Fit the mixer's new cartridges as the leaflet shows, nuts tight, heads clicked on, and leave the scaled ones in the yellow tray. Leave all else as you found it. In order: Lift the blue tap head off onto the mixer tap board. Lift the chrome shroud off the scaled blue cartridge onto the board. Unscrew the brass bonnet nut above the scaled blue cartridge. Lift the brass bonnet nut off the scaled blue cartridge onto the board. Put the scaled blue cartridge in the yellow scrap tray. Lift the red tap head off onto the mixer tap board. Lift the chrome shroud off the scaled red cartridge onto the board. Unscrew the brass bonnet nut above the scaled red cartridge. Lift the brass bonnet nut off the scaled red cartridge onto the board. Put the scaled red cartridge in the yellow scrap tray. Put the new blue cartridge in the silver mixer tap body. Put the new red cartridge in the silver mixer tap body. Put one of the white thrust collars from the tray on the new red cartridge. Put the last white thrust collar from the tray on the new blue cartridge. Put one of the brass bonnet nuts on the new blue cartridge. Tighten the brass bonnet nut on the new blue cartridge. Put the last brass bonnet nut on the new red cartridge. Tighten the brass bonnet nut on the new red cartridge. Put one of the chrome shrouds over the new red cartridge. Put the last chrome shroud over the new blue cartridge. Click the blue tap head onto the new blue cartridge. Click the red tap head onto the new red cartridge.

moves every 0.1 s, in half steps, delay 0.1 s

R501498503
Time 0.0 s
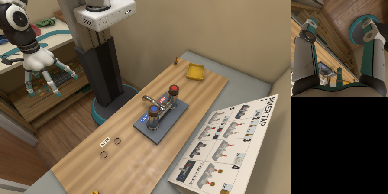C551 R401606360500600500563500578158t500410647i585472647m553573647r447573647l415472647e419478436

B502496500
B507487500
B514474500
B521462500
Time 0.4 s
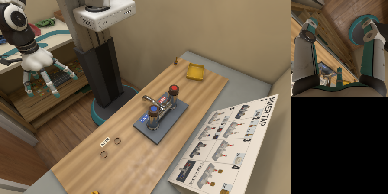C551 R400605355500600499563501578158t500410647i585472647m553573647r447573647l415472647e418478430

B526454500
B528449500
B529448500
B527452500
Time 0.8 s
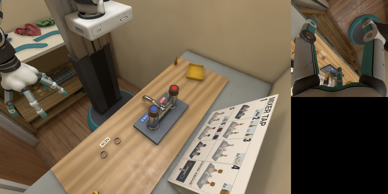C551 R396606333500600500563500578158t500410647i585472647m553573647r447573647l415472647e415478412

B523458500
B518468500
B511480500
B504492500
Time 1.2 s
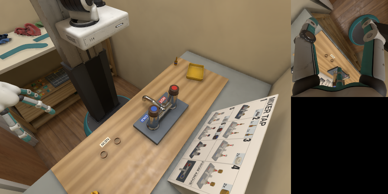C551 R393606313500600500563500578158t500410647i585472647m553573647r447573647l415472647e411477390

hold
hold
hold
hold
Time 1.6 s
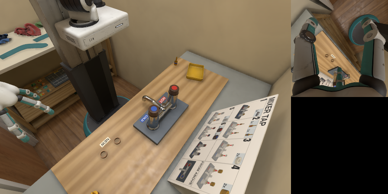C551 R393605314500600500563500578158t500410647i585472647m553573647r447573647l415472647e411478390

hold
hold
hold
R515498507500516500500t500502500i498501500m499498500r501498500l502501500
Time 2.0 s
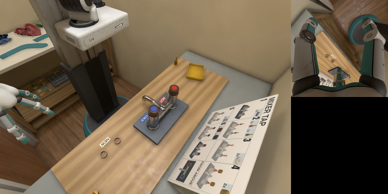C551 R393606313500600500563500578158t500410647i585472647m553573647r447573647l415472647e411478389

R533498508500532500500t500505500i495502500m497496500r503496500l505502500
R562500513500538500500t500508500i492503500m495493500r505493500l508503500
R588500518500538500500t500510500i491503500m494492500r506492500l509503500
R604500523500540500500t500510500i490503500m494492500r506492500l510503500
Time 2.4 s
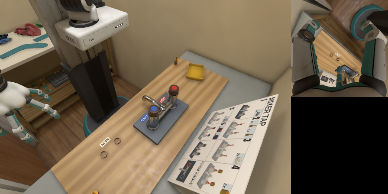C551 R405606316500600500581500559146t500419647i577475647m547565647r453565647l423475647e416476391

R610500523500540500500t500507500i490503500m494492500r506492500l510503500
R610500523500538500500t500505500i490503500m494492500r506492500l510503500
R610502523498538499500t500505500i490503500m494491500r506491500l510503500
R608500522499538497500t500506500i490503500m494491500r506491500l510503500
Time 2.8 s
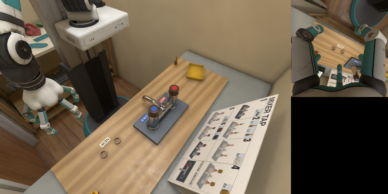C551 R429606320499600500594501533123t500428647i565479647m540555647r460555647l435479647e425474395

R610500523501538498500t500507500i490503500m494491500r506491500l510503500
R610500523501540498500t500508500i489504500m493491500r507491500l511503500
R608502522501540498500t500509500i489504500m493491500r507491500l511504500
R608502522501538498500t500509500i489504500m493491500r507491500l511504500
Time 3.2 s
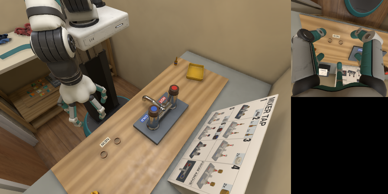C551 R453607325499600500600501504099t500438647i552483647m532544647r468544647l448483647e433474396

R608502522501538498500t500509500i489503500m493491500r507491500l511504500
R608500522499538497500t500508500i489503500m493491500r507491500l511504500
R608500522499538497500t500509500i489503500m493490500r507490500l511504500
R608500522501540498500t500510500i494502500m497495500r503495500l506502500
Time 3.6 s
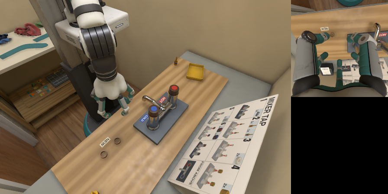C551 R477607329500600499597500476073t500449647i539487647m524533647r476533647l461488647e443476397

R608502522501540498500t500511500i494502500m497495500r503495500l506502500
R605500521501538498500t500511500m497497500r503497500
R597500519501538498500t500506500
R574500516500538500500t500506500
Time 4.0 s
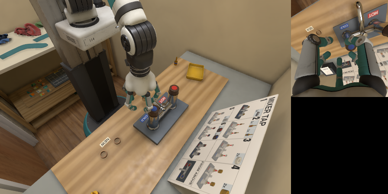C551 R500608334500600500586500449057t500461647i534489647m521529647r479529647l466489647e453479396

R550498511498538499500t500504498i495502498m497496498r503496498l505501498
R528498506499540497500t500503500i499500500m500499500r500499500l500500499
R514498502501536498500t500501500m501500500r499500500
R506498501501522498500l498499501
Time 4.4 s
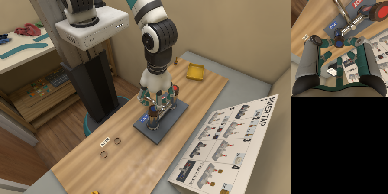C551 R508608336499600500568500427052t500465647i532489647m520527647r480527647l468490646e457481396

Ri501500500
hold
hold
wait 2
R495498502
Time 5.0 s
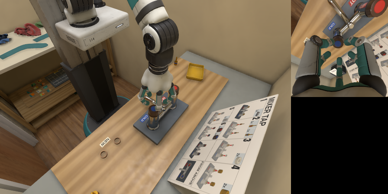C551 R509608336500600500566500425053t500465647i532489647m520528647r480528647l467489647e457481396

hold
R496498500
hold
hold
R496518498
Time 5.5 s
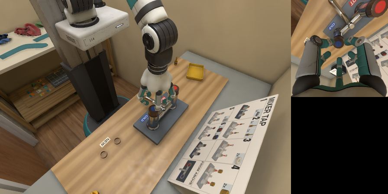C551 R508608336500600500566500425053t500465647i532489647m520528647r480528647l467489647e457481396

R494540495
R492556494
R494556495
R494546499
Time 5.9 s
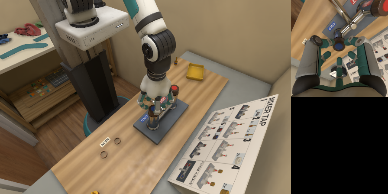C551 R507615335500600500566500425053t500465647i532489647m520528647r480528647l467489647e459484393

R496532500t500502500i498501500m499499500r501499500l502501500
R497518501t500505500i495502500m497496500r503496500l505502500
R497510501t500505500l505502500
R497504501t500505500i495502500m497496500r503496500l505502500
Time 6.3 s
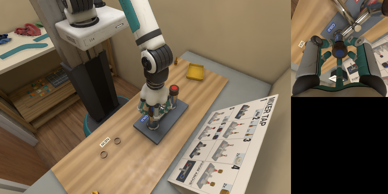C551 R507624334500600500566500425048t500468647i530490647m519526647r481526647l470490647e461488389

Rt500505500i495502500m497496500r503496500l506502500
Rt500505500i495502500m497496500r503496500l506502500
Rt500501500i499500500m497496500r501500500l506502500
Rt500503499i494502498m497496498r504495498l505501498
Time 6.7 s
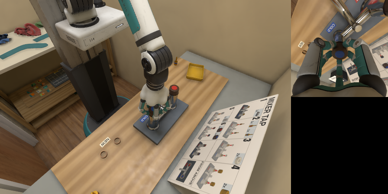C551 R507624334500600500566500425040t500473647i527492647m517523647r483523647l475492647e461488389

Rt500510495i486505493m492489493r509488493l513504493
R497498501500504500500t500515492i478507488m487483488r513482488l520506488
R497492501500516500500t500514493i479507489m488483489r513483489l519506489
R497484501500528500500t500514493i479507489m487483489r513482489l520506489
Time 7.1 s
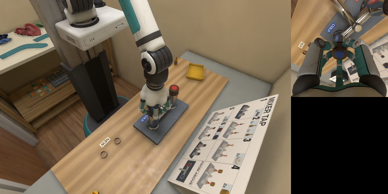C551 R507624334500600500562500421037t500474646i525491647m516521646r484522646l476493646e461488389

R499472502500522500500t500515492i477509487m486482488r514481488l522506488
R497466501500510500500
R491462505500514500500
R480464511500524500500t500515493l522505488
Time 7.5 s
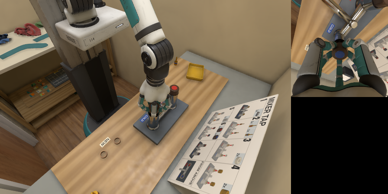C551 R506618335500600500551500414037t500475646i525491647m516521646r484522646l476493646e459485392

R458486525500532500500
R436514539500538500500
R427538546500540500500
R427552546500538500500
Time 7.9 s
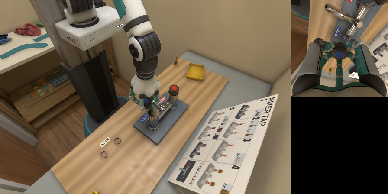C551 R495620342500600500526500403037t500474646i525491647m516521646r484522646l477493646e454480395

R430564543500538500500
R434572540500538500500
R439578538500538500500i478510487m486482488
R446582533500538500500
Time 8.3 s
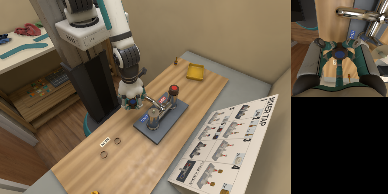C551 R481635351500600500497500400037t500474646i525491646m516521646r484522646l477493646e453483391

R458582525500538500500
R473576516500536500500
R484560510500528500500
R494540504500520500500t500512495i483508492m489486492r511486492l517504492
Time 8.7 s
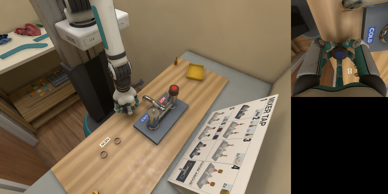C551 R475652355500600500472500404037t500474646i525492646m516521646r484522646l477493646e457492382

R497524501t500504499i494503498m496495498r504495498l506501498
R497514501t500499500i501500500m501500500r500501500l499500500
R497506501
Rt500499499m500500499r500500499
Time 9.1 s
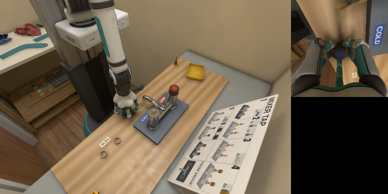C551 R474656355500600500468500405041t500473647i527491647m517523647r483523647l475492647e459495379

Ri500500499m500500499r500500499l500500499
Rt500497500i502499500m501502500r498502500l498499500
Rt500493500i507498500m504505500r496505500l492497500
Rt500494500m503505500
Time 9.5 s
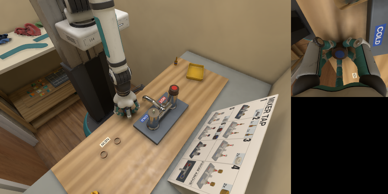C551 R474656355500600500468500405046t500469646i529490647m518525647r481525647l472491647e459495379

R499494502500508500500t500497500i504499500r498503500l495498500
R500482500500524500500r500501500
R500460500500532500500t500497501i502499500m502502500r499502500l497499500
R500432500500530500500
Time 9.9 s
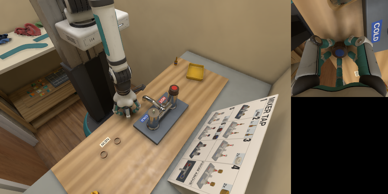C551 R475652354500600500455500411054t500465646i533489647m521528646r479528647l467489647e457492382

R507412494500528500500t500498500l498499500
R518404488500532500500i501500500
R536408479500538500500
R551416468500538500500
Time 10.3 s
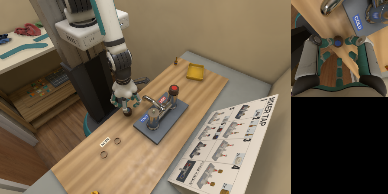C551 R479632352500600500434500425058t500463646i535488647m522530647r478530647l465489647e451480393

R561428462500538500500
R571440455500538500500
R577454451500538500500
R582470449500538500500
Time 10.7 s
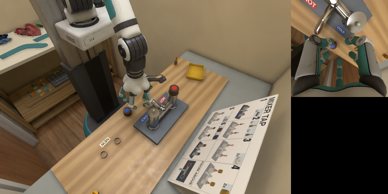C551 R494619342500600499416500446058t500463646i535488647m522530647r478530647l465489647e453480396

R573490454500538500500
R554510467501538498500
R531530481501530498500
R510550492498516499500
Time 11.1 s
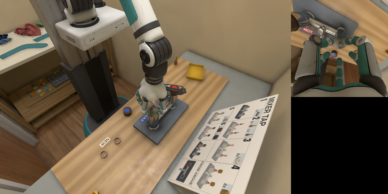C551 R507621335500600500404500471058t500463646i535488647m522530647r478530647l465489647e460486391

R501556498498504499500
R497546501
R497530501t500503500i496501500m498498500r502498500l503501500
R497518501t500505500i495502500m497496500r503496500l505502500
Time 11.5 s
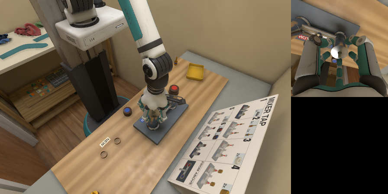C551 R507631334500600500404500472057t500464646i535489647m522529647r479530647l465489647e464492387

R497510501i495502500l505502500
Rt500505500i494502500m497496500r503496500l505502500
Rt500504500i494502500m497496500r503496500l505502500
Rt500505500i494502500m497496500r503496500l505501500
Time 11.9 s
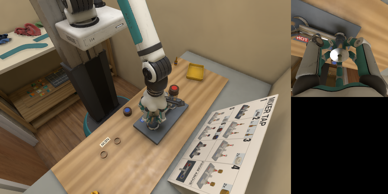C551 R507632334500600500404500472046t500469647i529491647m519525647r482525647l471491647e464493386

Rt500502499i495501498m497497498r502497498l504501498
Rt500508496i487504493m492490494r507490494l513504494
Rt500514493i479507489m487483490r512483490l521506489
R498496499500508500500t500516493i477507488m487482489r514481489l523507488
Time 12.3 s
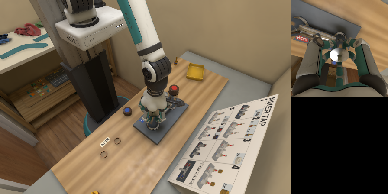C551 R507633335500600500404500472043t500471646i527491647m518524646r482524646l472491647e464493386

R498488499500522500500t500515493r514482489
R497480501500526500500
R497470501500516500500
R497452501
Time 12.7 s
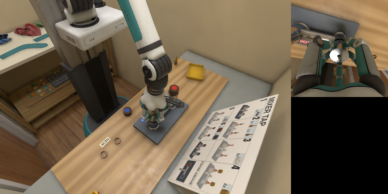C551 R507630335500600500401500486042t500471646i527491646m518523646r482524646l472491646e464492387

R497430501
R496418498500504500500
R494420495500514500500
R485444485500526500500
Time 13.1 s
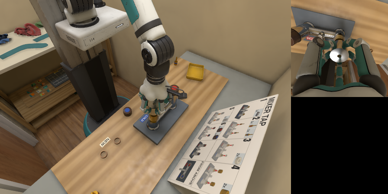C551 R507613334500600499400500491042t500471646i527491646m518523646r482524646l472491646e458483394

R473478468500534500500
R461516454500536500500
R454546446502538501500
R450568445500538500500
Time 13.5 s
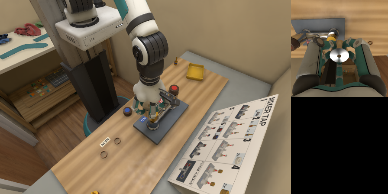C551 R499615325500600500402500518042t500471646i527491646m518523646r482524646l472491646e456486388

R451578447498538499500
R454582451498538499500
R459586455500540500500
R464586462500540500500
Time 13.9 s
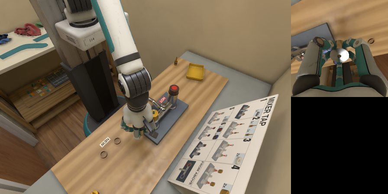C551 R491631315500600500409500542042t500471646i527491646m518523646r482524646l472491646e456494379

R472584470498538499500
R479572479498534499500
R489552491497526501500
R496534498497516501500t500509496i488505494m492491495r508490495l513503494
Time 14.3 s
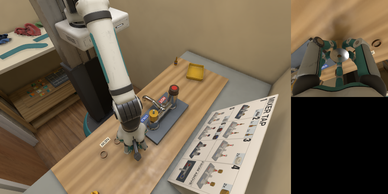C551 R485649309500600501425499566042t500471646i527491646m518523646r483524646l472491646e456508368

R499520502t500501500i499500500m499499500r501499500l501500500
R499512502t500499500i501500500m501500500r500501500l499500500
Rm501500500
Rt500499499m500500499r500500499
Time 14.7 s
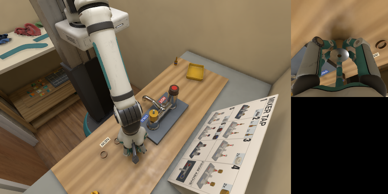C551 R486652309500600500427500568046t500469646i529491647m519525646r482526646l470491647e457511367

Ri500500499m500501500r499500500l499500500
Rt500496500i504499500m502503500r497503500l496498500
Rt500495501i508497500m503505500r496505500l494497500
Ri506498500r497504500l496498500
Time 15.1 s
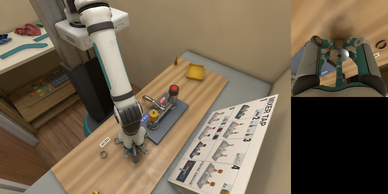C551 R486652309500600500427500568053t500466646i532489647m521527646r479528646l467490647e457511367

R498498504m501502500r499502500
R500498504t500499500
Rt500499500
hold
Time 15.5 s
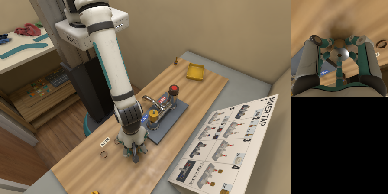C551 R486652309500600500427500568058t500464647i535488647m522530646r478530646l465489647e457510367

hold
R497484501
R499466502500498500500t500502500i498501500r501499500l502501500
R503434503500496500500t500505500i495502500m497497500r503497500l505501500
R507410510500496500500
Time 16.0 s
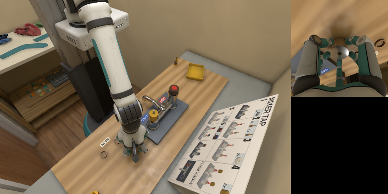C551 R486648309500600500426500567057t500464647i535489647m522529646r478529646l466489647e456505370

R517400525500496500500t500501500i499500500m499499500r501499500l501500500
R530404540500496500500t500505499i494502498m497495499r503495499l507502498
R545414555500496500500t500501500i499500500m499499500r501498500l501501500
R553424563502496501500
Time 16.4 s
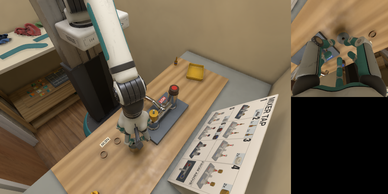C551 R491627315500600499424501565047t500469646i529490646m519526646r481526646l471490646e455491381

R559440573503496499500
R560458575503496499500t500499500
R549488562500496500500
R534518542500496500500
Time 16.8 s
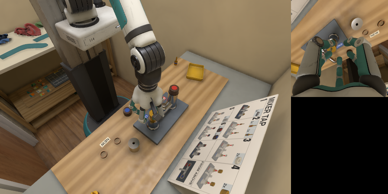C551 R502616329500600500422500563047t500469647i530490646m518526646r482525646l470491647e457485390

R516550523
R503566508
R498560499
R498544499t500502500i499501500m500499500r500499500l502500500
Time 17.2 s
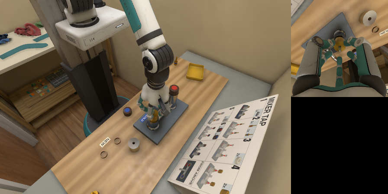C551 R507627335500600500421500562047t500468647i530490646m518526646r482525646l470491647e463491388

R497526501t500505500i496502500m498497500r502497500l505501500
R497514501
R497506501t500505500i495501500m498497500r503497500l505502500
Rt500505500i495501500m498497500r503497500l505502500
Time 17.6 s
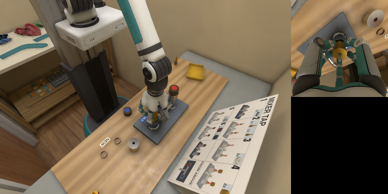C551 R507633334500600500421500562041t500473647i527492647m517523646r483523646l474491647e465493386

R497498501500498500500t500505500i495501500m498497500r503497500l505502500
R497498501t500499500i500500499m498497501r502496501l501500500
Rt500504498i495502497m498497498r502497498l505502497
Rt500510495i486504493m493490494r507490494l514505493
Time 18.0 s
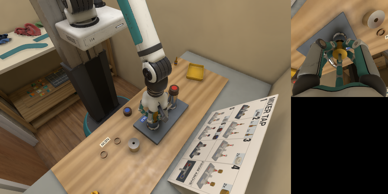C551 R507633334500600500421500561036t500475647i525492647m516522647r485521647l476492648e465493386

Rt500517492i479507489m488484489r512484489l521507488
Rt500517491i477507488m487483489r513483488l523508487
Rl522507487
Rt500516492i478506488
R496496500
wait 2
R496496500500456500500
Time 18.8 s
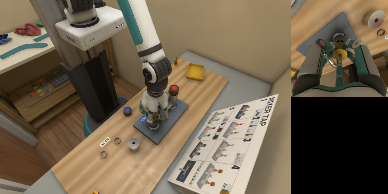C551 R507633334500600500421500561033t500476646i524493646m515520646r486520646l478493646e465493386

R496496500500412500500
R496496500500396500500i477502488m490482489r516486488l521510487
R497496501500392500500i476498489m494480489r520488489l519515487
R497496501500390500500i476496489m496479490r521489489l519517488
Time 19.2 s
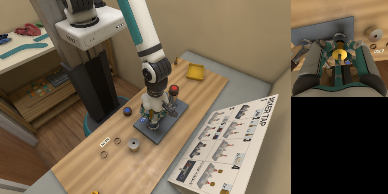C551 R507633334500600500400500506032t500477646i524498646m510522645r482516645l480489646e464493386

R496496498500390500500
R497496497500392500500m490481489r516487489l519512488
R499496497500392500500l520509488
R499498497500392500500
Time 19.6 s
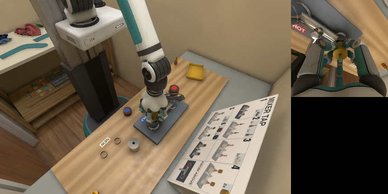C551 R507633335500600500426500432033t500477646i524492647m517520646r487520645l479494646e464493386

R499498497500394500500
R501496498500394500500i476503487m486483488r513485489l520508488
R501496498500392500500
R501496498500392500500
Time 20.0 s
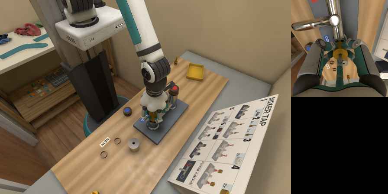C551 R507633335500600500497500400033t500477646i524492646m516520646r487520645l479494646e464493386

R501496498500392500500
R502496501500392500500
R502496501498394499500
R502496501498394499500
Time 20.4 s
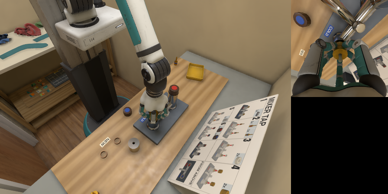C551 R507633334500600500569500428032t500477646i524492646m516520646r487520645l479493646e464493386

R501496503500392500500
R501496503500392500500
R501496503498392499500l520507488
R500496504498392499500
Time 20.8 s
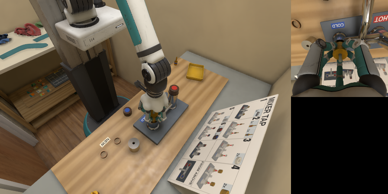C551 R507633334500600501599500489032t500477646i524492646m516520646r487520645l479493646e464493386

R498496504500394500500
R498498504500394500500
R498496504500392500500
R498496504500392500500
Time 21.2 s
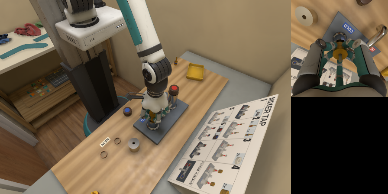C551 R507633334500600500571500570032t500477646i524492646m516520646r486520645l479493646e464493386

R497498503500392500500
R497496503500392500500t500514493i478504489m488484490r513487491l518507490
R497496503501394498500t500506497i490501496m494492496r506494496l509503496
R495498502501394498500t500499500i500499500m500499500r501500500l501500500
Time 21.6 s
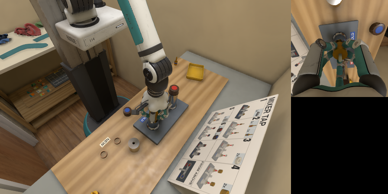C551 R508633334499600500509500600033t500477646i524493646m516520646r486520646l479493646e465493386

R495498502500420500500i500499500m501500500r500501500l499500500
R496498500500462500500i500499500m501500500r500501500
Rt500500499i500499499m501501499l500501499
Rt500499499i502499499m501502499r500501499l499501499
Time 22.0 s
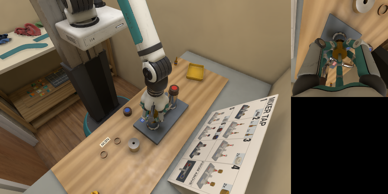C551 R507633334500600500455500589037t500474647i526492647m517521646r484521646l476491647e464493386

R497500501500528500500t500495500i505498500m503504500r498504499l495499499
R497498501500570500500t500494500i504499500m502504501r497505500l493499499
R497498501500598500500t500496501
R498498499500606500500t500499500r499501500l497499500
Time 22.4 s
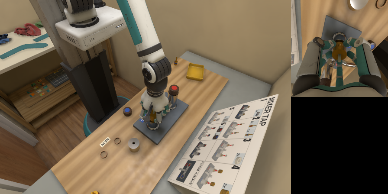C551 R507633334500600500487500599046t500469646i530491646m519525646r482525646l471491646e464493386

R498498499500606500500r500500501l500500501
R497498501500606500500
R497498501500606500500
R499498502500606500500
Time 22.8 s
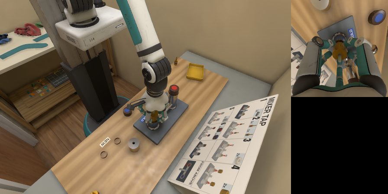C551 R507633334500600500562500579047t500469646i530491646m519525646r482526647l470490647e464493386

R500498500500606500500
R497498501500606500500
R497498501500606500500
R497498501500606500500
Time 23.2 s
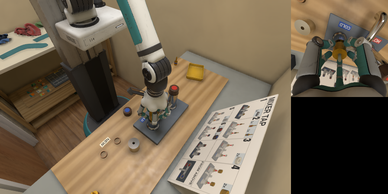C551 R507633334500600500599500511047t500469646i530491646m519525646r482526647l470491647e464493386

R498498499500606500500
R498500499500606500500
R497500501500606500500
R499498502500606500500
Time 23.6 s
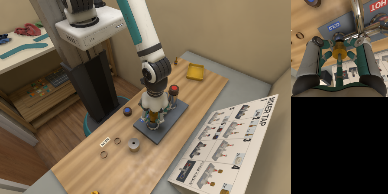C551 R507633334500600500578500437047t500469646i530491646m519525646r482526647l470491647e464493386

R499498502500606500500
R497498501500606500500
R497498501500606500500
R498498499498606499500
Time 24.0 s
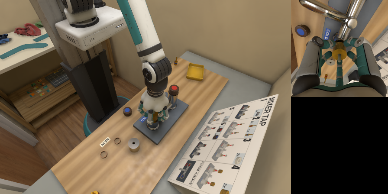C551 R507633334500600500510500400047t500469646i530491646m519525646r482526647l470491647e464493386

R498498499498606499500
R497498501500606500500
R497498501500606500500
R497498501500606500500t500503500i498500500m498498500r502496499l504501499
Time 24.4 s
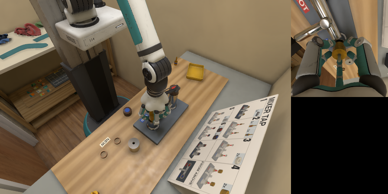C551 R507633334500600500436500423047t500469646i530491646m519525646r482526647l470491647e464493386

R497498501500606500500t500504500i496501500m497496500r503495499l506502499
R497498501498586499500t500504500r503496500l505502500
R497498501498546499500t500504500i496501500m497496500r502496500l504501500
Rt500504500i496501500m497496500r502497500l500499500
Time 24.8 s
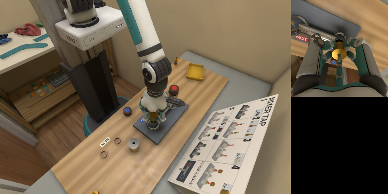C551 R507633334500600500402500481038t500473646i527491646m516522646r484522646l475492647e464493386

Rt500499500i496501500m497496500r503496500
Rt500501500i501500500m499499500r500499500l501500500
R500500500500480500500t500507497i493503497m495493496r505493496l510504496
R500500500501438498500t500514494i485505492m490486491r510486491l518507491
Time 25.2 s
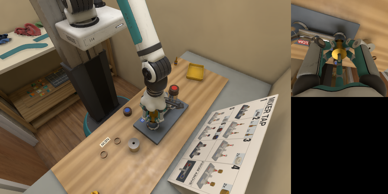C551 R507633334500600499402500481035t500473647i525492647m515520647r485520647l475492647e464493386

R499498502501406498500t500517491i479506488m487481487r514482487l523508487
R497498501500394500500t500516492l522507488
R497498501500392500500i481506489m488481488
R497496501500394500500
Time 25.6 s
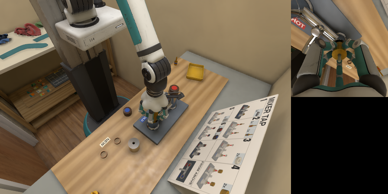C551 R507633334500600500436500423032t500475646i523492645m513520646r486519646l477493646e464493386

R497496501500394500500
R497496501500394500500
R497496501500394500500
R497496501500394500500
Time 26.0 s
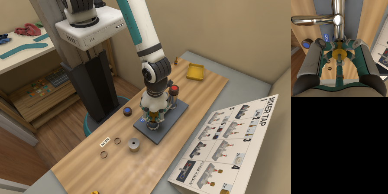C551 R507633334500600500509500400032t500475646i523492645m514520646r486519646l477493646e464493386

R497496501500394500500
R497496501500394500500
R497496501500392500500
R497496501500392500500
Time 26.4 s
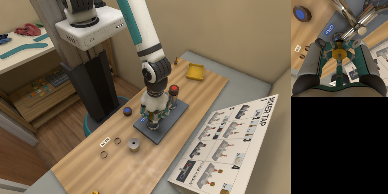C551 R507633334500600500578500437032t500475646i523493645m514520646r486519646l477493646e464493386

R497496501500394500500
R497496501500394500500
R497496501500394500500
R497496501500394500500
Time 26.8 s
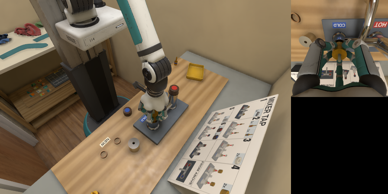C551 R507633334500600500600500501032t500475646i523493645m514520646r486519646l477493646e464493386

R497496501500394500500
R497496501500394500500i481506490m489480488l521506489
R498496499500394500500
R498496499500394500500
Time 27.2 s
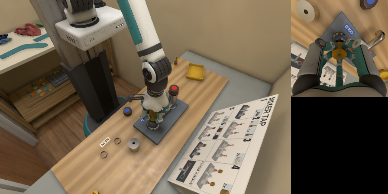C551 R507633334500600500562500579032t500475646i523492645m514520646r486519646l477493646e464493386

R496496498500392500500
R496496498501392498500t500510496i488504495m493488494r508489494l513503494
R498496499501394498500t500502499i498501499m499498499r501498499l502501499
R498498499500408500500t500499500i501500500m500501500r500501500l499500500
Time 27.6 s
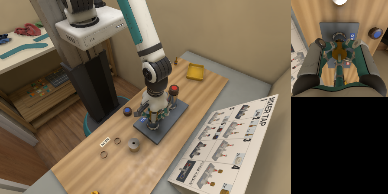C551 R507632334500600500487500599033t500475646i524492646m514520646r486519646l477493646e464493386

R498498499498446499500
Rt500499500m501500500r500500499
R497500501500498500500i501499499m501499499r500500499l499500499
R497500501500514500500t500496499i504498499m503501499r498502499l496499499
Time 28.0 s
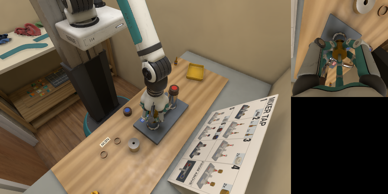C551 R507632334500600500455500589037t500474646i525492646m515523647r484521646l475493646e464493386

R497498501500554500500t500496500i504498500m503502499r498503500l496498500
R497498501500588500500t500498500i502499501
R497498501500604500500t500499501i501500501
R497498501500606500500t500499500r499501500
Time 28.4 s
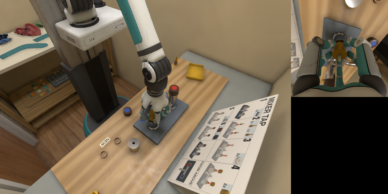C551 R507632334500600500489500599043t500470646i528491646m518524646r483523646l471491646e464493386

R497498501500606500500t500499500i501500500m500501500
R497498501500606500500m500501501
R500498500500606500500r500501500
R500498500500606500500
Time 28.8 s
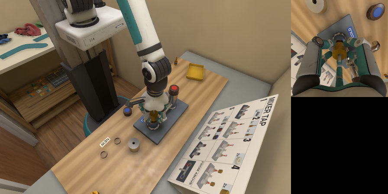C551 R507632334500600500570500571045t500469646i529491646m518525646r482524646l471491646e464493386

R497500501500606500500
R497500501500606500500r500500501
R497498501500606500500
R497498501500606500500
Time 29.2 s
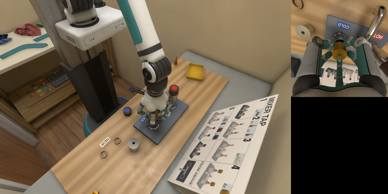C551 R507633334500600500600500510046t500469646i529491646m518525647r482525646l471491646e464493386

R497498501500606500500
R498498499500606500500
R498498499500606500500
R497498501500606500500
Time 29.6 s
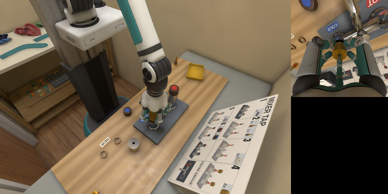C551 R507632334500600500577500436046t500469646i529491646m518525647r482525647l471491646e464493386

R497498501500606500500
R499498502498606499500
R499498502498606499500
R497498501500606500500
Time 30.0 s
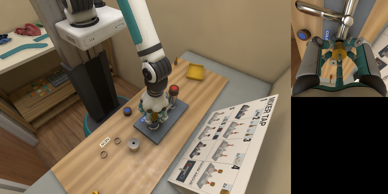C551 R507632334500600500508500400046t500469646i529491646m518525647r482525647l471491646e464493386

R498498499501606498500t500502501i499500501m498497500r502497500l501500501
R498498499500606500500t500505501i496501501m497495500r503495500l504501501
R497498501500596500500t500505500i496501500m497495500r503495500
R497498501500558500500t500506500i495502500m497495500r504495500l506502500
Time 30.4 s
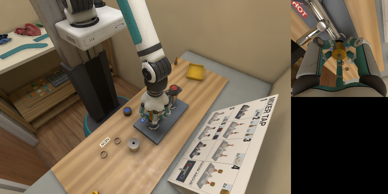C551 R507632334500600500435500424041t500471647i529491647m517523647r483523647l472491647e464493386

R497498501500520500500t500506499i495502499m496495499r501499499l506502499
Rt500501499i495502500m499499499l506502499
Rt500506497i495501498m496495497r504493497l506502497
R498500499500490500500t500512495i487504494m490488493r510485493l514504493
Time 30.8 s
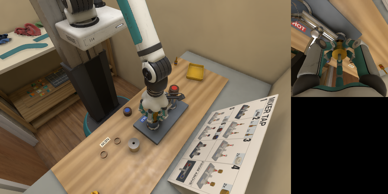C551 R507632334500600500417500444036t500474647i524492647m515520647r485522647l476493648e464493386

R498498499500452500500t500516492i481506489m486482488r514481488l520506488
R498498499498414499500t500516492i481506489l520507488
R497498501499396497500t500518491i479506488m486481487r516481487l522508487
R497496501501394498500m486480487r516481487
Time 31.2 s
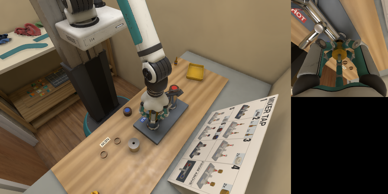C551 R507633334500600500449500414032t500476647i523493646m514519646r485519647l477492646e464493386

R498498499500394500500i478505488
R498498499500394500500
R497496501500394500500
R497498501500394500500
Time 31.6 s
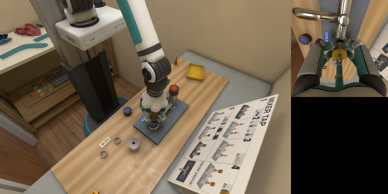C551 R507633334500600500525500403032t500476647i523493646m514519646r485519647l477492646e464493386

R497498501500392500500
R497496501500392500500
R497498501500394500500
R497498501500394500500
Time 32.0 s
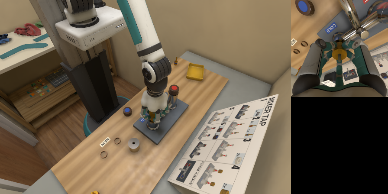C551 R507632334500600500587500450032t500476647i523493646m514519647r485519647l477493646e464493386

R497496501500394500500
R497498501500394500500i478504487r517482487l521509487
R497498501500394500500
R497496501500394500500
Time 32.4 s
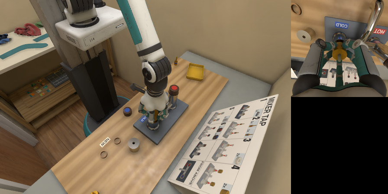C551 R507632334500600500596500527032t500476647i523493646m515519647r486520647l477493646e464493386

R497496501500394500500
R497498501500392500500
R497498501500392500500
R497496501500394500500
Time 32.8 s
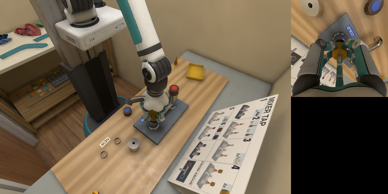C551 R507632334500600500548500588032t500476647i523493646m515519647r486520647l477493646e464493386

R497496501500394500500t500512494i484504492m489486492r512486492l515505492
R497498501500394500500t500504498i495501498m497496498r504496498l505502498
R498498499500400500500t500499500i501500500m501500500r500501500l499500500
R498498499500438500500
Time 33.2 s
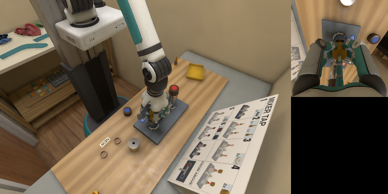C551 R507632334500600500472500596034t500475647i524493646m515520647r486520647l477493647e464493386

R498498499498478499500t500499500m500500499r500500499
Ri500499499m500500499r500500499l500500499
R497498501500508500500t500497499i503498499m502502499r499502499l497499499
R497498501500544500500t500495500i506497500m503505500r497504500l494498500
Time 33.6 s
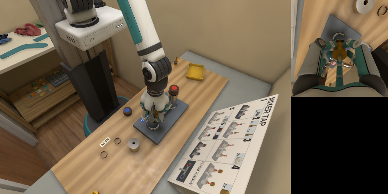C551 R507632334500600500455500590038t500473647i525492646m516521647r484522647l475492646e464493386

R497498501501584498500r497504500
R497498501501602498500i502499501m501503500r498502500l497499501
R497500501500606500500t500499500
R498500499500606500500
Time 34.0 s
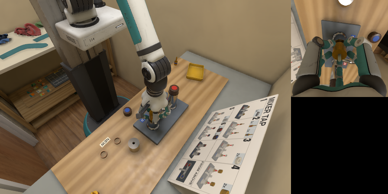C551 R507632334500600500515500599047t500469647i530490647m519525647r482526647l470491647e464493386

R500498500500606500500
R497498501500606500500
R497498501500606500500
R497498501500606500500
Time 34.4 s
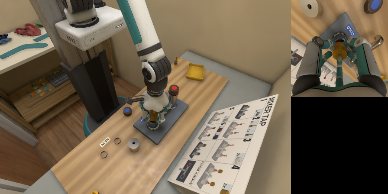C551 R507632334500600500575500567047t500469647i530490647m519525646r482525647l470491647e464493386

R499498502500606500500
R499498502500606500500
R498498499500606500500
R498498499501606498500
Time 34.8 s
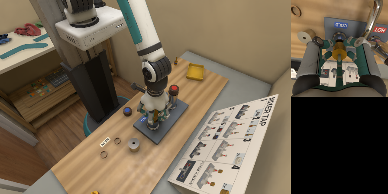C551 R507632334500600500600500494047t500469647i530490647m519525646r482525647l470491647e464493386

R497498501501606498500
R497498501500606500500
R497498501500606500500
R497500501500606500500
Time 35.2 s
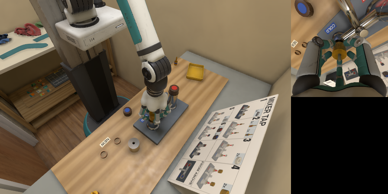C551 R507632334500600500558500418047t500469647i530490647m519525646r482525647l470491647e464493386

R497498501500606500500
R497498501500606500500
R498498499501606498500
R498498499501606498500t500502500i498501500m499499500r501498500l503500500
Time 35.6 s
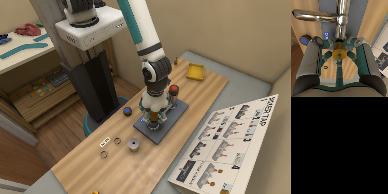C551 R507632334500600500482500402047t500469647i530490647m519525646r482525647l470491647e464493386

R497498501500606500500t500506500i495502500m497496500r503496500l506501500
R497498501500602500500i495502500r503496500l506502500
R499498502500566500500t500506500i495502500m497496500r503496500l506502500
R497498501500526500500t500506500i495502500m497496500r503496500l503501500
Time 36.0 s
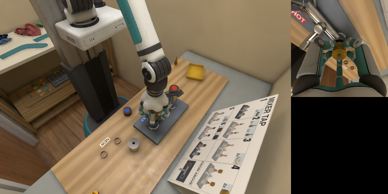C551 R507632334500600500420500440038t500474647i526492647m516522647r484522647l474492647e464493386

Rt500500499i499500500m497496500r503496500l501500499
Rt500504498i495502498m498497498r502496498l506502497
R498500499500494500500t500510495i487505493m493490494r507489493l515505493
R498500499500460500500t500517492i479507488m488485489r512483488l522507488
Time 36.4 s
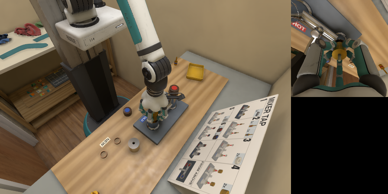C551 R507632334500600500417500444034t500475647i524492647m515520647r485520647l476492647e464493386

R497498501500418500500t500518491i477508487m487482488r513481487l524508486
R497496501500398500500l523509487
R498496499500394500500i478507488r513482488
R498496499500394500500m489482489
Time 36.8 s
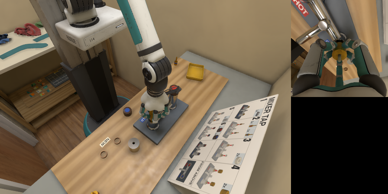C551 R507632334500600500463500407032t500476646i523493646m514520646r486520646l477492646e464493386

R498496499498394499500
R498496499501394498500
R498496499500394500500
R498496499500392500500
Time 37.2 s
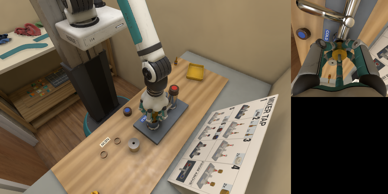C551 R507632334500600500531500405032t500476646i523492646m514520646r486520646l477492646e464493386

R498494499500392500500
R498494499500394500500
R498494499498394499500
R498494499499394497500
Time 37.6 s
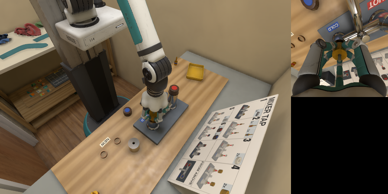C551 R507632334500600500594500465032t500476646i523492646m514520646r486520646l477492646e464493386

R498494499500394500500
R500494500500394500500
R500494500500394500500
R498494499500394500500
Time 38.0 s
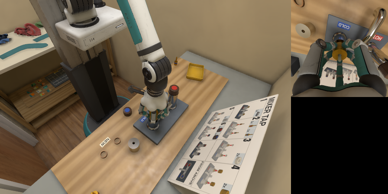C551 R507632334500600500591500542032t500477646i523492646m514520646r486520646l477492646e464493386

R497494501500392500500
R497494501500392500500
R497492501501394498500
R497492501501394498500
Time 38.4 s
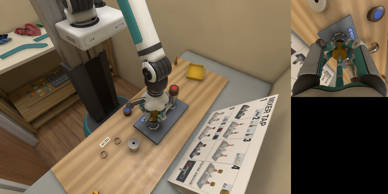C551 R507632334500600500543500590032t500477646i523492646m514520646r486520646l477493646e464493386

R497498501500394500500
R499500502500396500500m488481488r511480488l522509488
R499498502500430500500
R497498501500472500500
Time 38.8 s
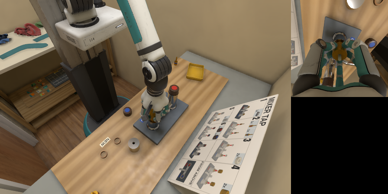C551 R507632334500600500460500592032t500477646i523492646m515520646r486520646l477493647e464492386

hold
hold
Rt500514493i481507490m490484490r510483490l519507490
Rt500506497i492503496m496493496r504493496l508503496
Rt500499500i500500501m500500501r500500501l500500501
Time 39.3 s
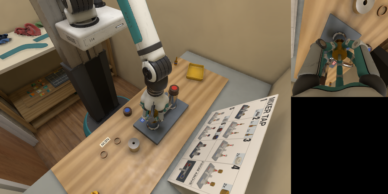C551 R507632334500600500455500589033t500476646i523492646m515520646r486520646l477493647e464492386

Ri501500500m500501500r499500500l499500500
Rr500500499
Rt500499500i500500499m500500499r500500499l500500499
Rt500498499i502499499m501501499r499501499l498500499
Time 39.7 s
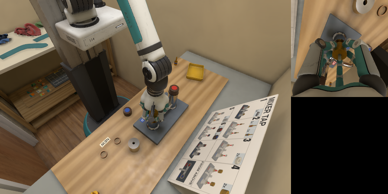C551 R507632334500600500455500589037t500474647i525492647m515522647r485522646l475492647e464492386

R497498501498506499500t500494499i505498499m504504499r497504499l494498499
R497498501498538499500t500495500m504504500r496504500
R497500501500574500500i503499500m502503500r497503500l497499500
R497500501500590500500m500501501r499501501
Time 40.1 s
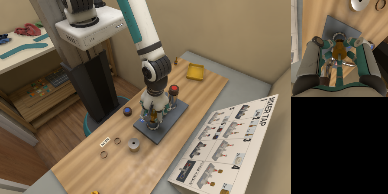C551 R507632334500600500481500598047t500469646i529490646m519525646r482525646l470490646e464492386

R497498501500592500500
R499498502500594500500
R499498502500594500500
R498498499500592500500
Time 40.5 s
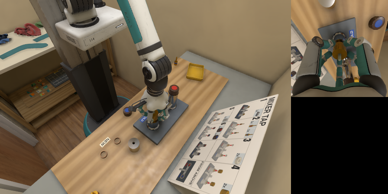C551 R507632334500600500541500591047t500469647i529490646m518526647r481526647l470491646e464492386

R498498499501592498500
R497498501501594498500
R497498501500594500500t500502500m499498500r501498500l501500500
R497498501500594500500t500505500i497501501m497496500r503496500l504501500
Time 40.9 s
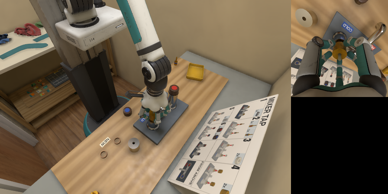C551 R507632334500600500594500535046t500469647i529490646m518525647r482525647l470491646e464492386

R497498501500586500500m497496500r503496500l504501500
R497498501500554500500t500505500i496502500m497496500r503496500l505501500
R498498499500520500500t500505500i495502500m497496500r503496500l505501500
Rt500505500i495502500m497495500r503496500l505502500
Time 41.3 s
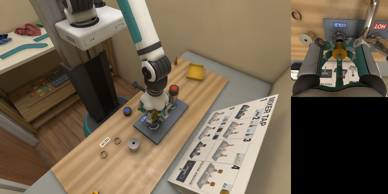C551 R507632334500600500600500494036t500475647i526492647m515521647r485521647l475492647e464492386

Rt500499500i495502500m500499500r500499500l502501500
R499500502t500506497i492503496m494492496r505492496l508503497
Rt500513493i484505490m489485490r510485490l516505491
Rt500518491i478507487m485480486r515480487l522508487
Rm486481487r514481487
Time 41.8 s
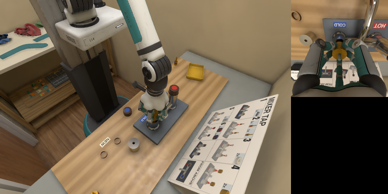C551 R507632334500600500600500494033t500476647i524492647m514520647r485520647l477492647e464492386

R497498501500478500500
R497496501500442500500
R497496501500416500500t500516492
R498496499500408500500
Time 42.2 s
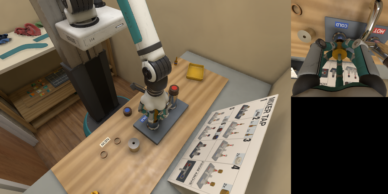C551 R507632334500600500599500514032t500476646i523492646m514520647r486519646l477492646e464492386

R498496499500408500500
R497496501500406500500
R497496501500406500500
R497496501500406500500
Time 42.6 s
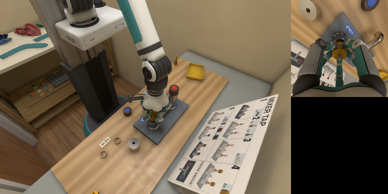C551 R507631334500600500567500574032t500476646i523492646m514520647r486519646l477492646e464492386

R499498502500408500500i480508489m487480488
R497498501500408500500
R498496499501406498500
R498496499501406498500
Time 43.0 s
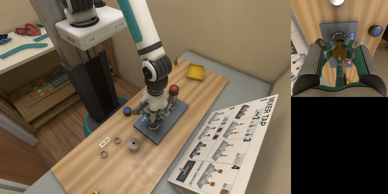C551 R507631334500600500495500600032t500476646i523492646m514520647r486520646l477492646e464492386

R497496501500428500500
R497498501498464499500
hold
R497498501500500500500
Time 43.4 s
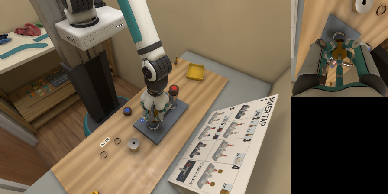C551 R507631334500600500454500589032t500476646i523492646m514520647r486520646l477492646e464492387

hold
hold
R497490501500516500500
R497482501500530500500
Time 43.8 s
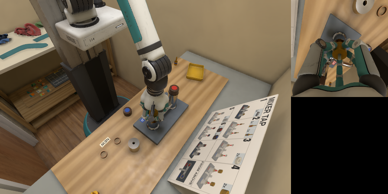C551 R507631334500600500456500590032t500476646i523492646m514520647r486520646l477492646e464492387

R497472501500524500500
R499462502
R499440502
R499428497500502500500
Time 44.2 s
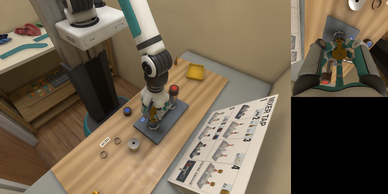C551 R507624334500600500468500595032t500476646i523492646m514520647r486520646l477492646e461487390

R496440485500516500500
R492466468500530500500
R488502440500538500500m488480487r513481488l520509488
R485528416500540500500
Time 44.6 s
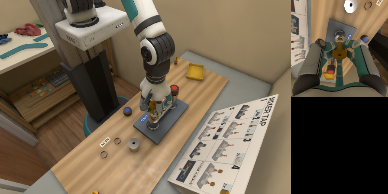C551 R506614329500600500483500599032t500476646i523492646m514520647r486520646l477492646e459487389

R483546407500538500500
R485552408500538500500
R485560412500538500500
R485564416498538499500
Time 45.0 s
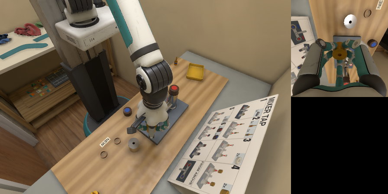C551 R503625309500600501512499599032t500476646i523492646m514520647r486520646l477492646e461501375

R485570421498540499500
R488572424498540499500
R487574435498538499500
R490572449498536499500
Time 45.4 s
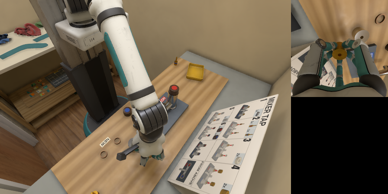C551 R501638294500600501537499593032t500476646i523492646m514520647r486520646l477492646e461516366

R495560472498530499500
R500544491498522499500t500512494i485507492m490485490r509485491l516506491
R500526500496512500500t500504499i495502498m496495498r503495498l506502498
R499516502t500499500i501500500m500500501r500501500l499500500
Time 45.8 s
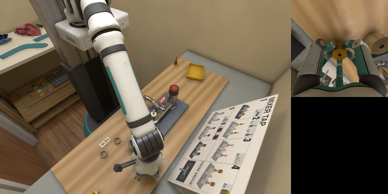C551 R500652287500600501557499582032t500476646i523492646m514520647r486520646l477492646e461530361

R499504502498500499500m501500500
R499502502r499500500
Rt500499500i500500499m500500499r499500500l499500500
Rt500497500i502499500m501502500r498502500l497499500
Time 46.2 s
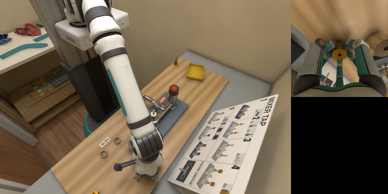C551 R500654287500600500559500581036t500475647i525492647m516522647r485521647l476492646e462532360

Rt500493500i506498500m504505500r496505500l493498500
Ri507498500m504505499l495499500
R501498503t500497500i503499500m502503499r498503500l497499500
hold
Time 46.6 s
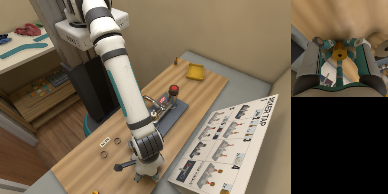C551 R500654287500600500559500581048t500468647i531490646m519526647r482526647l470490646e462532360

hold
R498498504
hold
hold
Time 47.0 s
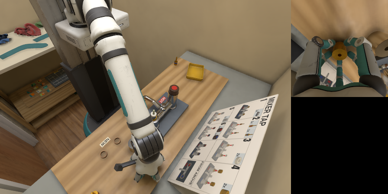C551 R500654287500600500559500581048t500468647i531490646m519526646r481526647l470490646e462531361

R499484502500516500500
R499466502500532500500t500502500i499501500m499499500r501498500l501501500
R499444506500530500500t500505500i496502500m498496500r503495500l504502500
R501428518500524500500t500505500
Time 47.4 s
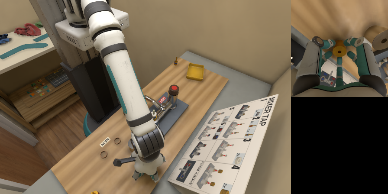C551 R500648287500600500571500570045t500470647i529491646m518525646r482524647l471491646e461526362

R507420543500528500500t500505500i496501500m497496500r503496500l505501500
R510422570502536501500i496501500m497497500
R512428586502538501500t500503498i495501498m497497498r504495497l505501498
R513436593500538500500t500501500i499500500m499500500r501499500l501500500
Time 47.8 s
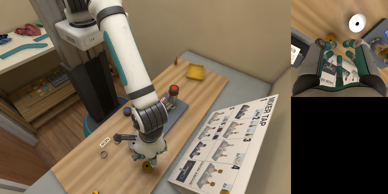C551 R502632300500600500586500551034t500476646i524492646m515521646r486520646l476492646e461507371

R513444598500538500500i499500500m500499500
R513450602502538501500t500499501i500500501m500500501l499500501
R514458605502538501500
R514466601502538501500
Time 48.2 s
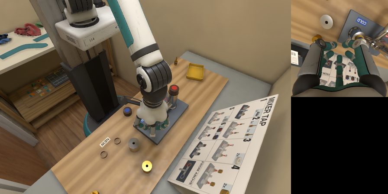C551 R505621322500600499597500524034t500475647i524492646m515520646r486520647l476492647e460491385

R510486581503538499500
R507508553503534499500
R503538528502522501500
R500558509
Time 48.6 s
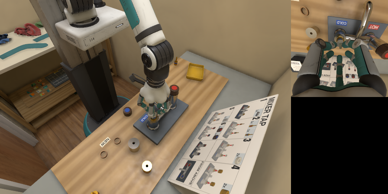C551 R507621334500600499600500502034t500475647i524492646m515520646r486520647l476492647e460487390

R497556501
R496542498t500502500i499501500m499499500r501498500l502501500
R497526501t500505500i496502500m498496500r503495500l505502500
R497514501t500505500i496502500r503495500
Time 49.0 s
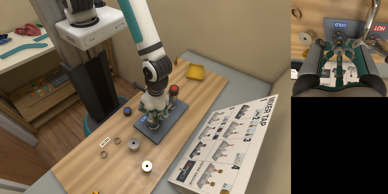C551 R507633334500600500600500500030t500477647i523493647m514519646r487518647l478493647e465493386

R497506501t500505500i495501500m497496500r504495499l505501500
Rt500505500i495501500m497496500r504495499l505501500
Rt500505500i495501500m497496500r504495500l505501500
Rt500500499i495502500m497496500r500500499l505502500
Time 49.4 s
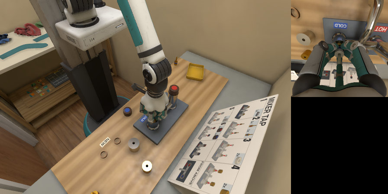C551 R507634334500600500600500500019t500482647i517494647m511515647r490514647l483494647e465494386

Rt500500499i499500500m497496500r500500499l501500499
Rt500505498i496501497m498497498r504494497l505502497
Rt500510496i490503494m495493494r507489494l511504494
Rt500510496i489504494m494492494r508488494l513504494
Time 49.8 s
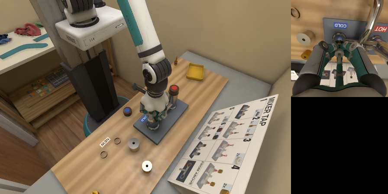C551 R507634334500600500600500501017t500483647i516495646m510513647r491514647l484495647e465494386

Rm493492494l512504494
R498498499
hold
hold
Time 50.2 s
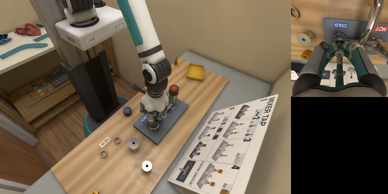C551 R507634334500600500600500501017t500484647i516495646m510513646r491513647l484495647e465494386

hold
R497494501500516500500
R497486501500528500500
R497476501501522498500
R499464502501514498500i489503494m493491494r507488493l512503493
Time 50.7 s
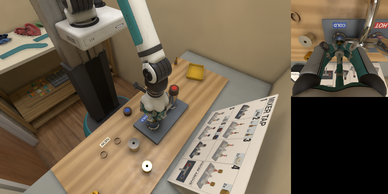C551 R507632334500600500599500488017t500484647i516495646m510513646r491513647l484495647e464492386

R501448507500520500500
R508434517500530500500t500510495i487504493m492490493r508487492l514504492
R522432534500536500500t500511494i486504492m491489492r509485491l515504491
R534440550500538500500t500512494i485505492m491488492r509485490l516505491
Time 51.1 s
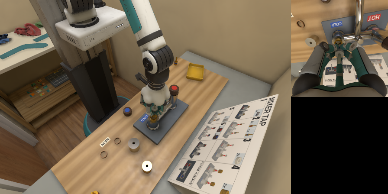C551 R508623336500600500597500474017t500484647i516495646m510513646r491513647l484495647e461487391

R545454566500536500500
R553468577502536501500
R558480581502536501500
R559490583500538500500
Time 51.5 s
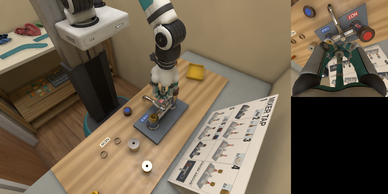C551 R518612349500600500586500448016t500484647i515495647m510513646r491513647l484495647e462481401

R558498585500538500500
R556504584501536498500
R557508583501536498500
R557512583501538498500
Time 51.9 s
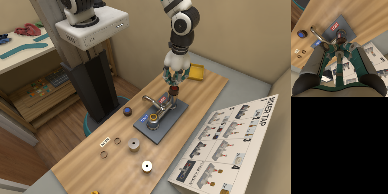C551 R533612370500600499566500425016t500484647i515495647m510513646r491513647l484495647e469481410

R557516583503538499500
R557518583503536499500
R555520582501536498500
R555522582501538498500
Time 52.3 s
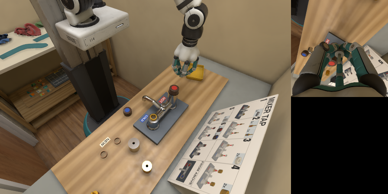C551 R544616386499600500545500411016t500484647i515495647m510513646r491513647l484495647e475484415

R555524582501538498500
R556526580500536500500
R554530579500536500500
R554532579501538498500
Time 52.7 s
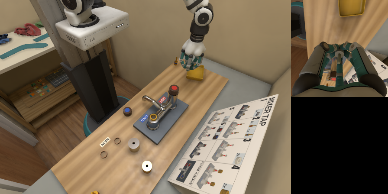C551 R557621403499600500519500402016t500484647i515495647m510513646r491513647l484495647e484490422

R553534578501538498500
R552534578501536498500
R551538576501536498500
R552540574501538498500
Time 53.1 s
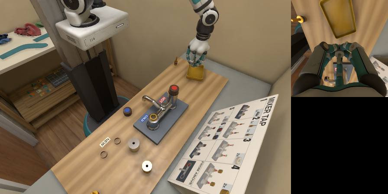C551 R571630423499600500488500401016t500484647i515495647m510513646r491513647l484495647e495502431

R548542570501538498500
R540542562501536498500
R527536543501536498500
R515526524501536498500r508485491l516504490
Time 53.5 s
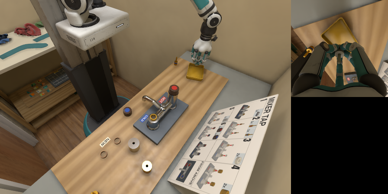C551 R581640437499600500461500408016t500484647i515495647m510513646r491513647l484495647e502514437

R507516510501536498500
R500510504501534498500
R499502502499522497500
hold
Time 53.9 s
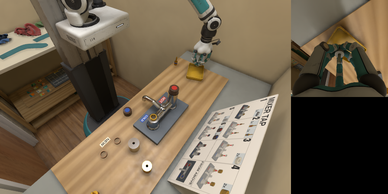C551 R583644439500600500441500420016t500484647i515495647m510513646r491513647l485495647e503516438

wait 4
R496496498
hold
hold
hold
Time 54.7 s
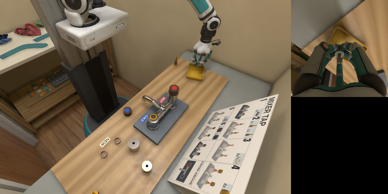C551 R583644439501600500438500422016t500484647i515495647m510513646r491513647l485495647e503516438

R495516502
R492534503i485504491m491489492l516505490
R493538501
R496528500500500500500t500509495i489503494m493492494r506488493l512504493
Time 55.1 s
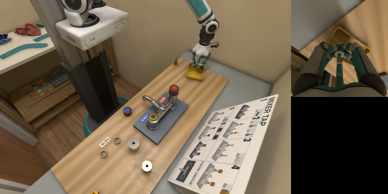C551 R582650440500600500438500422016t500484647i515495646m509513646r491513647l484495647e505520438

R496518500t500503499i496501498m498497498r502496498l504501498
R498510499t500499500i501500500m501500500r500501500l500499500
R498504499m501500500
Rt500499500i501500500m500501500r500500499l499500500
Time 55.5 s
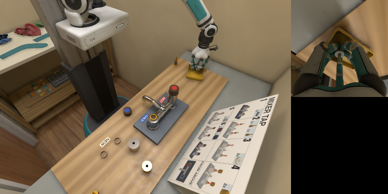C551 R582653440500600500438500422019t500482647i517495647m511514647r490514648l483494647e506522438

Rm500501500r499500500
Rt500497500i503499500m501502500r498502500l497499500
Rt500493499i506498499m504505499r495506499l494498499
Rt500493499i506498500m504506500r495506499
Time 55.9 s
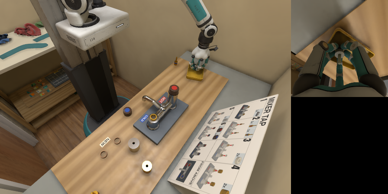C551 R582653440500600500438500422025t500479647i520494647m512516646r488517647l481493647e506522438

Rt500496499m503504500
R497490501500506500500t500499500r499502500
R497480501500518500500
R496458498500522500500
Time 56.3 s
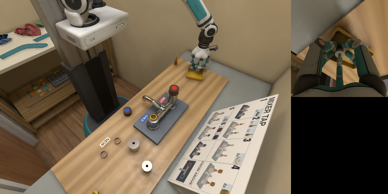C551 R582652440500600500433500425035t500475647i524492647m515520646r485521646l477492646e505521439

R496432498r500499500
R494414493500508500500t500497500i503499500m502503500r498502500l496499500
R486412483500516500500t500493500i507498500m504506500r496505500l493498500
R474418466500526500500t500491500i509497500m505507500r495507500l491497500
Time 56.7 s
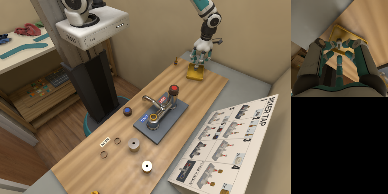C551 R581636438500600500426500433040t500472647i526492647m516522646r484522646l474491646e500509438

R462426448500530500500t500494500
R454434431501530503500
R449442424501530503500
R445448423500530500500
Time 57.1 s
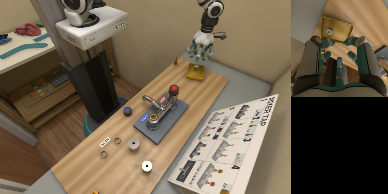C551 R574623427500600500414500449052t500466647i533489647m520527646r480527646l467489646e494499433

R444454420500530500500
R443458417499530502500
R443464417499530502500
R441468417499530502500
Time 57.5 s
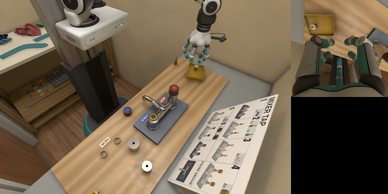C551 R561613407500600501404500473052t500466647i533489647m520528646r480528646l467489646e481487424

R442472415499530502500
R440476414500530500500
R440482414498530499500
R438488413497530501500
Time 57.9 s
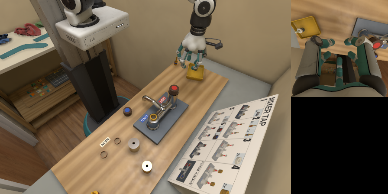C551 R548608388501600500400501495052t500466647i533489647m520528646r480528646l467489646e473482417

R441496412499530502500
R442510415500530500500
R444526420500530500500
R453540435499530502500
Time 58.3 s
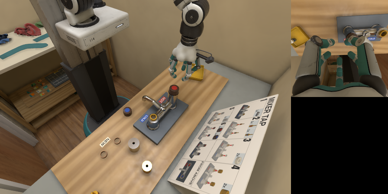C551 R536610370500600501402500518052t500466647i533489647m520528646r480528646l467489646e469481409

R469554457499530502500
R482554477498526499500
R491544491498516499500
R496530498498508499500t500503500i496501500m499498500r502498500l502501500
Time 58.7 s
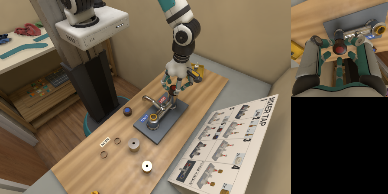C551 R532621363500600501407500536052t500466647i533489647m520528646r480528646l467489646e472486404

R498518499t500505500i495502500m498496500r503496500l504502500
R497510501t500505500i495502500
R497502501500500500500t500505500i495502500m497497500r503496500l504501500
Rt500505500i495502500m497497500r503496500l504501500
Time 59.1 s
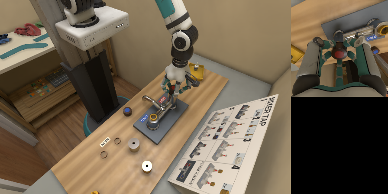C551 R532624364500600500407500537043t500471647i528491647m518524646r483524646l471491646e473488403

Rt500505500i494501500m497497500r503496500l504501500
Rt500500499i499500500m497496500r503496500l504501500
Rt500504498i494501497m498497498r503496498l504501498
Rt500510495i486504493m493490494r508489494l512504494
R498496499500498500500t500516493i478507488m488484490r512483489l520507490
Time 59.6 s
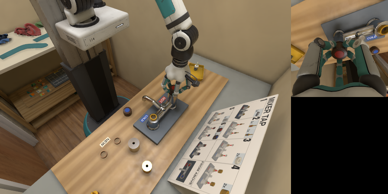C551 R532624364500600500407500537037t500473646i526492647m516522646r485521647l473491646e473488403

R498490499500494500500t500517492i476508487m487483489r513482488l521507489
R496478498500492500500i477507487
R496466498i477506488
R498464505500496500500
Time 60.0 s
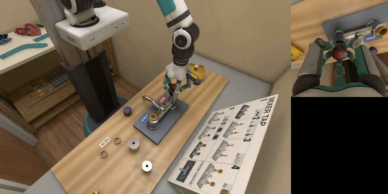C551 R532621363500600500406500533035t500475646i525493646m515521646r485521646l474492646e472487403

R501462513500494500500
R508474532500492500500
R514500557500490500500
R521526575500488500500
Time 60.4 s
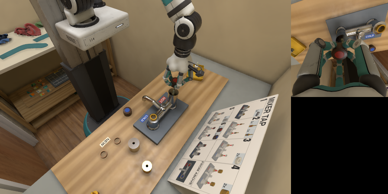C551 R534616370500600500404500527035t500475646i525493646m515521646r485521646l474492646e471483408

R522544582500488500500
R523558581500490500500
R521566575501490498500
R517572569503488499500
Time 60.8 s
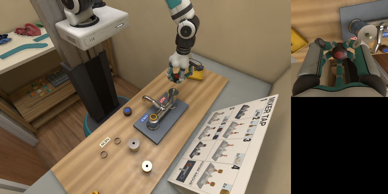C551 R539627386499600499402499520035t500475646i525493646m515521646r485521646l474492646e476486412

R516578562503490499500i477505488r514482488
R514582552501490498500
R509580539501488498500
R503570523501490498500
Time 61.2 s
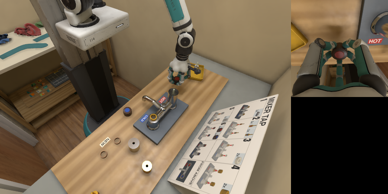C551 R543644399499600500401499512035t500475646i525493646m515521646r485521646l474492646e487495416

R500552509501494498500
R498534504498496499500t500509496i487503494m493490495r508490494l512504495
R497520501t500501500i499500500m499499500r501499500l501500500
R497510501t500499500i501500500m500501500r500501500l499500500
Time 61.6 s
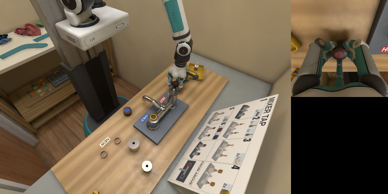C551 R543655401499600500400499508036t500474646i525493647m516521646r485521646l474492646e494504416

R496502498501500498500
Rt500499499i500500499m500500499r500500499l500500499
Rm500500499r499500500l499500500
Rt500496500i504498500m502503500r497503500l496499500
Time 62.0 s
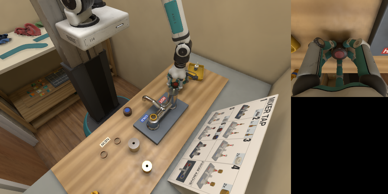C551 R543656401500600500400500507040t500472646i527492647m517523646r484523647l472491646e494505415

Rt500493500i507497500m505506500r495506500l493497500
R498496499t500494500i506497500m504506501r496505500l495498500
R498484499500504500500t500497500i503498500m502503500r498503500l498499500
R498468499500510500500t500498500i502499500m501501500r499502500l499500500
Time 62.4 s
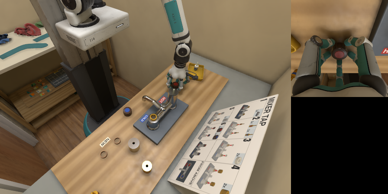C551 R543656401500600500400500508053t500466646i533490647m520528646r480527647l466489646e494505415

R495440496500510500500t500497500i502499500m501502500r499502500l498500500
R492418488500508500500
R489408471500510500500
R483410455502512501500
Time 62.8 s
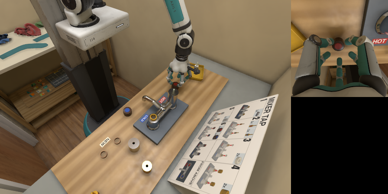C551 R542639398500600500401500516058t500463646i535489647m521530646r478529647l465489646e486493416

R480416438502512501500
R475424428500512500500
R472434422499512502500
R471444417499512502500
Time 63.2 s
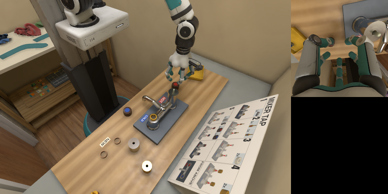C551 R538623383500600500403500525058t500463646i535489647m522530646r478530647l465489646e475485412

R471456413500512500500
R472474415500512500500
R478500437499512502500
R487526461499510502500
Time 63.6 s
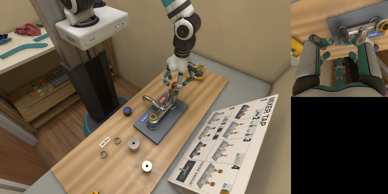C551 R532618366500600501406500534058t500463646i535489647m522530646r478530647l465489646e471484406

R492548483498506499500
R495560496
R497552501
R497536501500500500500t500501500i498501500m499499500r502498500l502500500
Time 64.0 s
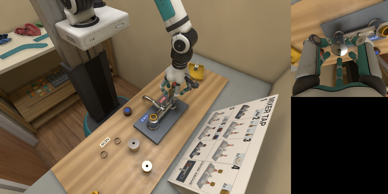C551 R532628364500600500407500536058t500463646i535489647m522530646r478530647l465489646e474489402

R497520501t500504500i495502500m498496500r503496500l504501500
R496512500r503496500l504501500
Rt500504500i495502500m498496500r503496500l504501500
R498500499t500504500i495502500m497496500r503496500l504501500
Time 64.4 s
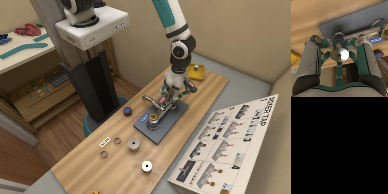C551 R532633364500600500407500536049t500467646i530490647m520526646r481526647l468490646e477492400

Rt500504500i495501500r503496500l504501500
Rt500504500i500500499m497496500r501499499l502500500
Rt500502499i494502497m497497498r504495497l504501498
Rt500508496i485505493m492489494r509488493l513504494
Rt500514493i478507489m488483490r514481489l521507490
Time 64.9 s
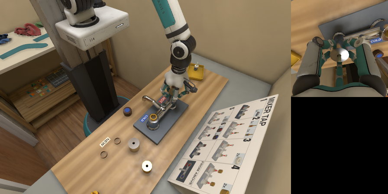C551 R532633364500600500407500536044t500469646i529491646m518524646r483524647l470490646e477492400

Rt500515493i477508488m487482489r514480488l522507489
R496494500500498500500i477508489r514481489
R496488500500496500500m488483490
R498478499500496500500i478508489
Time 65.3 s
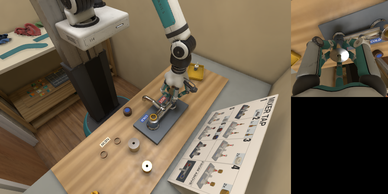C551 R532632364500600500406500535042t500470646i527491646m517523646r483523646l471491646e476492401

R498468499l521506490
R497448501
R497428501
R501422503500498500500
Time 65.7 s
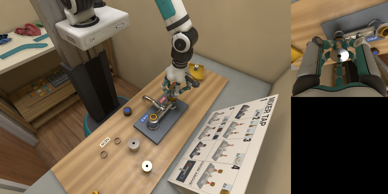C551 R532621364500600500406500534042t500470646i527491646m517523646r483523646l471491646e472486404

R506432505500496500500
R525456513500494500500
R548484524500494500500
R564516533500494500500
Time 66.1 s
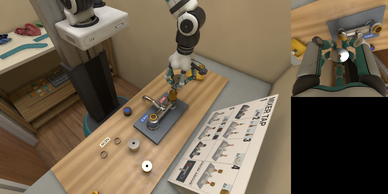C551 R536612366500600500405500531042t500470646i527491646m517523646r483523646l471491646e469483407

R572542539500492500500
R570560540500492500500
R561572534501492498500
R550582529501492498500
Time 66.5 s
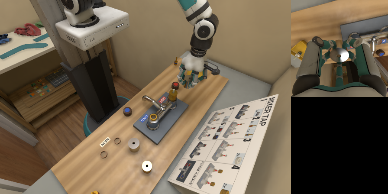C551 R553624375499600500403499525042t500470646i527491646m517523646r483523646l471491646e484495408

R540590522501494498500
R529592518501494498500
R517588510501492498500
R506570505499494497500
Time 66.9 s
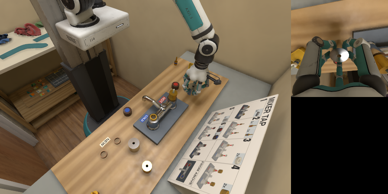C551 R561644379499600500402499520042t500470646i527491646m517523646r483523646l471491646e494509407

R501550503499496497500i479508490m489483491r513482490
R497530501t500507497i490504496m495492496r506491496l510503496
R498518499t500499500i499500500m499500500r500499500l500500501
R498508499i501500500m500501500r500501500l499500500
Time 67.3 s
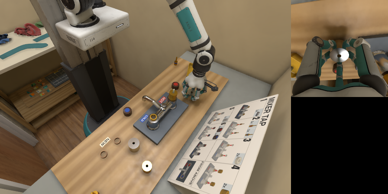C551 R561652379500600500402500518043t500470646i528491646m517523646r483523646l471491646e496514406

R498502499
Rt500499499m501500499r500500499l500500499
Rt500498500i501500500m501501500r499501500l499499500
Rt500495500i504499500m503503500r498503500l496498500
Rt500497501i505498500r497503500
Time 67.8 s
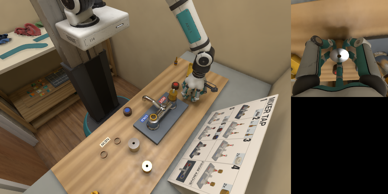C551 R561653379500600500402500518048t500467646i530490647m518525646r482525646l469490646e497515406

R496492500m502503500r498503500
R496478500500504500500t500499500i503499500m502502500r498503500
R496454498500508500500t500502500i497501500m499498500r502498500l503501500
R493424497t500501500i497501499m499499500r501498499l501500500
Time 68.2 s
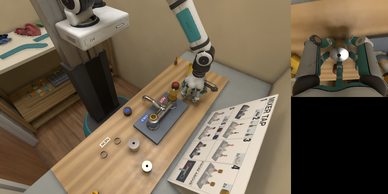C551 R561650379500600500402500520055t500464646i534489647m521529646r479529647l465489646e495512407

R482402492500506500500t500506499i491503497m495493498r506492497l508502498
R464398484500508500500t500501500i498501500m499500500r501499500l501500500
R447406472500510500500t500502500i498501500m499498500r501498500l503501500
R431416463502510501500t500507498i491503497m494492497r506492497l510503497
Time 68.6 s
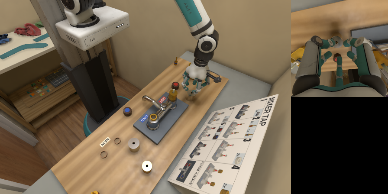C551 R557633377500600500403500524045t500468646i528491645m518525645r483524645l470490645e488501408

R420430458502508501500t500499501i501500501m501501501r499501501l499500501
R413446454500508500500t500498501l497499501
R418470459499510502500i506498502
R435500469499510502500
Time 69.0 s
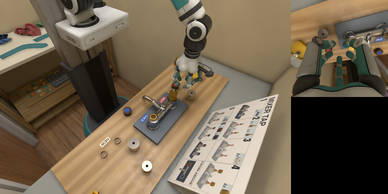C551 R539617367501600500405501532045t500468646i528491646m518525646r482524646l471490646e472485406

R459530479499508502500
R479558488
R493566497
R497554501500500500500
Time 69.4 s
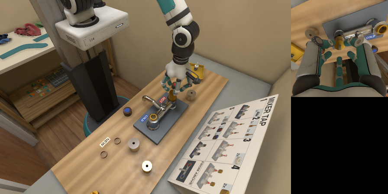C551 R532623364500600500407500536048t500468646i530490646m519526646r481525646l469490646e473487403

R497536501t500503500i497501500m498498500r502498500l502501500
R497520501t500505500i495501500m497496500r503496500l504501500
R496510500
R498504499t500505500i495501500m497496500r503496500l504501500
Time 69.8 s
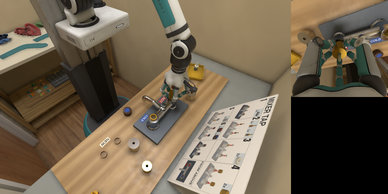C551 R532633364500600500407500536041t500472646i527491647m517524647r483523647l472491646e477492400

Rt500505500i495502500m497496500r503496500l504502500
Rt500505500i495502500m497496500r503496500l504502500
Rt500499500i500501500m500499500r500500499l504502500
Rt500504498i495502497m497495497r503495497l504501498
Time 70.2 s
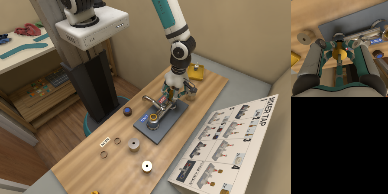C551 R532633364500600500407500536036t500475647i524492647m515521647r485521647l475492647e477492400

Rt500510495i486504493m492488493r509488493l512504494
Rt500516492i478507488m487482488r513482489l519506489
R496498500500496500500t500517491i477508487m486481487r514481487l521507488
R496496500500462500500m487482488r513482488
R497496501500420500500t500516492l520507489
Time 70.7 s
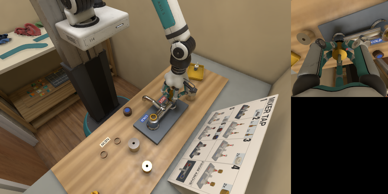C551 R532633364500600500405500532032t500476646i523493646m513520646r485519646l477492646e477493400

R497496501500400500500i479505488m490480489r516483488
R497496501500394500500i479502489m493479489r519485488l519511489
R496496498501394498500i476497488m496477489r521489489l515514490
R496496498503394499500i475494488m496476489r523491489l514517490
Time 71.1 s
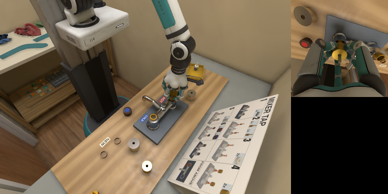C551 R532633364500600500408500461032t500476646i524499646m510522646r481514645l480488645e477492400

R498496499500394500500
R499496497500394500500
R501496498500394500500m489479487r518488489l515508491
R501496498500396500500i473499486l515505491
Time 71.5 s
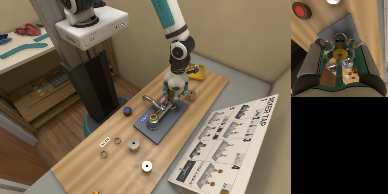C551 R531633364500600500462500407032t500476646i525493647m516520647r487518646l478496645e477492400

R501496498501396498500
R500496500502396501500r517488489l515504492
R502496501500396500500
R501496503500394500500
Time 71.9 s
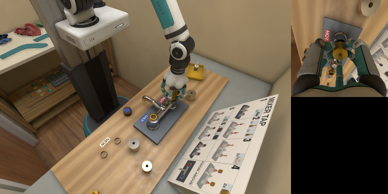C551 R531633363500600500538500407032t500476646i525493647m516520646r487518646l479495645e477492400

R501496503500394500500l515503492
R498498504500396500500
R498498504500396500500m487480487r517489490l515502492
R498496504500396500500
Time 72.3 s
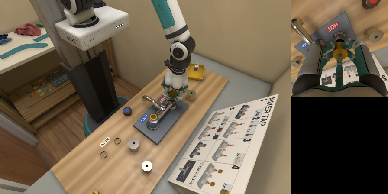C551 R532633363500600500592500461032t500475646i525492647m516520646r487518646l479495645e477492400

R498496505500396500500
R496498505500396500500
R496498505500396500500
R494498504499396502500r517490490l515501493
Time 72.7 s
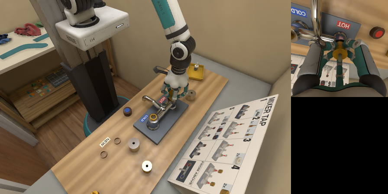C551 R532633363501600500593499537032t500475647i525492647m515520646r487518646l479494645e477492400

R494498504499396502500
R494498504502394501500
R493498501502394501500
R493498501500396500500
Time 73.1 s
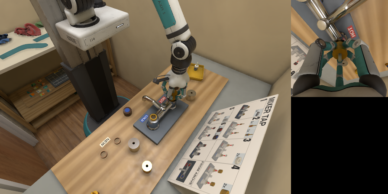C551 R532633364500600500549500587032t500475647i525492647m515520646r488518646l479494645e477492400

R493498501500396500500t501518491i473501485r516490491l515501493
R492498499500396500500t501514493i478504489m490483490r510491493l512501495
R492498499500396500500t500506498i491500497m496493497r505497498l505500498
R495498498500400500500t500499500i500499500m501500500r501500500l500500499
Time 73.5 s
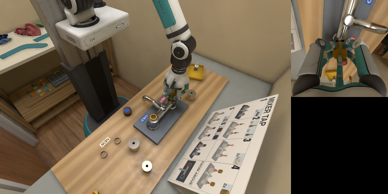C551 R532633364500600500464500593032t500475647i525493647m515520646r487518646l478493645e477492401

R495498498500434500500i501499500m501500500r501501500l500500499
Rt500499500m501500500l500500499
R495498498500496500500i501499500m501501500r501501499l500501500
R496498498500506500500t500497500i502499500m502502500r501502499l499500500
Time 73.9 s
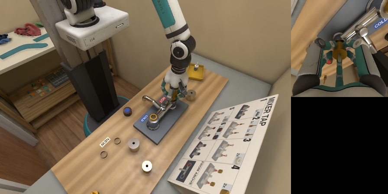C551 R532633364500600500431500573036t500473647i526492647m516521647r485520647l476492645e477492400

R496498498500542500500t500495499i504498500m503504500r498504499l496499500
R496498498500582500500r497504499l494498500
R496498498500602500500t500498500i502499500m501502500l495498501
R497500501500606500500r498501501l498499501
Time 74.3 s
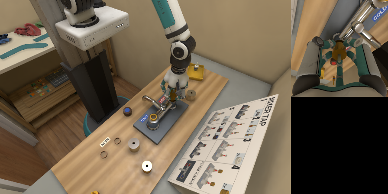C551 R532633363500600500465500594045t500469646i530490647m519525647r483525646l471491646e477492400

R497500501500606500500
R497498501500606500500
R498498499500606500500
R498498499500606500500
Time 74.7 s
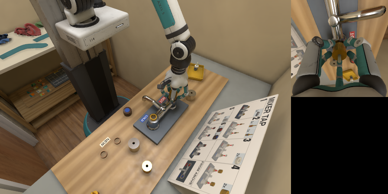C551 R532633364500600500542500591047t500469647i530490647m519525647r482525647l470491646e477492400

R498498499500606500500
R496498500500606500500
R496498500500606500500
R498498499500606500500
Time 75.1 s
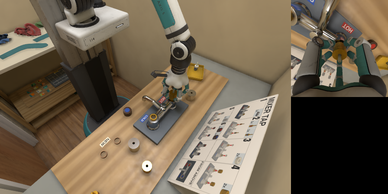C551 R532633364500600500594500534046t500469647i530490647m519525647r482525647l470491646e477492400

R498498499500606500500
R498498499500606500500
R496498500500606500500
R497498501500606500500
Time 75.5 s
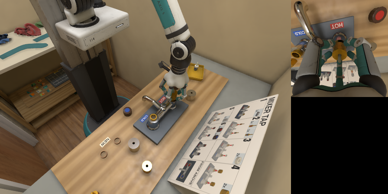C551 R532633363500600500590500456046t500469647i530490647m519525647r482525647l470491646e477492400

R498498499500606500500
R498498499500606500500
R496498500500606500500
R496498500500606500500
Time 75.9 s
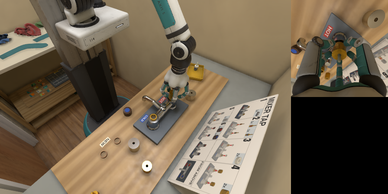C551 R532633364500600500532500405046t500469647i530490647m519525647r482525647l470491646e477492400

R498498499500606500500
R498498499500606500500
R496498500500606500500t500502500i498501500m499499500r501499500l501500500
R496498500498606499500t500505500i495502500m497496500r503496500l504501500
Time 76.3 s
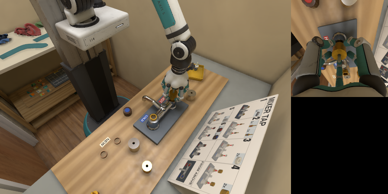C551 R532633364500600500464500407046t500469647i530490647m519525647r482525647l470491646e477493400

R498498499498604499500t500506500i494502500r503496500l504501500
R498498499500574500500t500506500i494502500m497496500r503495500l505501500
R498498499500532500500t500501500i494502500m496496500r503495500l505501501
Ri498500499m496496499r503495499l505501500
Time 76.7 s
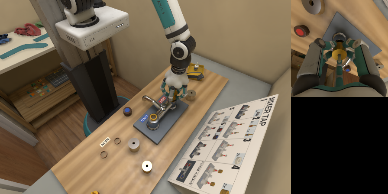C551 R532633364500600500412500452037t500474647i525492647m516521647r485521647l474492647e477492400

Rt500506498i493502497m496495497r504495497l506502497
Rt500513494i485505492m492489493r509488492l514505492
R497498501500468500500t500516492i479508488m489484489r512483489l519507488
R497498501501426498500
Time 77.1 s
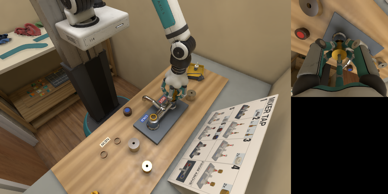C551 R532633364500600500415500447033t500476646i523492647m514520646r486520647l476492646e477492400

R496496500501400498500t500515493m489483490l519506490
R496496500500394500500t500516492i478507487m488482488r513481487l521506488
R496496500500394500500m488481488
R496496500500394500500
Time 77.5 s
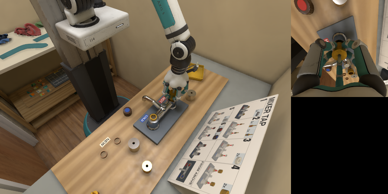C551 R532633364500600500476500403032t500476646i523492647m514520646r486519646l476492646e477492400

R496496500500394500500
R496496500500394500500
R496496498500394500500
R496496498500394500500
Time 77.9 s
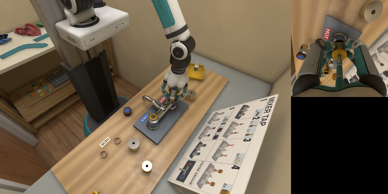C551 R532633364500600500552500414032t500476646i523492647m514520646r486519646l476492646e477492400

R496496498500394500500
R496496498500394500500
R496496498500392500500
R496496498500392500500
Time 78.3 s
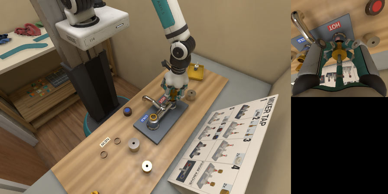C551 R532633364500600500597500477032t500476646i523492647m514520646r486519646l476492646e477492400

R496496498500394500500i478508487m489481488
R496496498500394500500
R496496498500394500500
R496496498500394500500
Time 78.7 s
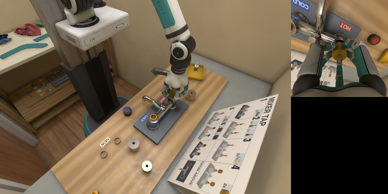C551 R532633364500600501590500545032t500476646i523493647m514520646r486519646l476492646e477492400

R496496498498394499500
R496496498498394499500
R496496498500392500500
R498496499500392500500
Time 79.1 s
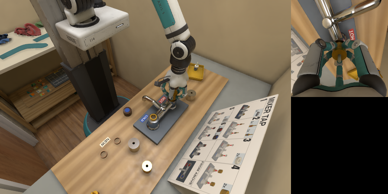C551 R532633364500600500521500598032t500476646i523493646m514520646r486519646l476493646e477492400

R498496499501394498500i479508488m490481489r512482488l520505489
R498496499501394498500t500508496i489504495m495491495r506491495l510503495
R498496499500394500500t500499500i499500500m499500500r500500501l500501500
R498496499500418500500i501500500m500501500r500501500l499500500
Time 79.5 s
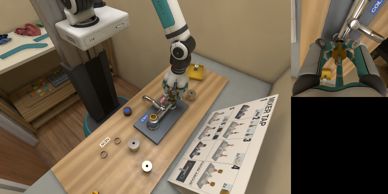C551 R532633364500600500445500584034t500475646i523493647m514521646r485520647l475492646e477492400

R498496499500460500500m501500500
Rt500500499i500500499m501500499r500500499l500500499
R496498500t500499499i501499499m501500499r500501499l499500499
R496498500501524498500t500495500i505498499m503503499r497504499l495498500
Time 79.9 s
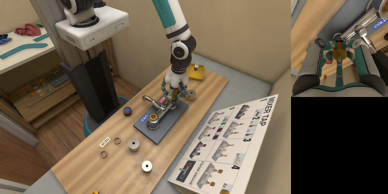C551 R532633363499600500431500573037t500474646i525492647m515522647r484522647l474492646e477492400

R497498501501566498500t500494501i506498500m503503500
R497498501500596500500t500496500i504499500
R498498499499604502500t500499500l499500500
R498498499500606500500
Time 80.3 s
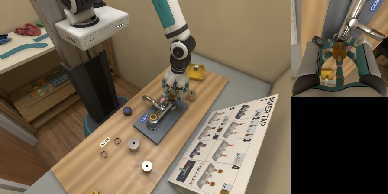C551 R532633364500600500476500597046t500469646i530491646m518525646r482525646l470490646e477492400

R497498501500606500500
R496498500500606500500
R496498498500606500500
R496498498500606500500
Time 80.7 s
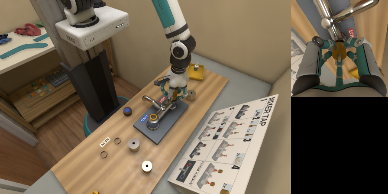C551 R532633364500600500561500579046t500469646i530491646m518525646r482525646l470491646e477492400

R498498499500606500500
R498498499500606500500
R497498501500606500500
R497498501500606500500
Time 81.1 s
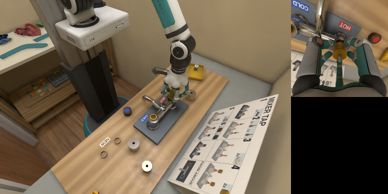C551 R532633363500600500597500522046t500469646i530491646m518525646r481525646l470491646e477492400

R498498499500606500500
R498498499500606500500
R496498500500606500500
R496498500500606500500
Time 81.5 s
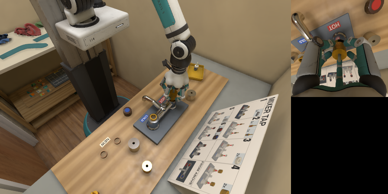C551 R532633364500600500579500438046t500469646i530491646m518525646r481525646l470491646e477492401

R498498499500606500500
R498498499500606500500
R497498501500606500500
R496498500500606500500
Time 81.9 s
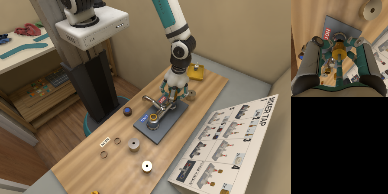C551 R532633364500600500511500401046t500469646i530491646m518525646r481525646l470491646e477492400

R496498498500606500500t500503500i498501500m499498500r501498500l502500500
R498498499500606500500t500504500i496501500m498497500r502497500l504501500
R497500501500586500500t500504500m498497500
R497500501498544499500t500504500i496501500m498497500r502497500l504501500
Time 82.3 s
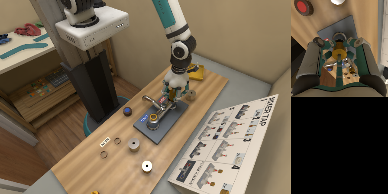C551 R532633364499600500441500419040t500473646i527491646m517523646r483523646l473491646e477492400

R496498500t500504500i496501500m498497500r502497500l504501500
R496496498501502498500t500499500i496501500m497497500r502497500l504501500
R496498498t500499500i501500500m500500501r502497500l504501500
Rt500502499i499500499m499499499r501500500l501500500
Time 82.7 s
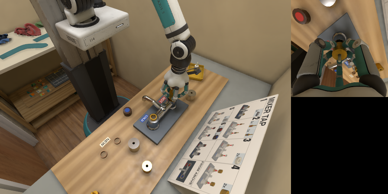C551 R532633364500600500437500423037t500473647i525492647m515521647r484521646l476492647e477492400

R497498501500478500500t500509497i491503496m494492496r505494497l508503496
R498498499500438500500t500513495i483506492m490486492r509488493l515505492
R498498499500406500500t500512495i483505492m490486492r510487492
R498498499500396500500i483504492m491486492r511487492l515506492
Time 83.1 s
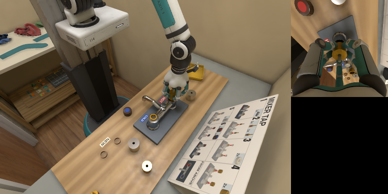C551 R532633364500600500472500404033t500475646i524493646m514520646r485519646l477492646e477492400

R498496499500394500500t500514493i481505490m489483490r513485490l518507490
R496496498501394498500t500515492i479505488m488482488r514484488l520508488
R498496499501394498500
R498496499500392500500t500515492i478505488m488482488
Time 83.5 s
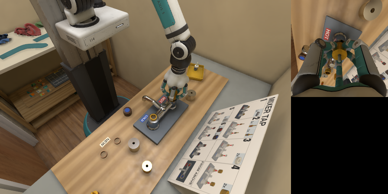C551 R532633364500600500548500412032t500476646i523493646m514520646r485519646l478492646e477492400

R497496501500392500500l519508489
R497496501500394500500
R497496501501394498500
R497496501501394498500
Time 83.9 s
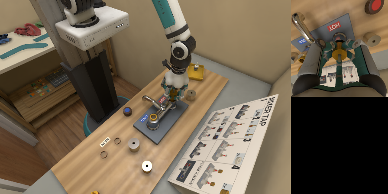C551 R532633364500600500596500473032t500476646i523493646m514520646r485519646l478492646e477492400

R497496501500394500500
R497496501498394499500
R496496500500394500500
R496496500500394500500
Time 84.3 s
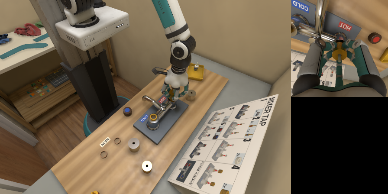C551 R532633364500600500587500550033t500476646i523493646m514520646r485519646l478492646e477492400

R497496501500394500500r515484488l519509489
R497496501501394498500
R496496500501392498500
R496496500500392500500
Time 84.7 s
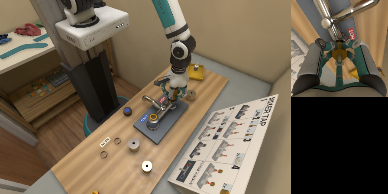C551 R532633364500600500525500597033t500476646i523493646m514520646r485519646l477493646e477492400

R496496500500394500500
R496496500500394500500t500509496i487503494m493490494r509491494l511505494
R496496500500394500500t500501500i499500500m499499500r501499500l501501500
R496496500500410500500t500499500i501500500m501500500r500501500l499500500
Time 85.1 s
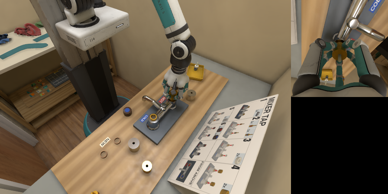C551 R532632364500600500449500586034t500475646i524493646m514521646r485520646l477492646e477492401

R496498500500450500500
Rt500500499i500500499m500500499r500501499l500500499
R498498499t500500499i500499499m501501499l500500499
R498498499501518498500t500497500i503498500m502504500r498503500l497500500
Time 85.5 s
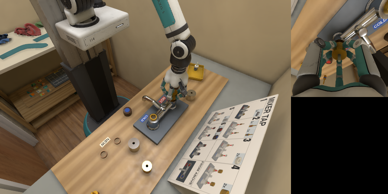C551 R532632364500600500431500572037t500473646i525493646m515521646r484521646l475492646e477492401

R498498499501558498500t500496500i504498500m502503500r498503500l497500500
R498498499500590500500t500497500i503499500
R498498499500604500500m501501500l498499500
R497498501500606500500t500499500m501501500
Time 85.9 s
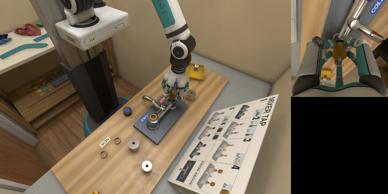C551 R532632364500600500482500598044t500470646i529491646m517524646r482524646l472491646e477492400

R496498500500606500500i501499501r500501501
R496498498500606500500l499499501
R498498499500606500500
R498498499500606500500
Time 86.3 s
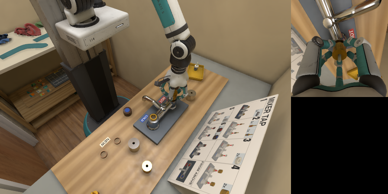C551 R532632364500600500557500582046t500469646i530490647m518525646r482525647l471490647e477492401

R497498501500606500500
R497498501500606500500
R497498501500606500500
R496498498500606500500
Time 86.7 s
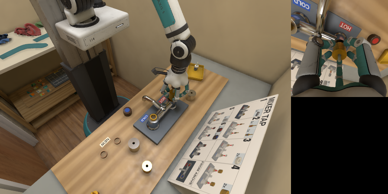C551 R532632364500600500596500527046t500469646i530490647m518525646r482525647l470490647e477492401

R496498498500606500500
R498498499500606500500
R497498501501606498500
R497498501501606498500
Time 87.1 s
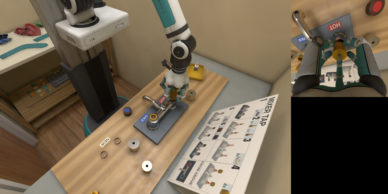C551 R532632364500600500581500442046t500469646i530490647m518525646r482525647l470490647e477492401

R496498498500606500500
R496498498500606500500
R497498501500606500500
R497498501500606500500
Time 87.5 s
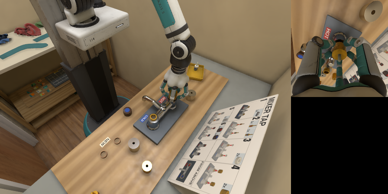C551 R532632364500600500515500401046t500469646i530490647m518525646r482525647l470490647e477492401

R498498499500606500500t500502501i497501500m499499501r502498500l503501500
R496498498500606500500t500504501i495502500m498497501r503496500l505502500
R496498498500594500500t500505500i495502500m498496500r503496500l505502500
R497498501500554500500t500506500i495502500m497495500r503495500l506502500
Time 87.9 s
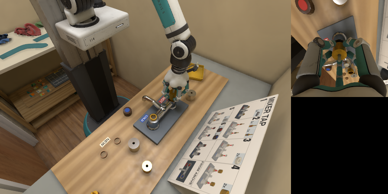C551 R532632364500600500449500414041t500472647i527491647m517523647r484523647l474491647e477492400

R497498501t500506500i495502500m497495500r503495500l506502500
Rt500500499i499500500m497496500r502498500l501500500
Rt500505497i492502496m496494496r505494496l508503496
R496500498500488500500t500511494i484505491m491487491r509487491l516505491
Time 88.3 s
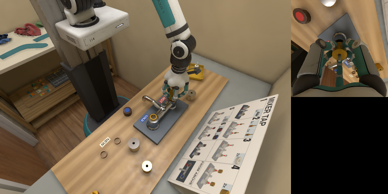C551 R532632364500600500437500422034t500474647i524492647m515520647r485520647l476492648e477492400

R498498499500448500500t500517492i477508487m486482487r513481487l524508486
R498496499501410498500t500517492i477508487m487482488
R497496501501396498500r513482488l523509487
R496496498498394499500i478507488m488481488
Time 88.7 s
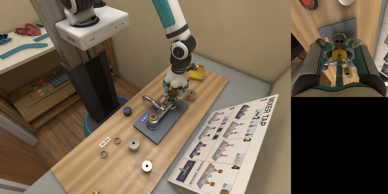C551 R532633364500600500487500401032t500476646i523493646m514520646r486519646l477492647e477492400

R496494498498394499500
R498494499500394500500l522509487
R498494499500394500500
R498494499501394498500
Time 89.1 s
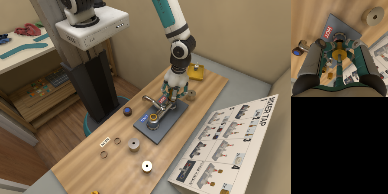C551 R532632364500600500562500421032t500476646i523492646m514520646r486520646l477492647e477492401

R498494499501394498500
R498494499500392500500
R498494499500392500500
R498494499500394500500
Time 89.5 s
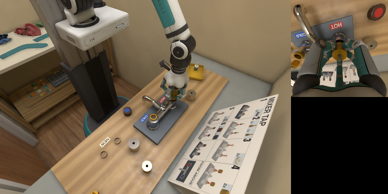C551 R532632364500600500598500479032t500476646i523492646m514520646r486520646l477492647e477492400

R498494499500394500500
R497494501501394498500
R497494501501394498500
R497492501500394500500
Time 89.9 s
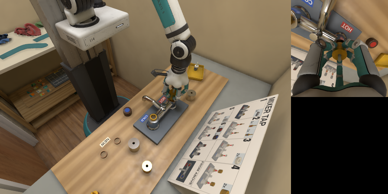C551 R532632364500600500578500563032t500476646i523492646m514520646r486520646l477492647e477492400

R497492501500394500500
R497492501501394498500
R496492500501394498500i478508487m489481488r512481488l522510487
R496492500500394500500
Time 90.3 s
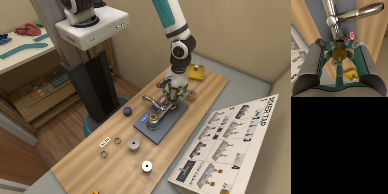C551 R532632364500600500510500600032t500476646i523492646m514520646r486520646l477492647e476492401

R497492501500392500500
R497492501500392500500
R496496498500404500500
R496500498500442500500
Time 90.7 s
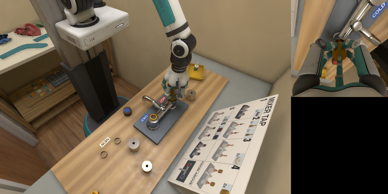C551 R532631364500600500438500578032t500476646i523492646m514520646r486520646l477493647e476491401

hold
hold
hold
R497490501
R497484501
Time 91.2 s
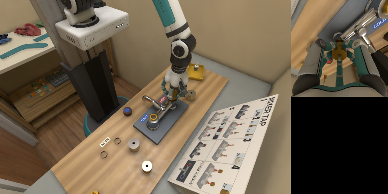C551 R532632364500600500431500573032t500476646i523492646m514520646r486520646l477493647e476491401

R496474500
R496464498
R498444499
R497430501
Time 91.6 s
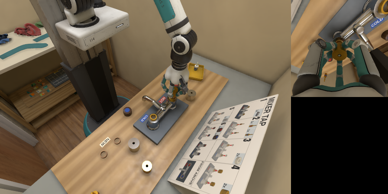C551 R532625363500600500431500573032t500476646i523492646m514520646r486520646l477493647e473487403

R490436507
R483454514
R470484533
R456512550
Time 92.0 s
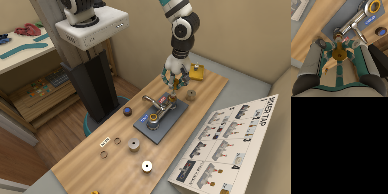C551 R530614366500600499431500573032t500476646i523492646m514520646r486520646l477493647e467481408

R447538559
R444554561
R447566559i478509488r511480488
R451572555
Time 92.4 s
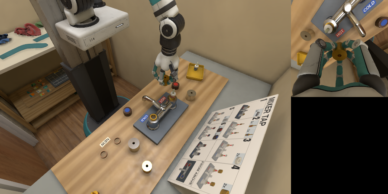C551 R519623379500600500431500573032t500476646i523492646m514520646r486520646l477493647e467480411

R456578548
R461582542
R471582531
R478574519
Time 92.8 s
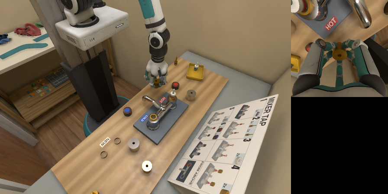C551 R511641389499600500431500573032t500476646i523492647m514520646r486520646l477493647e475487408

R487556509
R494538504t500511495i483507491m491485492r509484492l517507491
R497524501t500504498i494503497m497495497r503494497l506503497
R498514499t500499500i501500500m500501500r500501500l499500500
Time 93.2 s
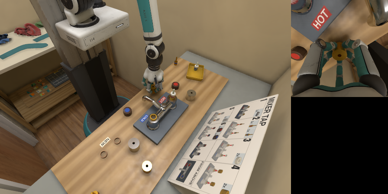C551 R509653391500600500431500573033t500476646i523492647m514520646r486520647l477493647e481494405

hold
R497500501t500499500m501500500r500500499
Ri500500499r499500500l499500500
Rt500497500i502499500m502502500r498502500l497499500
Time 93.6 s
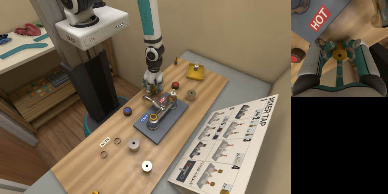C551 R509654391500600500431500573037t500474647i525492647m516522647r485522646l475492647e482494405

Rt500493500i506498500m504505500r496505500l493498500
Rt500494500i506498500l495498500
Rt500497500i504499500m502503500r498503500
Ri501500500m500501500r499501500
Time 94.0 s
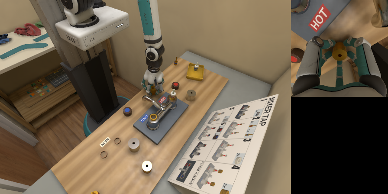C551 R509654391500600500431500573048t500468647i531490647m519526647r481526647l470490647e482494405

hold
Rl500500499
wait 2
R498486499
R498470499t500502500i498501500m499498500r501499500l501500500
R499444497t500505500i495502500m497495500r503496500l504501500
R502422495t500505500i495502500
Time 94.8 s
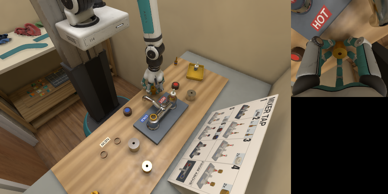C551 R509650391500600500431500573047t500469647i530491647m518525647r482526647l470490646e478490407

R513410482t500505500i495501500m497496500r503496500l504501500
R524408467t500501500i499500500m499499500r501499500l502501500
R537416453t500504499i494502498m496495498r503495498l505502499
R544424445t500501500i499500500m499499500r500499500l501500500
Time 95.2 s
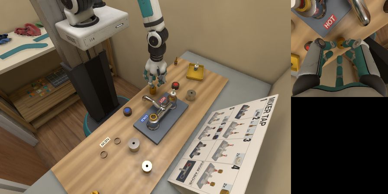C551 R512634387500600500431500573037t500474647i525492647m516521647r485522647l474491646e469481411

R549434439t500501500i498500500m499499500r500499500
R554444434i501500501m501501501l500500501
R554462432
R550482437
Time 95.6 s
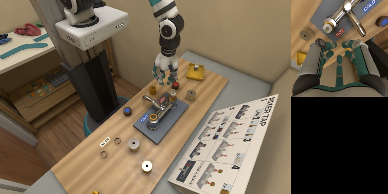C551 R525618372500600500431500573034t500475646i523492647m514520647r485520646l475492647e467481408

R534508454
R518532475
R507554490
R499564497
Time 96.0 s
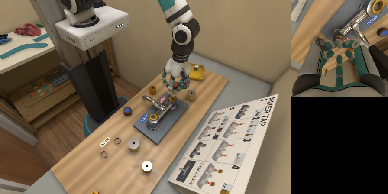C551 R532622364499600500431499573034t500475646i524493647m515520647r485520646l476492647e473488403

R497554501
R497536501t500501501i497501500m498498500r501499501l502501500
R497522501t500505500i494502500m497495500r502497501l505502500
R496512500501500498500m496495500r503496500l505502500
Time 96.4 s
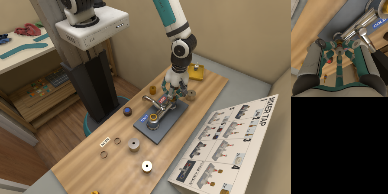C551 R532633364499600500431500573032t500476647i523493647m514519647r485520647l477492647e477493400

Rt500506500i494502500m496495500r504495500l506502500
R496500498t500505500i494502500m496495500r504495500l506502500
Rt500505500i494502500m496495500r503495500l506502500
Rt500501499i498500499m499498499r504495499l502500499
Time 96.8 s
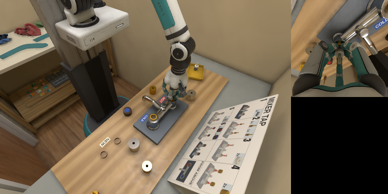C551 R532634364500600500431500573021t500482647i517495648m510515648r489515647l482494647e477493400

R497500501t500504498i494502496m496494496r503495497l506502497
Rt500508495i488504492m493490492r507491493l511504493
Rt500512494i483506490m490486490r509487490l516506490
Rm489486490
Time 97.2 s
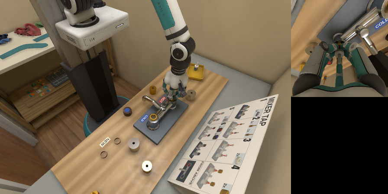C551 R532634364500600500431500573017t500484646i516495647m510513647r490514647l484495647e477493400

R498494499
R498490499i483506490
R498480499
R497470501
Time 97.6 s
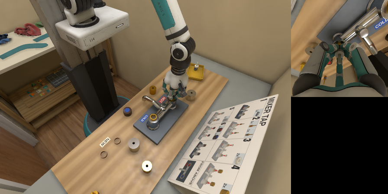C551 R532634363500600500431500573017t500484646i515495647m509513647r490514646l484495647e477493400

R506470511500502500500
R519478531
R536492551
R550504569500502500500
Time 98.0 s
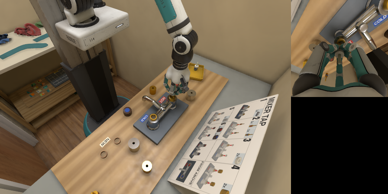C551 R535628368500600500432500573017t500484646i515495647m509513647r490514646l484495647e477490405

R558512581
R559516583
R558518581501502498500
R556522580
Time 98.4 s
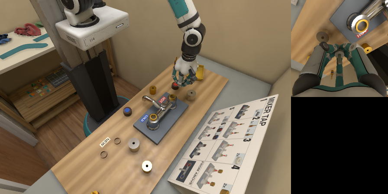C551 R548631385500600500433500574017t500484646i515495647m509513647r490514646l484495647e485494412

R556522580
R556522580500502500500
R558522581
R558524581501502498500
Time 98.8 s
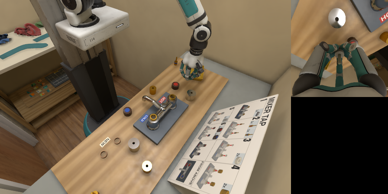C551 R561637403499600500434500575017t500484646i515495647m509513647r490514646l484495647e493501421

R555524577
R550522573
R543518561501502498500
R529512542
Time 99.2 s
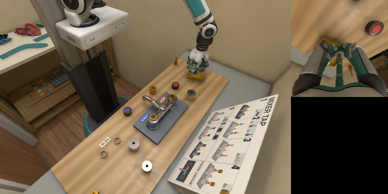C551 R573642419500600500435500576017t500484646i515496647m509513647r490514646l484495647e500510429

R515506524
R507502514
R503500508501502498500
Rm491485490
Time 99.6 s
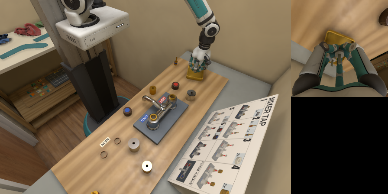C551 R577644424500600500435500576017t500484646i515496647m509513647r490514646l484495647e501513431

hold
hold
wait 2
R498496499
R496494498
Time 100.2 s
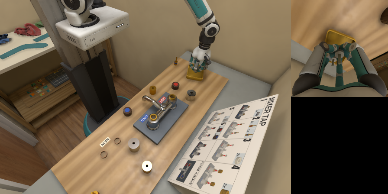C551 R577644425500600500436500577016t500484646i515495647m509513647r490514646l484495647e501513431

hold
hold
hold
R500518500
R500536500
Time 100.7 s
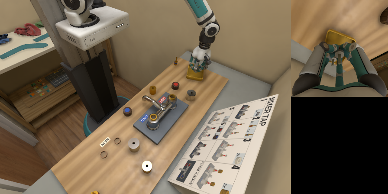C551 R577644424501600500436500577016t500484646i515495647m509513647r490514646l484495647e502513430

R497538501
R497528501t500508496i488504493m493489493r507490494l512504494
R496518500500500500500t500503499i496501498m497496498r502497498l504501498
R498510499t500499500i501500500m500501500r500501500l499500500
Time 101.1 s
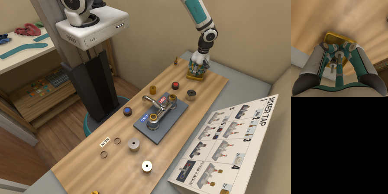C551 R577652425500600500436500577017t500484647i515495647m510513647r490514647l484495647e504518430

hold
Rm501500500r500500499
Rt500499500i501500500m501500500r499500500l499500500
Rt500497499i503499499m502502499r498502499l497499499
Rt500492499i508497499m504506499r496505499l493498499
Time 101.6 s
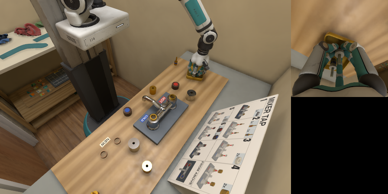C551 R578653424500600500436500577022t500481647i518495647m511515647r489516647l482494647e504519430

R496498500t500494500i507497500r496505500l494498500
R496496500
R496486498r499501501
R496472498
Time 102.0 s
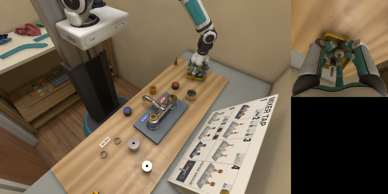C551 R577652424500600500436500577034t500475646i523492647m515520647r485520647l476492647e504518430

R498446499
R497424501t500501500i499500500m499499500r501499500l501500500
R490430508
R480448520
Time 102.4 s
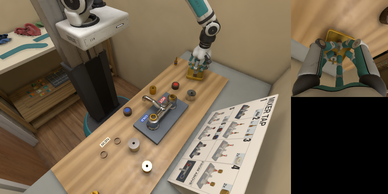C551 R577640425501600500436500577033t500476647i524492647m514520647r486520647l477492647e500509431

R461468542
R443482564
R432494577
R429500580
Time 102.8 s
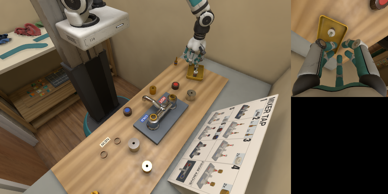C551 R568635435500600500436500577032t500476647i523492647m514520647r486519647l477492647e496502435

R431506576
R436508570
R450506552
R467502535
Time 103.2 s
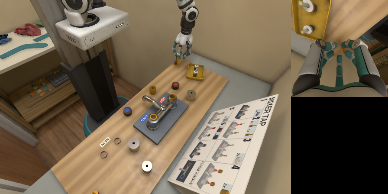C551 R554637452500600500436500577032t500476647i523492647m514520647r486519647l477492647e490495445

R478502521
R486500511
R493498506
R497498503
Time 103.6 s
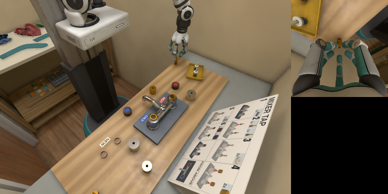C551 R551638455500600500436500577032t500476647i523492647m514520647r486519647l477492647e489494446

hold
hold
R497520501
R497542501
R497554501
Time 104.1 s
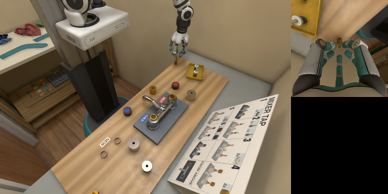C551 R551641456500600500436500577032t500476647i523492647m514520647r486519647l477492647e491497447

R497552501498500499500
R497542501
R496528498t500502500i498501500m499499500r501498500l502501500
R496516498t500505500i495502500m497496500r503496500l505502500
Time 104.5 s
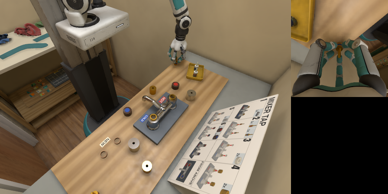C551 R551651456500600500436500577032t500476647i523492647m514519647r486519647l477492647e495502448

R498510499i495502500r503496500
Rt500505500i495502500m497496500r503495500l505502500
Rt500505500i495502500m497496500r503495500l505502500
Rt500503500i494502500m497496500r503495500l505502500
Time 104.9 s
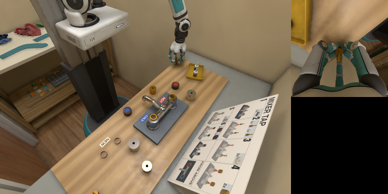C551 R551654456500600500436500577021t500482647i518494647m511515647r489515647l482494647e496504448

Rt500499500i499500500m498497500r501499500l503501500
Rt500505497i493502496m496495496r505494496l506502496
Rt500510495i488504492m493490493r508490492l512504493
Rt500513494i484506490m491487491r510486490l516505490
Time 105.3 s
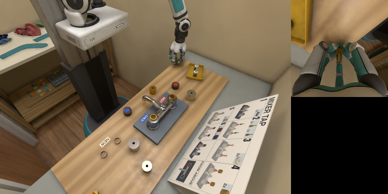C551 R551654456500600500436500577018t500483647i516494647m510514647r490513647l484495647e496504448

Rt500511494
R498490499i485505491
R498478499500502500500l514504491
R492466488500504500500
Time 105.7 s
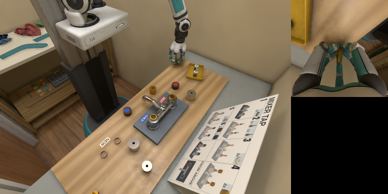C551 R551653456500600500436500577017t500484646i516495647m510513647r490513647l485495646e496503448

R483456468500506500500
R476452441
R469454418500504500500
R464460405500504500500
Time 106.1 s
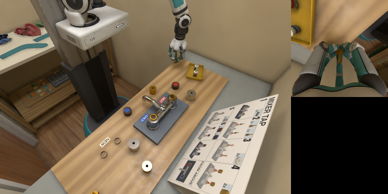C551 R547644447500600500438500579017t500484646i516495647m510513647r490513647l485495646e490495441

R462466400500504500500
R462468400500504500500
R462470400500506500500
R461472397
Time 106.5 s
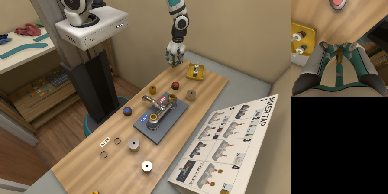C551 R540637425501600500441500581016t500484646i516495647m510513647r490513647l485495646e483488429

R461474397499504502500
R460476399499504502500
R461476397497504501500
R461478397497504501500
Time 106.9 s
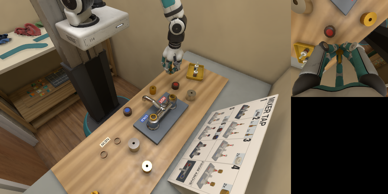C551 R532632403500600501444500583016t500484646i516495647m510513647r490513647l485495646e476484418

R461478397498506499500
R461480397500506500500
R461482397500504500500
R461482397497504501500
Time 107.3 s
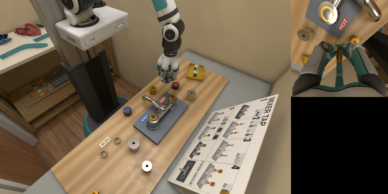C551 R524628380500600501447499585016t500484646i516495647m510513647r490513647l485495646e470483408

R461482397497504501500m491487491l514503493
R459484396500504500500
R460488394500504500500
R461490397497504501500
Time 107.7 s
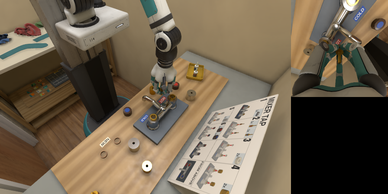C551 R516624358500600501450500586016t500484646i516495647m509513646r490513647l485495646e465484399

R464492400497504501500
R467496417500506500500
R476500441
R485504465498504499500
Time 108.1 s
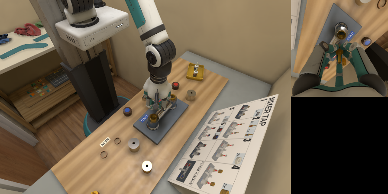C551 R509623340500600501452499588016t500484646i516495647m509513646r490513647l485495647e462487392

R491506481497504501500
R495504491497504501500
hold
hold
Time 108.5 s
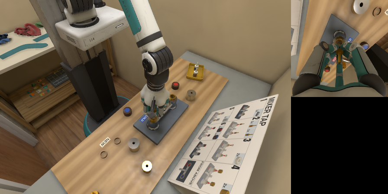C551 R507625334500600500455500589016t500484646i516495647m509513646r490513647l485495647e462489389

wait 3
R499498502
hold
R499498502
hold
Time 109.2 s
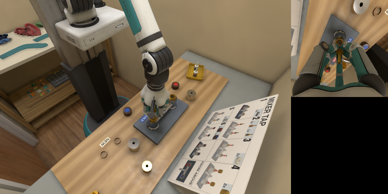C551 R507625334500600499455500589016t500484646i516495647m509513646r490513647l485495647e462489389

hold
R497512501
R497526501501500498500
R497526501
R497518501
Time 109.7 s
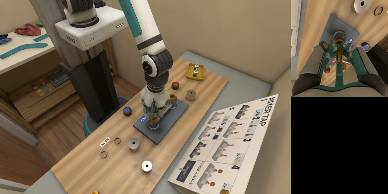C551 R507629334500600500455500589016t500484646i516495647m509513646r490513647l485495647e463491387

R497516501
R497516501
R497514501
R497510501
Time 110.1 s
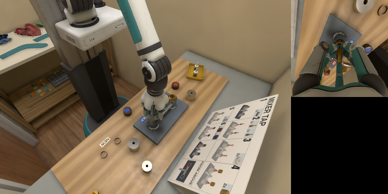C551 R507633334500600500455500589016t500484646i516495647m509513646r490513647l485495647e464493386

R497504501
Rl514504491
hold
hold
Rt500505498i492503496m496494496r505493496l507502497
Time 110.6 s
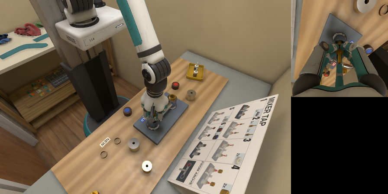C551 R507634335500600500455500589016t500484646i516495647m509513646r490513647l485495646e465493386

Rt500499500i499500500m500499500r500499500l500500501
Ri501500500m500501500r500501500
R500498500m500501500r500501500l500500499
Rt500500499i501500499m500501499r500501499l500500499
Rt500499499m501501499r499501499l499500499
R497498501t500495500i505498500m503504500r497504500l495498500
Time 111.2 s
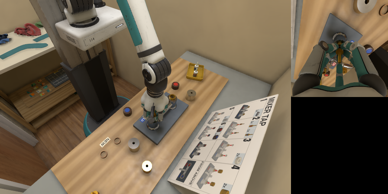C551 R507634334500600500455500589021t500482646i518494647m511515646r489515647l483494647e465493386

Rt500494500i505498500m504505500r496505500l494498500
R497494501500502500500m503503500r497504500
R497482501500506500500t500498500
R497464501500508500500l499500500
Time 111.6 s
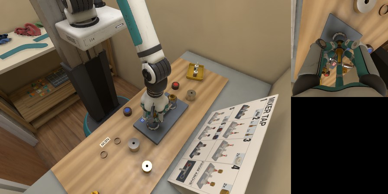C551 R507633335500600500456500590032t500476646i522493647m514519646r486519647l478493647e464492386

R497438501500506500500
R495426498500504500500
R487438485500506500500
R473462468502510501500
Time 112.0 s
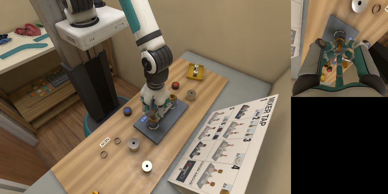C551 R507622334500600500460501592032t500476646i523492647m514519646r486519647l477493647e461487390

R456484443502512501500
R440502423500512500500
R433512415500512500500
R430518416500512500500
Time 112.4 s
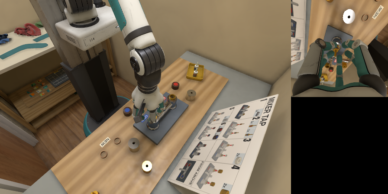C551 R497618321500600500468500595032t500476646i523492647m514519646r486519647l477493647e455489384

R432520417498512499500
R432524417497512501500
R434526418499512502500
R434528418500512500500
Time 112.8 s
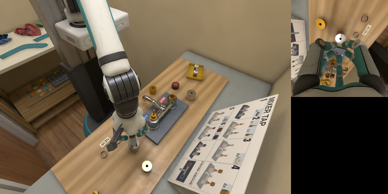C551 R482623302500600500477500597032t500476646i523492647m514519646r486519647l477493647e449497373

R434528418498514499500
R434528418497512501500
R436528419497512501500
R437530421498512499500
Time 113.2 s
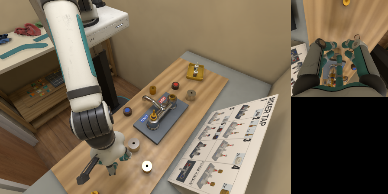C551 R468630284500600500486500599032t500476646i523492647m514519646r486519647l477493647e443510362

R440530425498512499500
R445526432499512502500
R459518449499514502500
R473512468498514499500
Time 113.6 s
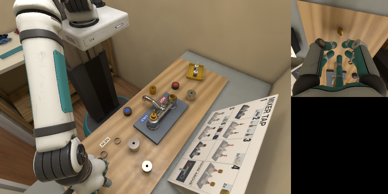C551 R456636268500600501496499600032t500476646i523492647m514519646r486519647l477493647e438525354

R485506485498512499500
R493502492497510501500
R496500498
hold
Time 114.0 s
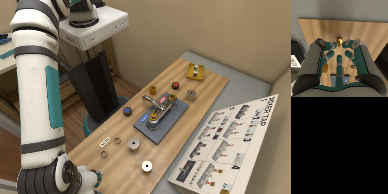C551 R453638264500600500504500600032t500476646i523492647m514519646r486519647l477493647e437528353

hold
R501496503
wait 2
R503496503
hold
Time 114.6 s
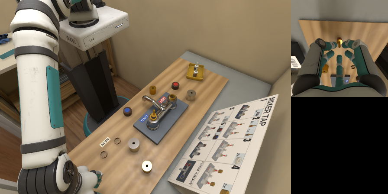C551 R453638264500600500504500600032t500476646i523492647m514519646r486519647l477493647e437528353

R500496504
hold
hold
R499520502
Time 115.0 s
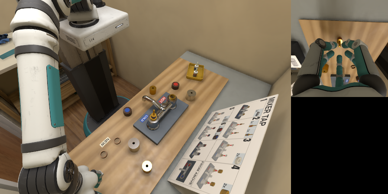C551 R453638264500600500504500600032t500476646i523492647m514519646r486519647l477493647e437527353

R499544502500502500500
R498556504
R498552504
R500540504
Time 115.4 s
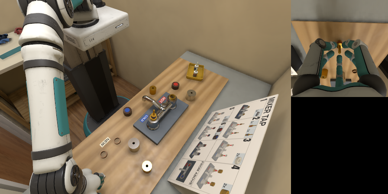C551 R453647264500600500505500600032t500476646i523492647m514519646r486519647l477493647e437533352

R501526503t500501500i498501500m499500500r501499500l502500500
R502514501t500504500i495502500m497497500r503496500l505501500
R499510502
R498504504t500504500i495502500m498496500r503496500l505502500
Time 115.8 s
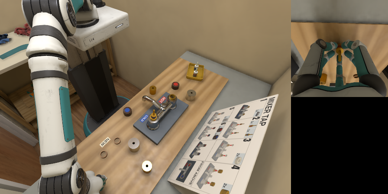C551 R453653264500600500505500600026t500479646i519494647m512517646r487517647l480493647e438539351

Rt500504500i495502500m498496500r503496500l505502500
Rt500504501i495502500m498496501r503496500l505502500
R501498503t500504500i500500499m497496500r504495499l506502499
Rt500501500i497501499m499499500r501498499l502501499
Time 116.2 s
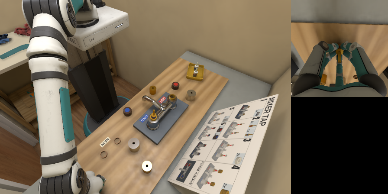C551 R453653264500600500505500600020t500482647i517495648m511514647r490514647l484495648e437539351

Rt500504497i490503495m496495496r504494496l508502496
R498496504t500508495i485505492m493490493r507490493l512504493
R498486504
R502472505i486504493
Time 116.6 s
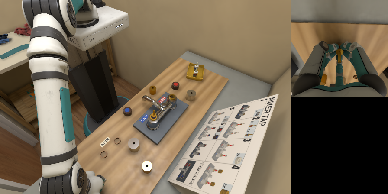C551 R453653264500600500505500600017t500483646i516495647m510513646r491513647l485495647e437538351

R510454516l512504493
R524440530
R537434549t500509495i484505491m493489492r508489492l514504492
R549436566t500510495i483505490m492488492r509488492l515505491
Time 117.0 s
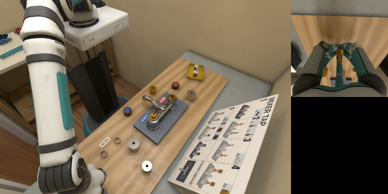C551 R458642270500600499505501600017t500483646i516495647m510513646r491513646l485495647e440524355

R555440573i482505490
R557444574i483505490m492488492
R558448576r509488492
R560452577
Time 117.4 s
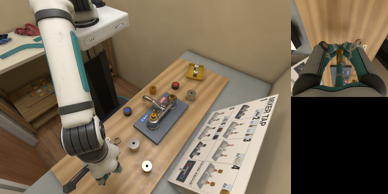C551 R470630285500600499505501600016t500483646i516495647m510513646r491513646l485495647e445507364

R561456580
R562460581
R562464581
R562466581
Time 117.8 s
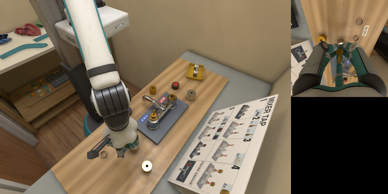C551 R484622302500600499505501600016t500483646i516495647m510513646r491513646l485495647e451495375

R562468581
R563472583
R563478583
R563482583
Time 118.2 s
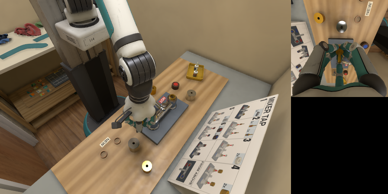C551 R498616320500600499505501600016t500483646i516495647m510513646r491513646l485495647e455487386

R564486581
R563490583
R563496583
R563502583
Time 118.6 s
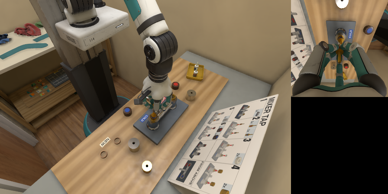C551 R512614338500600499505501600016t500483646i516495647m510513646r491513646l485495647e461484395

R563512583
R562518581
R557528574
R549532566
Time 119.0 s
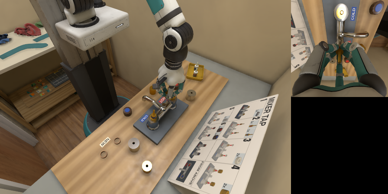C551 R526619355499600499505501600016t500483646i516495647m510513646r491513646l485495647e468485401

R535530549
R523520532
R510512518
R505506509m493487491r508488492l515504491
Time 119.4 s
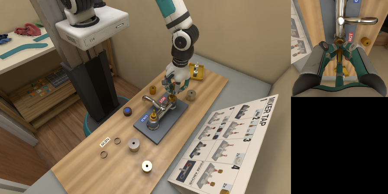C551 R532624363499600500505500600016t500483646i516495647m510513646r491513646l485495647e473487403

hold
hold
hold
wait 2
R495500498
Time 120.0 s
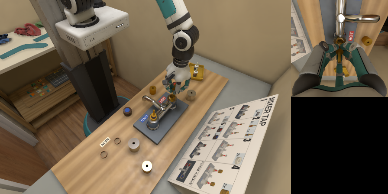C551 R533624364500600500505500600016t500483646i516495647m510513646r491512646l485495647e474488403

R493500497
hold
hold
R497500501
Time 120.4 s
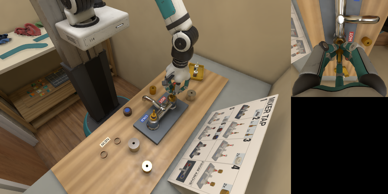C551 R532625363500600500505500600016t500483646i516495647m510513646r491512646l485495647e473488403

R497510501
R497522501
R497526501
R497520501
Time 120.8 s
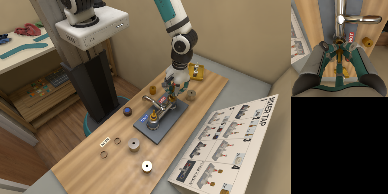C551 R532629364500600500505500600016t500483646i516495647m510513646r491512646l485495647e475490402

R497516501
R496516500
R496514498
R498510499
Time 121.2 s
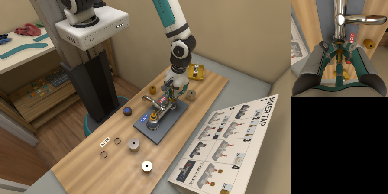C551 R532633364500600500505500600016t500483646i516495647m510513646r491512646l485495647e477492400

R498506499t501511494i482505490m493487492r508489493
hold
hold
R497498501t500508496i486504493m495490495r506491495l512503494
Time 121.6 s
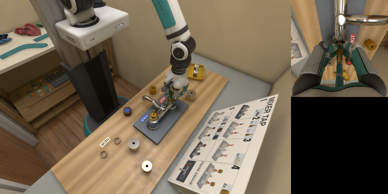C551 R532634364500600500505500600016t500484646i516495647m510513646r491513646l485495647e477493400

Rt500503499i495501498m498497498r502497498l504501498
Rt500499500i501500500m500500499r500500499l499500500
R496498500m500500499r500501500
Rt500499500m500500499r500501500
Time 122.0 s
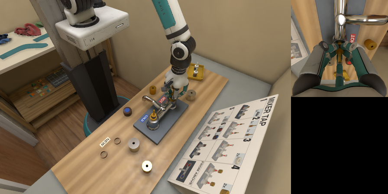C551 R532634364500600500505500600020t500482647i518495648m511514646r490514647l484495647e477493400

Ri500500499m501501500r499501500l499500500
Rt500497500i502499500m502502500r498502500l497499500
R498496499t500493499i507498499m504505500r496505499l493497499
R498486499t500495500i506498500m503504501r497504500
R498470499i503499499l496499500
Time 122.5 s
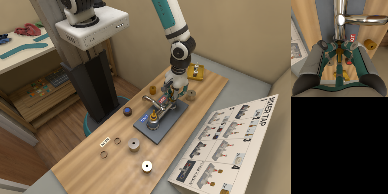C551 R532633364500600500505500600025t500479646i520494647m513516646r488516646l481494647e477493400

R496446500
R497428501t500499500m500501500r499502500l499500500
R505438509i501499500
R516464523
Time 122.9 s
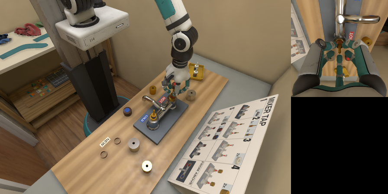C551 R532623364500600500505500600032t500476647i523493646m515519647r486519646l477493646e473487403

R533488548
R550504569
R560516582
R561522584
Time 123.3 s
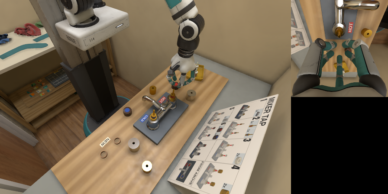C551 R541620375500600500505500600034t500475646i524492646m514520647r486520646l476492646e477487410

R560526586
R561526584
R559526583
R559528583
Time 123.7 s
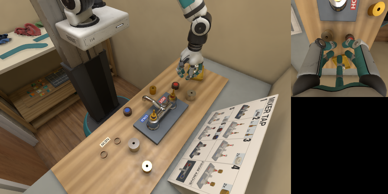C551 R555626394499600499505501600034t500475646i524492646m514520647r486520646l476492646e486493418

R560528582
R558528581
R556528580
R554528575
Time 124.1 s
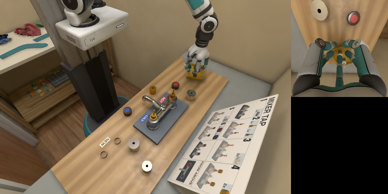C551 R568633412499600500505501600034t500475646i524492646m514520647r486520646l476492646e495502426

R540520557
R527512538
R514506522
R506504511
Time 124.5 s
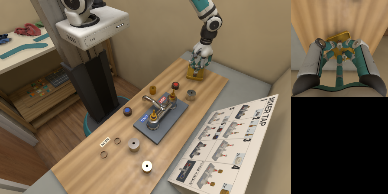C551 R577637423499600500505500600034t500475646i524492646m514520647r486520646l476492646e499508430

R502500505
hold
R497498501
hold
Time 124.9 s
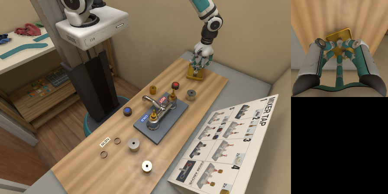C551 R578638424500600500505500600034t500475646i524492646m514520647r486520646l476492646e500509431

R496500500
R496514498
R496532498
R498542499
R497540501
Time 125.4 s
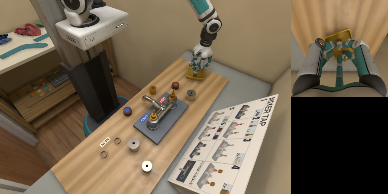C551 R578642424500600500505500600034t500475646i524492646m514520647r486520646l476492646e502513431

R497530501
R497520501t500501500i499500500m499499500r500499500
R498512499t500505500i496502500m497496500r502496500l504501500
R496510498
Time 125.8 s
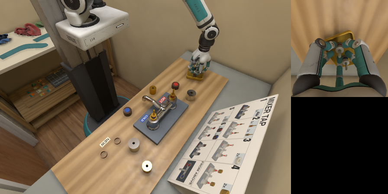C551 R578649425500600500505500600033t500475646i524492646m514519647r486520646l477492646e503516431

Rt500505500i495502500m497496500r503496500l504501500
Rt500505500i495501500m497496500r503496500l504501500
Rt500505500i495501500m497496500r503496500l504501500
Rt500500499i495501500m499499499r501500500l504501500
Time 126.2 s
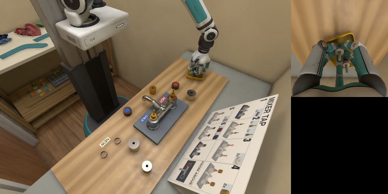C551 R578650424500600500505500600022t500481647i518494647m511515647r488516647l481494646e503517430

R497498501t500499499i499500500r500500499l505502500
Rt500505498i496502497m496495497r503495497l503501498
Rt500509497i491503495m493491495r506491495l508503495
Rm493490495r507491495
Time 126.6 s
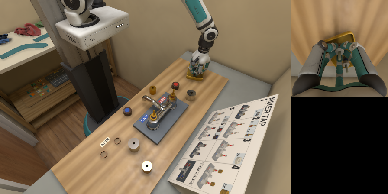C551 R578650425500600500505500600021t500482647i517494647m511515647r489515647l483494647e503517431

R498494499
R498488499l509502496
R496478498i492504495r506491495l509502495
R496466500t500508496
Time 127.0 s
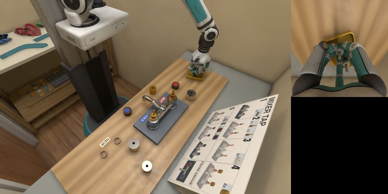C551 R578649424500600500505500600020t500482647i516494647m510514647r489515646l483494646e503515431

R496454498i491504495m493491494l509503495
R494440495m493490494
R481436478r506490495
R462440452
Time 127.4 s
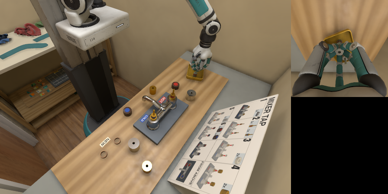C551 R577638424500600500505500600020t500483647i516494646m510514647r489515647l483495646e499507430

R446450430t500509495r507490494
R436458419m492489493l510503495
R433464415r507489493
R432470412t500510495i489505494m491488492r508488493l511503494
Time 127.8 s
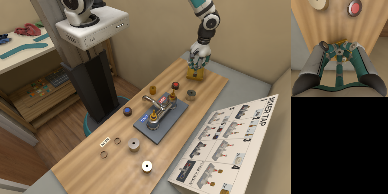C551 R567629411500600500505500600019t500483646i516494646m510514647r489515647l483495646e492498424

R432474412
R430476412m492488492
R430478412i490504495
R430480412
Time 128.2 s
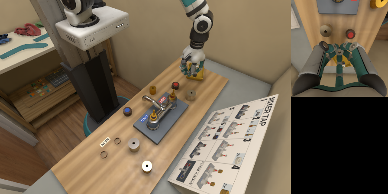C551 R551623389500600500505500600019t500483646i516494646m509514647r489515647l483494646e481489414

R432480412
R434482413
R441486425
R457490445
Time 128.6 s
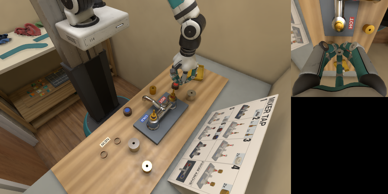C551 R537620370500600500505500600019t500483647i516494646m510514647r489515647l483494646e473486406

R472492465
R482496481
R491496491
R495498496
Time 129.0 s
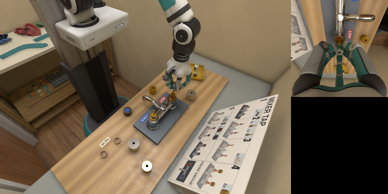C551 R532619364500600500505500600019t500483647i516494646m510514647r489515647l483494646e471485405

hold
hold
Rt500511495i491505495r507487493l510503495
R497502501
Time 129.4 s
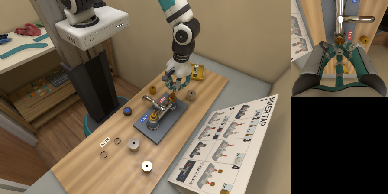C551 R532619363500600500505500600019t500483647i516494646m510514647r489515647l483494646e471485404

R497510501
R497516501
R497516501
R496512500
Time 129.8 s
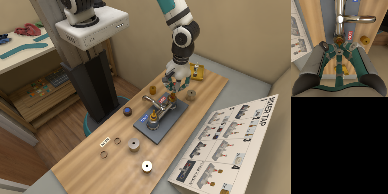C551 R532622364500600500505500600019t500483647i516494646m509514647r489514647l483494646e472486404

R496510500
R496506498
R498502499t499512493i491504495r509488492
hold
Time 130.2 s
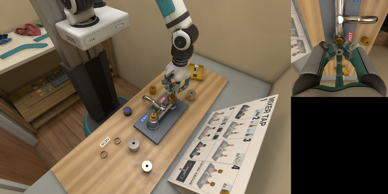C551 R532624363500600500505500600019t500483647i516494646m509514647r489514647l483494646e473487403

hold
hold
R497514501
R497528501
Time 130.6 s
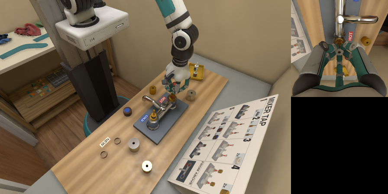C551 R532625364500600500505500600019t500483646i516494646m510514647r489515647l483494646e473488403

R496530498
R496524498t499509496i494503497m494490495r506490494l507503497
R498516499501500498500t500503499i498501499m498497498r502497498l502501499
R497508501t500499500i501500500m500501500r500501500l500499500
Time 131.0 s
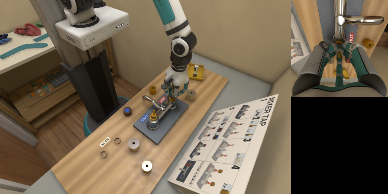C551 R532631364500600500505500600020t500482647i516494647m510514647r489515647l483494647e476491401

R496502500l499500500
Rm500500499r499500500
Rt500499499i501500499m500500499r499500499l499500499
R498498499t500497499i503499499m502502499r498502499l497499499
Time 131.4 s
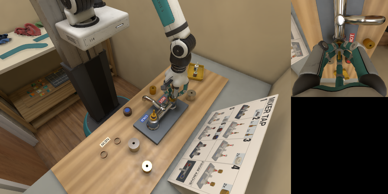C551 R532631364500600500505500600023t500481647i517494646m511516647r488516647l481494647e476491401

Rt500493500i507498500m505506500r497505500l494498500
Rt500495500m504505500r498504500l495498500
R497486501500498500500l497499500
R496472500i501500500m501501500
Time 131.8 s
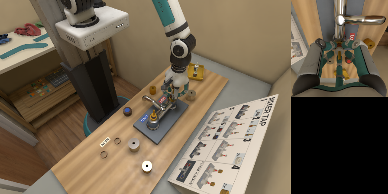C551 R532630364500600500504500600034t500475646i524492646m514521646r485520647l476492646e476491401

R496452498
R497438501
R510448518
R522474538500498500500
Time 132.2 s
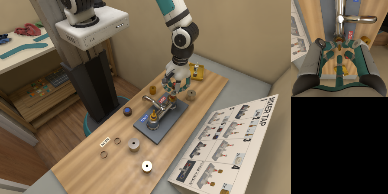C551 R533620365500600500504500600034t500475646i524492646m515521646r485521647l476492646e471485405

R540496562
R552508580500498500500
R557514589
R557516589500498500500
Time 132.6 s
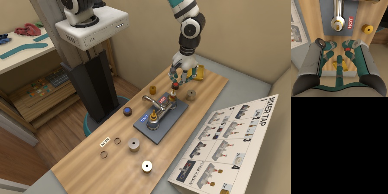C551 R543621381500600500503500600034t500475646i524492646m515521646r485521647l476492646e477487412

R557518589
R555520588501498498500
R555522588
R557522587501498498500
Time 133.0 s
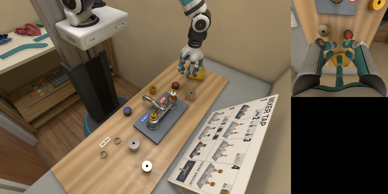C551 R556625400500600499501501600034t500475646i524492646m515521646r485521647l476492646e485492420

R557524587
R555524588503498499500
R555524588
R556524586501498498500
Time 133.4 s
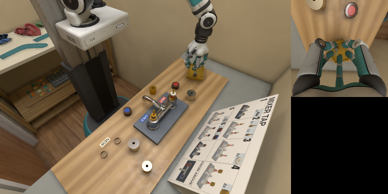C551 R567630417500600500500500600034t500475646i524492646m515521646r485521647l476492646e492497426

R553524583
R548522579501498498500
R538516561501498498500
R525510542
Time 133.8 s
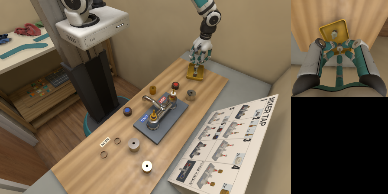C551 R579636435500600500499500600034t500475646i524492646m515521646r485521647l476492646e499507435

R514506524501498498500
R508502512
R502500505500498500500
hold
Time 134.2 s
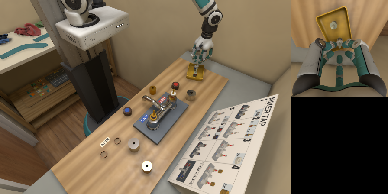C551 R582637440500600500497500600034t500475646i524492646m515521646r485521647l476492646e501512438

hold
R496496500
R496498500
R496514500
R496534498
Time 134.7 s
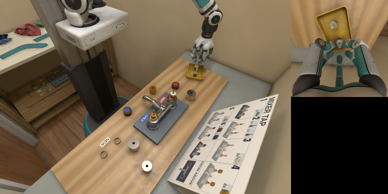C551 R582638440500600500497500600034t500475646i524492646m515521646r485521647l476492646e502512438

R498542499
R498540499
R497530501
R496522500t500501500m500499500r501499500
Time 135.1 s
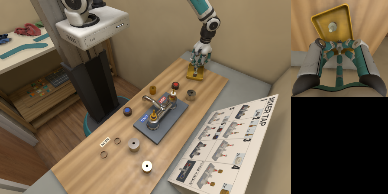C551 R582647440500600500497500600034t500475646i524492646m515521646r485521647l476492646e504518438

R498512499t500504500i496501500m498496500r503496500l504501500
R498508499
R498504499t500504500i496501500m497496500r503496500l504501500
R496500500t500504500i496502500m497496500r503495500l504501500
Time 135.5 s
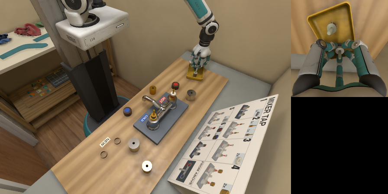C551 R582650440500600500497500600027t500479646i521493646m513518647r488517647l479493646e505520438

Rt500504500i496502500m497496500r503496500l504501500
Rt500504500i495502500m497496500r503495500l504501500
Rt500499500i500500499m499500500r500499499l504502500
Ri500500499l505502500
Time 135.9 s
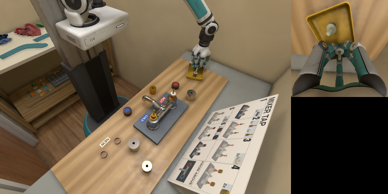C551 R582650440500600500497500600021t500481647i518494647m511515648r489515648l482494647e505520438

R498498499t500505498i494502497m496495497r505494496l504501498
R498492499t500508497i489504496m493491495r508490495l508503495
R498484499t500508497m493491495r508490495
R496474500i490504495
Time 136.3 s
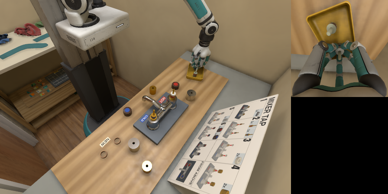C551 R582649440500600500497500600020t500482647i518494647m510514647r489514647l484495647e505519438

R496464500
R496448498l508502496
R493434492
R477432472
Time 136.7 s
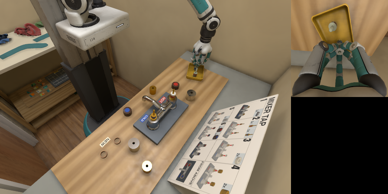C551 R582642440500600500497500600019t500482647i517494647m510514647r489514648l484495646e503515438

R462438448
R449450429
R439460420i490505494m493491494r508490493
R437468417
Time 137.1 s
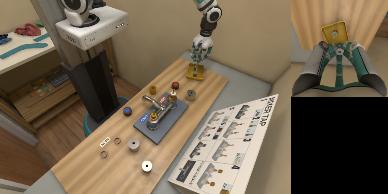C551 R574629427501600500497500600019t500482647i517494647m510514647r489514648l484495646e493499431

R437472415
R436476414t500507496i489505494r508490493
R436480414
R436482412
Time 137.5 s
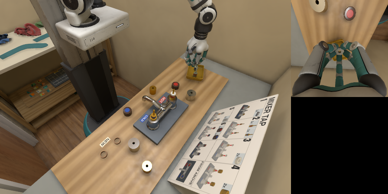C551 R560623409501600500497500600019t500482647i517494647m510514647r489513647l484495646e485491423

R435484411r509490493
R434484413
R434486413
R436488412t500508496i488505494m493490494r510489493l509502495
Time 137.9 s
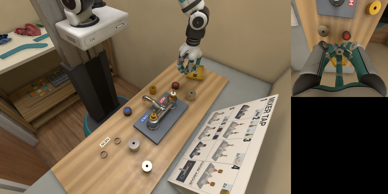C551 R547620390501600500497500600019t500482646i517494647m510514647r489513647l484495646e477486415

R436490412t500509496i487506493m492490494r510488492
R434490413m492490493
R434490413m492489493l510503495
R435492411
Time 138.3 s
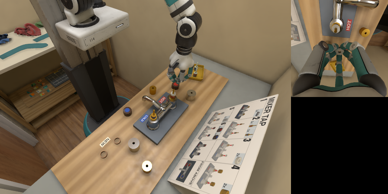C551 R533618371500600500497500600019t500482647i517494647m510514647r489513647l484495646e470483407

R435494411
R435494411r511488491
R436496414
R437498417
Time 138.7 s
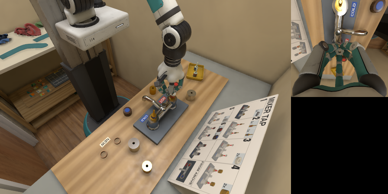C551 R520617352500600500497500600019t500482647i517494647m510514647r489513647l484495646e464483399

R441500421
R455500438
R468502459
R481504478
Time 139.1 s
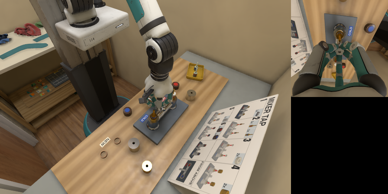C551 R510618338500600500497500600019t500482647i517494647m510514647r489513647l484495646e460485393

R490502489500500500500
R495500496
R496500498
hold
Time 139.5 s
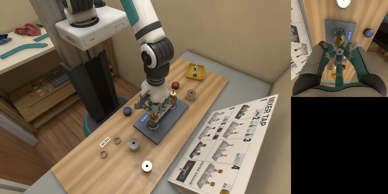C551 R507619334500600500497500600019t500482647i517494647m510514647r489513647l484495646e460486391

hold
hold
Rt499509495i486506492l509502495
hold
R499498502
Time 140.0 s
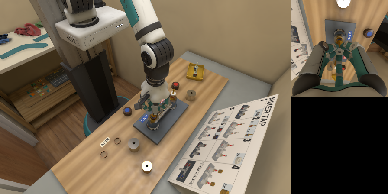C551 R507619334500600500497500600019t500482646i517494647m510514647r489513647l484495646e460486391

hold
hold
hold
R499508502
R498516504
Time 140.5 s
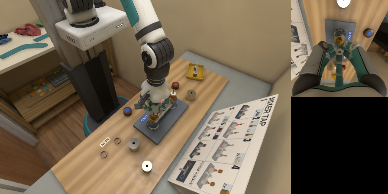C551 R507619334500600500497500600019t500482646i517494647m510514647r489513647l484495646e460486391

R498518504
R497516501
R497512501
R497508501
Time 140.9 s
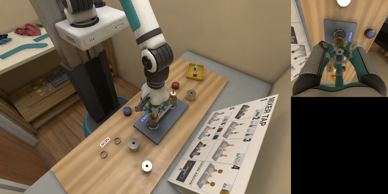C551 R507623335500600500497500600019t500482646i517494647m510514647r489513647l484495646e461488390

hold
hold
hold
R498514499
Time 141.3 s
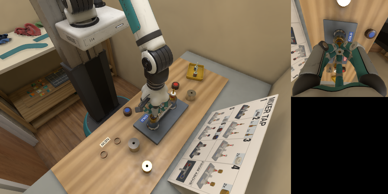C551 R507624335500600500497500600019t500482646i517494647m510514647r489513647l484495646e461488389

R498530499t499509496i486507492r512488491
R497532501t499509496
R497524501t499507497i489505494m494492495r509491493l506502497
R497516501t500502499i496502498m498497499r503497498l502501499
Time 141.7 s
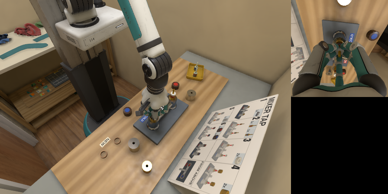C551 R507630335500600500497500600019t500482647i517494647m510514647r489514647l484495646e464491387

R499510502t500500499i501500500m500501500r499500500l499500500
Rt500499500
R497500501i501500500m500501500r499500500
Rt500499500m501501500r500501500l499499500
Rt500497499i503499499m502502499r499503499l497499499
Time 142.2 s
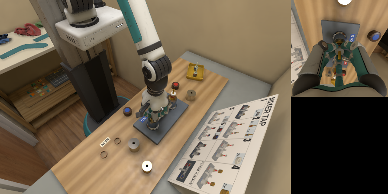C551 R507631335500600500497500600023t500481647i519493647m511516647r488515648l482494647e464492386

Rt500493499i506498499m504505499r496507499l493498499
Rt500495500i505499500r497505499l495498500
Rm502503500r498503500
R498490499500498500500r500501500
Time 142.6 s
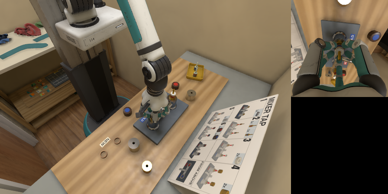C551 R507632335500600500497500600034t500475646i524492647m514520646r485520646l477492646e464492386

R498476499500496500500t500499500i501500500m501501500r500501500l498499500
R497454501500496500500t500496500i504498500m503504500r498504500l495499500
R497434501t500494500i506498500m504505500r496506500l493498500
R496438489500496500500t500495500
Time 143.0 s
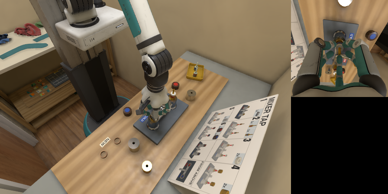C551 R507623334500600500495500600041t500471646i527491647m516523646r483523646l473491646e461487390

R494458475500494500500t500497500r498503500
R491488448500494500500
R487510422500494500500i501500500m501501500
R483530407500492500500
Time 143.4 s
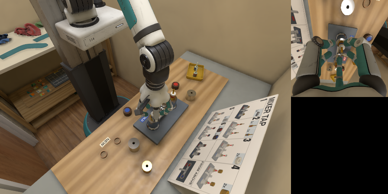C551 R506619324500600500490500600048t500468646i530490647m518526646r481526646l470490646e460490386

R482538404500492500500
R480544408500494500500
R482546409498494499500
R484548414498492499500
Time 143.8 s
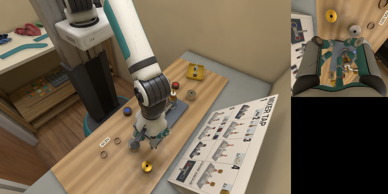C551 R502628303500600501485499599048t500468646i530490647m519526646r481526646l470490646e460504373

R485546421498492499500
R488536438498494499500
R491524457498494499500
R494514475498492499500
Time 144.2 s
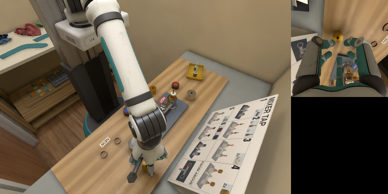C551 R500637289500600501480499598048t500468646i530490647m519526646r481526646l470490646e460518364

R497508488498492499500
hold
R498498499
hold
R499498502
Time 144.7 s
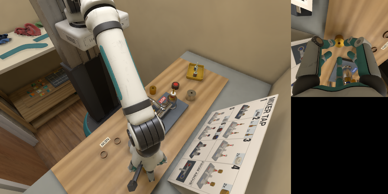C551 R499638287500600500476500597048t500468646i530490647m519526646r481526646l470490646e460520363

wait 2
R499520502
R499544502
R499558502
R500554500
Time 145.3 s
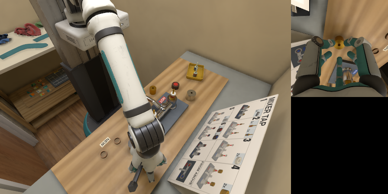C551 R499644287500600501476499597048t500468646i530490647m519526646r481526646l470490646e461526362

R498542504
R498528504t500502500i498501500m499499500r501499500l501500500
R499516502t500505500i495502500m497496500r503496500l504501500
R499512502
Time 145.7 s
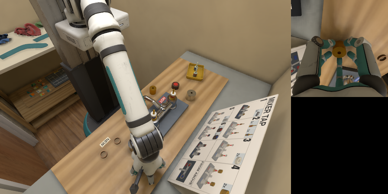C551 R500653287500600501476500597047t500469646i529491647m518526646r482525646l470490646e461531361

Rt500505500i495501500m497496500r503496500l504501500
Rt500505500i495501500m497496500r503496500l504501500
Rt500499500i495501500m497496500r503496500l504501500
Rt500499500i499500500m497496500r500499500l504502501
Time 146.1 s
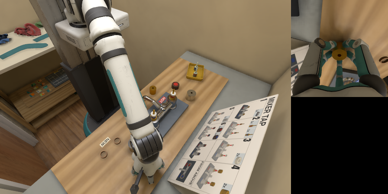C551 R500654287500600500476500597036t500474647i525492647m515521647r485521647l475491646e461531360

Rt500502499i497501499m499499499r501498499l500501500
Rt500509497i489504495m494492496r506492496l508503496
R499496502500498500500t500515494i481506490m489485491r512485491l517506491
R499486502500496500500t500518492i476508486m486481487r515480487l522507487
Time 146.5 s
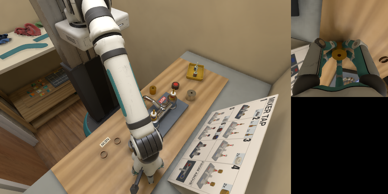C551 R500654287500600500476500597033t500475647i523493647m514520647r485520647l476492646e461531360

R498470504500494500500
R500444515500494500500t500516492i477506487
R503422532500492500500t500511495i483504492m491487492r510486492l514505493
R509412554498492499500t500513494i481505490m490485490r512485490l516506492
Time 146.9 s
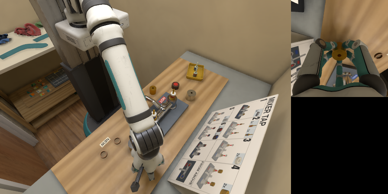C551 R500644290500600500471500596033t500475647i523493647m514519646r485520647l477492646e461521364

R510416570500492500500t500515493i479506488m488483489r513483488l518507490
R511422582502494501500t500516492i477506487m487481488r514481487l520507489
R513430589502494501500m487482487
R513436593502492501500
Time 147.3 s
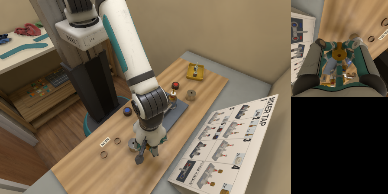C551 R503627307500600500466500594032t500475647i523493647m514519646r486520646l477492646e460501375

R514440596500492500500
R514448596500494500500
R514456592502494501500
R510470570502492501500
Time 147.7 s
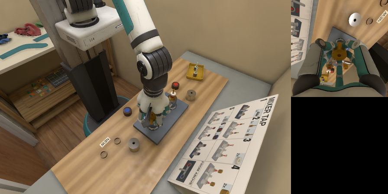C551 R506616327500600499461501592032t500475647i523493647m514519646r486519646l477492646e459487389

R507482549502492501500
R503494528502494501500
R500498515502494501500
R498500505
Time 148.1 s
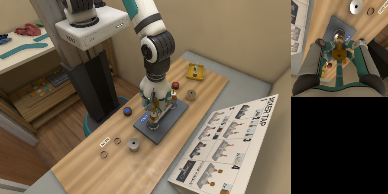C551 R507614334500600500456500590032t500475647i523493647m514519646r486519646l477492646e458484393

R497498503501498498500
R497498501
Rt500517491m487483488l519508489
R498500499
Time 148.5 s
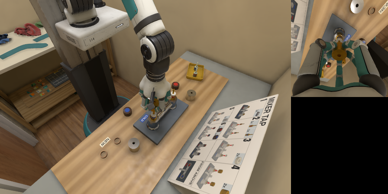C551 R507614335500600500456500590032t500475647i523493647m514519646r486519646l477492646e458483393

R498514499
R498532499
R500546500
R499548502
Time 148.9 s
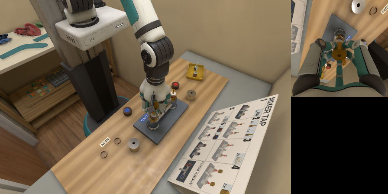C551 R507621334500600500456500590032t500476646i523493647m513519646r485520646l477492646e461487390

R497538501
R497522501
R497514501
R497510501
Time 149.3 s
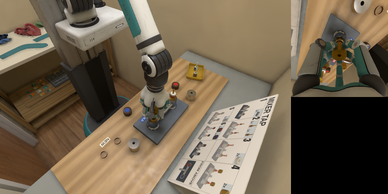C551 R507627334500600500456500590032t500476646i523493647m513519646r485520646l477492646e462490388

hold
R497500501
hold
hold
R497508501
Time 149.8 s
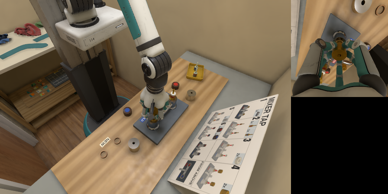C551 R507628335500600500456500590032t500476646i523493647m513519646r485520646l477492646e463490388

R497520501
R498520499i477505487m487483489r515482487l518509490
R498512499500508500500
R497504501500544500500
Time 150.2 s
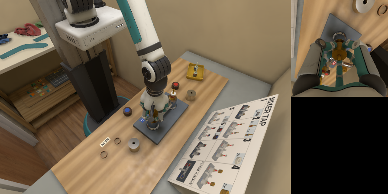C551 R507632334500600500457500591032t500476646i523493647m514519646r486520646l477493646e464493386

R499500502500584500500
R499500502500602500500
R497500501500606500500
R497500501500606500500i477506487m486483488r514481487l518507490
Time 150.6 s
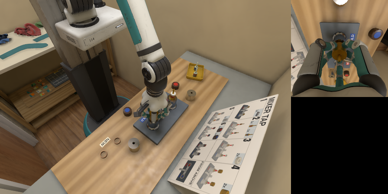C551 R507632334500600500525500597032t500476646i523493647m514519646r486520646l477494646e464493386

R497500501500606500500
R497500501500606500500
R497500501500606500500
R497500501500608500500
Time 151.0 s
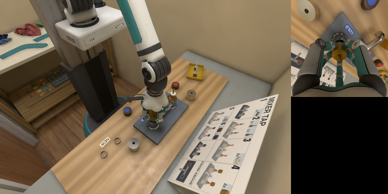C551 R507633334500600500586500550032t500476646i523493647m514519646r486520646l477493646e464493386

R497500501500608500500
R497500501500606500500
R497500501500606500500
R497500501500606500500
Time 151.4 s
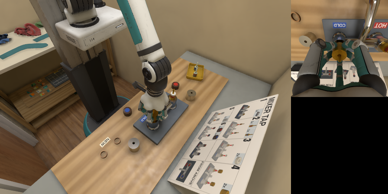C551 R507633334500600500596500473032t500476646i523493647m514519646r486520646l477493646e464493386

R497500501501606498500
R497500501501606498500
R497500501500606500500
R497500501500606500500t500517491i477507487m486484489r513480487l518506490
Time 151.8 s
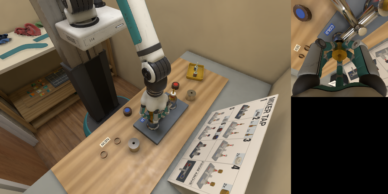C551 R507633334500600500549500413032t500476646i523493647m514519646r486520646l477493646e464493386

R497500501500608500500
R497500501500608500500
R497500501500606500500
R497500501500606500500
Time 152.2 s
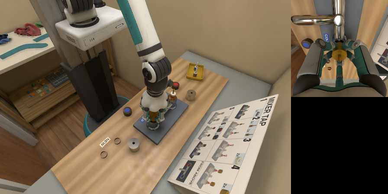C551 R507633334500600500472500404032t500476646i523494647m514520646r486520646l477493646e464493386

R497500501501606498500
R497500503501606498500
R497500503500606500500
R497500501500606500500
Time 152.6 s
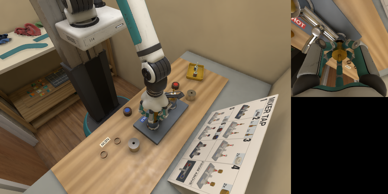C551 R507633334500600500412500453032t500476646i523494647m514520646r486520646l477493646e464493386

R497500501500606500500
R497500503500606500500t500516492i479506489m487484490r513482489l516506492
R497500503500606500500t500507497i490503496m494493496r506492496l507503497
R499500502500606500500t500499500i499500500m500500501r500500501l500501500
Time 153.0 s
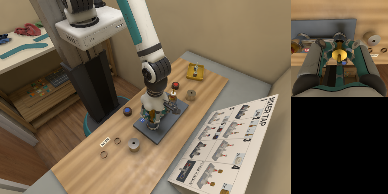C551 R507633334500600500404500529033t500475646i523493647m514520646r486520647l477493646e464493386

R499502502500580500500i501500500m500501500r499500500l499500500
R497502501500538500500r499500500
R497500501t500500499i500500499m500501499r500500499l499499499
R498494499t500499499i501500499m500501499r499502499l499499499
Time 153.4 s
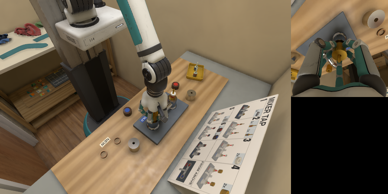C551 R507633334500600500421500562037t500473647i525493647m515521647r484521647l475493646e464493386

R500494500500472500500t500496499i505498499m503504499r497505499l495498499
R500494500500428500500t500495500i506498500m503504500r497504500l495498501
R497498501501402498500t500497500i504498500l497499501
R497498501501394498500t500499501i501499500
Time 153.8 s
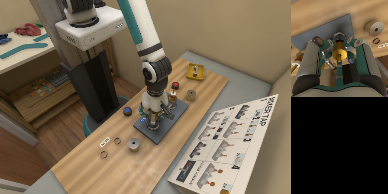C551 R507632334500600500402500522046t500469646i530491647m518525646r482525646l470491646e464493386

R497498501500394500500
R498498499500394500500
R498498499500394500500
R497498501500394500500
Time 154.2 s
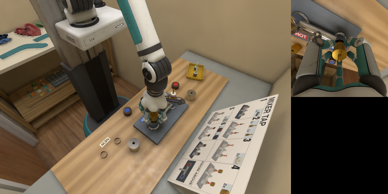C551 R507632334500600500416500446046t500469647i530490647m518525646r482525646l470491646e464493386

R499498502500394500500
R497498501501394498500
R498498499501394498500
R498498499500394500500
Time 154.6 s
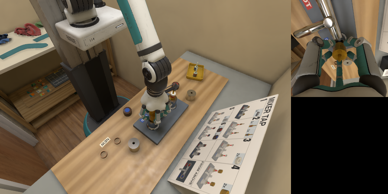C551 R507632334500600500480500402046t500469647i530490647m518525646r482525646l470491646e464493386

R497500501500394500500
R497500501500394500500
R497498501500394500500
R499498502500394500500
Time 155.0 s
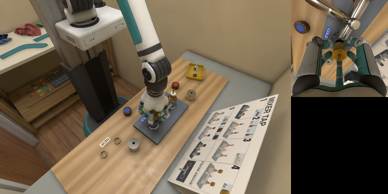C551 R507633334500600500555500417046t500469647i530490647m518525646r482525646l470491646e464493386

R499498502500394500500
R497498501500394500500
R498498499500394500500
R498498499500394500500
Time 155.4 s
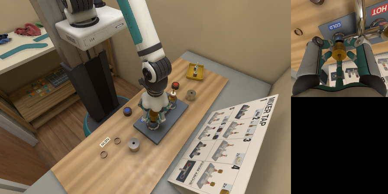C551 R507632334500600500596500471046t500469647i530490647m518525646r482525646l470491646e464493386

R497498501501394498500t500501500
R497498501501394498500t500505500i496501500m498497500r502497500l503501500
R497498501500394500500t500506500i495501500m498496500r503496500l505501500
R497500501500416500500t500506500i495501500m497496500
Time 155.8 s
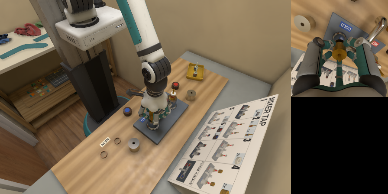C551 R507632334500600500582500557041t500473647i527491647m517523647r483523647l473491647e464493386

R499500502500460500500t500506500i495502500m497496500r503496500l505501500
R498498499498490499500t500501499i495502500m497496500r503496500l505502500
Rt500500499i495502500m500499500r503496500l500501500
R499498502t500508496i492502496m495493496r505493496l508503496
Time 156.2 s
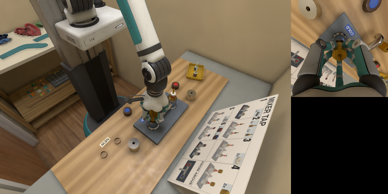C551 R507632334500600500571500571036t500474647i524492647m515521647r485521647l475492647e464493386

R499500502500524500500t500515494i484505491m490486491r510487491l516505491
R497498501500566500500t500519491i478507486m486481487r514482487l523507487
R497498501500596500500i479508487r513482488l522506488
R499498502500606500500r512482488l521504489
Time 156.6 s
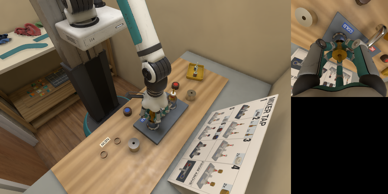C551 R507633334500600500593500536032t500476647i522492646m514520646r486520646l477494646e464493386

R499496502500608500500
R499496502500606500500
R500498500501606498500
R498496499501606498500
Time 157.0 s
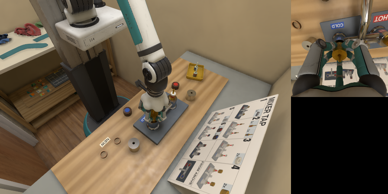C551 R507633334500600500595500468032t500476647i522492646m514520646r486520646l477493646e464493386

R497496501500606500500
R500498500500606500500
R499496502500608500500r512482488l522503489
R497496501500608500500
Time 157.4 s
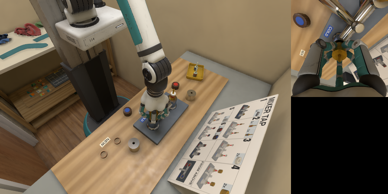C551 R507633334500600500534500406032t500476647i522492646m514520646r486520646l477493646e464493386

R498498499500606500500
R497496501498606499500
R497496501498606499500
R497498501500606500500
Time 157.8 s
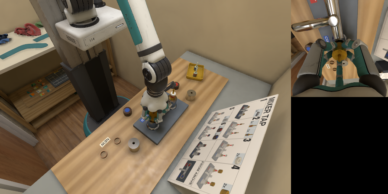C551 R507633334500600500466500406032t500476647i522492646m514520646r486520646l477493646e464493386

R497496501500606500500
R497496501500606500500
R497498501500608500500
R497498501500608500500
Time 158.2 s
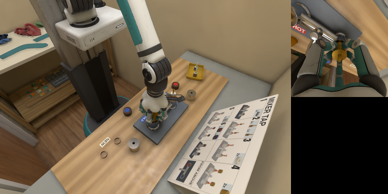C551 R507633334500600501405500467032t500476647i522492646m514520646r486520646l477493646e464493386

R497496501500606500500
R497496501500606500500t500509497i489504495m494490495r506490495l512501495
R497498501499606502500t500501500i499500500m500499500r500499500l501500500
R499498502499586502500t500499500i501500500m500501500r500501500l499500500
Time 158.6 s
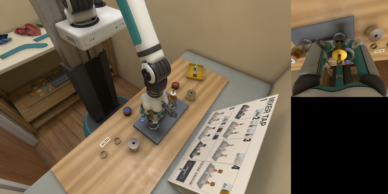C551 R507633334500600500410500544034t500475647i523492647m515521646r485520647l476493647e464493386

R499498502500544500500m500501500r500501500
R497498501500512500500t500500499i500500499l500499499
R497498501500502500500t500499499i500500499m500501499r499500499l499499499
R497498501500480500500t500495499i504499499m503504499r497503499l496498499
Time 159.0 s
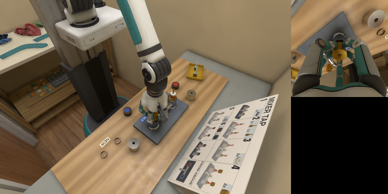C551 R507633334500600500421500561037t500474647i525491646m515522646r485522647l474492646e464493386

R497498501500438500500t500494500i506499500m503504500r496504500l495498500
R498498499500406500500t500496500i505499500r497503500l497498500
R500498500500396500500i502500501m501501501l499499501
R499498502500394500500r500501500
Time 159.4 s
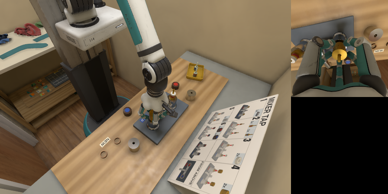C551 R507633334500600500400500507046t500469646i530490646m518526646r482525646l471490646e465493386

R497498501501394498500
R497498501501394498500
R497500501500394500500
R497498501500394500500
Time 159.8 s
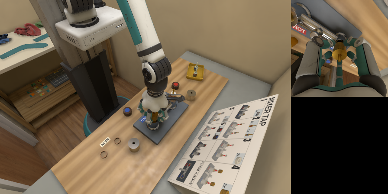C551 R507633334500600500425500433047t500469646i530490647m518526647r482525646l471490647e465493386

R498498499501394498500
R498498499501394498500
R497498501500394500500
R497498501500394500500
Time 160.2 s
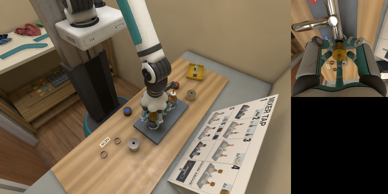C551 R507633334500600500495500400047t500469646i530490647m518526647r482525646l471490647e464493386

R497498501500394500500
R498500499500394500500
R500498500500394500500
R499498502501394498500
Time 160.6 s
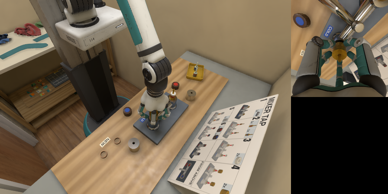C551 R507633334500600500560500420047t500469646i530490647m518526647r482525646l471490647e464493386

R497498501501394498500
R497498501500394500500
R497498501498394499500
R497498501498394499500
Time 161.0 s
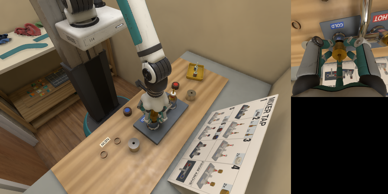C551 R507633334500600500599500487047t500469646i530490647m518526647r482525646l471490647e464493386

R497498501500394500500t500503500i496501500m498497500r501498500l503501500
R499498502500394500500t500504500i495502500m497495500r502497500l505502500
R498500499500410500500t500504501i494502500l505502500
R498498499500450500500t500504501i494502500m497495500r502497501l505502500
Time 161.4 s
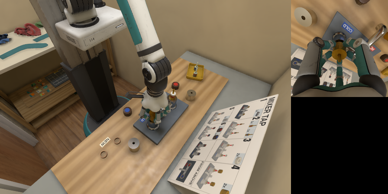C551 R507633334500600500575500566040t500472647i526492647m516522647r483523646l474492647e464493386

R497498501t500505500i497501500m497495500r502497501l505502500
Rt500506499i499500499m498497499r503496500l501500499
Rt500501499m500499499r504495500
R499500502500516500500t500506497i490503496m495492496r504494497l509503496
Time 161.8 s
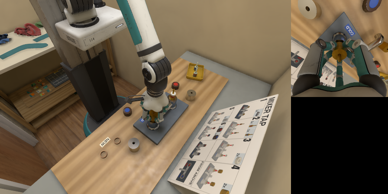C551 R507633334500600500571500570035t500475648i525492647m515521647r485521648l475492647e464493386

R497498501500556500500t500512494i482506492m489485492r509487492l517506492
R497498501500592500500t500518491i475508487m485480487r513481487l524508488
R497498501500606500500t500518491m485480487r513481487l524508487
R497498501500606500500i476507487
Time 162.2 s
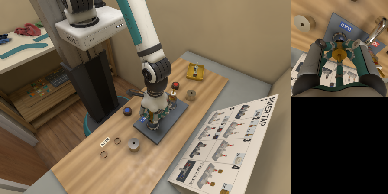C551 R507633334500600500598500520032t500476647i523493647m514519647r487520647l477492647e464493386

R497498501500606500500r512481487
R497498501500606500500
R497498501500606500500
R497498501500606500500
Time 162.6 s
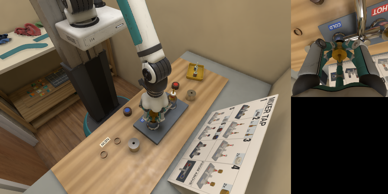C551 R507633334500600500583500445032t500476647i523493647m514519647r487520647l477492647e464493386

R497498501500606500500
R499498502500608500500
R499498502500608500500
R497498501500606500500
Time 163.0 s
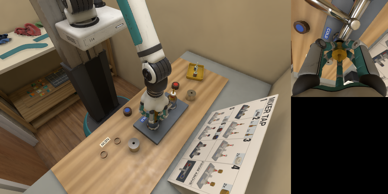C551 R507633334500600500519500402032t500476647i523493647m514519647r486520647l477493647e465493386

R497498501500606500500
R499498502500606500500r511480487l523507487
R499498502500606500500
R499498502500606500500
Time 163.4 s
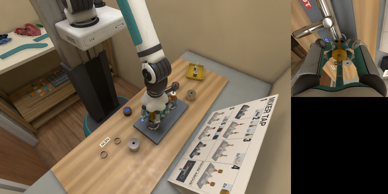C551 R507633334500600500443500418032t500476647i523493647m514519647r486520647l477492647e465493386

R499498502500606500500
R499498502500606500500
R499498502500608500500
R499498502500608500500
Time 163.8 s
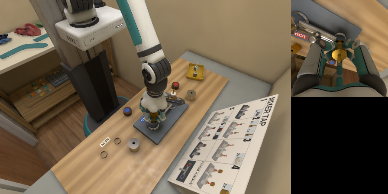C551 R507633334500600500401500483032t500476647i523493647m514519647r486520647l477492647e464493386

R499498502500606500500t500511495i485503493m491487493r507487493l514505493
R499498502500606500500t500502499i497501499m498498499r501498499l503501499
R499498502500594500500t500499500i501500500m500501500r500501500l499500500
R499498502500554500500
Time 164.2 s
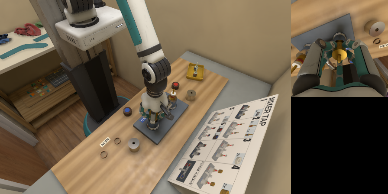C551 R507633334500600500417500555035t500475647i525493647m515521647r486521647l476492647e464493386

Rt500499500m500500499r499500500
Ri500500499m500500499l499499500
R498498499500486500500t500496499i503499499m502503499r497502499l496498499
R498498499500448500500t500495499i505498499m503505499r496504499l495498499
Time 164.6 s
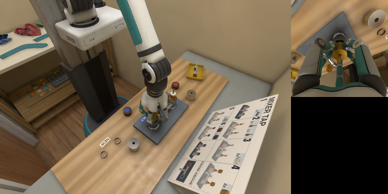C551 R507633334500600500419500558038t500473647i526492647m516522647r485522647l475491647e465493386

R497498501500412500500t500496500l496499500
R497498501500396500500i502498500m502502500r498502500
R497498501500394500500
R497498501500394500500
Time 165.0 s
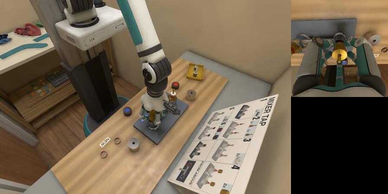C551 R507633334500600500400500491047t500469647i530490646m519526646r482525646l471490646e465493386

R497498501501394498500
R500498500501394498500
R498498499500394500500
R497498501500392500500
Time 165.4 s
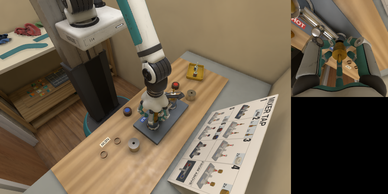C551 R507633334500600500437500423047t500469647i530490646m519526646r482525646l471490647e465493386

R497498501500394500500
R497498501501394498500
R497500501501394498500
R498500499500394500500
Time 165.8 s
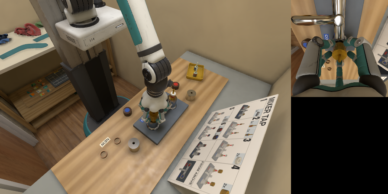C551 R507633334500600500501500400047t500469647i530490646m519526646r482525646l471490647e464493386

R498498499500394500500
R499498502500394500500
R497498501498394499500
R497498501500394500500
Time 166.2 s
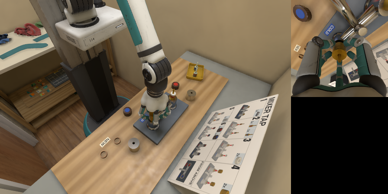C551 R507633334500600500572500431047t500469647i530490646m519526646r482525646l471490647e465493386

R497498501500394500500
R499498502500394500500
R500498500500394500500
R498498499500394500500t500503500i498501500m499499500r501499500l502501500
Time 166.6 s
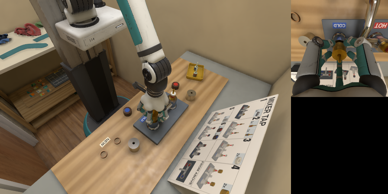C551 R507633334500600500599500513047t500469647i530490646m519526646r482525646l471490647e465493386

R497498501500394500500t500505500i496502500m497497500r503497500l505502500
R497498501500404500500t500505500i496502500
R497498501500442500500t500505500i496502500m497496500r502496500l505501500
R497498501500480500500t500505500i495501500m498496500r502496500l505501500
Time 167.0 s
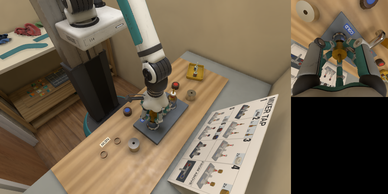C551 R507633334500600500572500570038t500474647i526492646m516523646r484522646l475492647e465493386

Rt500500499i495501500m498496500r502496500l501500500
Ri498500500m501500500r500501500
R499500502501510498500t500509496i492503496m495493496r505493496l510503495
R497500501501548498500t500515494i485505492m490487492r510487492l518506491
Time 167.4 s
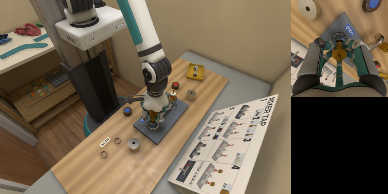C551 R507633334500600500573500569036t500474646i524492647m516520646r485521646l476492647e464493386

R497500501500588500500i485506492
R499498502500604500500t500514494i483506491m489486491r510485491l519505490
R499498502500606500500t500516493i480507489m486484489r511482489l522505488
R500498500500606500500t500517492i480507488m486483488r512482488l523505487
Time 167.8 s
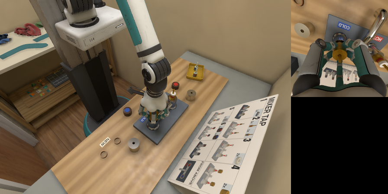C551 R507633334500600500599500515033t500476646i523492646m515520646r486520646l477494646e464493386

R500498500500606500500
R500498500500606500500
R500498500500608500500
R500498500500608500500
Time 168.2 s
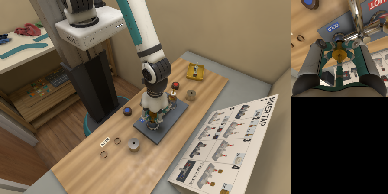C551 R507633334500600500580500440033t500476646i522493646m515520646r486520646l477494646e465493386

R500498500498606499500i480508488m485484489r512482489l523504487
R498498499498606499500
R498498499501606498500
R498498499501606498500
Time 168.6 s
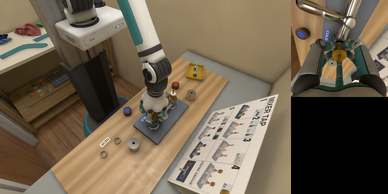C551 R507633335500600500503500400033t500476646i522493646m514520646r485520646l477493646e465493386

R498498499500606500500
R497498501500606500500
R497498501500606500500
R497498501500608500500
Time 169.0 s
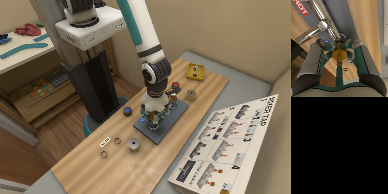C551 R507633334500600501431501427033t500476646i522493646m514520646r485520646l477493646e465493386

R497498501500608500500
R497498501500606500500
R497498501499606502500
R497498501499606502500
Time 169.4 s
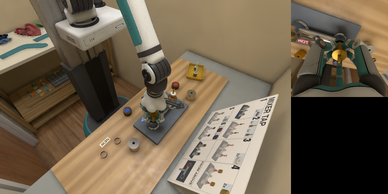C551 R507633334500600500400500498033t500477646i522493646m515520646r486520646l477494646e465493386

R497498501500606500500t500514493i482507490m486486490r510483490l522502489
R497498501500600500500t500516492i481509488m483486488r510480488l525500487
R497498501500564500500i482512489m481487489r508479489l525498488
Ri483516489m481488489r505478490l526494488
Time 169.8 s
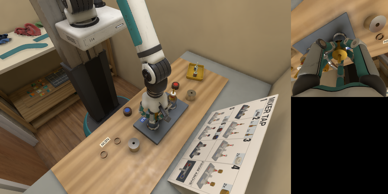C551 R507634334500600500419500559032t500476647i520486646m517518645r491522645l477499646e465493386

R497496501500508500500i484519488m480488489r501477490l525490488
R497498501500504500500i484521488r500476489l526491487
R497498501t500512494i486513491m488488492r504482491l517502491
R497496501500500500500t500504498i496505498m495497498r501493498l505504498
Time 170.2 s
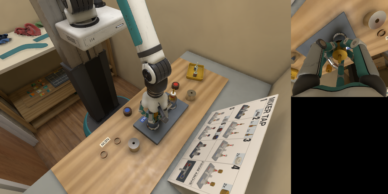C551 R507633334500600500420500560033t500477646i520487646m517518646r491523645l480489646e465493386

R497496501500498500500t500499500i500499500m500500499r501500500l499503500
R496496500500498500500i501500500m500501500r499500500l498503500
Rt500499500i501500500r499500500
R497498501l499502500
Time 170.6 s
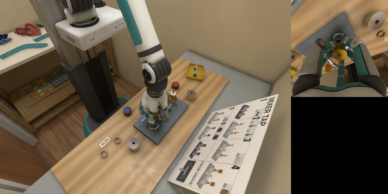C551 R507633334500600500419500558036t500474647i522486646m518520646r491525646l477491647e465493386

Rt500498499i503500499m502502499r498502499l498501499
Rt500493499i507500500m503506500r494504500l493499499
Rt500493499i508502500m502506500r493503500
Rt500496500i506503501m500505501r494501501l495499500
R497494501500494500500i503503501m499502501r496499501l498499501
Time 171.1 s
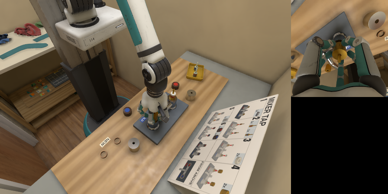C551 R507633334500600500419500559047t500468646i528486646m520524646r486527646l471491646e464493386

R497484501500478500500
R498464499500472500500i500501500
R497440501500484500500i500501500
R498428504498490499500
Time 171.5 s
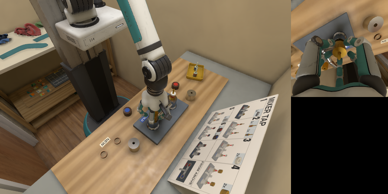C551 R507630334500600500412500548049t500468646i531489647m519526647r482526647l469490647e463491387

R498438514500482500500
R499462530500472500500
R501490557500464500500
R501512581500462500500
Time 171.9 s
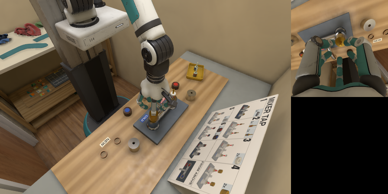C551 R507618337500600500407500536049t500468646i531490647m519526647r482526647l469490647e459484394

R502528593502462501500
R501536595502462501500
R499542594500460500500
R499544594501460498500
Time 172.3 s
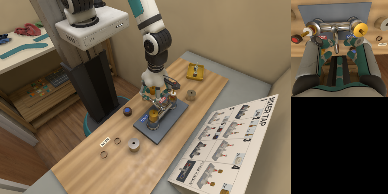C551 R508624359500600500400500504049t500468646i531490647m519526647r482526647l469490647e462481402

R499544594501462498500
R500540592500462500500
R500536588500462500500
R500530574503462499500
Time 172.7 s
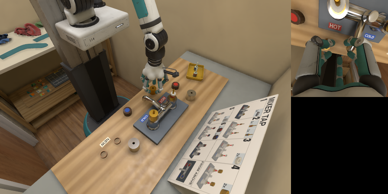C551 R509632376500600499402500478049t500468646i531490647m519526647r482526647l469490647e467481406

R498520554503462499500
R498510534501462498500
R500504520501462498500
R497500512500466500500
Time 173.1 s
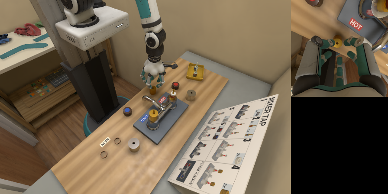C551 R509638390500600500415500448049t500468646i531490647m519526647r482526647l469490647e471483410

R498498505500482500500
R497498501
hold
hold
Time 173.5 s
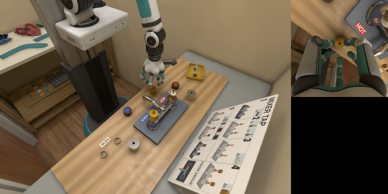C551 R509638391500600500421500438049t500468646i531490647m519526647r482526647l469490647e471482411

hold
R498522499
R498546499
R496556500
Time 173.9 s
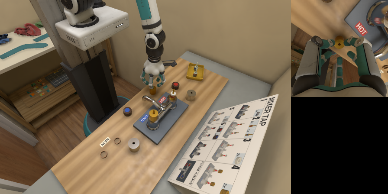C551 R509643391500600500421500438049t500468646i531490647m519526647r482526647l469490647e475486409

R496554498
R496542500
R497528501t500501500i498501500m499499500r501498500l502501500
R498516499t500504500i495502500m497496500r503495500l505502500
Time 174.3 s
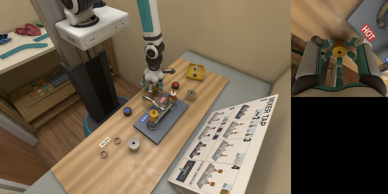C551 R509652391500600500421500438048t500468646i530490647m519526647r482526647l470490647e481493406

R497512501l505502500
Rt500504501i495502500m497496500r503495500l505502500
R498500499t500504501i495502500m497496500r503495500l505502500
Rt500505500i495502500m497496500r500499500l505502500
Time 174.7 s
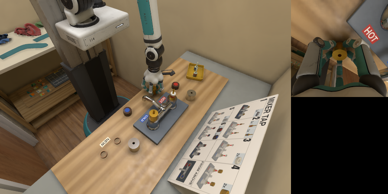C551 R509654391500600500421500438038t500473647i525492647m516521647r485521647l475492647e482494405

Rt500506500i499500500m497496500l501500500
Rt500502499i497501499m499498499r502497499l503501499
Rt500507497i489503495m494492495r508489495l512504495
R497498501500496500500t500513493i481506490m489485490r513482489l520506489
R498488499500484500500t500517491i476508486m486480487r516479486l525508486
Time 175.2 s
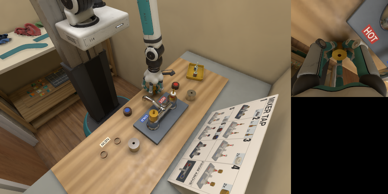C551 R509654391500600500422500438034t500475647i524492647m515520647r485520647l476492647e482494405

R498474499500470500500m486481487r515480486l523508486
R501454492500462500500
R509434484500462500500r513479487
R520420474500462500500
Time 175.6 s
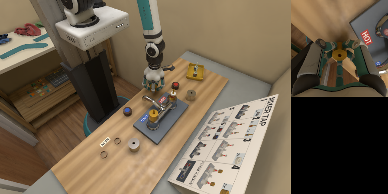C551 R510645389500600500440500420032t500476646i523493647m515519646r486520647l477493647e476488408

R529414465502462501500
R535416456502462501500
R537420451500462500500
R541426448500462500500
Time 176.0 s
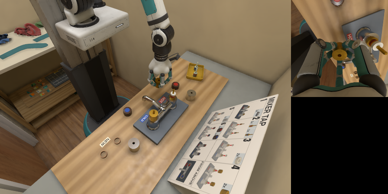C551 R518627380500600500466500406032t500476646i523493647m514519646r486520647l477492647e468481410

R544432445500462500500
R547444444500462500500
R543456447500462500500
R534474458500462500500
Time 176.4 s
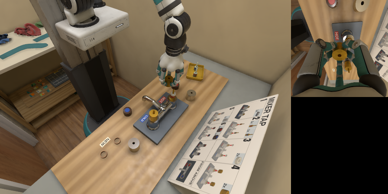C551 R528615369500600500494500400032t500476646i523493647m514519646r486520647l477492647e467481408

R522488470500462500500l522509487
R512498483500462500500
R507500490499464497500
R500500496499478497500
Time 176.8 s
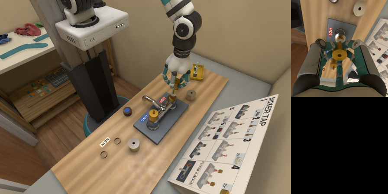C551 R532614364500600500522500402032t500476646i523493647m514519646r486520647l477493647e469483406

hold
hold
R498498499500500500500
hold
R498500499
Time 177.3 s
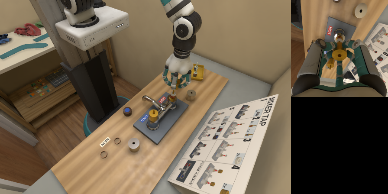C551 R532615364500600500525500403032t500476646i523493647m514519646r486520647l477493647e469483406

R496514500
R496530500
R496544500
R496548498
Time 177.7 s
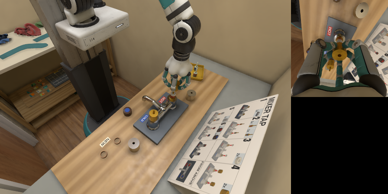C551 R532619364500600500525500403032t500476646i523493647m514519646r486520647l477493647e472486404

R496538498
R498522499
R497512501
R497508501
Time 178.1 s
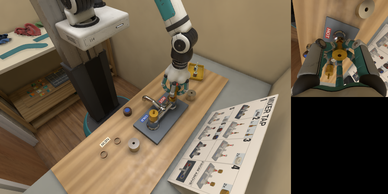C551 R532627364500600500525500403032t500476646i523493647m514519646r486520647l477493647e474489402

R496504498
R498500499
hold
Ri476507487r512479487l522510487
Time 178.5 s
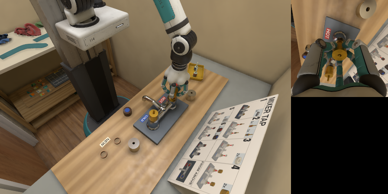C551 R532628364500600500525500403032t500476646i523493647m514519646r486520647l477493647e475490402

R496498498
R496508498
R496518500
R497518501
R497512501500506500500
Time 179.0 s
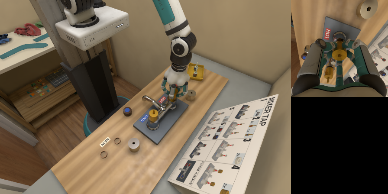C551 R532630364500600500525500403032t500476646i523493647m514519646r486520647l477493647e476491401

R498506499500540500500
R498500499500578500500
R498500499500596500500
R498500499500598500500
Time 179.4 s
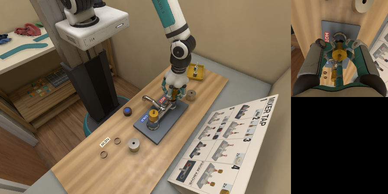C551 R532632364500600500496500400032t500476646i523493647m514519646r486520647l477493647e477492401

R497500501500598500500
R497500501500598500500
R497500501500598500500
R497500501500598500500
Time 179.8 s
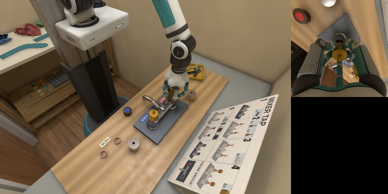C551 R532632364500600500430500428032t500476646i523493647m515519646r486520647l477493647e477492401

R497500501500598500500
R497500501500598500500t500512494i482505491m489486491r509483491l517507491
R497500501500598500500t500504498i494502497m496495497r503494497l506503497
R497500501500592500500t500499500i500500501m500501500r499500500l499500500
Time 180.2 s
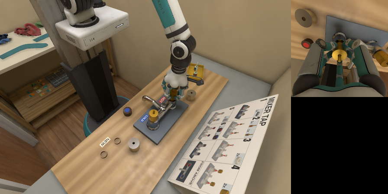C551 R532632364500600500400500502033t500476646i523493647m515519646r486520647l477493647e477492400

R497500501500558500500i501500500
Rt500499500m500501500r499500500
R497498501i500500499r499500500l499500500
R496496498500492500500t500497499i502499499m501502499r498502499l497499499
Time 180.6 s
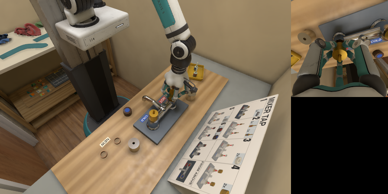C551 R532633364500600500407500536037t500474647i526492647m516521647r485522647l475493647e477492401

R496496498500456500500t500494499i505498499m503504499r497504499l494498499
R498496499500418500500t500495500m503504500l495498500
R497498501500398500500i503499500m502503500r498502500
R497498501501394498500l499499500
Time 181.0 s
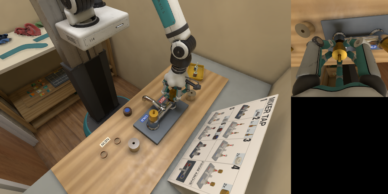C551 R532632364500600500400500496046t500469646i530490646m518525646r482525646l471491646e477492401

R498498499501394498500
R496498498500396500500
R496498498500396500500
R498498499500394500500
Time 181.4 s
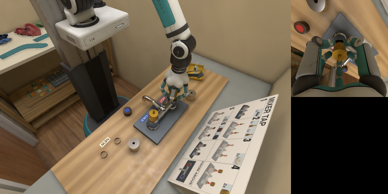C551 R532632364500600500432500426047t500468646i530490646m519526646r482525646l470490646e477492401

R498498499501394498500
R497498501501394498500
R496498500500394500500
R498498499500394500500
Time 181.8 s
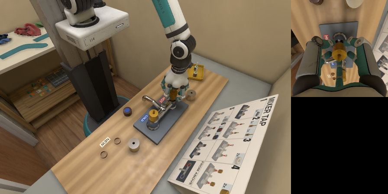C551 R532632364500600500495500400047t500468646i530490646m519526646r482525646l470490646e477492401

R498498499500396500500
R498498499500396500500
R496498500500394500500
R496498500500394500500
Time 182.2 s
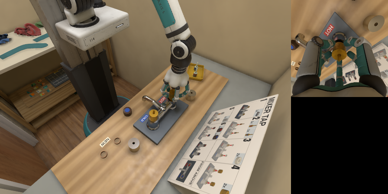C551 R532632364500600500574500433047t500468646i530490646m519526646r482525646l470490646e477492401

R498498499500394500500
R498498499500394500500
R497498501500396500500
R497498501500396500500
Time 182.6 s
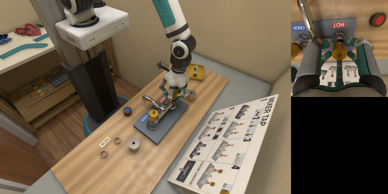C551 R532632364500600500600500506047t500468646i530490646m519526646r482525646l470490646e477492401

R498498499500394500500
R496498498500394500500
R496498500501394498500
R497498501501394498500
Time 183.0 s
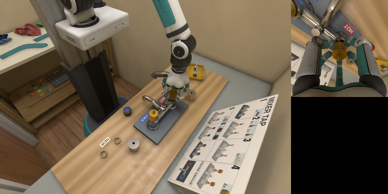C551 R532632364500600500573500568047t500468646i530490646m519526646r482525646l470490646e477492401

R498498499500396500500
R498498499500396500500
R497498501500394500500
R496498500500394500500t500504500i497501500m498498500r502497500l503501500
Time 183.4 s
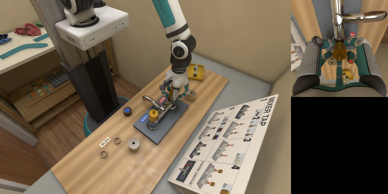C551 R532632364500600500494500600047t500468646i530490646m519526646r482525646l470490646e477492401

R496498500500396500500t500505500i496501500r503496500l504501500
R496498498500422500500t500505500i496501500m498497500
R498498499501464498500t500505500i496501500m498497500r503496500l504501500
Rt500505500i496502500r503496500l504501500
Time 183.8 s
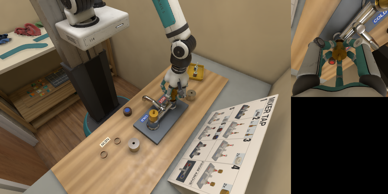C551 R532632364500600500435500576039t500473646i526491646m517523646r484522647l474491646e477492401

R496498500500500500500t500502500i496502500m498497500r501500500l504501500
Rt500499500i501500500m498497501l504501501
Rm498497500r500500499l499500500
R497500501500528500500t500506498i493502497m497497498r504494497l505502497
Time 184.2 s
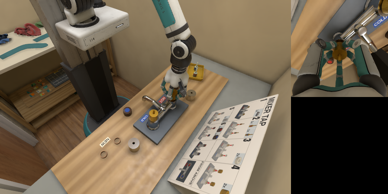C551 R532632364500600500435500576037t500474647i526492647m515521647r484522647l476492647e477492401

R498500499500570500500t500512495i485505493m493491494r509487493l513505493
R498498499500596500500t500514494i482506492m491489492r510485492l517505492
R497498501500604500500t500514494i482505492m490487492r510485492l517504492
R497498501500606500500t500516492i479506489m488485490r512482489l519505489
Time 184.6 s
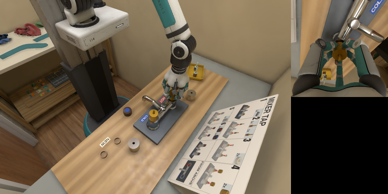C551 R532632364500600500482500598033t500476647i524493646m515520646r486520646l477493646e477492400

R496498500500606500500t500517491i477506488m487484489r513481488l521506488
R497498501500606500500
R497496501500606500500
R497496501500606500500
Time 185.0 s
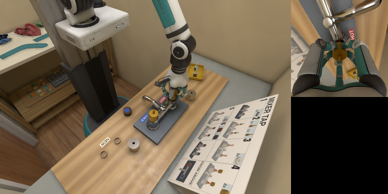C551 R532633364500600500557500582032t500476647i524493646m515520646r486519646l478493646e477492400

R497498501500606500500
R497498501500606500500
R497496501500606500500
R497496501500606500500
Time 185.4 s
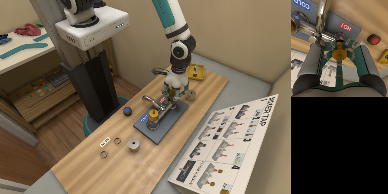C551 R532633364500600500598500517033t500476647i523493646m515520646r486519646l478493646e477492400

R497498501500606500500
R497498501500606500500
R499496502500606500500l521505489
R500496500500606500500
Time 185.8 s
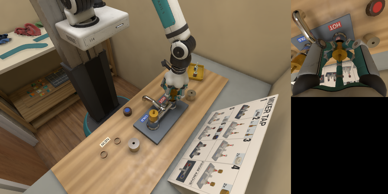C551 R532633364500600500587500451033t500476647i523493646m515520646r486520646l478493646e477492400

R500498500500606500500
R498498499498606499500i477505487r514482488l521505488
R498496499498604499500
R500496500500604500500
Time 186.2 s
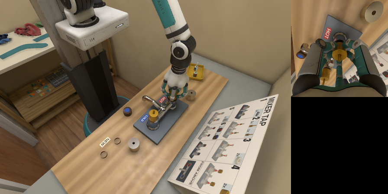C551 R532633364500600500517500401032t500476647i523493646m514520646r485519646l478493646e477492401

R498498499501606498500
R498498499498606499500
R498496499500606500500
R498496499500606500500
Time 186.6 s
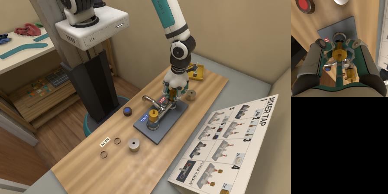C551 R532633364500600500442500418033t500476646i523493646m515520646r485520646l478493646e477492400

R498498499500606500500
R498496499498606499500i477504488m487484489
R498496499498606499500t500510495i486502493m492490494r509489493l513503493
R498498499500606500500t500502499i497501499m499498499r502498499l502501499
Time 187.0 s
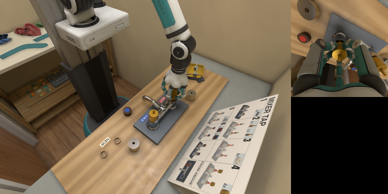C551 R532633364500600500401500484033t500476647i523493646m515520646r486520646l478493646e477492401

R498498499500592500500t500499500i501500500m500501500r499500500l499500500
R498498499500554500500r499500500
Rt500499500m500500499l500499500
R496498500i501500500m500500499r500500499l500499500
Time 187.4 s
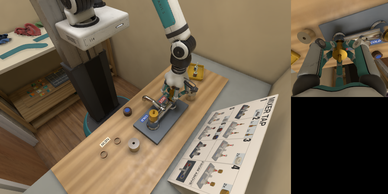C551 R532633364500600500407500536037t500474647i525492647m516521646r484521647l476493646e477492400

R496498500500486500500t500496500i504499500m502503500r498503500l497498500
R496498500500448500500t500495500i505498500m503505501r497504500l495498500
R497498501500412500500l495498500
R497498501500396500500i502499500m501502501r499502500l497499500
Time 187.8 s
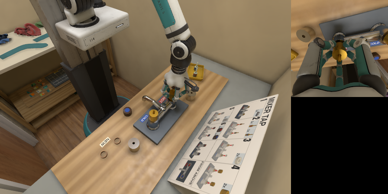C551 R532633364500600500401500512045t500470647i529491647m518525646r482524646l472491646e477492401

R498498499501394498500
R496498498501394498500
R496498498500394500500
R496498500500394500500
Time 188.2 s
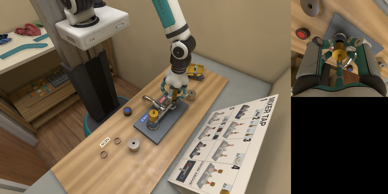C551 R532633364500600500416500446047t500469647i530491647m519526647r481525646l470490646e477492400

R497498501500396500500
R498498499500396500500
R498498499500394500500
R497498501500394500500
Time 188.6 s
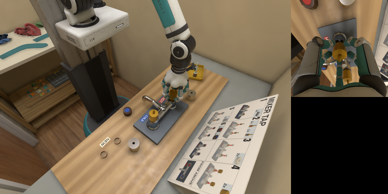C551 R532633364500600500489500401047t500469647i530491647m519526647r482525646l470490646e477492401

R497498501500394500500
R498498499500394500500
R496498498500396500500
R496498498502396501500
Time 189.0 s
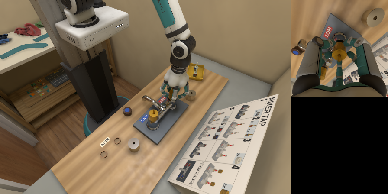C551 R532633364500600499563500422047t500469647i530491647m519526647r482525646l470490646e477492401

R497498501502394501500
R498498499501394498500
R496498500501394498500
R496498500500394500500
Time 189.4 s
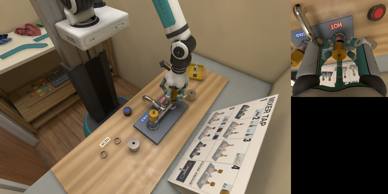C551 R532633364500600500598500480047t500469647i530491647m519526647r482525646l470490646e477492400

R498498499500394500500
R498498499500396500500
R498498499500396500500
R497500501500394500500
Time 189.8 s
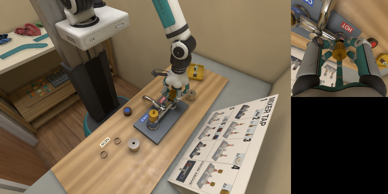C551 R532633364500600500578500563047t500469647i530491647m519526647r482525646l470490646e477492400

R497500501500394500500
R496498500501394498500
R496498500501394498500
R496498498500396500500t500502500i499500500m499498500r501499500l501501500
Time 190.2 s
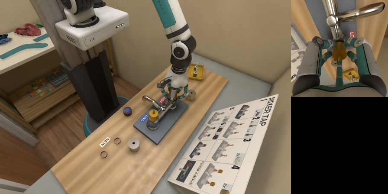C551 R532633364500600500519500598047t500469647i530491647m519526647r482525646l470490646e477492400

R498498499498396499500t500506500i495501500m497495500r503496500l504502500
R498498499501398498500m497495500
R497498501500430500500t500506500i495501500m496495500r503496500l505501500
R497498501500470500500t500501500i495502500m496495500r503496500l505501500
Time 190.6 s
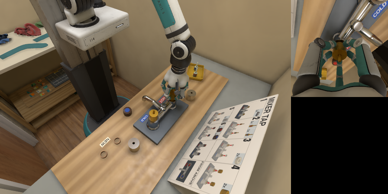C551 R532633364500600500445500583039t500473647i527491647m517522647r484523647l473492647e477492400

R497498501i495502500m499499499r503496500l505501500
Ri500500499r500501500l505502500
R498498499500504500500t500508497i492502496m494492496r505494497l507503497
R496498498500536500500t500514494i484505492m489485492r510487492l514505492
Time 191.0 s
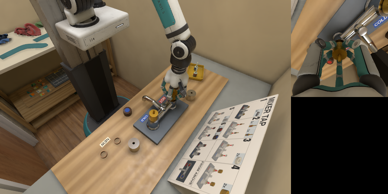C551 R532633364500600500435500576036t500474647i525492647m516521647r485521647l477492648e477492400

R496498500500578500500t500514494i482506491m488484491r510486491l515505491
R496498500500600500500
R496498500500606500500t500514493i482506491m487484490r511486491l517505491
R497498501500606500500t500516492i480507489m486482488r513484489l519506489
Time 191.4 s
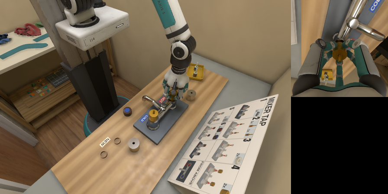C551 R532633364500600500486500599033t500476647i523492646m515520647r485519646l477493646e477492400

R497498501500606500500t500517491i478507488m485480487r514482488l521506488
R497498501500606500500
R497498501500606500500
R497498501500606500500r514483488
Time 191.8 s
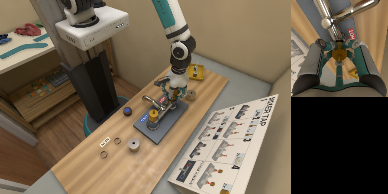C551 R532633364500600500560500580032t500476647i523493646m514519647r485519646l478493646e477492400

R497498501500606500500
R497496501500606500500
R497496501500606500500
R497498501500606500500
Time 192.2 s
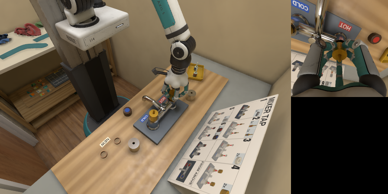C551 R532633364500600500599500513032t500476647i523493646m514519647r485519646l477493646e477492400

R497498501500606500500
R497496501500604500500
R497498501500604500500
R497498501500606500500
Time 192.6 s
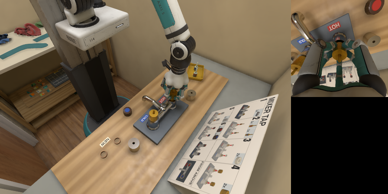C551 R532633364500600500580500439032t500476647i523493646m514519647r485519646l477493646e477492400

R498496499500606500500
R498498499500606500500
R498498499500606500500r515483487l521506487
R498496499500606500500
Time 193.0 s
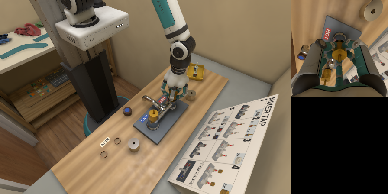C551 R532633364500600500513500401032t500476647i523493646m514519647r485519646l478493646e477492400

R498496499500606500500
R498498499500606500500
R498496499500606500500
R498496499500606500500
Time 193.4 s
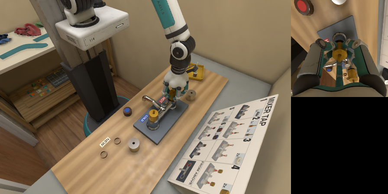C551 R532633364500600500438500421032t500476647i523493646m515519647r486519646l478493646e477492400

R498498499500606500500
R498496499500606500500
R498496499500604500500t500509496i488503495m492490495r508491495l511503495
R498498499500604500500t500500499i499500500m500499500r500499500l501500500
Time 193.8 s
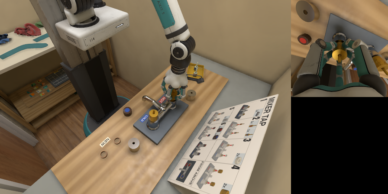C551 R532633364500600500402500479032t500476647i523493646m515519647r486519646l478493646e477492400

R498498499500586500500t500499500i501500500m501500500r500501500l499500500
R498498499500546500500
Rt500499500i501500499m500500499r500500499l500499499
R496498500m500501499r499500499l500499499
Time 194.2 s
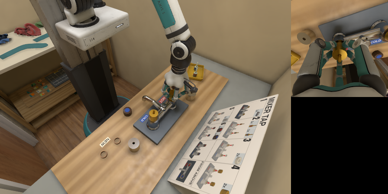C551 R532633364500600500407500537037t500474647i525492647m517521647r485522647l475493647e477492400

R496498500501480498500t500495499i504499499m502504499r497503499l496498499
R496498500501438498500t500495500i505498500m502506499r497504500l494498500
R496498500500406500500m502504500l495498501
R498498499500396500500i502499501r499501501l498499501
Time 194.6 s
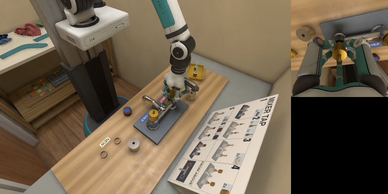C551 R532633364500600500400500507045t500469647i529491646m518525646r482524646l471491646e477492400

R498498499500396500500
R497498501500394500500
R497498501500394500500
R496498498500394500500
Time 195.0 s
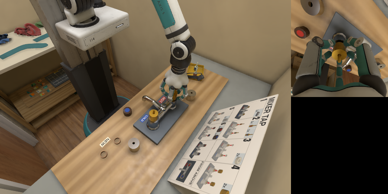C551 R532633364500600500424500435047t500469647i530490647m519526646r481525647l470490647e477492400

R496498498500394500500
R497498501500396500500
R497498501500396500500
R498498499500394500500
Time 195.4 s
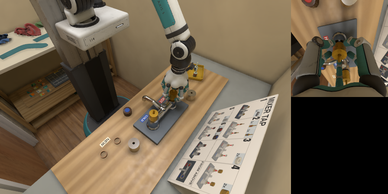C551 R532633364500600500493500400047t500469647i530490647m519526646r481525647l470490647e477492401

R496498498500394500500
R496498498502394501500
R497498501502394501500
R498498499501396498500
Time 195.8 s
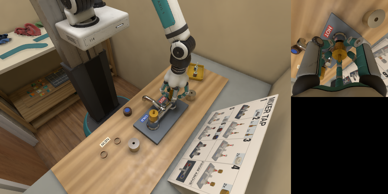C551 R532633364500600500566500425047t500469647i530490647m519526646r481525647l470490647e477492400

R497498501501396498500
R496498500500394500500
R498498499500394500500
R498498499500394500500
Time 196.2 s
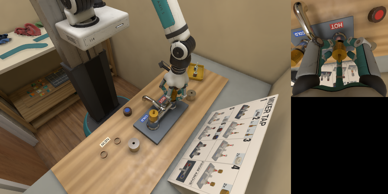C551 R532633364500600500599500484047t500469647i530490647m519526646r481525647l470490647e477492400

R498498499500394500500
R496500500500394500500
R496498500500396500500
R497498501501396498500
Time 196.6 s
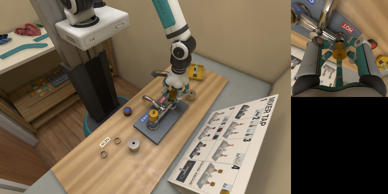C551 R532633364500600500575500566047t500469647i530490647m519526646r481525647l470490647e477492400

R498498499501394498500
R496498498498394499500
R498498499498394499500
R497498501500396500500t500503500i498501500m499499500r502498500l502501500
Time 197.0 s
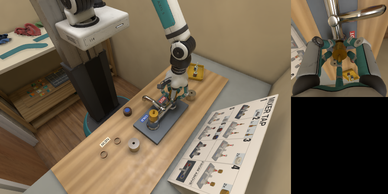C551 R532633363500600500506500600047t500469647i530490647m519526646r481525647l470490647e477492400

R497498501500396500500t500505500i495502500m497496500r504496500l505502500
R497498501500402500500t500506500i495502500r504496500
R498498499500438500500t500506500i495502500m497496500r504495500l505502500
R496498498501478498500t500503500i494502500m497496500r503495500l505502500
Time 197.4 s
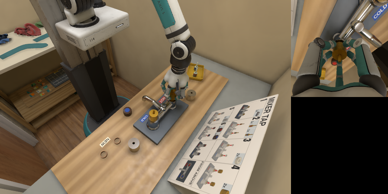C551 R532633364500600500438500578038t500474647i526492647m516523647r485522647l474492647e477492400

R496498500501496498500t500500499i499500500m497496500r501499500l505502500
R496498500500500500500t500503499i497500499m499498499r503497498l502501499
Rt500510496i489503494m495492495r508490494l510503494
Rt500516493i481506490m490486491r513484490l518506490
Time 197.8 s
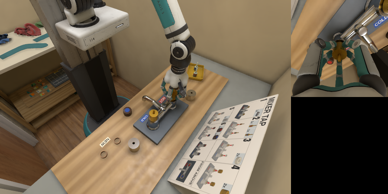C551 R532633364500600500435500576035t500474647i524492647m515521647r485520648l476492647e477492400

R498498499500508500500t500519491i477508487m487482488r515480486l523507487
R496498500500544500500t500518491
R496498500500582500500
R496498500500602500500t500517491m486483488
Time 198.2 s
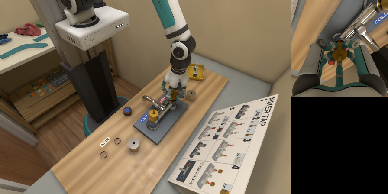C551 R532633364500600500446500584033t500476647i523493646m515520646r486520647l478493646e477492400

R496498500500606500500
R497498501500606500500
R497498501500606500500
R497498501500606500500
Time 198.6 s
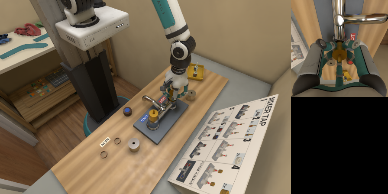C551 R532633363500600500529500596033t500476647i523493646m515520646r486519647l478493646e477492400

R497498501500606500500
R497498501500606500500
R497498501500606500500
R497498501501606498500
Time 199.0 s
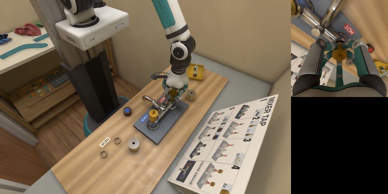C551 R532633364500600500583500555033t500476647i523493646m515520646r485519647l478493646e477492400

R497498501501606498500
R498498499500606500500
R498498499500606500500
R498498499500604500500
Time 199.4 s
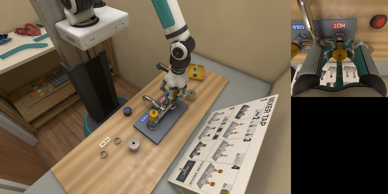C551 R532633364500600500598500480033t500476647i523493646m515520646r485519647l478493646e477492400

R498498499500604500500
R498498499500606500500
R498498499501606498500m486483489r515481487l522505488
R498498499500606500500
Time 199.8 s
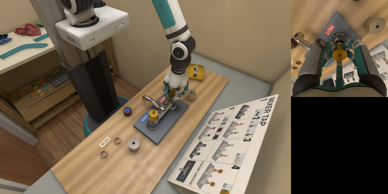C551 R532633364500600500546500411033t500476647i523493646m515520646r485519647l478493646e477493400

R498498499500606500500
R498498499498606499500
R498498499498606499500
R498498499500606500500
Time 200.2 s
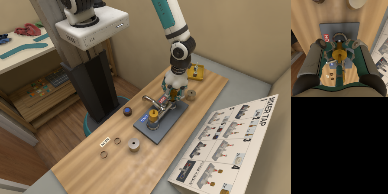C551 R532633364500600500470500405033t500476647i523493646m515520646r485519647l478493646e477493400

R498498499500606500500
R496498498500606500500
R496498498500606500500
R496498498500606500500
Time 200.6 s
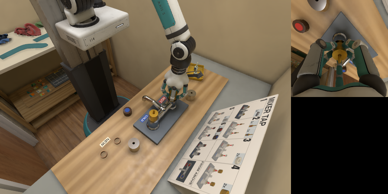C551 R532633364500600500411500454033t500476647i523493646m515520646r485519647l478493646e477493400

R496498498500606500500
R496498498500606500500m484485489l523502488
R496498500500578500500i480512488m481487489r511478487l524499488
R496496500500536500500i481514488m479489489r509476487l525496488
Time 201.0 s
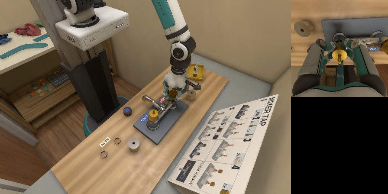C551 R532634364500600500404500528032t500477646i521488646m519517646r490522647l476498646e477493400

Ri482517488m478490489r506475487l525493488
R496496498500504500500i483519488m481488489r504475488l525491488
Ri483521487l525490487
Rt500516492i483520488m485486490l525491488
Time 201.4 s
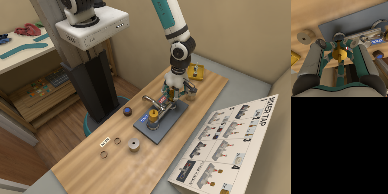C551 R532633364500600500406500535032t500476647i520487646m515519646r491522646l476498646e477493400

R496496498500500500500t500508496i491507495m492494495r502488495l512498495
R496496498500496500500t500499500i499500500m499500500r501500500l500501500
Ri501500500m500501500r500501500l499500500
R498496499500500500500m500501500
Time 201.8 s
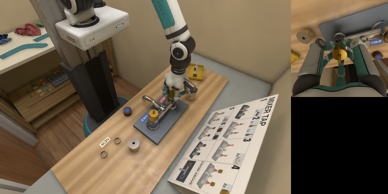C551 R532633364500600500406500533036t500474647i522486647m516520646r491524647l474499647e477493400

Rt500500499i501501500m501501500r500500499l500499500
Rt500499499i501500499r499500499l500499499
Rt500495499i506499499m503504499r496504499l496497499
Rt500493500i508501500m503505500r492504500l494494500
Rt500495500i507503500r492502500l495493500
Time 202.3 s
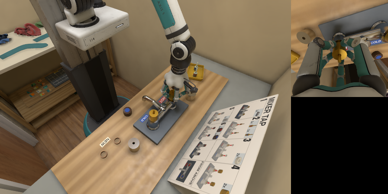C551 R532633364500600500406500533041t500471646i525486646m517523646r488526646l472497646e477493400

R496494500t500498501i504503501m501502501l498495501
R496482500500496500500i501503500r498499500
R498460499t500497500i504500500m502503500r497502500l497497500
R498428499t500496500i505500500m503504500r497503500l496498500
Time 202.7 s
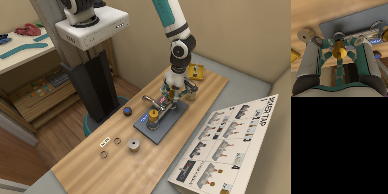C551 R532629364500600500405500532050t500467647i531489646m519526647r481527646l468491647e475490401

R501416503500498500500t500496500
R511428509500494500500l498499500
R528460517500494500500
R550498525500494500500
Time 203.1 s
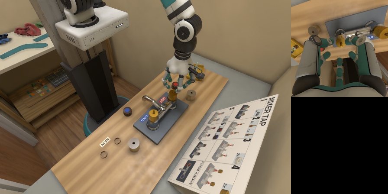C551 R534616365500600500404500529057t500463647i535489646m522530647r479530646l465489646e470484405

R566530534500494500500
R572554539502494501500
R572566539500494500500
R567570537501494498500
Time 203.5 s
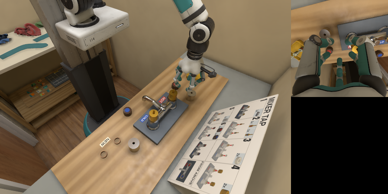C551 R551625373499600500403499524058t500463647i535489646m522530647r479530646l465489646e483494407

R556562532501494498500
R539546522499494497500
R522530514499494497500
R512516508501494498500
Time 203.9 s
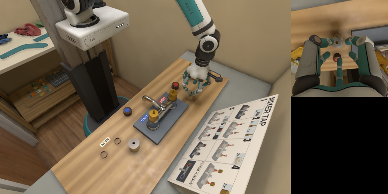C551 R560636379500600500402500520058t500463647i535489646m522530647r479530646l465489646e491504408

R505508504
hold
hold
hold
R498498499500498500500
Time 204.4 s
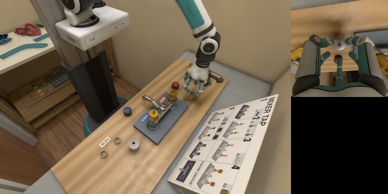C551 R561638379500600500402500518058t500463647i535489646m522530647r479530646l465489646e492506408

hold
R497516501
R497536501
R496550500
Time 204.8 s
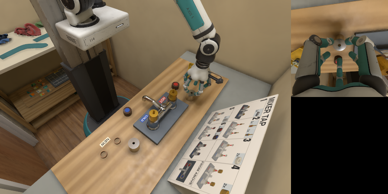C551 R561642379499600500402499517058t500463647i535489646m522530647r479530646l465489646e494508407

R496550498
R498540499499500497500
R498528499t500502500i499500500m499499500l501500500
R497516501t500505500i496501500m497496500r502497500l504501500
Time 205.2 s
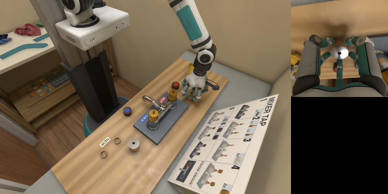C551 R562651379500600500402500517057t500463647i535489646m522530647r479530646l465489646e496514406

R496510500t500506500r502496500
R497504501t500506500i496501500m497496500l504501500
Rt500506500i495501500m497496500r502496500l504501500
R498498499t500506500i496501500m497496500r503497500l504502500
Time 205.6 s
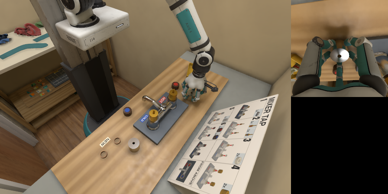C551 R562653379500600500402500517047t500470647i531490646m519526647r481526646l469490646e497515406

Rt500500499i495502500m500500499r503497500l504502500
Rt500500499i495502500m500500499r500501500l500500499
Rt500505498i497501498m496495498r502497498l504501498
Rt500512496i489504495m491487495r508489495l512504495
Rt500517493i481506490m486481490r513482490l521507491
R496494500t500518492i479507489m485479488r514480489l523507489
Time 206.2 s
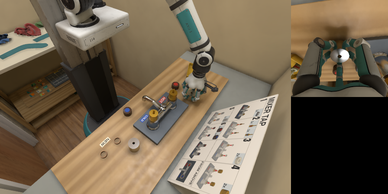C551 R562653379500600500402500517043t500473647i527491646m518525647r482525646l471491646e497515406

R496484500
R495468498
R489446495
R480428491
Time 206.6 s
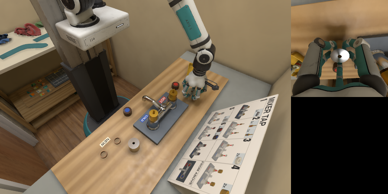C551 R561648379500600500402500517043t500473646i526491646m518525647r482525646l472491646e496513406

R468416483
R458412477
R451412473
R445416471
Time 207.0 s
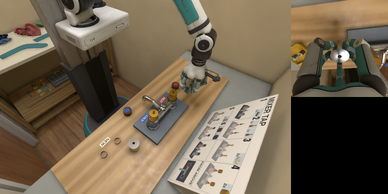C551 R553628374501600500402501517043t500473646i526491646m518525647r482525646l472491646e484496407

R440422468
R438432468
R436448467
R440464468
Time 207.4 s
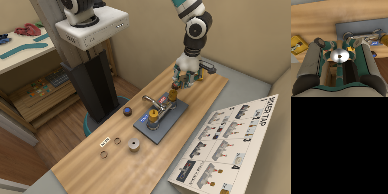C551 R540614367501600500402501517043t500473646i526491646m518525647r482525646l472491646e472485407

R454484475
R470498484
R480504491i480508489r512480489l521508489
R489502495
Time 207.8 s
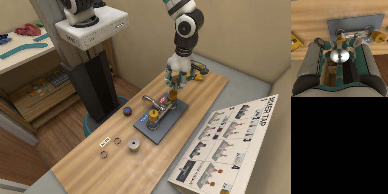C551 R533613364501600500402501517043t500473646i526491646m518525647r482525646l472491646e469483406

hold
hold
R496512500
R496526500
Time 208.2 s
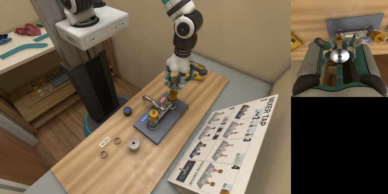C551 R532613363500600500402500517043t500473646i526491646m518525647r482525646l472491646e468483406

R498536499
R498534499500500500500
R497526501
R498516499
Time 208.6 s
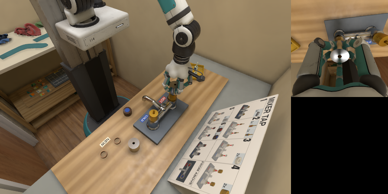C551 R532621363500600500402500517043t500473646i526491646m518525647r482525646l472491646e472486404

R497512501
R496510500
hold
hold
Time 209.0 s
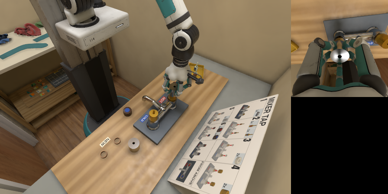C551 R532624363500600500402500517043t500473646i526491646m518525647r482525646l472491646e473488403

hold
hold
R498498499
hold
R496498498
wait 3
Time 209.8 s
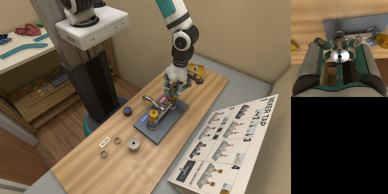C551 R532624363500600500402500517043t500473646i526491646m518525647r482525646l472491646e473488403

R498516499
R498534499
R497536501
R496528500t500513495i485507492m489484492r509484492l516507493
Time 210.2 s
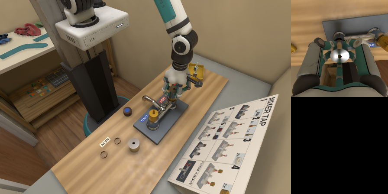C551 R532630363500600500402500517043t500473646i526491646m518525647r482525646l472491646e476491401

R496518500t500504499i495502498m496494498r503494498l506502498
R496510500t500499500i500499500m500501500r500501500l500499500
R498504499i501500500
Rm500501500r500501500l500500499
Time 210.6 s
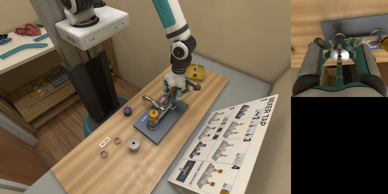C551 R532633363500600500402500517046t500471647i528491646m519526647r481526647l470490647e477492400

Rt500499500i501500500l499500500
Rt500497500i502499500m502502500r498502500l497500500
Rt500491500i507498500m504505500r496505500l493498500
Rt500493499i506498500m504504499l494498500
Rm502502500r498503500l497499500
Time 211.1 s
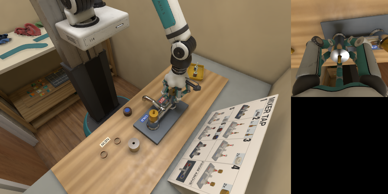C551 R532633363500600500402500517058t500464647i533489646m522530647r478530647l465489646e477493400

R496496500t500499500r499500500
R496484500m500499500r501499500l501500500
R497468501
R498440499
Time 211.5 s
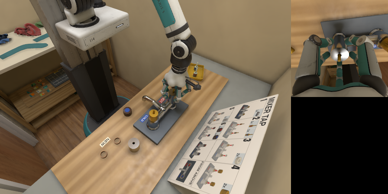C551 R532631363500600500402500517059t500463647i535489647m522530647r478531647l464489646e476492401

R495418498
R485420485
R470438469
R452460446
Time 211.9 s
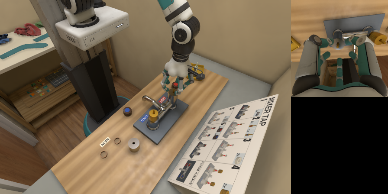C551 R529614360500600500402500517058t500463647i535489647m522530647r478530647l465489646e468483404

R437476426
R428492417
R426504416
R425514418
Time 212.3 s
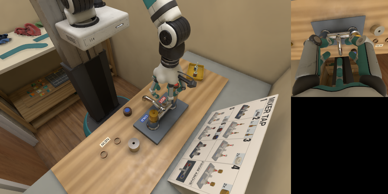C551 R515612343500600500402500517058t500463647i535489647m522530647r478530647l465489646e461482398

R427522419
R429528420
R430534422
R433542424
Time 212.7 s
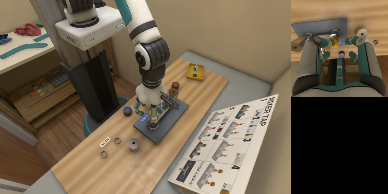C551 R500618326500600501402500517058t500463647i535489647m522530647r478530647l465489646e457487387

R436550427
R442558434
R450562445
R467554466
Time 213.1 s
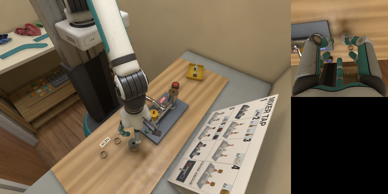C551 R488631311500600501402500517058t500463647i535489647m522530647r478530647l465489646e454497375

R483540484
R493524497
R497514501
hold
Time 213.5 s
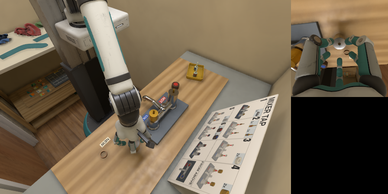C551 R485638309500600500402500517058t500463647i535489647m522530647r478530647l465489646e454501372

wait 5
R499498502
hold
hold
R499520502
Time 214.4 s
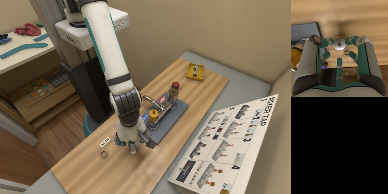C551 R486638309500600500402500517058t500463647i535489647m522530647r478530647l465489646e454501372

R500542504
R500554504
R499548502
R497538501
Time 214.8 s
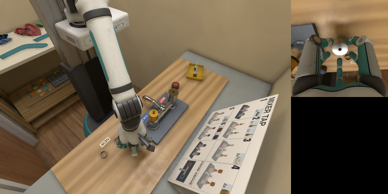C551 R486648309500600500402500517058t500463647i535489647m522530647r478530647l465489646e456508368

R497526501t500502500i499501500m498498500r501498500l501500500
R497516501t500505500i495502500m497496500r503495500l504501500
R499510502t500505500m497496500
R499504502t500505500i495501500m497496500r503495500l504501500
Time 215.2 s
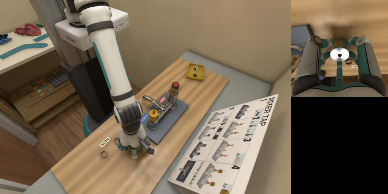C551 R486652309500600500402500517050t500467647i532490647m520527647r481527647l468489646e457511367

Rt500505500i495501500m497496500r503496500l504502500
Rt500505500i495501500m497496500r503495500l504502500
Rt500500499i499500500m499500500r500500499l504502500
Rt500500499i500500499m500500499r500500499l505501500
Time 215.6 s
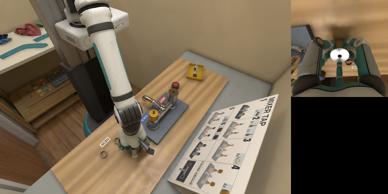C551 R486653309500600500402500517047t500469647i529490647m519526647r481525647l472491647e457511367

Rt500508497i491503496m494491496r507491496l507502497
R499496502t500515495i482506492m488484492r512484492l515505493
R499488502t500519492i476508488m484479488r516479488l521507488
R499476502
R503454508l521506489
R511432516
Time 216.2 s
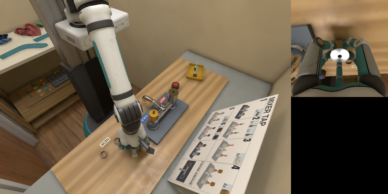C551 R486649309500600500402500517043t500471647i527491646m518524647r482523647l473492646e456507369

R520418524
R527412532
R532412541
R534416546
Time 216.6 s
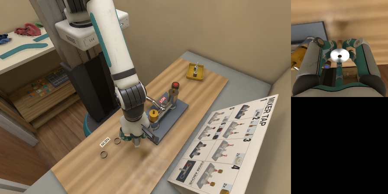C551 R491632315500600500402500517043t500471647i527491646m518524647r482523647l473491646e456494378

R540420548
R542428552
R545442555
R543458555
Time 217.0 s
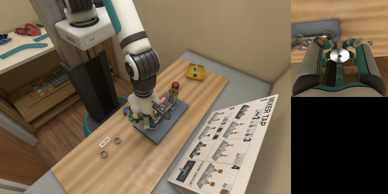C551 R499618324500600499402500517043t500471647i527491646m518524647r482523647l473491646e456487387

R533478543
R522494530
R512504516i477506489r516481488
R505504509
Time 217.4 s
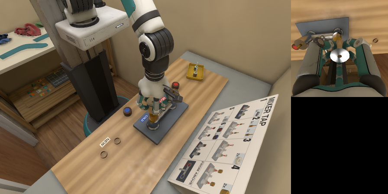C551 R507612334500600500402500517043t500471647i527491646m518524647r482523647l473491646e458483394

R500502504
hold
hold
hold
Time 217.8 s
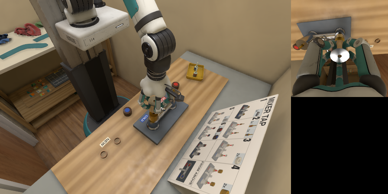C551 R507613335500600500402500517043t500471647i527491646m518524647r482523647l473492646e458483394

hold
hold
R496498498
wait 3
R497512501r517482489
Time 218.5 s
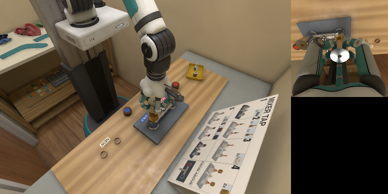C551 R507613334500600500402500517043t500471647i527491646m518524647r483523647l473492646e458483394

R497528501
R497536501
R500534500
R497528501
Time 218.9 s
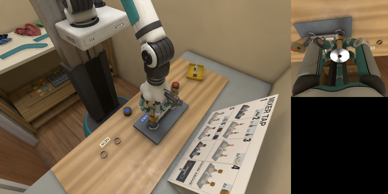C551 R507620334500600500402500517043t500471647i527491646m518524647r483524647l473492646e460486391

R497518501
R497512501
R497508501
hold
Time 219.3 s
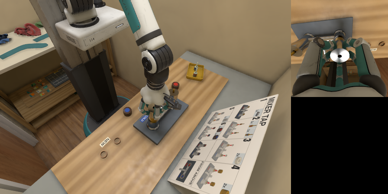C551 R507624334500600500402500517043t500471647i527491646m518524647r483524647l473492646e462488389

hold
hold
R498518499i478508489m484481488r516481488
R500536500
R499538502
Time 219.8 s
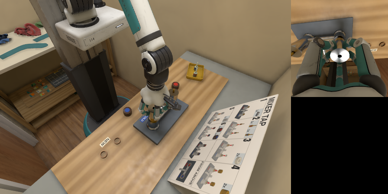C551 R507625334500600500402500517043t500471647i527491646m518524647r483524647l473492646e462489389

R497526501t500513494i483506492m487485492r512486492l516504492
R497518501t500504499i494502498m496495498r504495498l506502498
R497510501t500499500i500499500m501500500r500501500l499500500
R497504501
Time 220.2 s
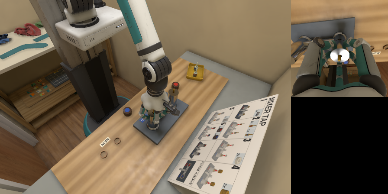C551 R507633334500600500402500517044t500471647i528491647m518525647r482524647l472491646e464493386

Rt500499500i501500500m500500499
Rm500500499r500500499l500500499
Rt500497500i503499500m501502500r499502500l498499500
Rt500493500i506498500m504506500r496506500l493498500
Rm503505500l493497501
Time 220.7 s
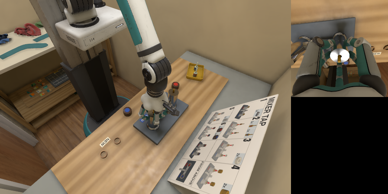C551 R507633334500600500402500517049t500467647i531490647m520526647r481526647l470491646e464493386

Rm501503500r498503500l496498501
R497496501t500500499l499499500
R497484501
R498468499t500503500i497501500m499498500r502498500l503501500
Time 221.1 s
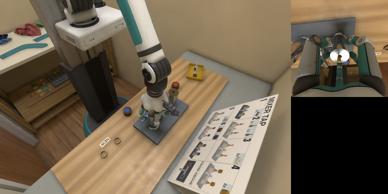C551 R507633334500600500402500517059t500463647i535489647m522530647r478530647l465489647e464492386

R497442501t500502500i496501499m498497499r502497499l503501499
R497424503t500507498i489504496m494491497r507490496l511503497
R484434510t500501499i498501499m499499499r501498499l502501499
R469462519t500499501i502499501m501501501r499501501l498499501
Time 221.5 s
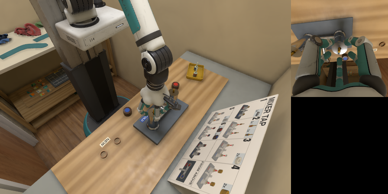C551 R507622334500600500402500517050t500466646i531490646m520527646r481527646l469490646e461487390

R444496532r497504502
R423522544t500499501l497499501
R415542552
R416552550
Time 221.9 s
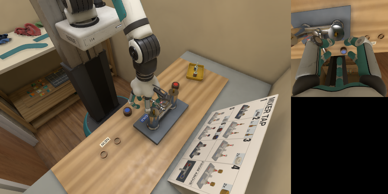C551 R494621342500600500402500517053t500465647i532489647m520528647r480528647l468489646e453480395

R421558548
R428558544
R446546533
R465532519
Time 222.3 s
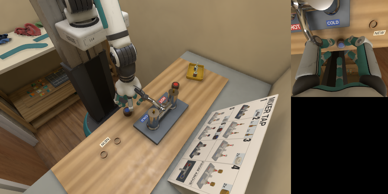C551 R478633352500600500402500517053t500465647i532489647m520528647r480528647l467489647e451481392

R482520512
R490512507
R494506504
hold
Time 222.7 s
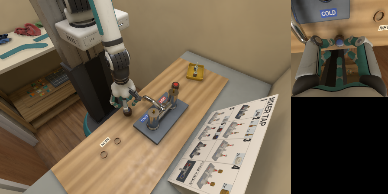C551 R475637354500600500402500517053t500465647i532489647m520528647r480528647l467489646e452482390

hold
hold
R500522500
R500548500
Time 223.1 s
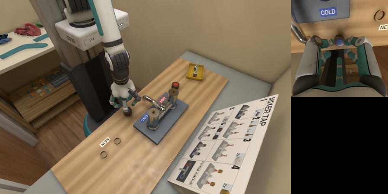C551 R475640354500600500402500517053t500465647i532489647m520528647r480528647l467489646e453484389

R497564501
R497562501
R497548501
R497532501t500502500i498501500m499499500r501499500l501501500
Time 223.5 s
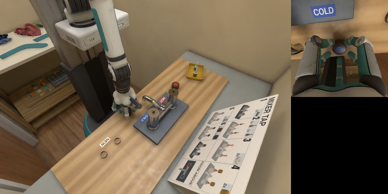C551 R475652354500600500402500517053t500465647i532489647m520528647r480528647l467489647e457491382

R497520501t500506500i495502500m497496500r503496500l504502500
R499512502
R499506502t500506500i495502500m497496500r503496500l505501500
Rt500506500i495502500m497496500r503496500l505501500
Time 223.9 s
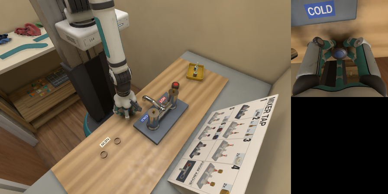C551 R475656354500600500402500517044t500471647i528491647m518524647r482525647l470491647e459495379

Rt500501500i495501500m497496500r503496500l505501500
Ri495501500m499500500r500500499l505502500
Rt500503499i498500499m498498499r501498499l501501500
Rt500510496i491503495m494491495r506491495l508503495
R498498499t500516493i483506491m489484491r512484491l517505491
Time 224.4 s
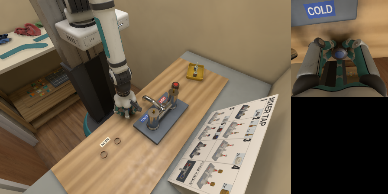C551 R475656354500600500402500517041t500473647i525492647m517523647r483524647l474492647e459496379

R498488499t500519491i478508487m486480487r515479487l522507487
R500474500i479507488r514480488l521506489
R508452497
R518432490t500517492l521506489
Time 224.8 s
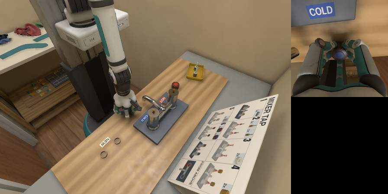C551 R475652354500600500402500517037t500474647i523492646m516522646r485523646l475492646e457492382

R531420479i480508489
R543416473
R552416468
R556420464
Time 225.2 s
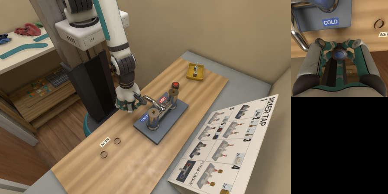C551 R481638350500600500402500517037t500474647i523492646m516522646r485523646l475492646e455484389

R561428462r513479489
R565434459
R566446460
R564458461
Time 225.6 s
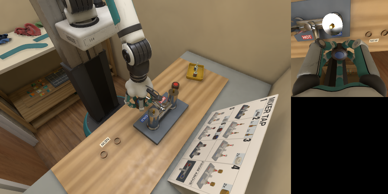C551 R497620341500600500402500517037t500474647i523492646m515522646r484523647l475492646e456482394

R549476469
R531490479i480509489m487481489r512479488
R516498488
R510498493
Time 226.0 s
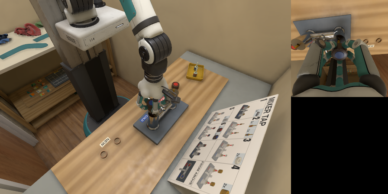C551 R506616335500600500402500517037t500474647i523492646m515522646r484522647l475492646e459484392

R503498497
hold
hold
R497510501
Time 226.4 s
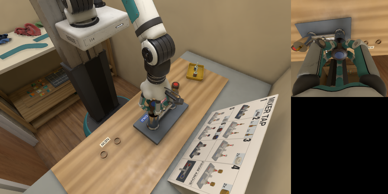C551 R507616334500600500402500517037t500474647i523493646m515522646r484522647l475492646e459485392

R497520501
R497520501
R498514499
R497510501
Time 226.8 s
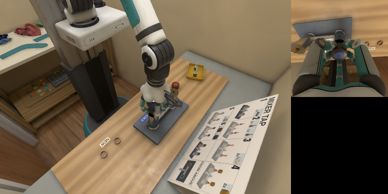C551 R507620334500600500402500517037t500474647i523493646m515522646r484522647l475492646e460487391

R497508501
R497504501
hold
hold
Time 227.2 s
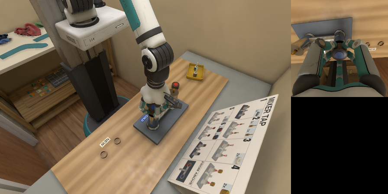C551 R507622334500600500402500517037t500474647i523493646m515522646r484522647l475492646e461487390

R497510501
R497520501
R497522501
R498516499
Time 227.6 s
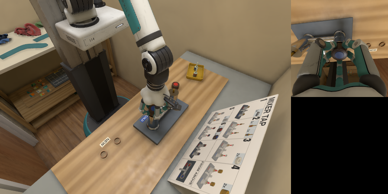C551 R507624334500600500402500517037t500474647i523493646m515522646r484522647l475492646e462488389

R497518501
R497522501
Ri479507488m487481488r514480488
R497520501
hold
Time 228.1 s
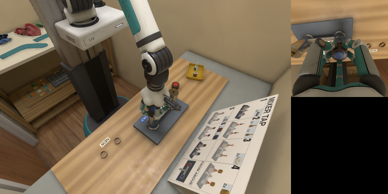C551 R507625334500600500402500517037t500474647i523492646m515522646r484522646l475492646e462489388

hold
R497512501
R497504501
R497498501
R497494501
R497494501
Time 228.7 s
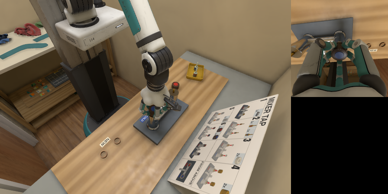C551 R507625334500600500402500517037t500474647i523492646m515522646r484522647l475492646e462489389

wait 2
R497496501t500509496i489504495m493490495r507490495l511504495
R497498501t500501500i499500500m499500500r500499500l501500500
R497500501t500499500i501500500m500501500r500501500l499500500
hold
Rt500500499i500500499m500500499r500500499l500500499
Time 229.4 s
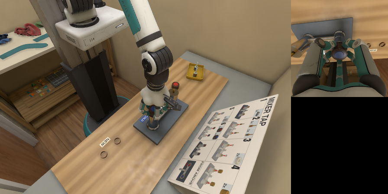C551 R507625334500600500402500517041t500472647i525492646m516524646r483524647l473491646e462489389

Rt500499499i501500499m501500499r499500499l499500499
Rt500495500i505499500m503504500r497503500l496499500
Rt500492500i509497500m505506500r495506500l492497500
Rt500494500i507498500m504504500r497504500l494498500
Rt500498500i504499500r499501500l498499500
R498492499
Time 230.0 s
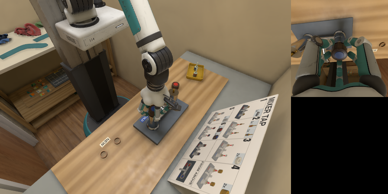C551 R507625334500600500402500517054t500465647i532489646m520528646r479529647l467489646e462489389

R498480499
R499464502500498500500
R501452507
R511452525500498500500
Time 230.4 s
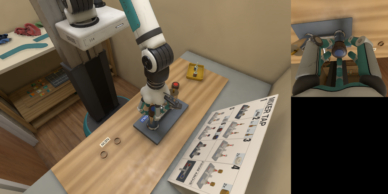C551 R507620334500600500401500517053t500465647i533490646m521528646r480528647l467489646e460485392

R525464553500498500500
R539478574500498500500
R546488589500498500500
R549498592500496500500
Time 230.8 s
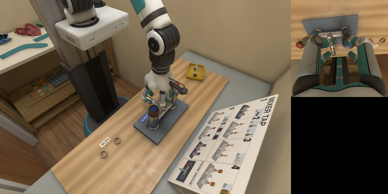C551 R514613346500600500401500515053t500465647i533490646m521528646r480528647l467489646e461481401

R546506593
R547512591
R548518589503498499500
R545528590503496499500
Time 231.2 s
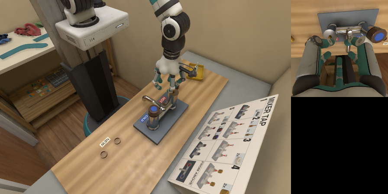C551 R524614364500600499401500514053t500465647i533490646m521528646r480528647l467489646e465480407

R544534588
R543540585501498498500
R541546580500498500500
R537552574500496500500
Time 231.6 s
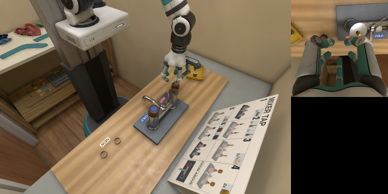C551 R534622383500600500401500512053t500465647i533490646m521528646r480528647l467489646e473483413

R533556568
R525552553501498498500
R516538533501498498500
R507524519501496498500
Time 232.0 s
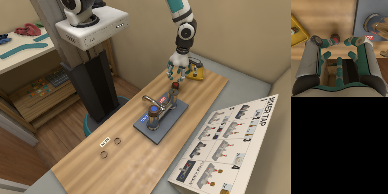C551 R542635398499600499400499509053t500465647i533490646m521528646r480528647l467489646e484491418

R501512512
R501504507501498498500
hold
R498500499
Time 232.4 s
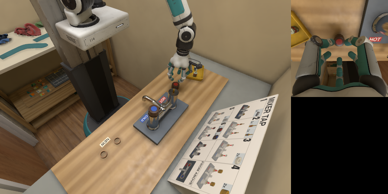C551 R543638401500600500400500507053t500465647i533490646m521528646r480528647l467489646e485492418

hold
hold
R496522498
R496548500
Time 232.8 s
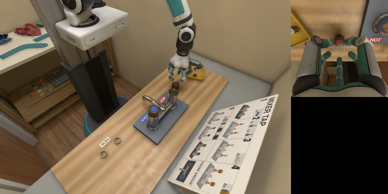C551 R543638401500600500400500507053t500465647i533490646m521528646r480528647l467489646e486493418

R497562501
R498562499
R498550499
R496532500t500502500i500500501r501499500
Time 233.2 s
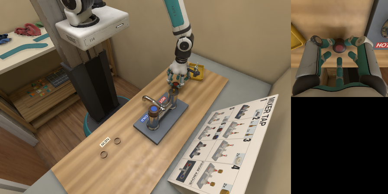C551 R543650401500600500400500507053t500465647i533490646m521528646r480528647l467489646e492501416

R496518500t500506500i497501501m498497501r503496500l503501501
R497510501i496501501
R498506499t500506500i495502500m497496500r503496500l504501500
R498500499t500506500i494502500m496495500r503496500l505502500
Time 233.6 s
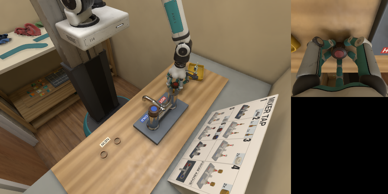C551 R543656401500600500400500507045t500471647i530490647m519526647r482525647l470490647e494505415

Rt500506500i494502500m496495500r503496500l505502500
Rt500501500i494502500m497495500r501498500l505502500
Rt500503499i497501499m498498499r502498499l502501499
Rt500509496i489503495m494491495r507491495l510503495
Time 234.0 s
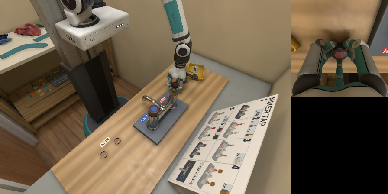C551 R543656400500600500400500507039t500474647i526492648m516522647r484523647l473491647e494505415

Rt500515492i481506489m489485490r512484490l518506490
R498488499t500518491i477507487m486481487r514480487l523507488
R496474498
R494450489t500516492
R490432478
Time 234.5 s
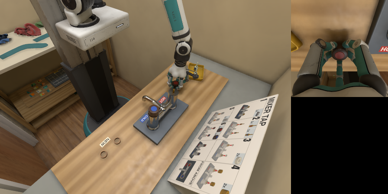C551 R543652400500600500400500507036t500476646i524493646m516521646r484522646l474492646e493503416

R486418463m486482488
R483414451
R479416440
R479422434
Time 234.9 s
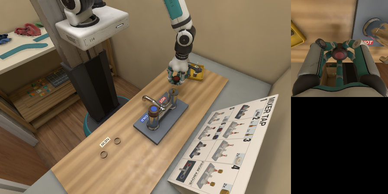C551 R540633390500600500400500507036t500476646i524493646m516521646r484522646l474491646e481490413

R477428428
R476434426
R475444423
R476456426
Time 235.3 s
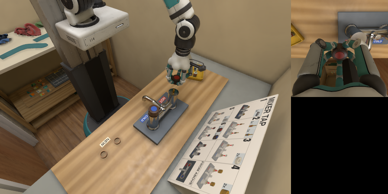C551 R535619374500600500400500507036t500476646i524493646m516521646r484522646l474491646e472484409

R480476443
R485490460
R491498476
R493500486i478505488m485483488l521508489
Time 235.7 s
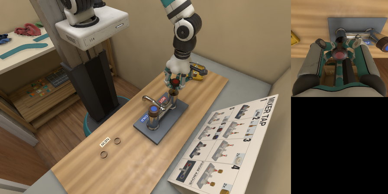C551 R532616365500600500400500507036t500476646i524493646m516521646r484522646l474491646e470484406

hold
R496498498
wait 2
R498508499
R498518499
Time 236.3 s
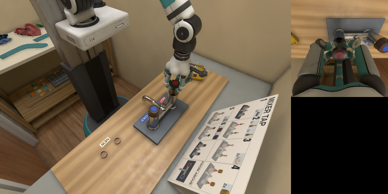C551 R532616363500600500400500507036t500476646i524493646m516521646r484522646l474492646e470484405

R497520501
R497516501
R496510500
R496508498
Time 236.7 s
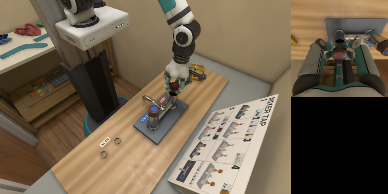C551 R532621363500600500400500507036t500476646i524493646m516521646r484522646l474492646e472486404

hold
hold
hold
R497508501
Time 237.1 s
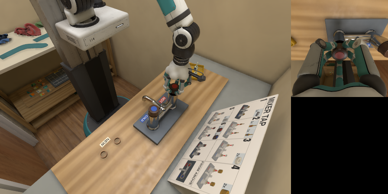C551 R532622363500600500400500507036t500476646i524493646m516521646r484522646l474492646e472487403

R497520501
R498522499
R498516499
R496518500
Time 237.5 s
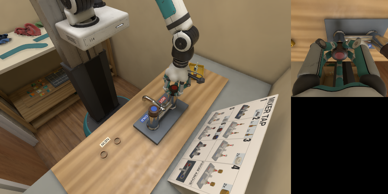C551 R532625363500600500400500507036t500476646i524493646m515521646r484522646l474492646e474488403

R496520500
R496520498i478506488m487482488l522507488
hold
hold
R496510500
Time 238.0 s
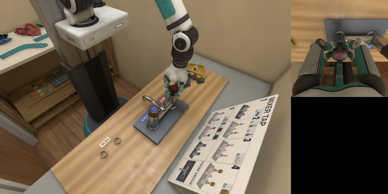C551 R532625363500600500400500507036t500477646i524493646m516521646r484522646l474492646e474489402

R496502500
R496496500
R496492500
hold
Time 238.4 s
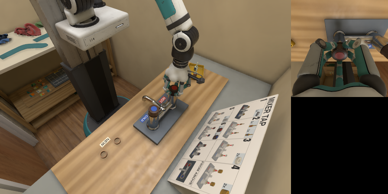C551 R532625363500600500400500507036t500476646i524493646m516521646r484522646l474492646e474488403

hold
R496496498t500508496i488503495m493490495r507490495l511504495
R496498498t500501500i499500500m499500500r500499500l501500500
Rt500499500i501500500m500501500r500501500l499500500
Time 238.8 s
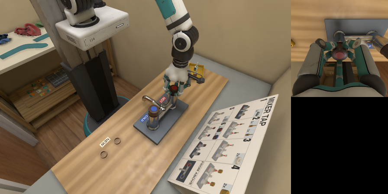C551 R532625363500600500400500507037t500475647i525493647m516522646r484522646l473491646e473488403

Rm500501500
Rt500500499i500500499m500500499r500500499l500500499
Rt500499499i501500499m501501499r500501499l500500499
Rt500495500i505498500m503504500r498504500l496499500
R497492501t500491500i507497500m505506500r496507500l493498500
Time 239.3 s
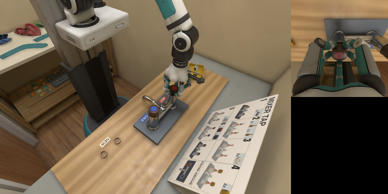C551 R532625363500600500400500507043t500472646i527492646m518524646r482525646l471490646e473488403

R497482501t500493500m503505500r496505500
R496466500t500497500i502499500m501502500r498502500l497499500
R493450497t500497500i503499500m502503500r498502500l496499500
R476444489t500494500i506498500m504506500r496505500l494498500
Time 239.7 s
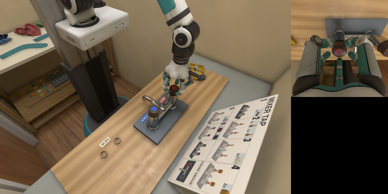C551 R532618363500600500400500507055t500465646i533490646m521529646r479529646l465489646e470485405

R453446477t500492500i508497500m505507500r495506500l492497500
R430454466m503504500r497504500l495498500
R418464459m501502500l498500500
R410472455m500500501
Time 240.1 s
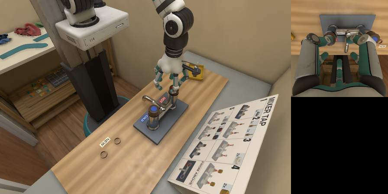C551 R519608357500600500400500507069t500458646i540487646m525535646r475535646l458486646e460478405

R409474455
R408478456
R408480456
R407482454
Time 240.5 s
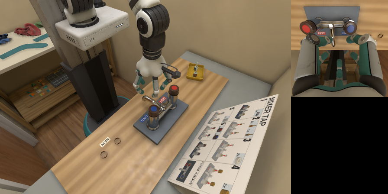C551 R499604347500600500400500507070t500457646i541487646m525535647r475535646l458487646e449474405

R407484454
R409486455
R409486455
R409486455
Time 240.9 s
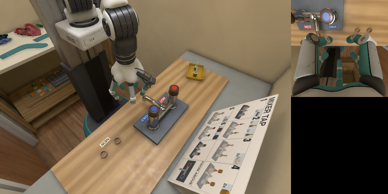C551 R480601337500600500400500507069t500457646i541487646m525535647r475535646l458487646e441472404

R410488457
R424490464
R447494476
R471496487
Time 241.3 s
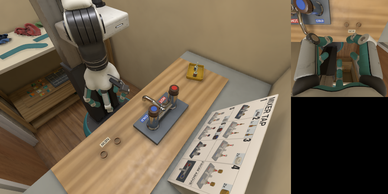C551 R464599329500600500400500507069t500457646i541487646m525535647r475535646l458487646e436471402

R486498496
hold
hold
hold
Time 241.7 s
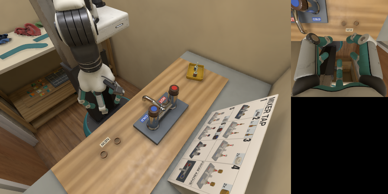C551 R462599328500600500400500507069t500457646i541487646m525535647r475535646l458487646e435471402

hold
R499498502
R501498503
hold
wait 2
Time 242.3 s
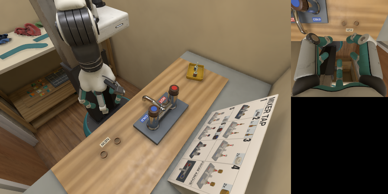C551 R463599328500600500400500507069t500457646i541487646m525535647r475535646l458487646e435471402

hold
hold
hold
hold
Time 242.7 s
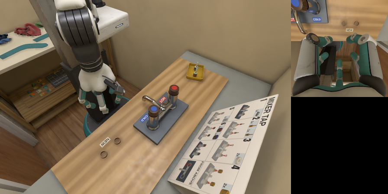C551 R463599328500600500400500507069t500457646i541487646m525535647r475535646l458487646e435471402

hold
hold
hold
hold
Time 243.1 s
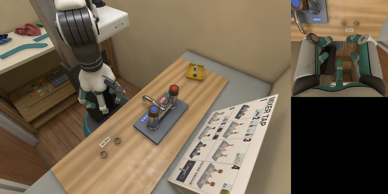C551 R463599328500600500400500507069t500457646i541487646m525535647r475535646l458487646e435471402

done
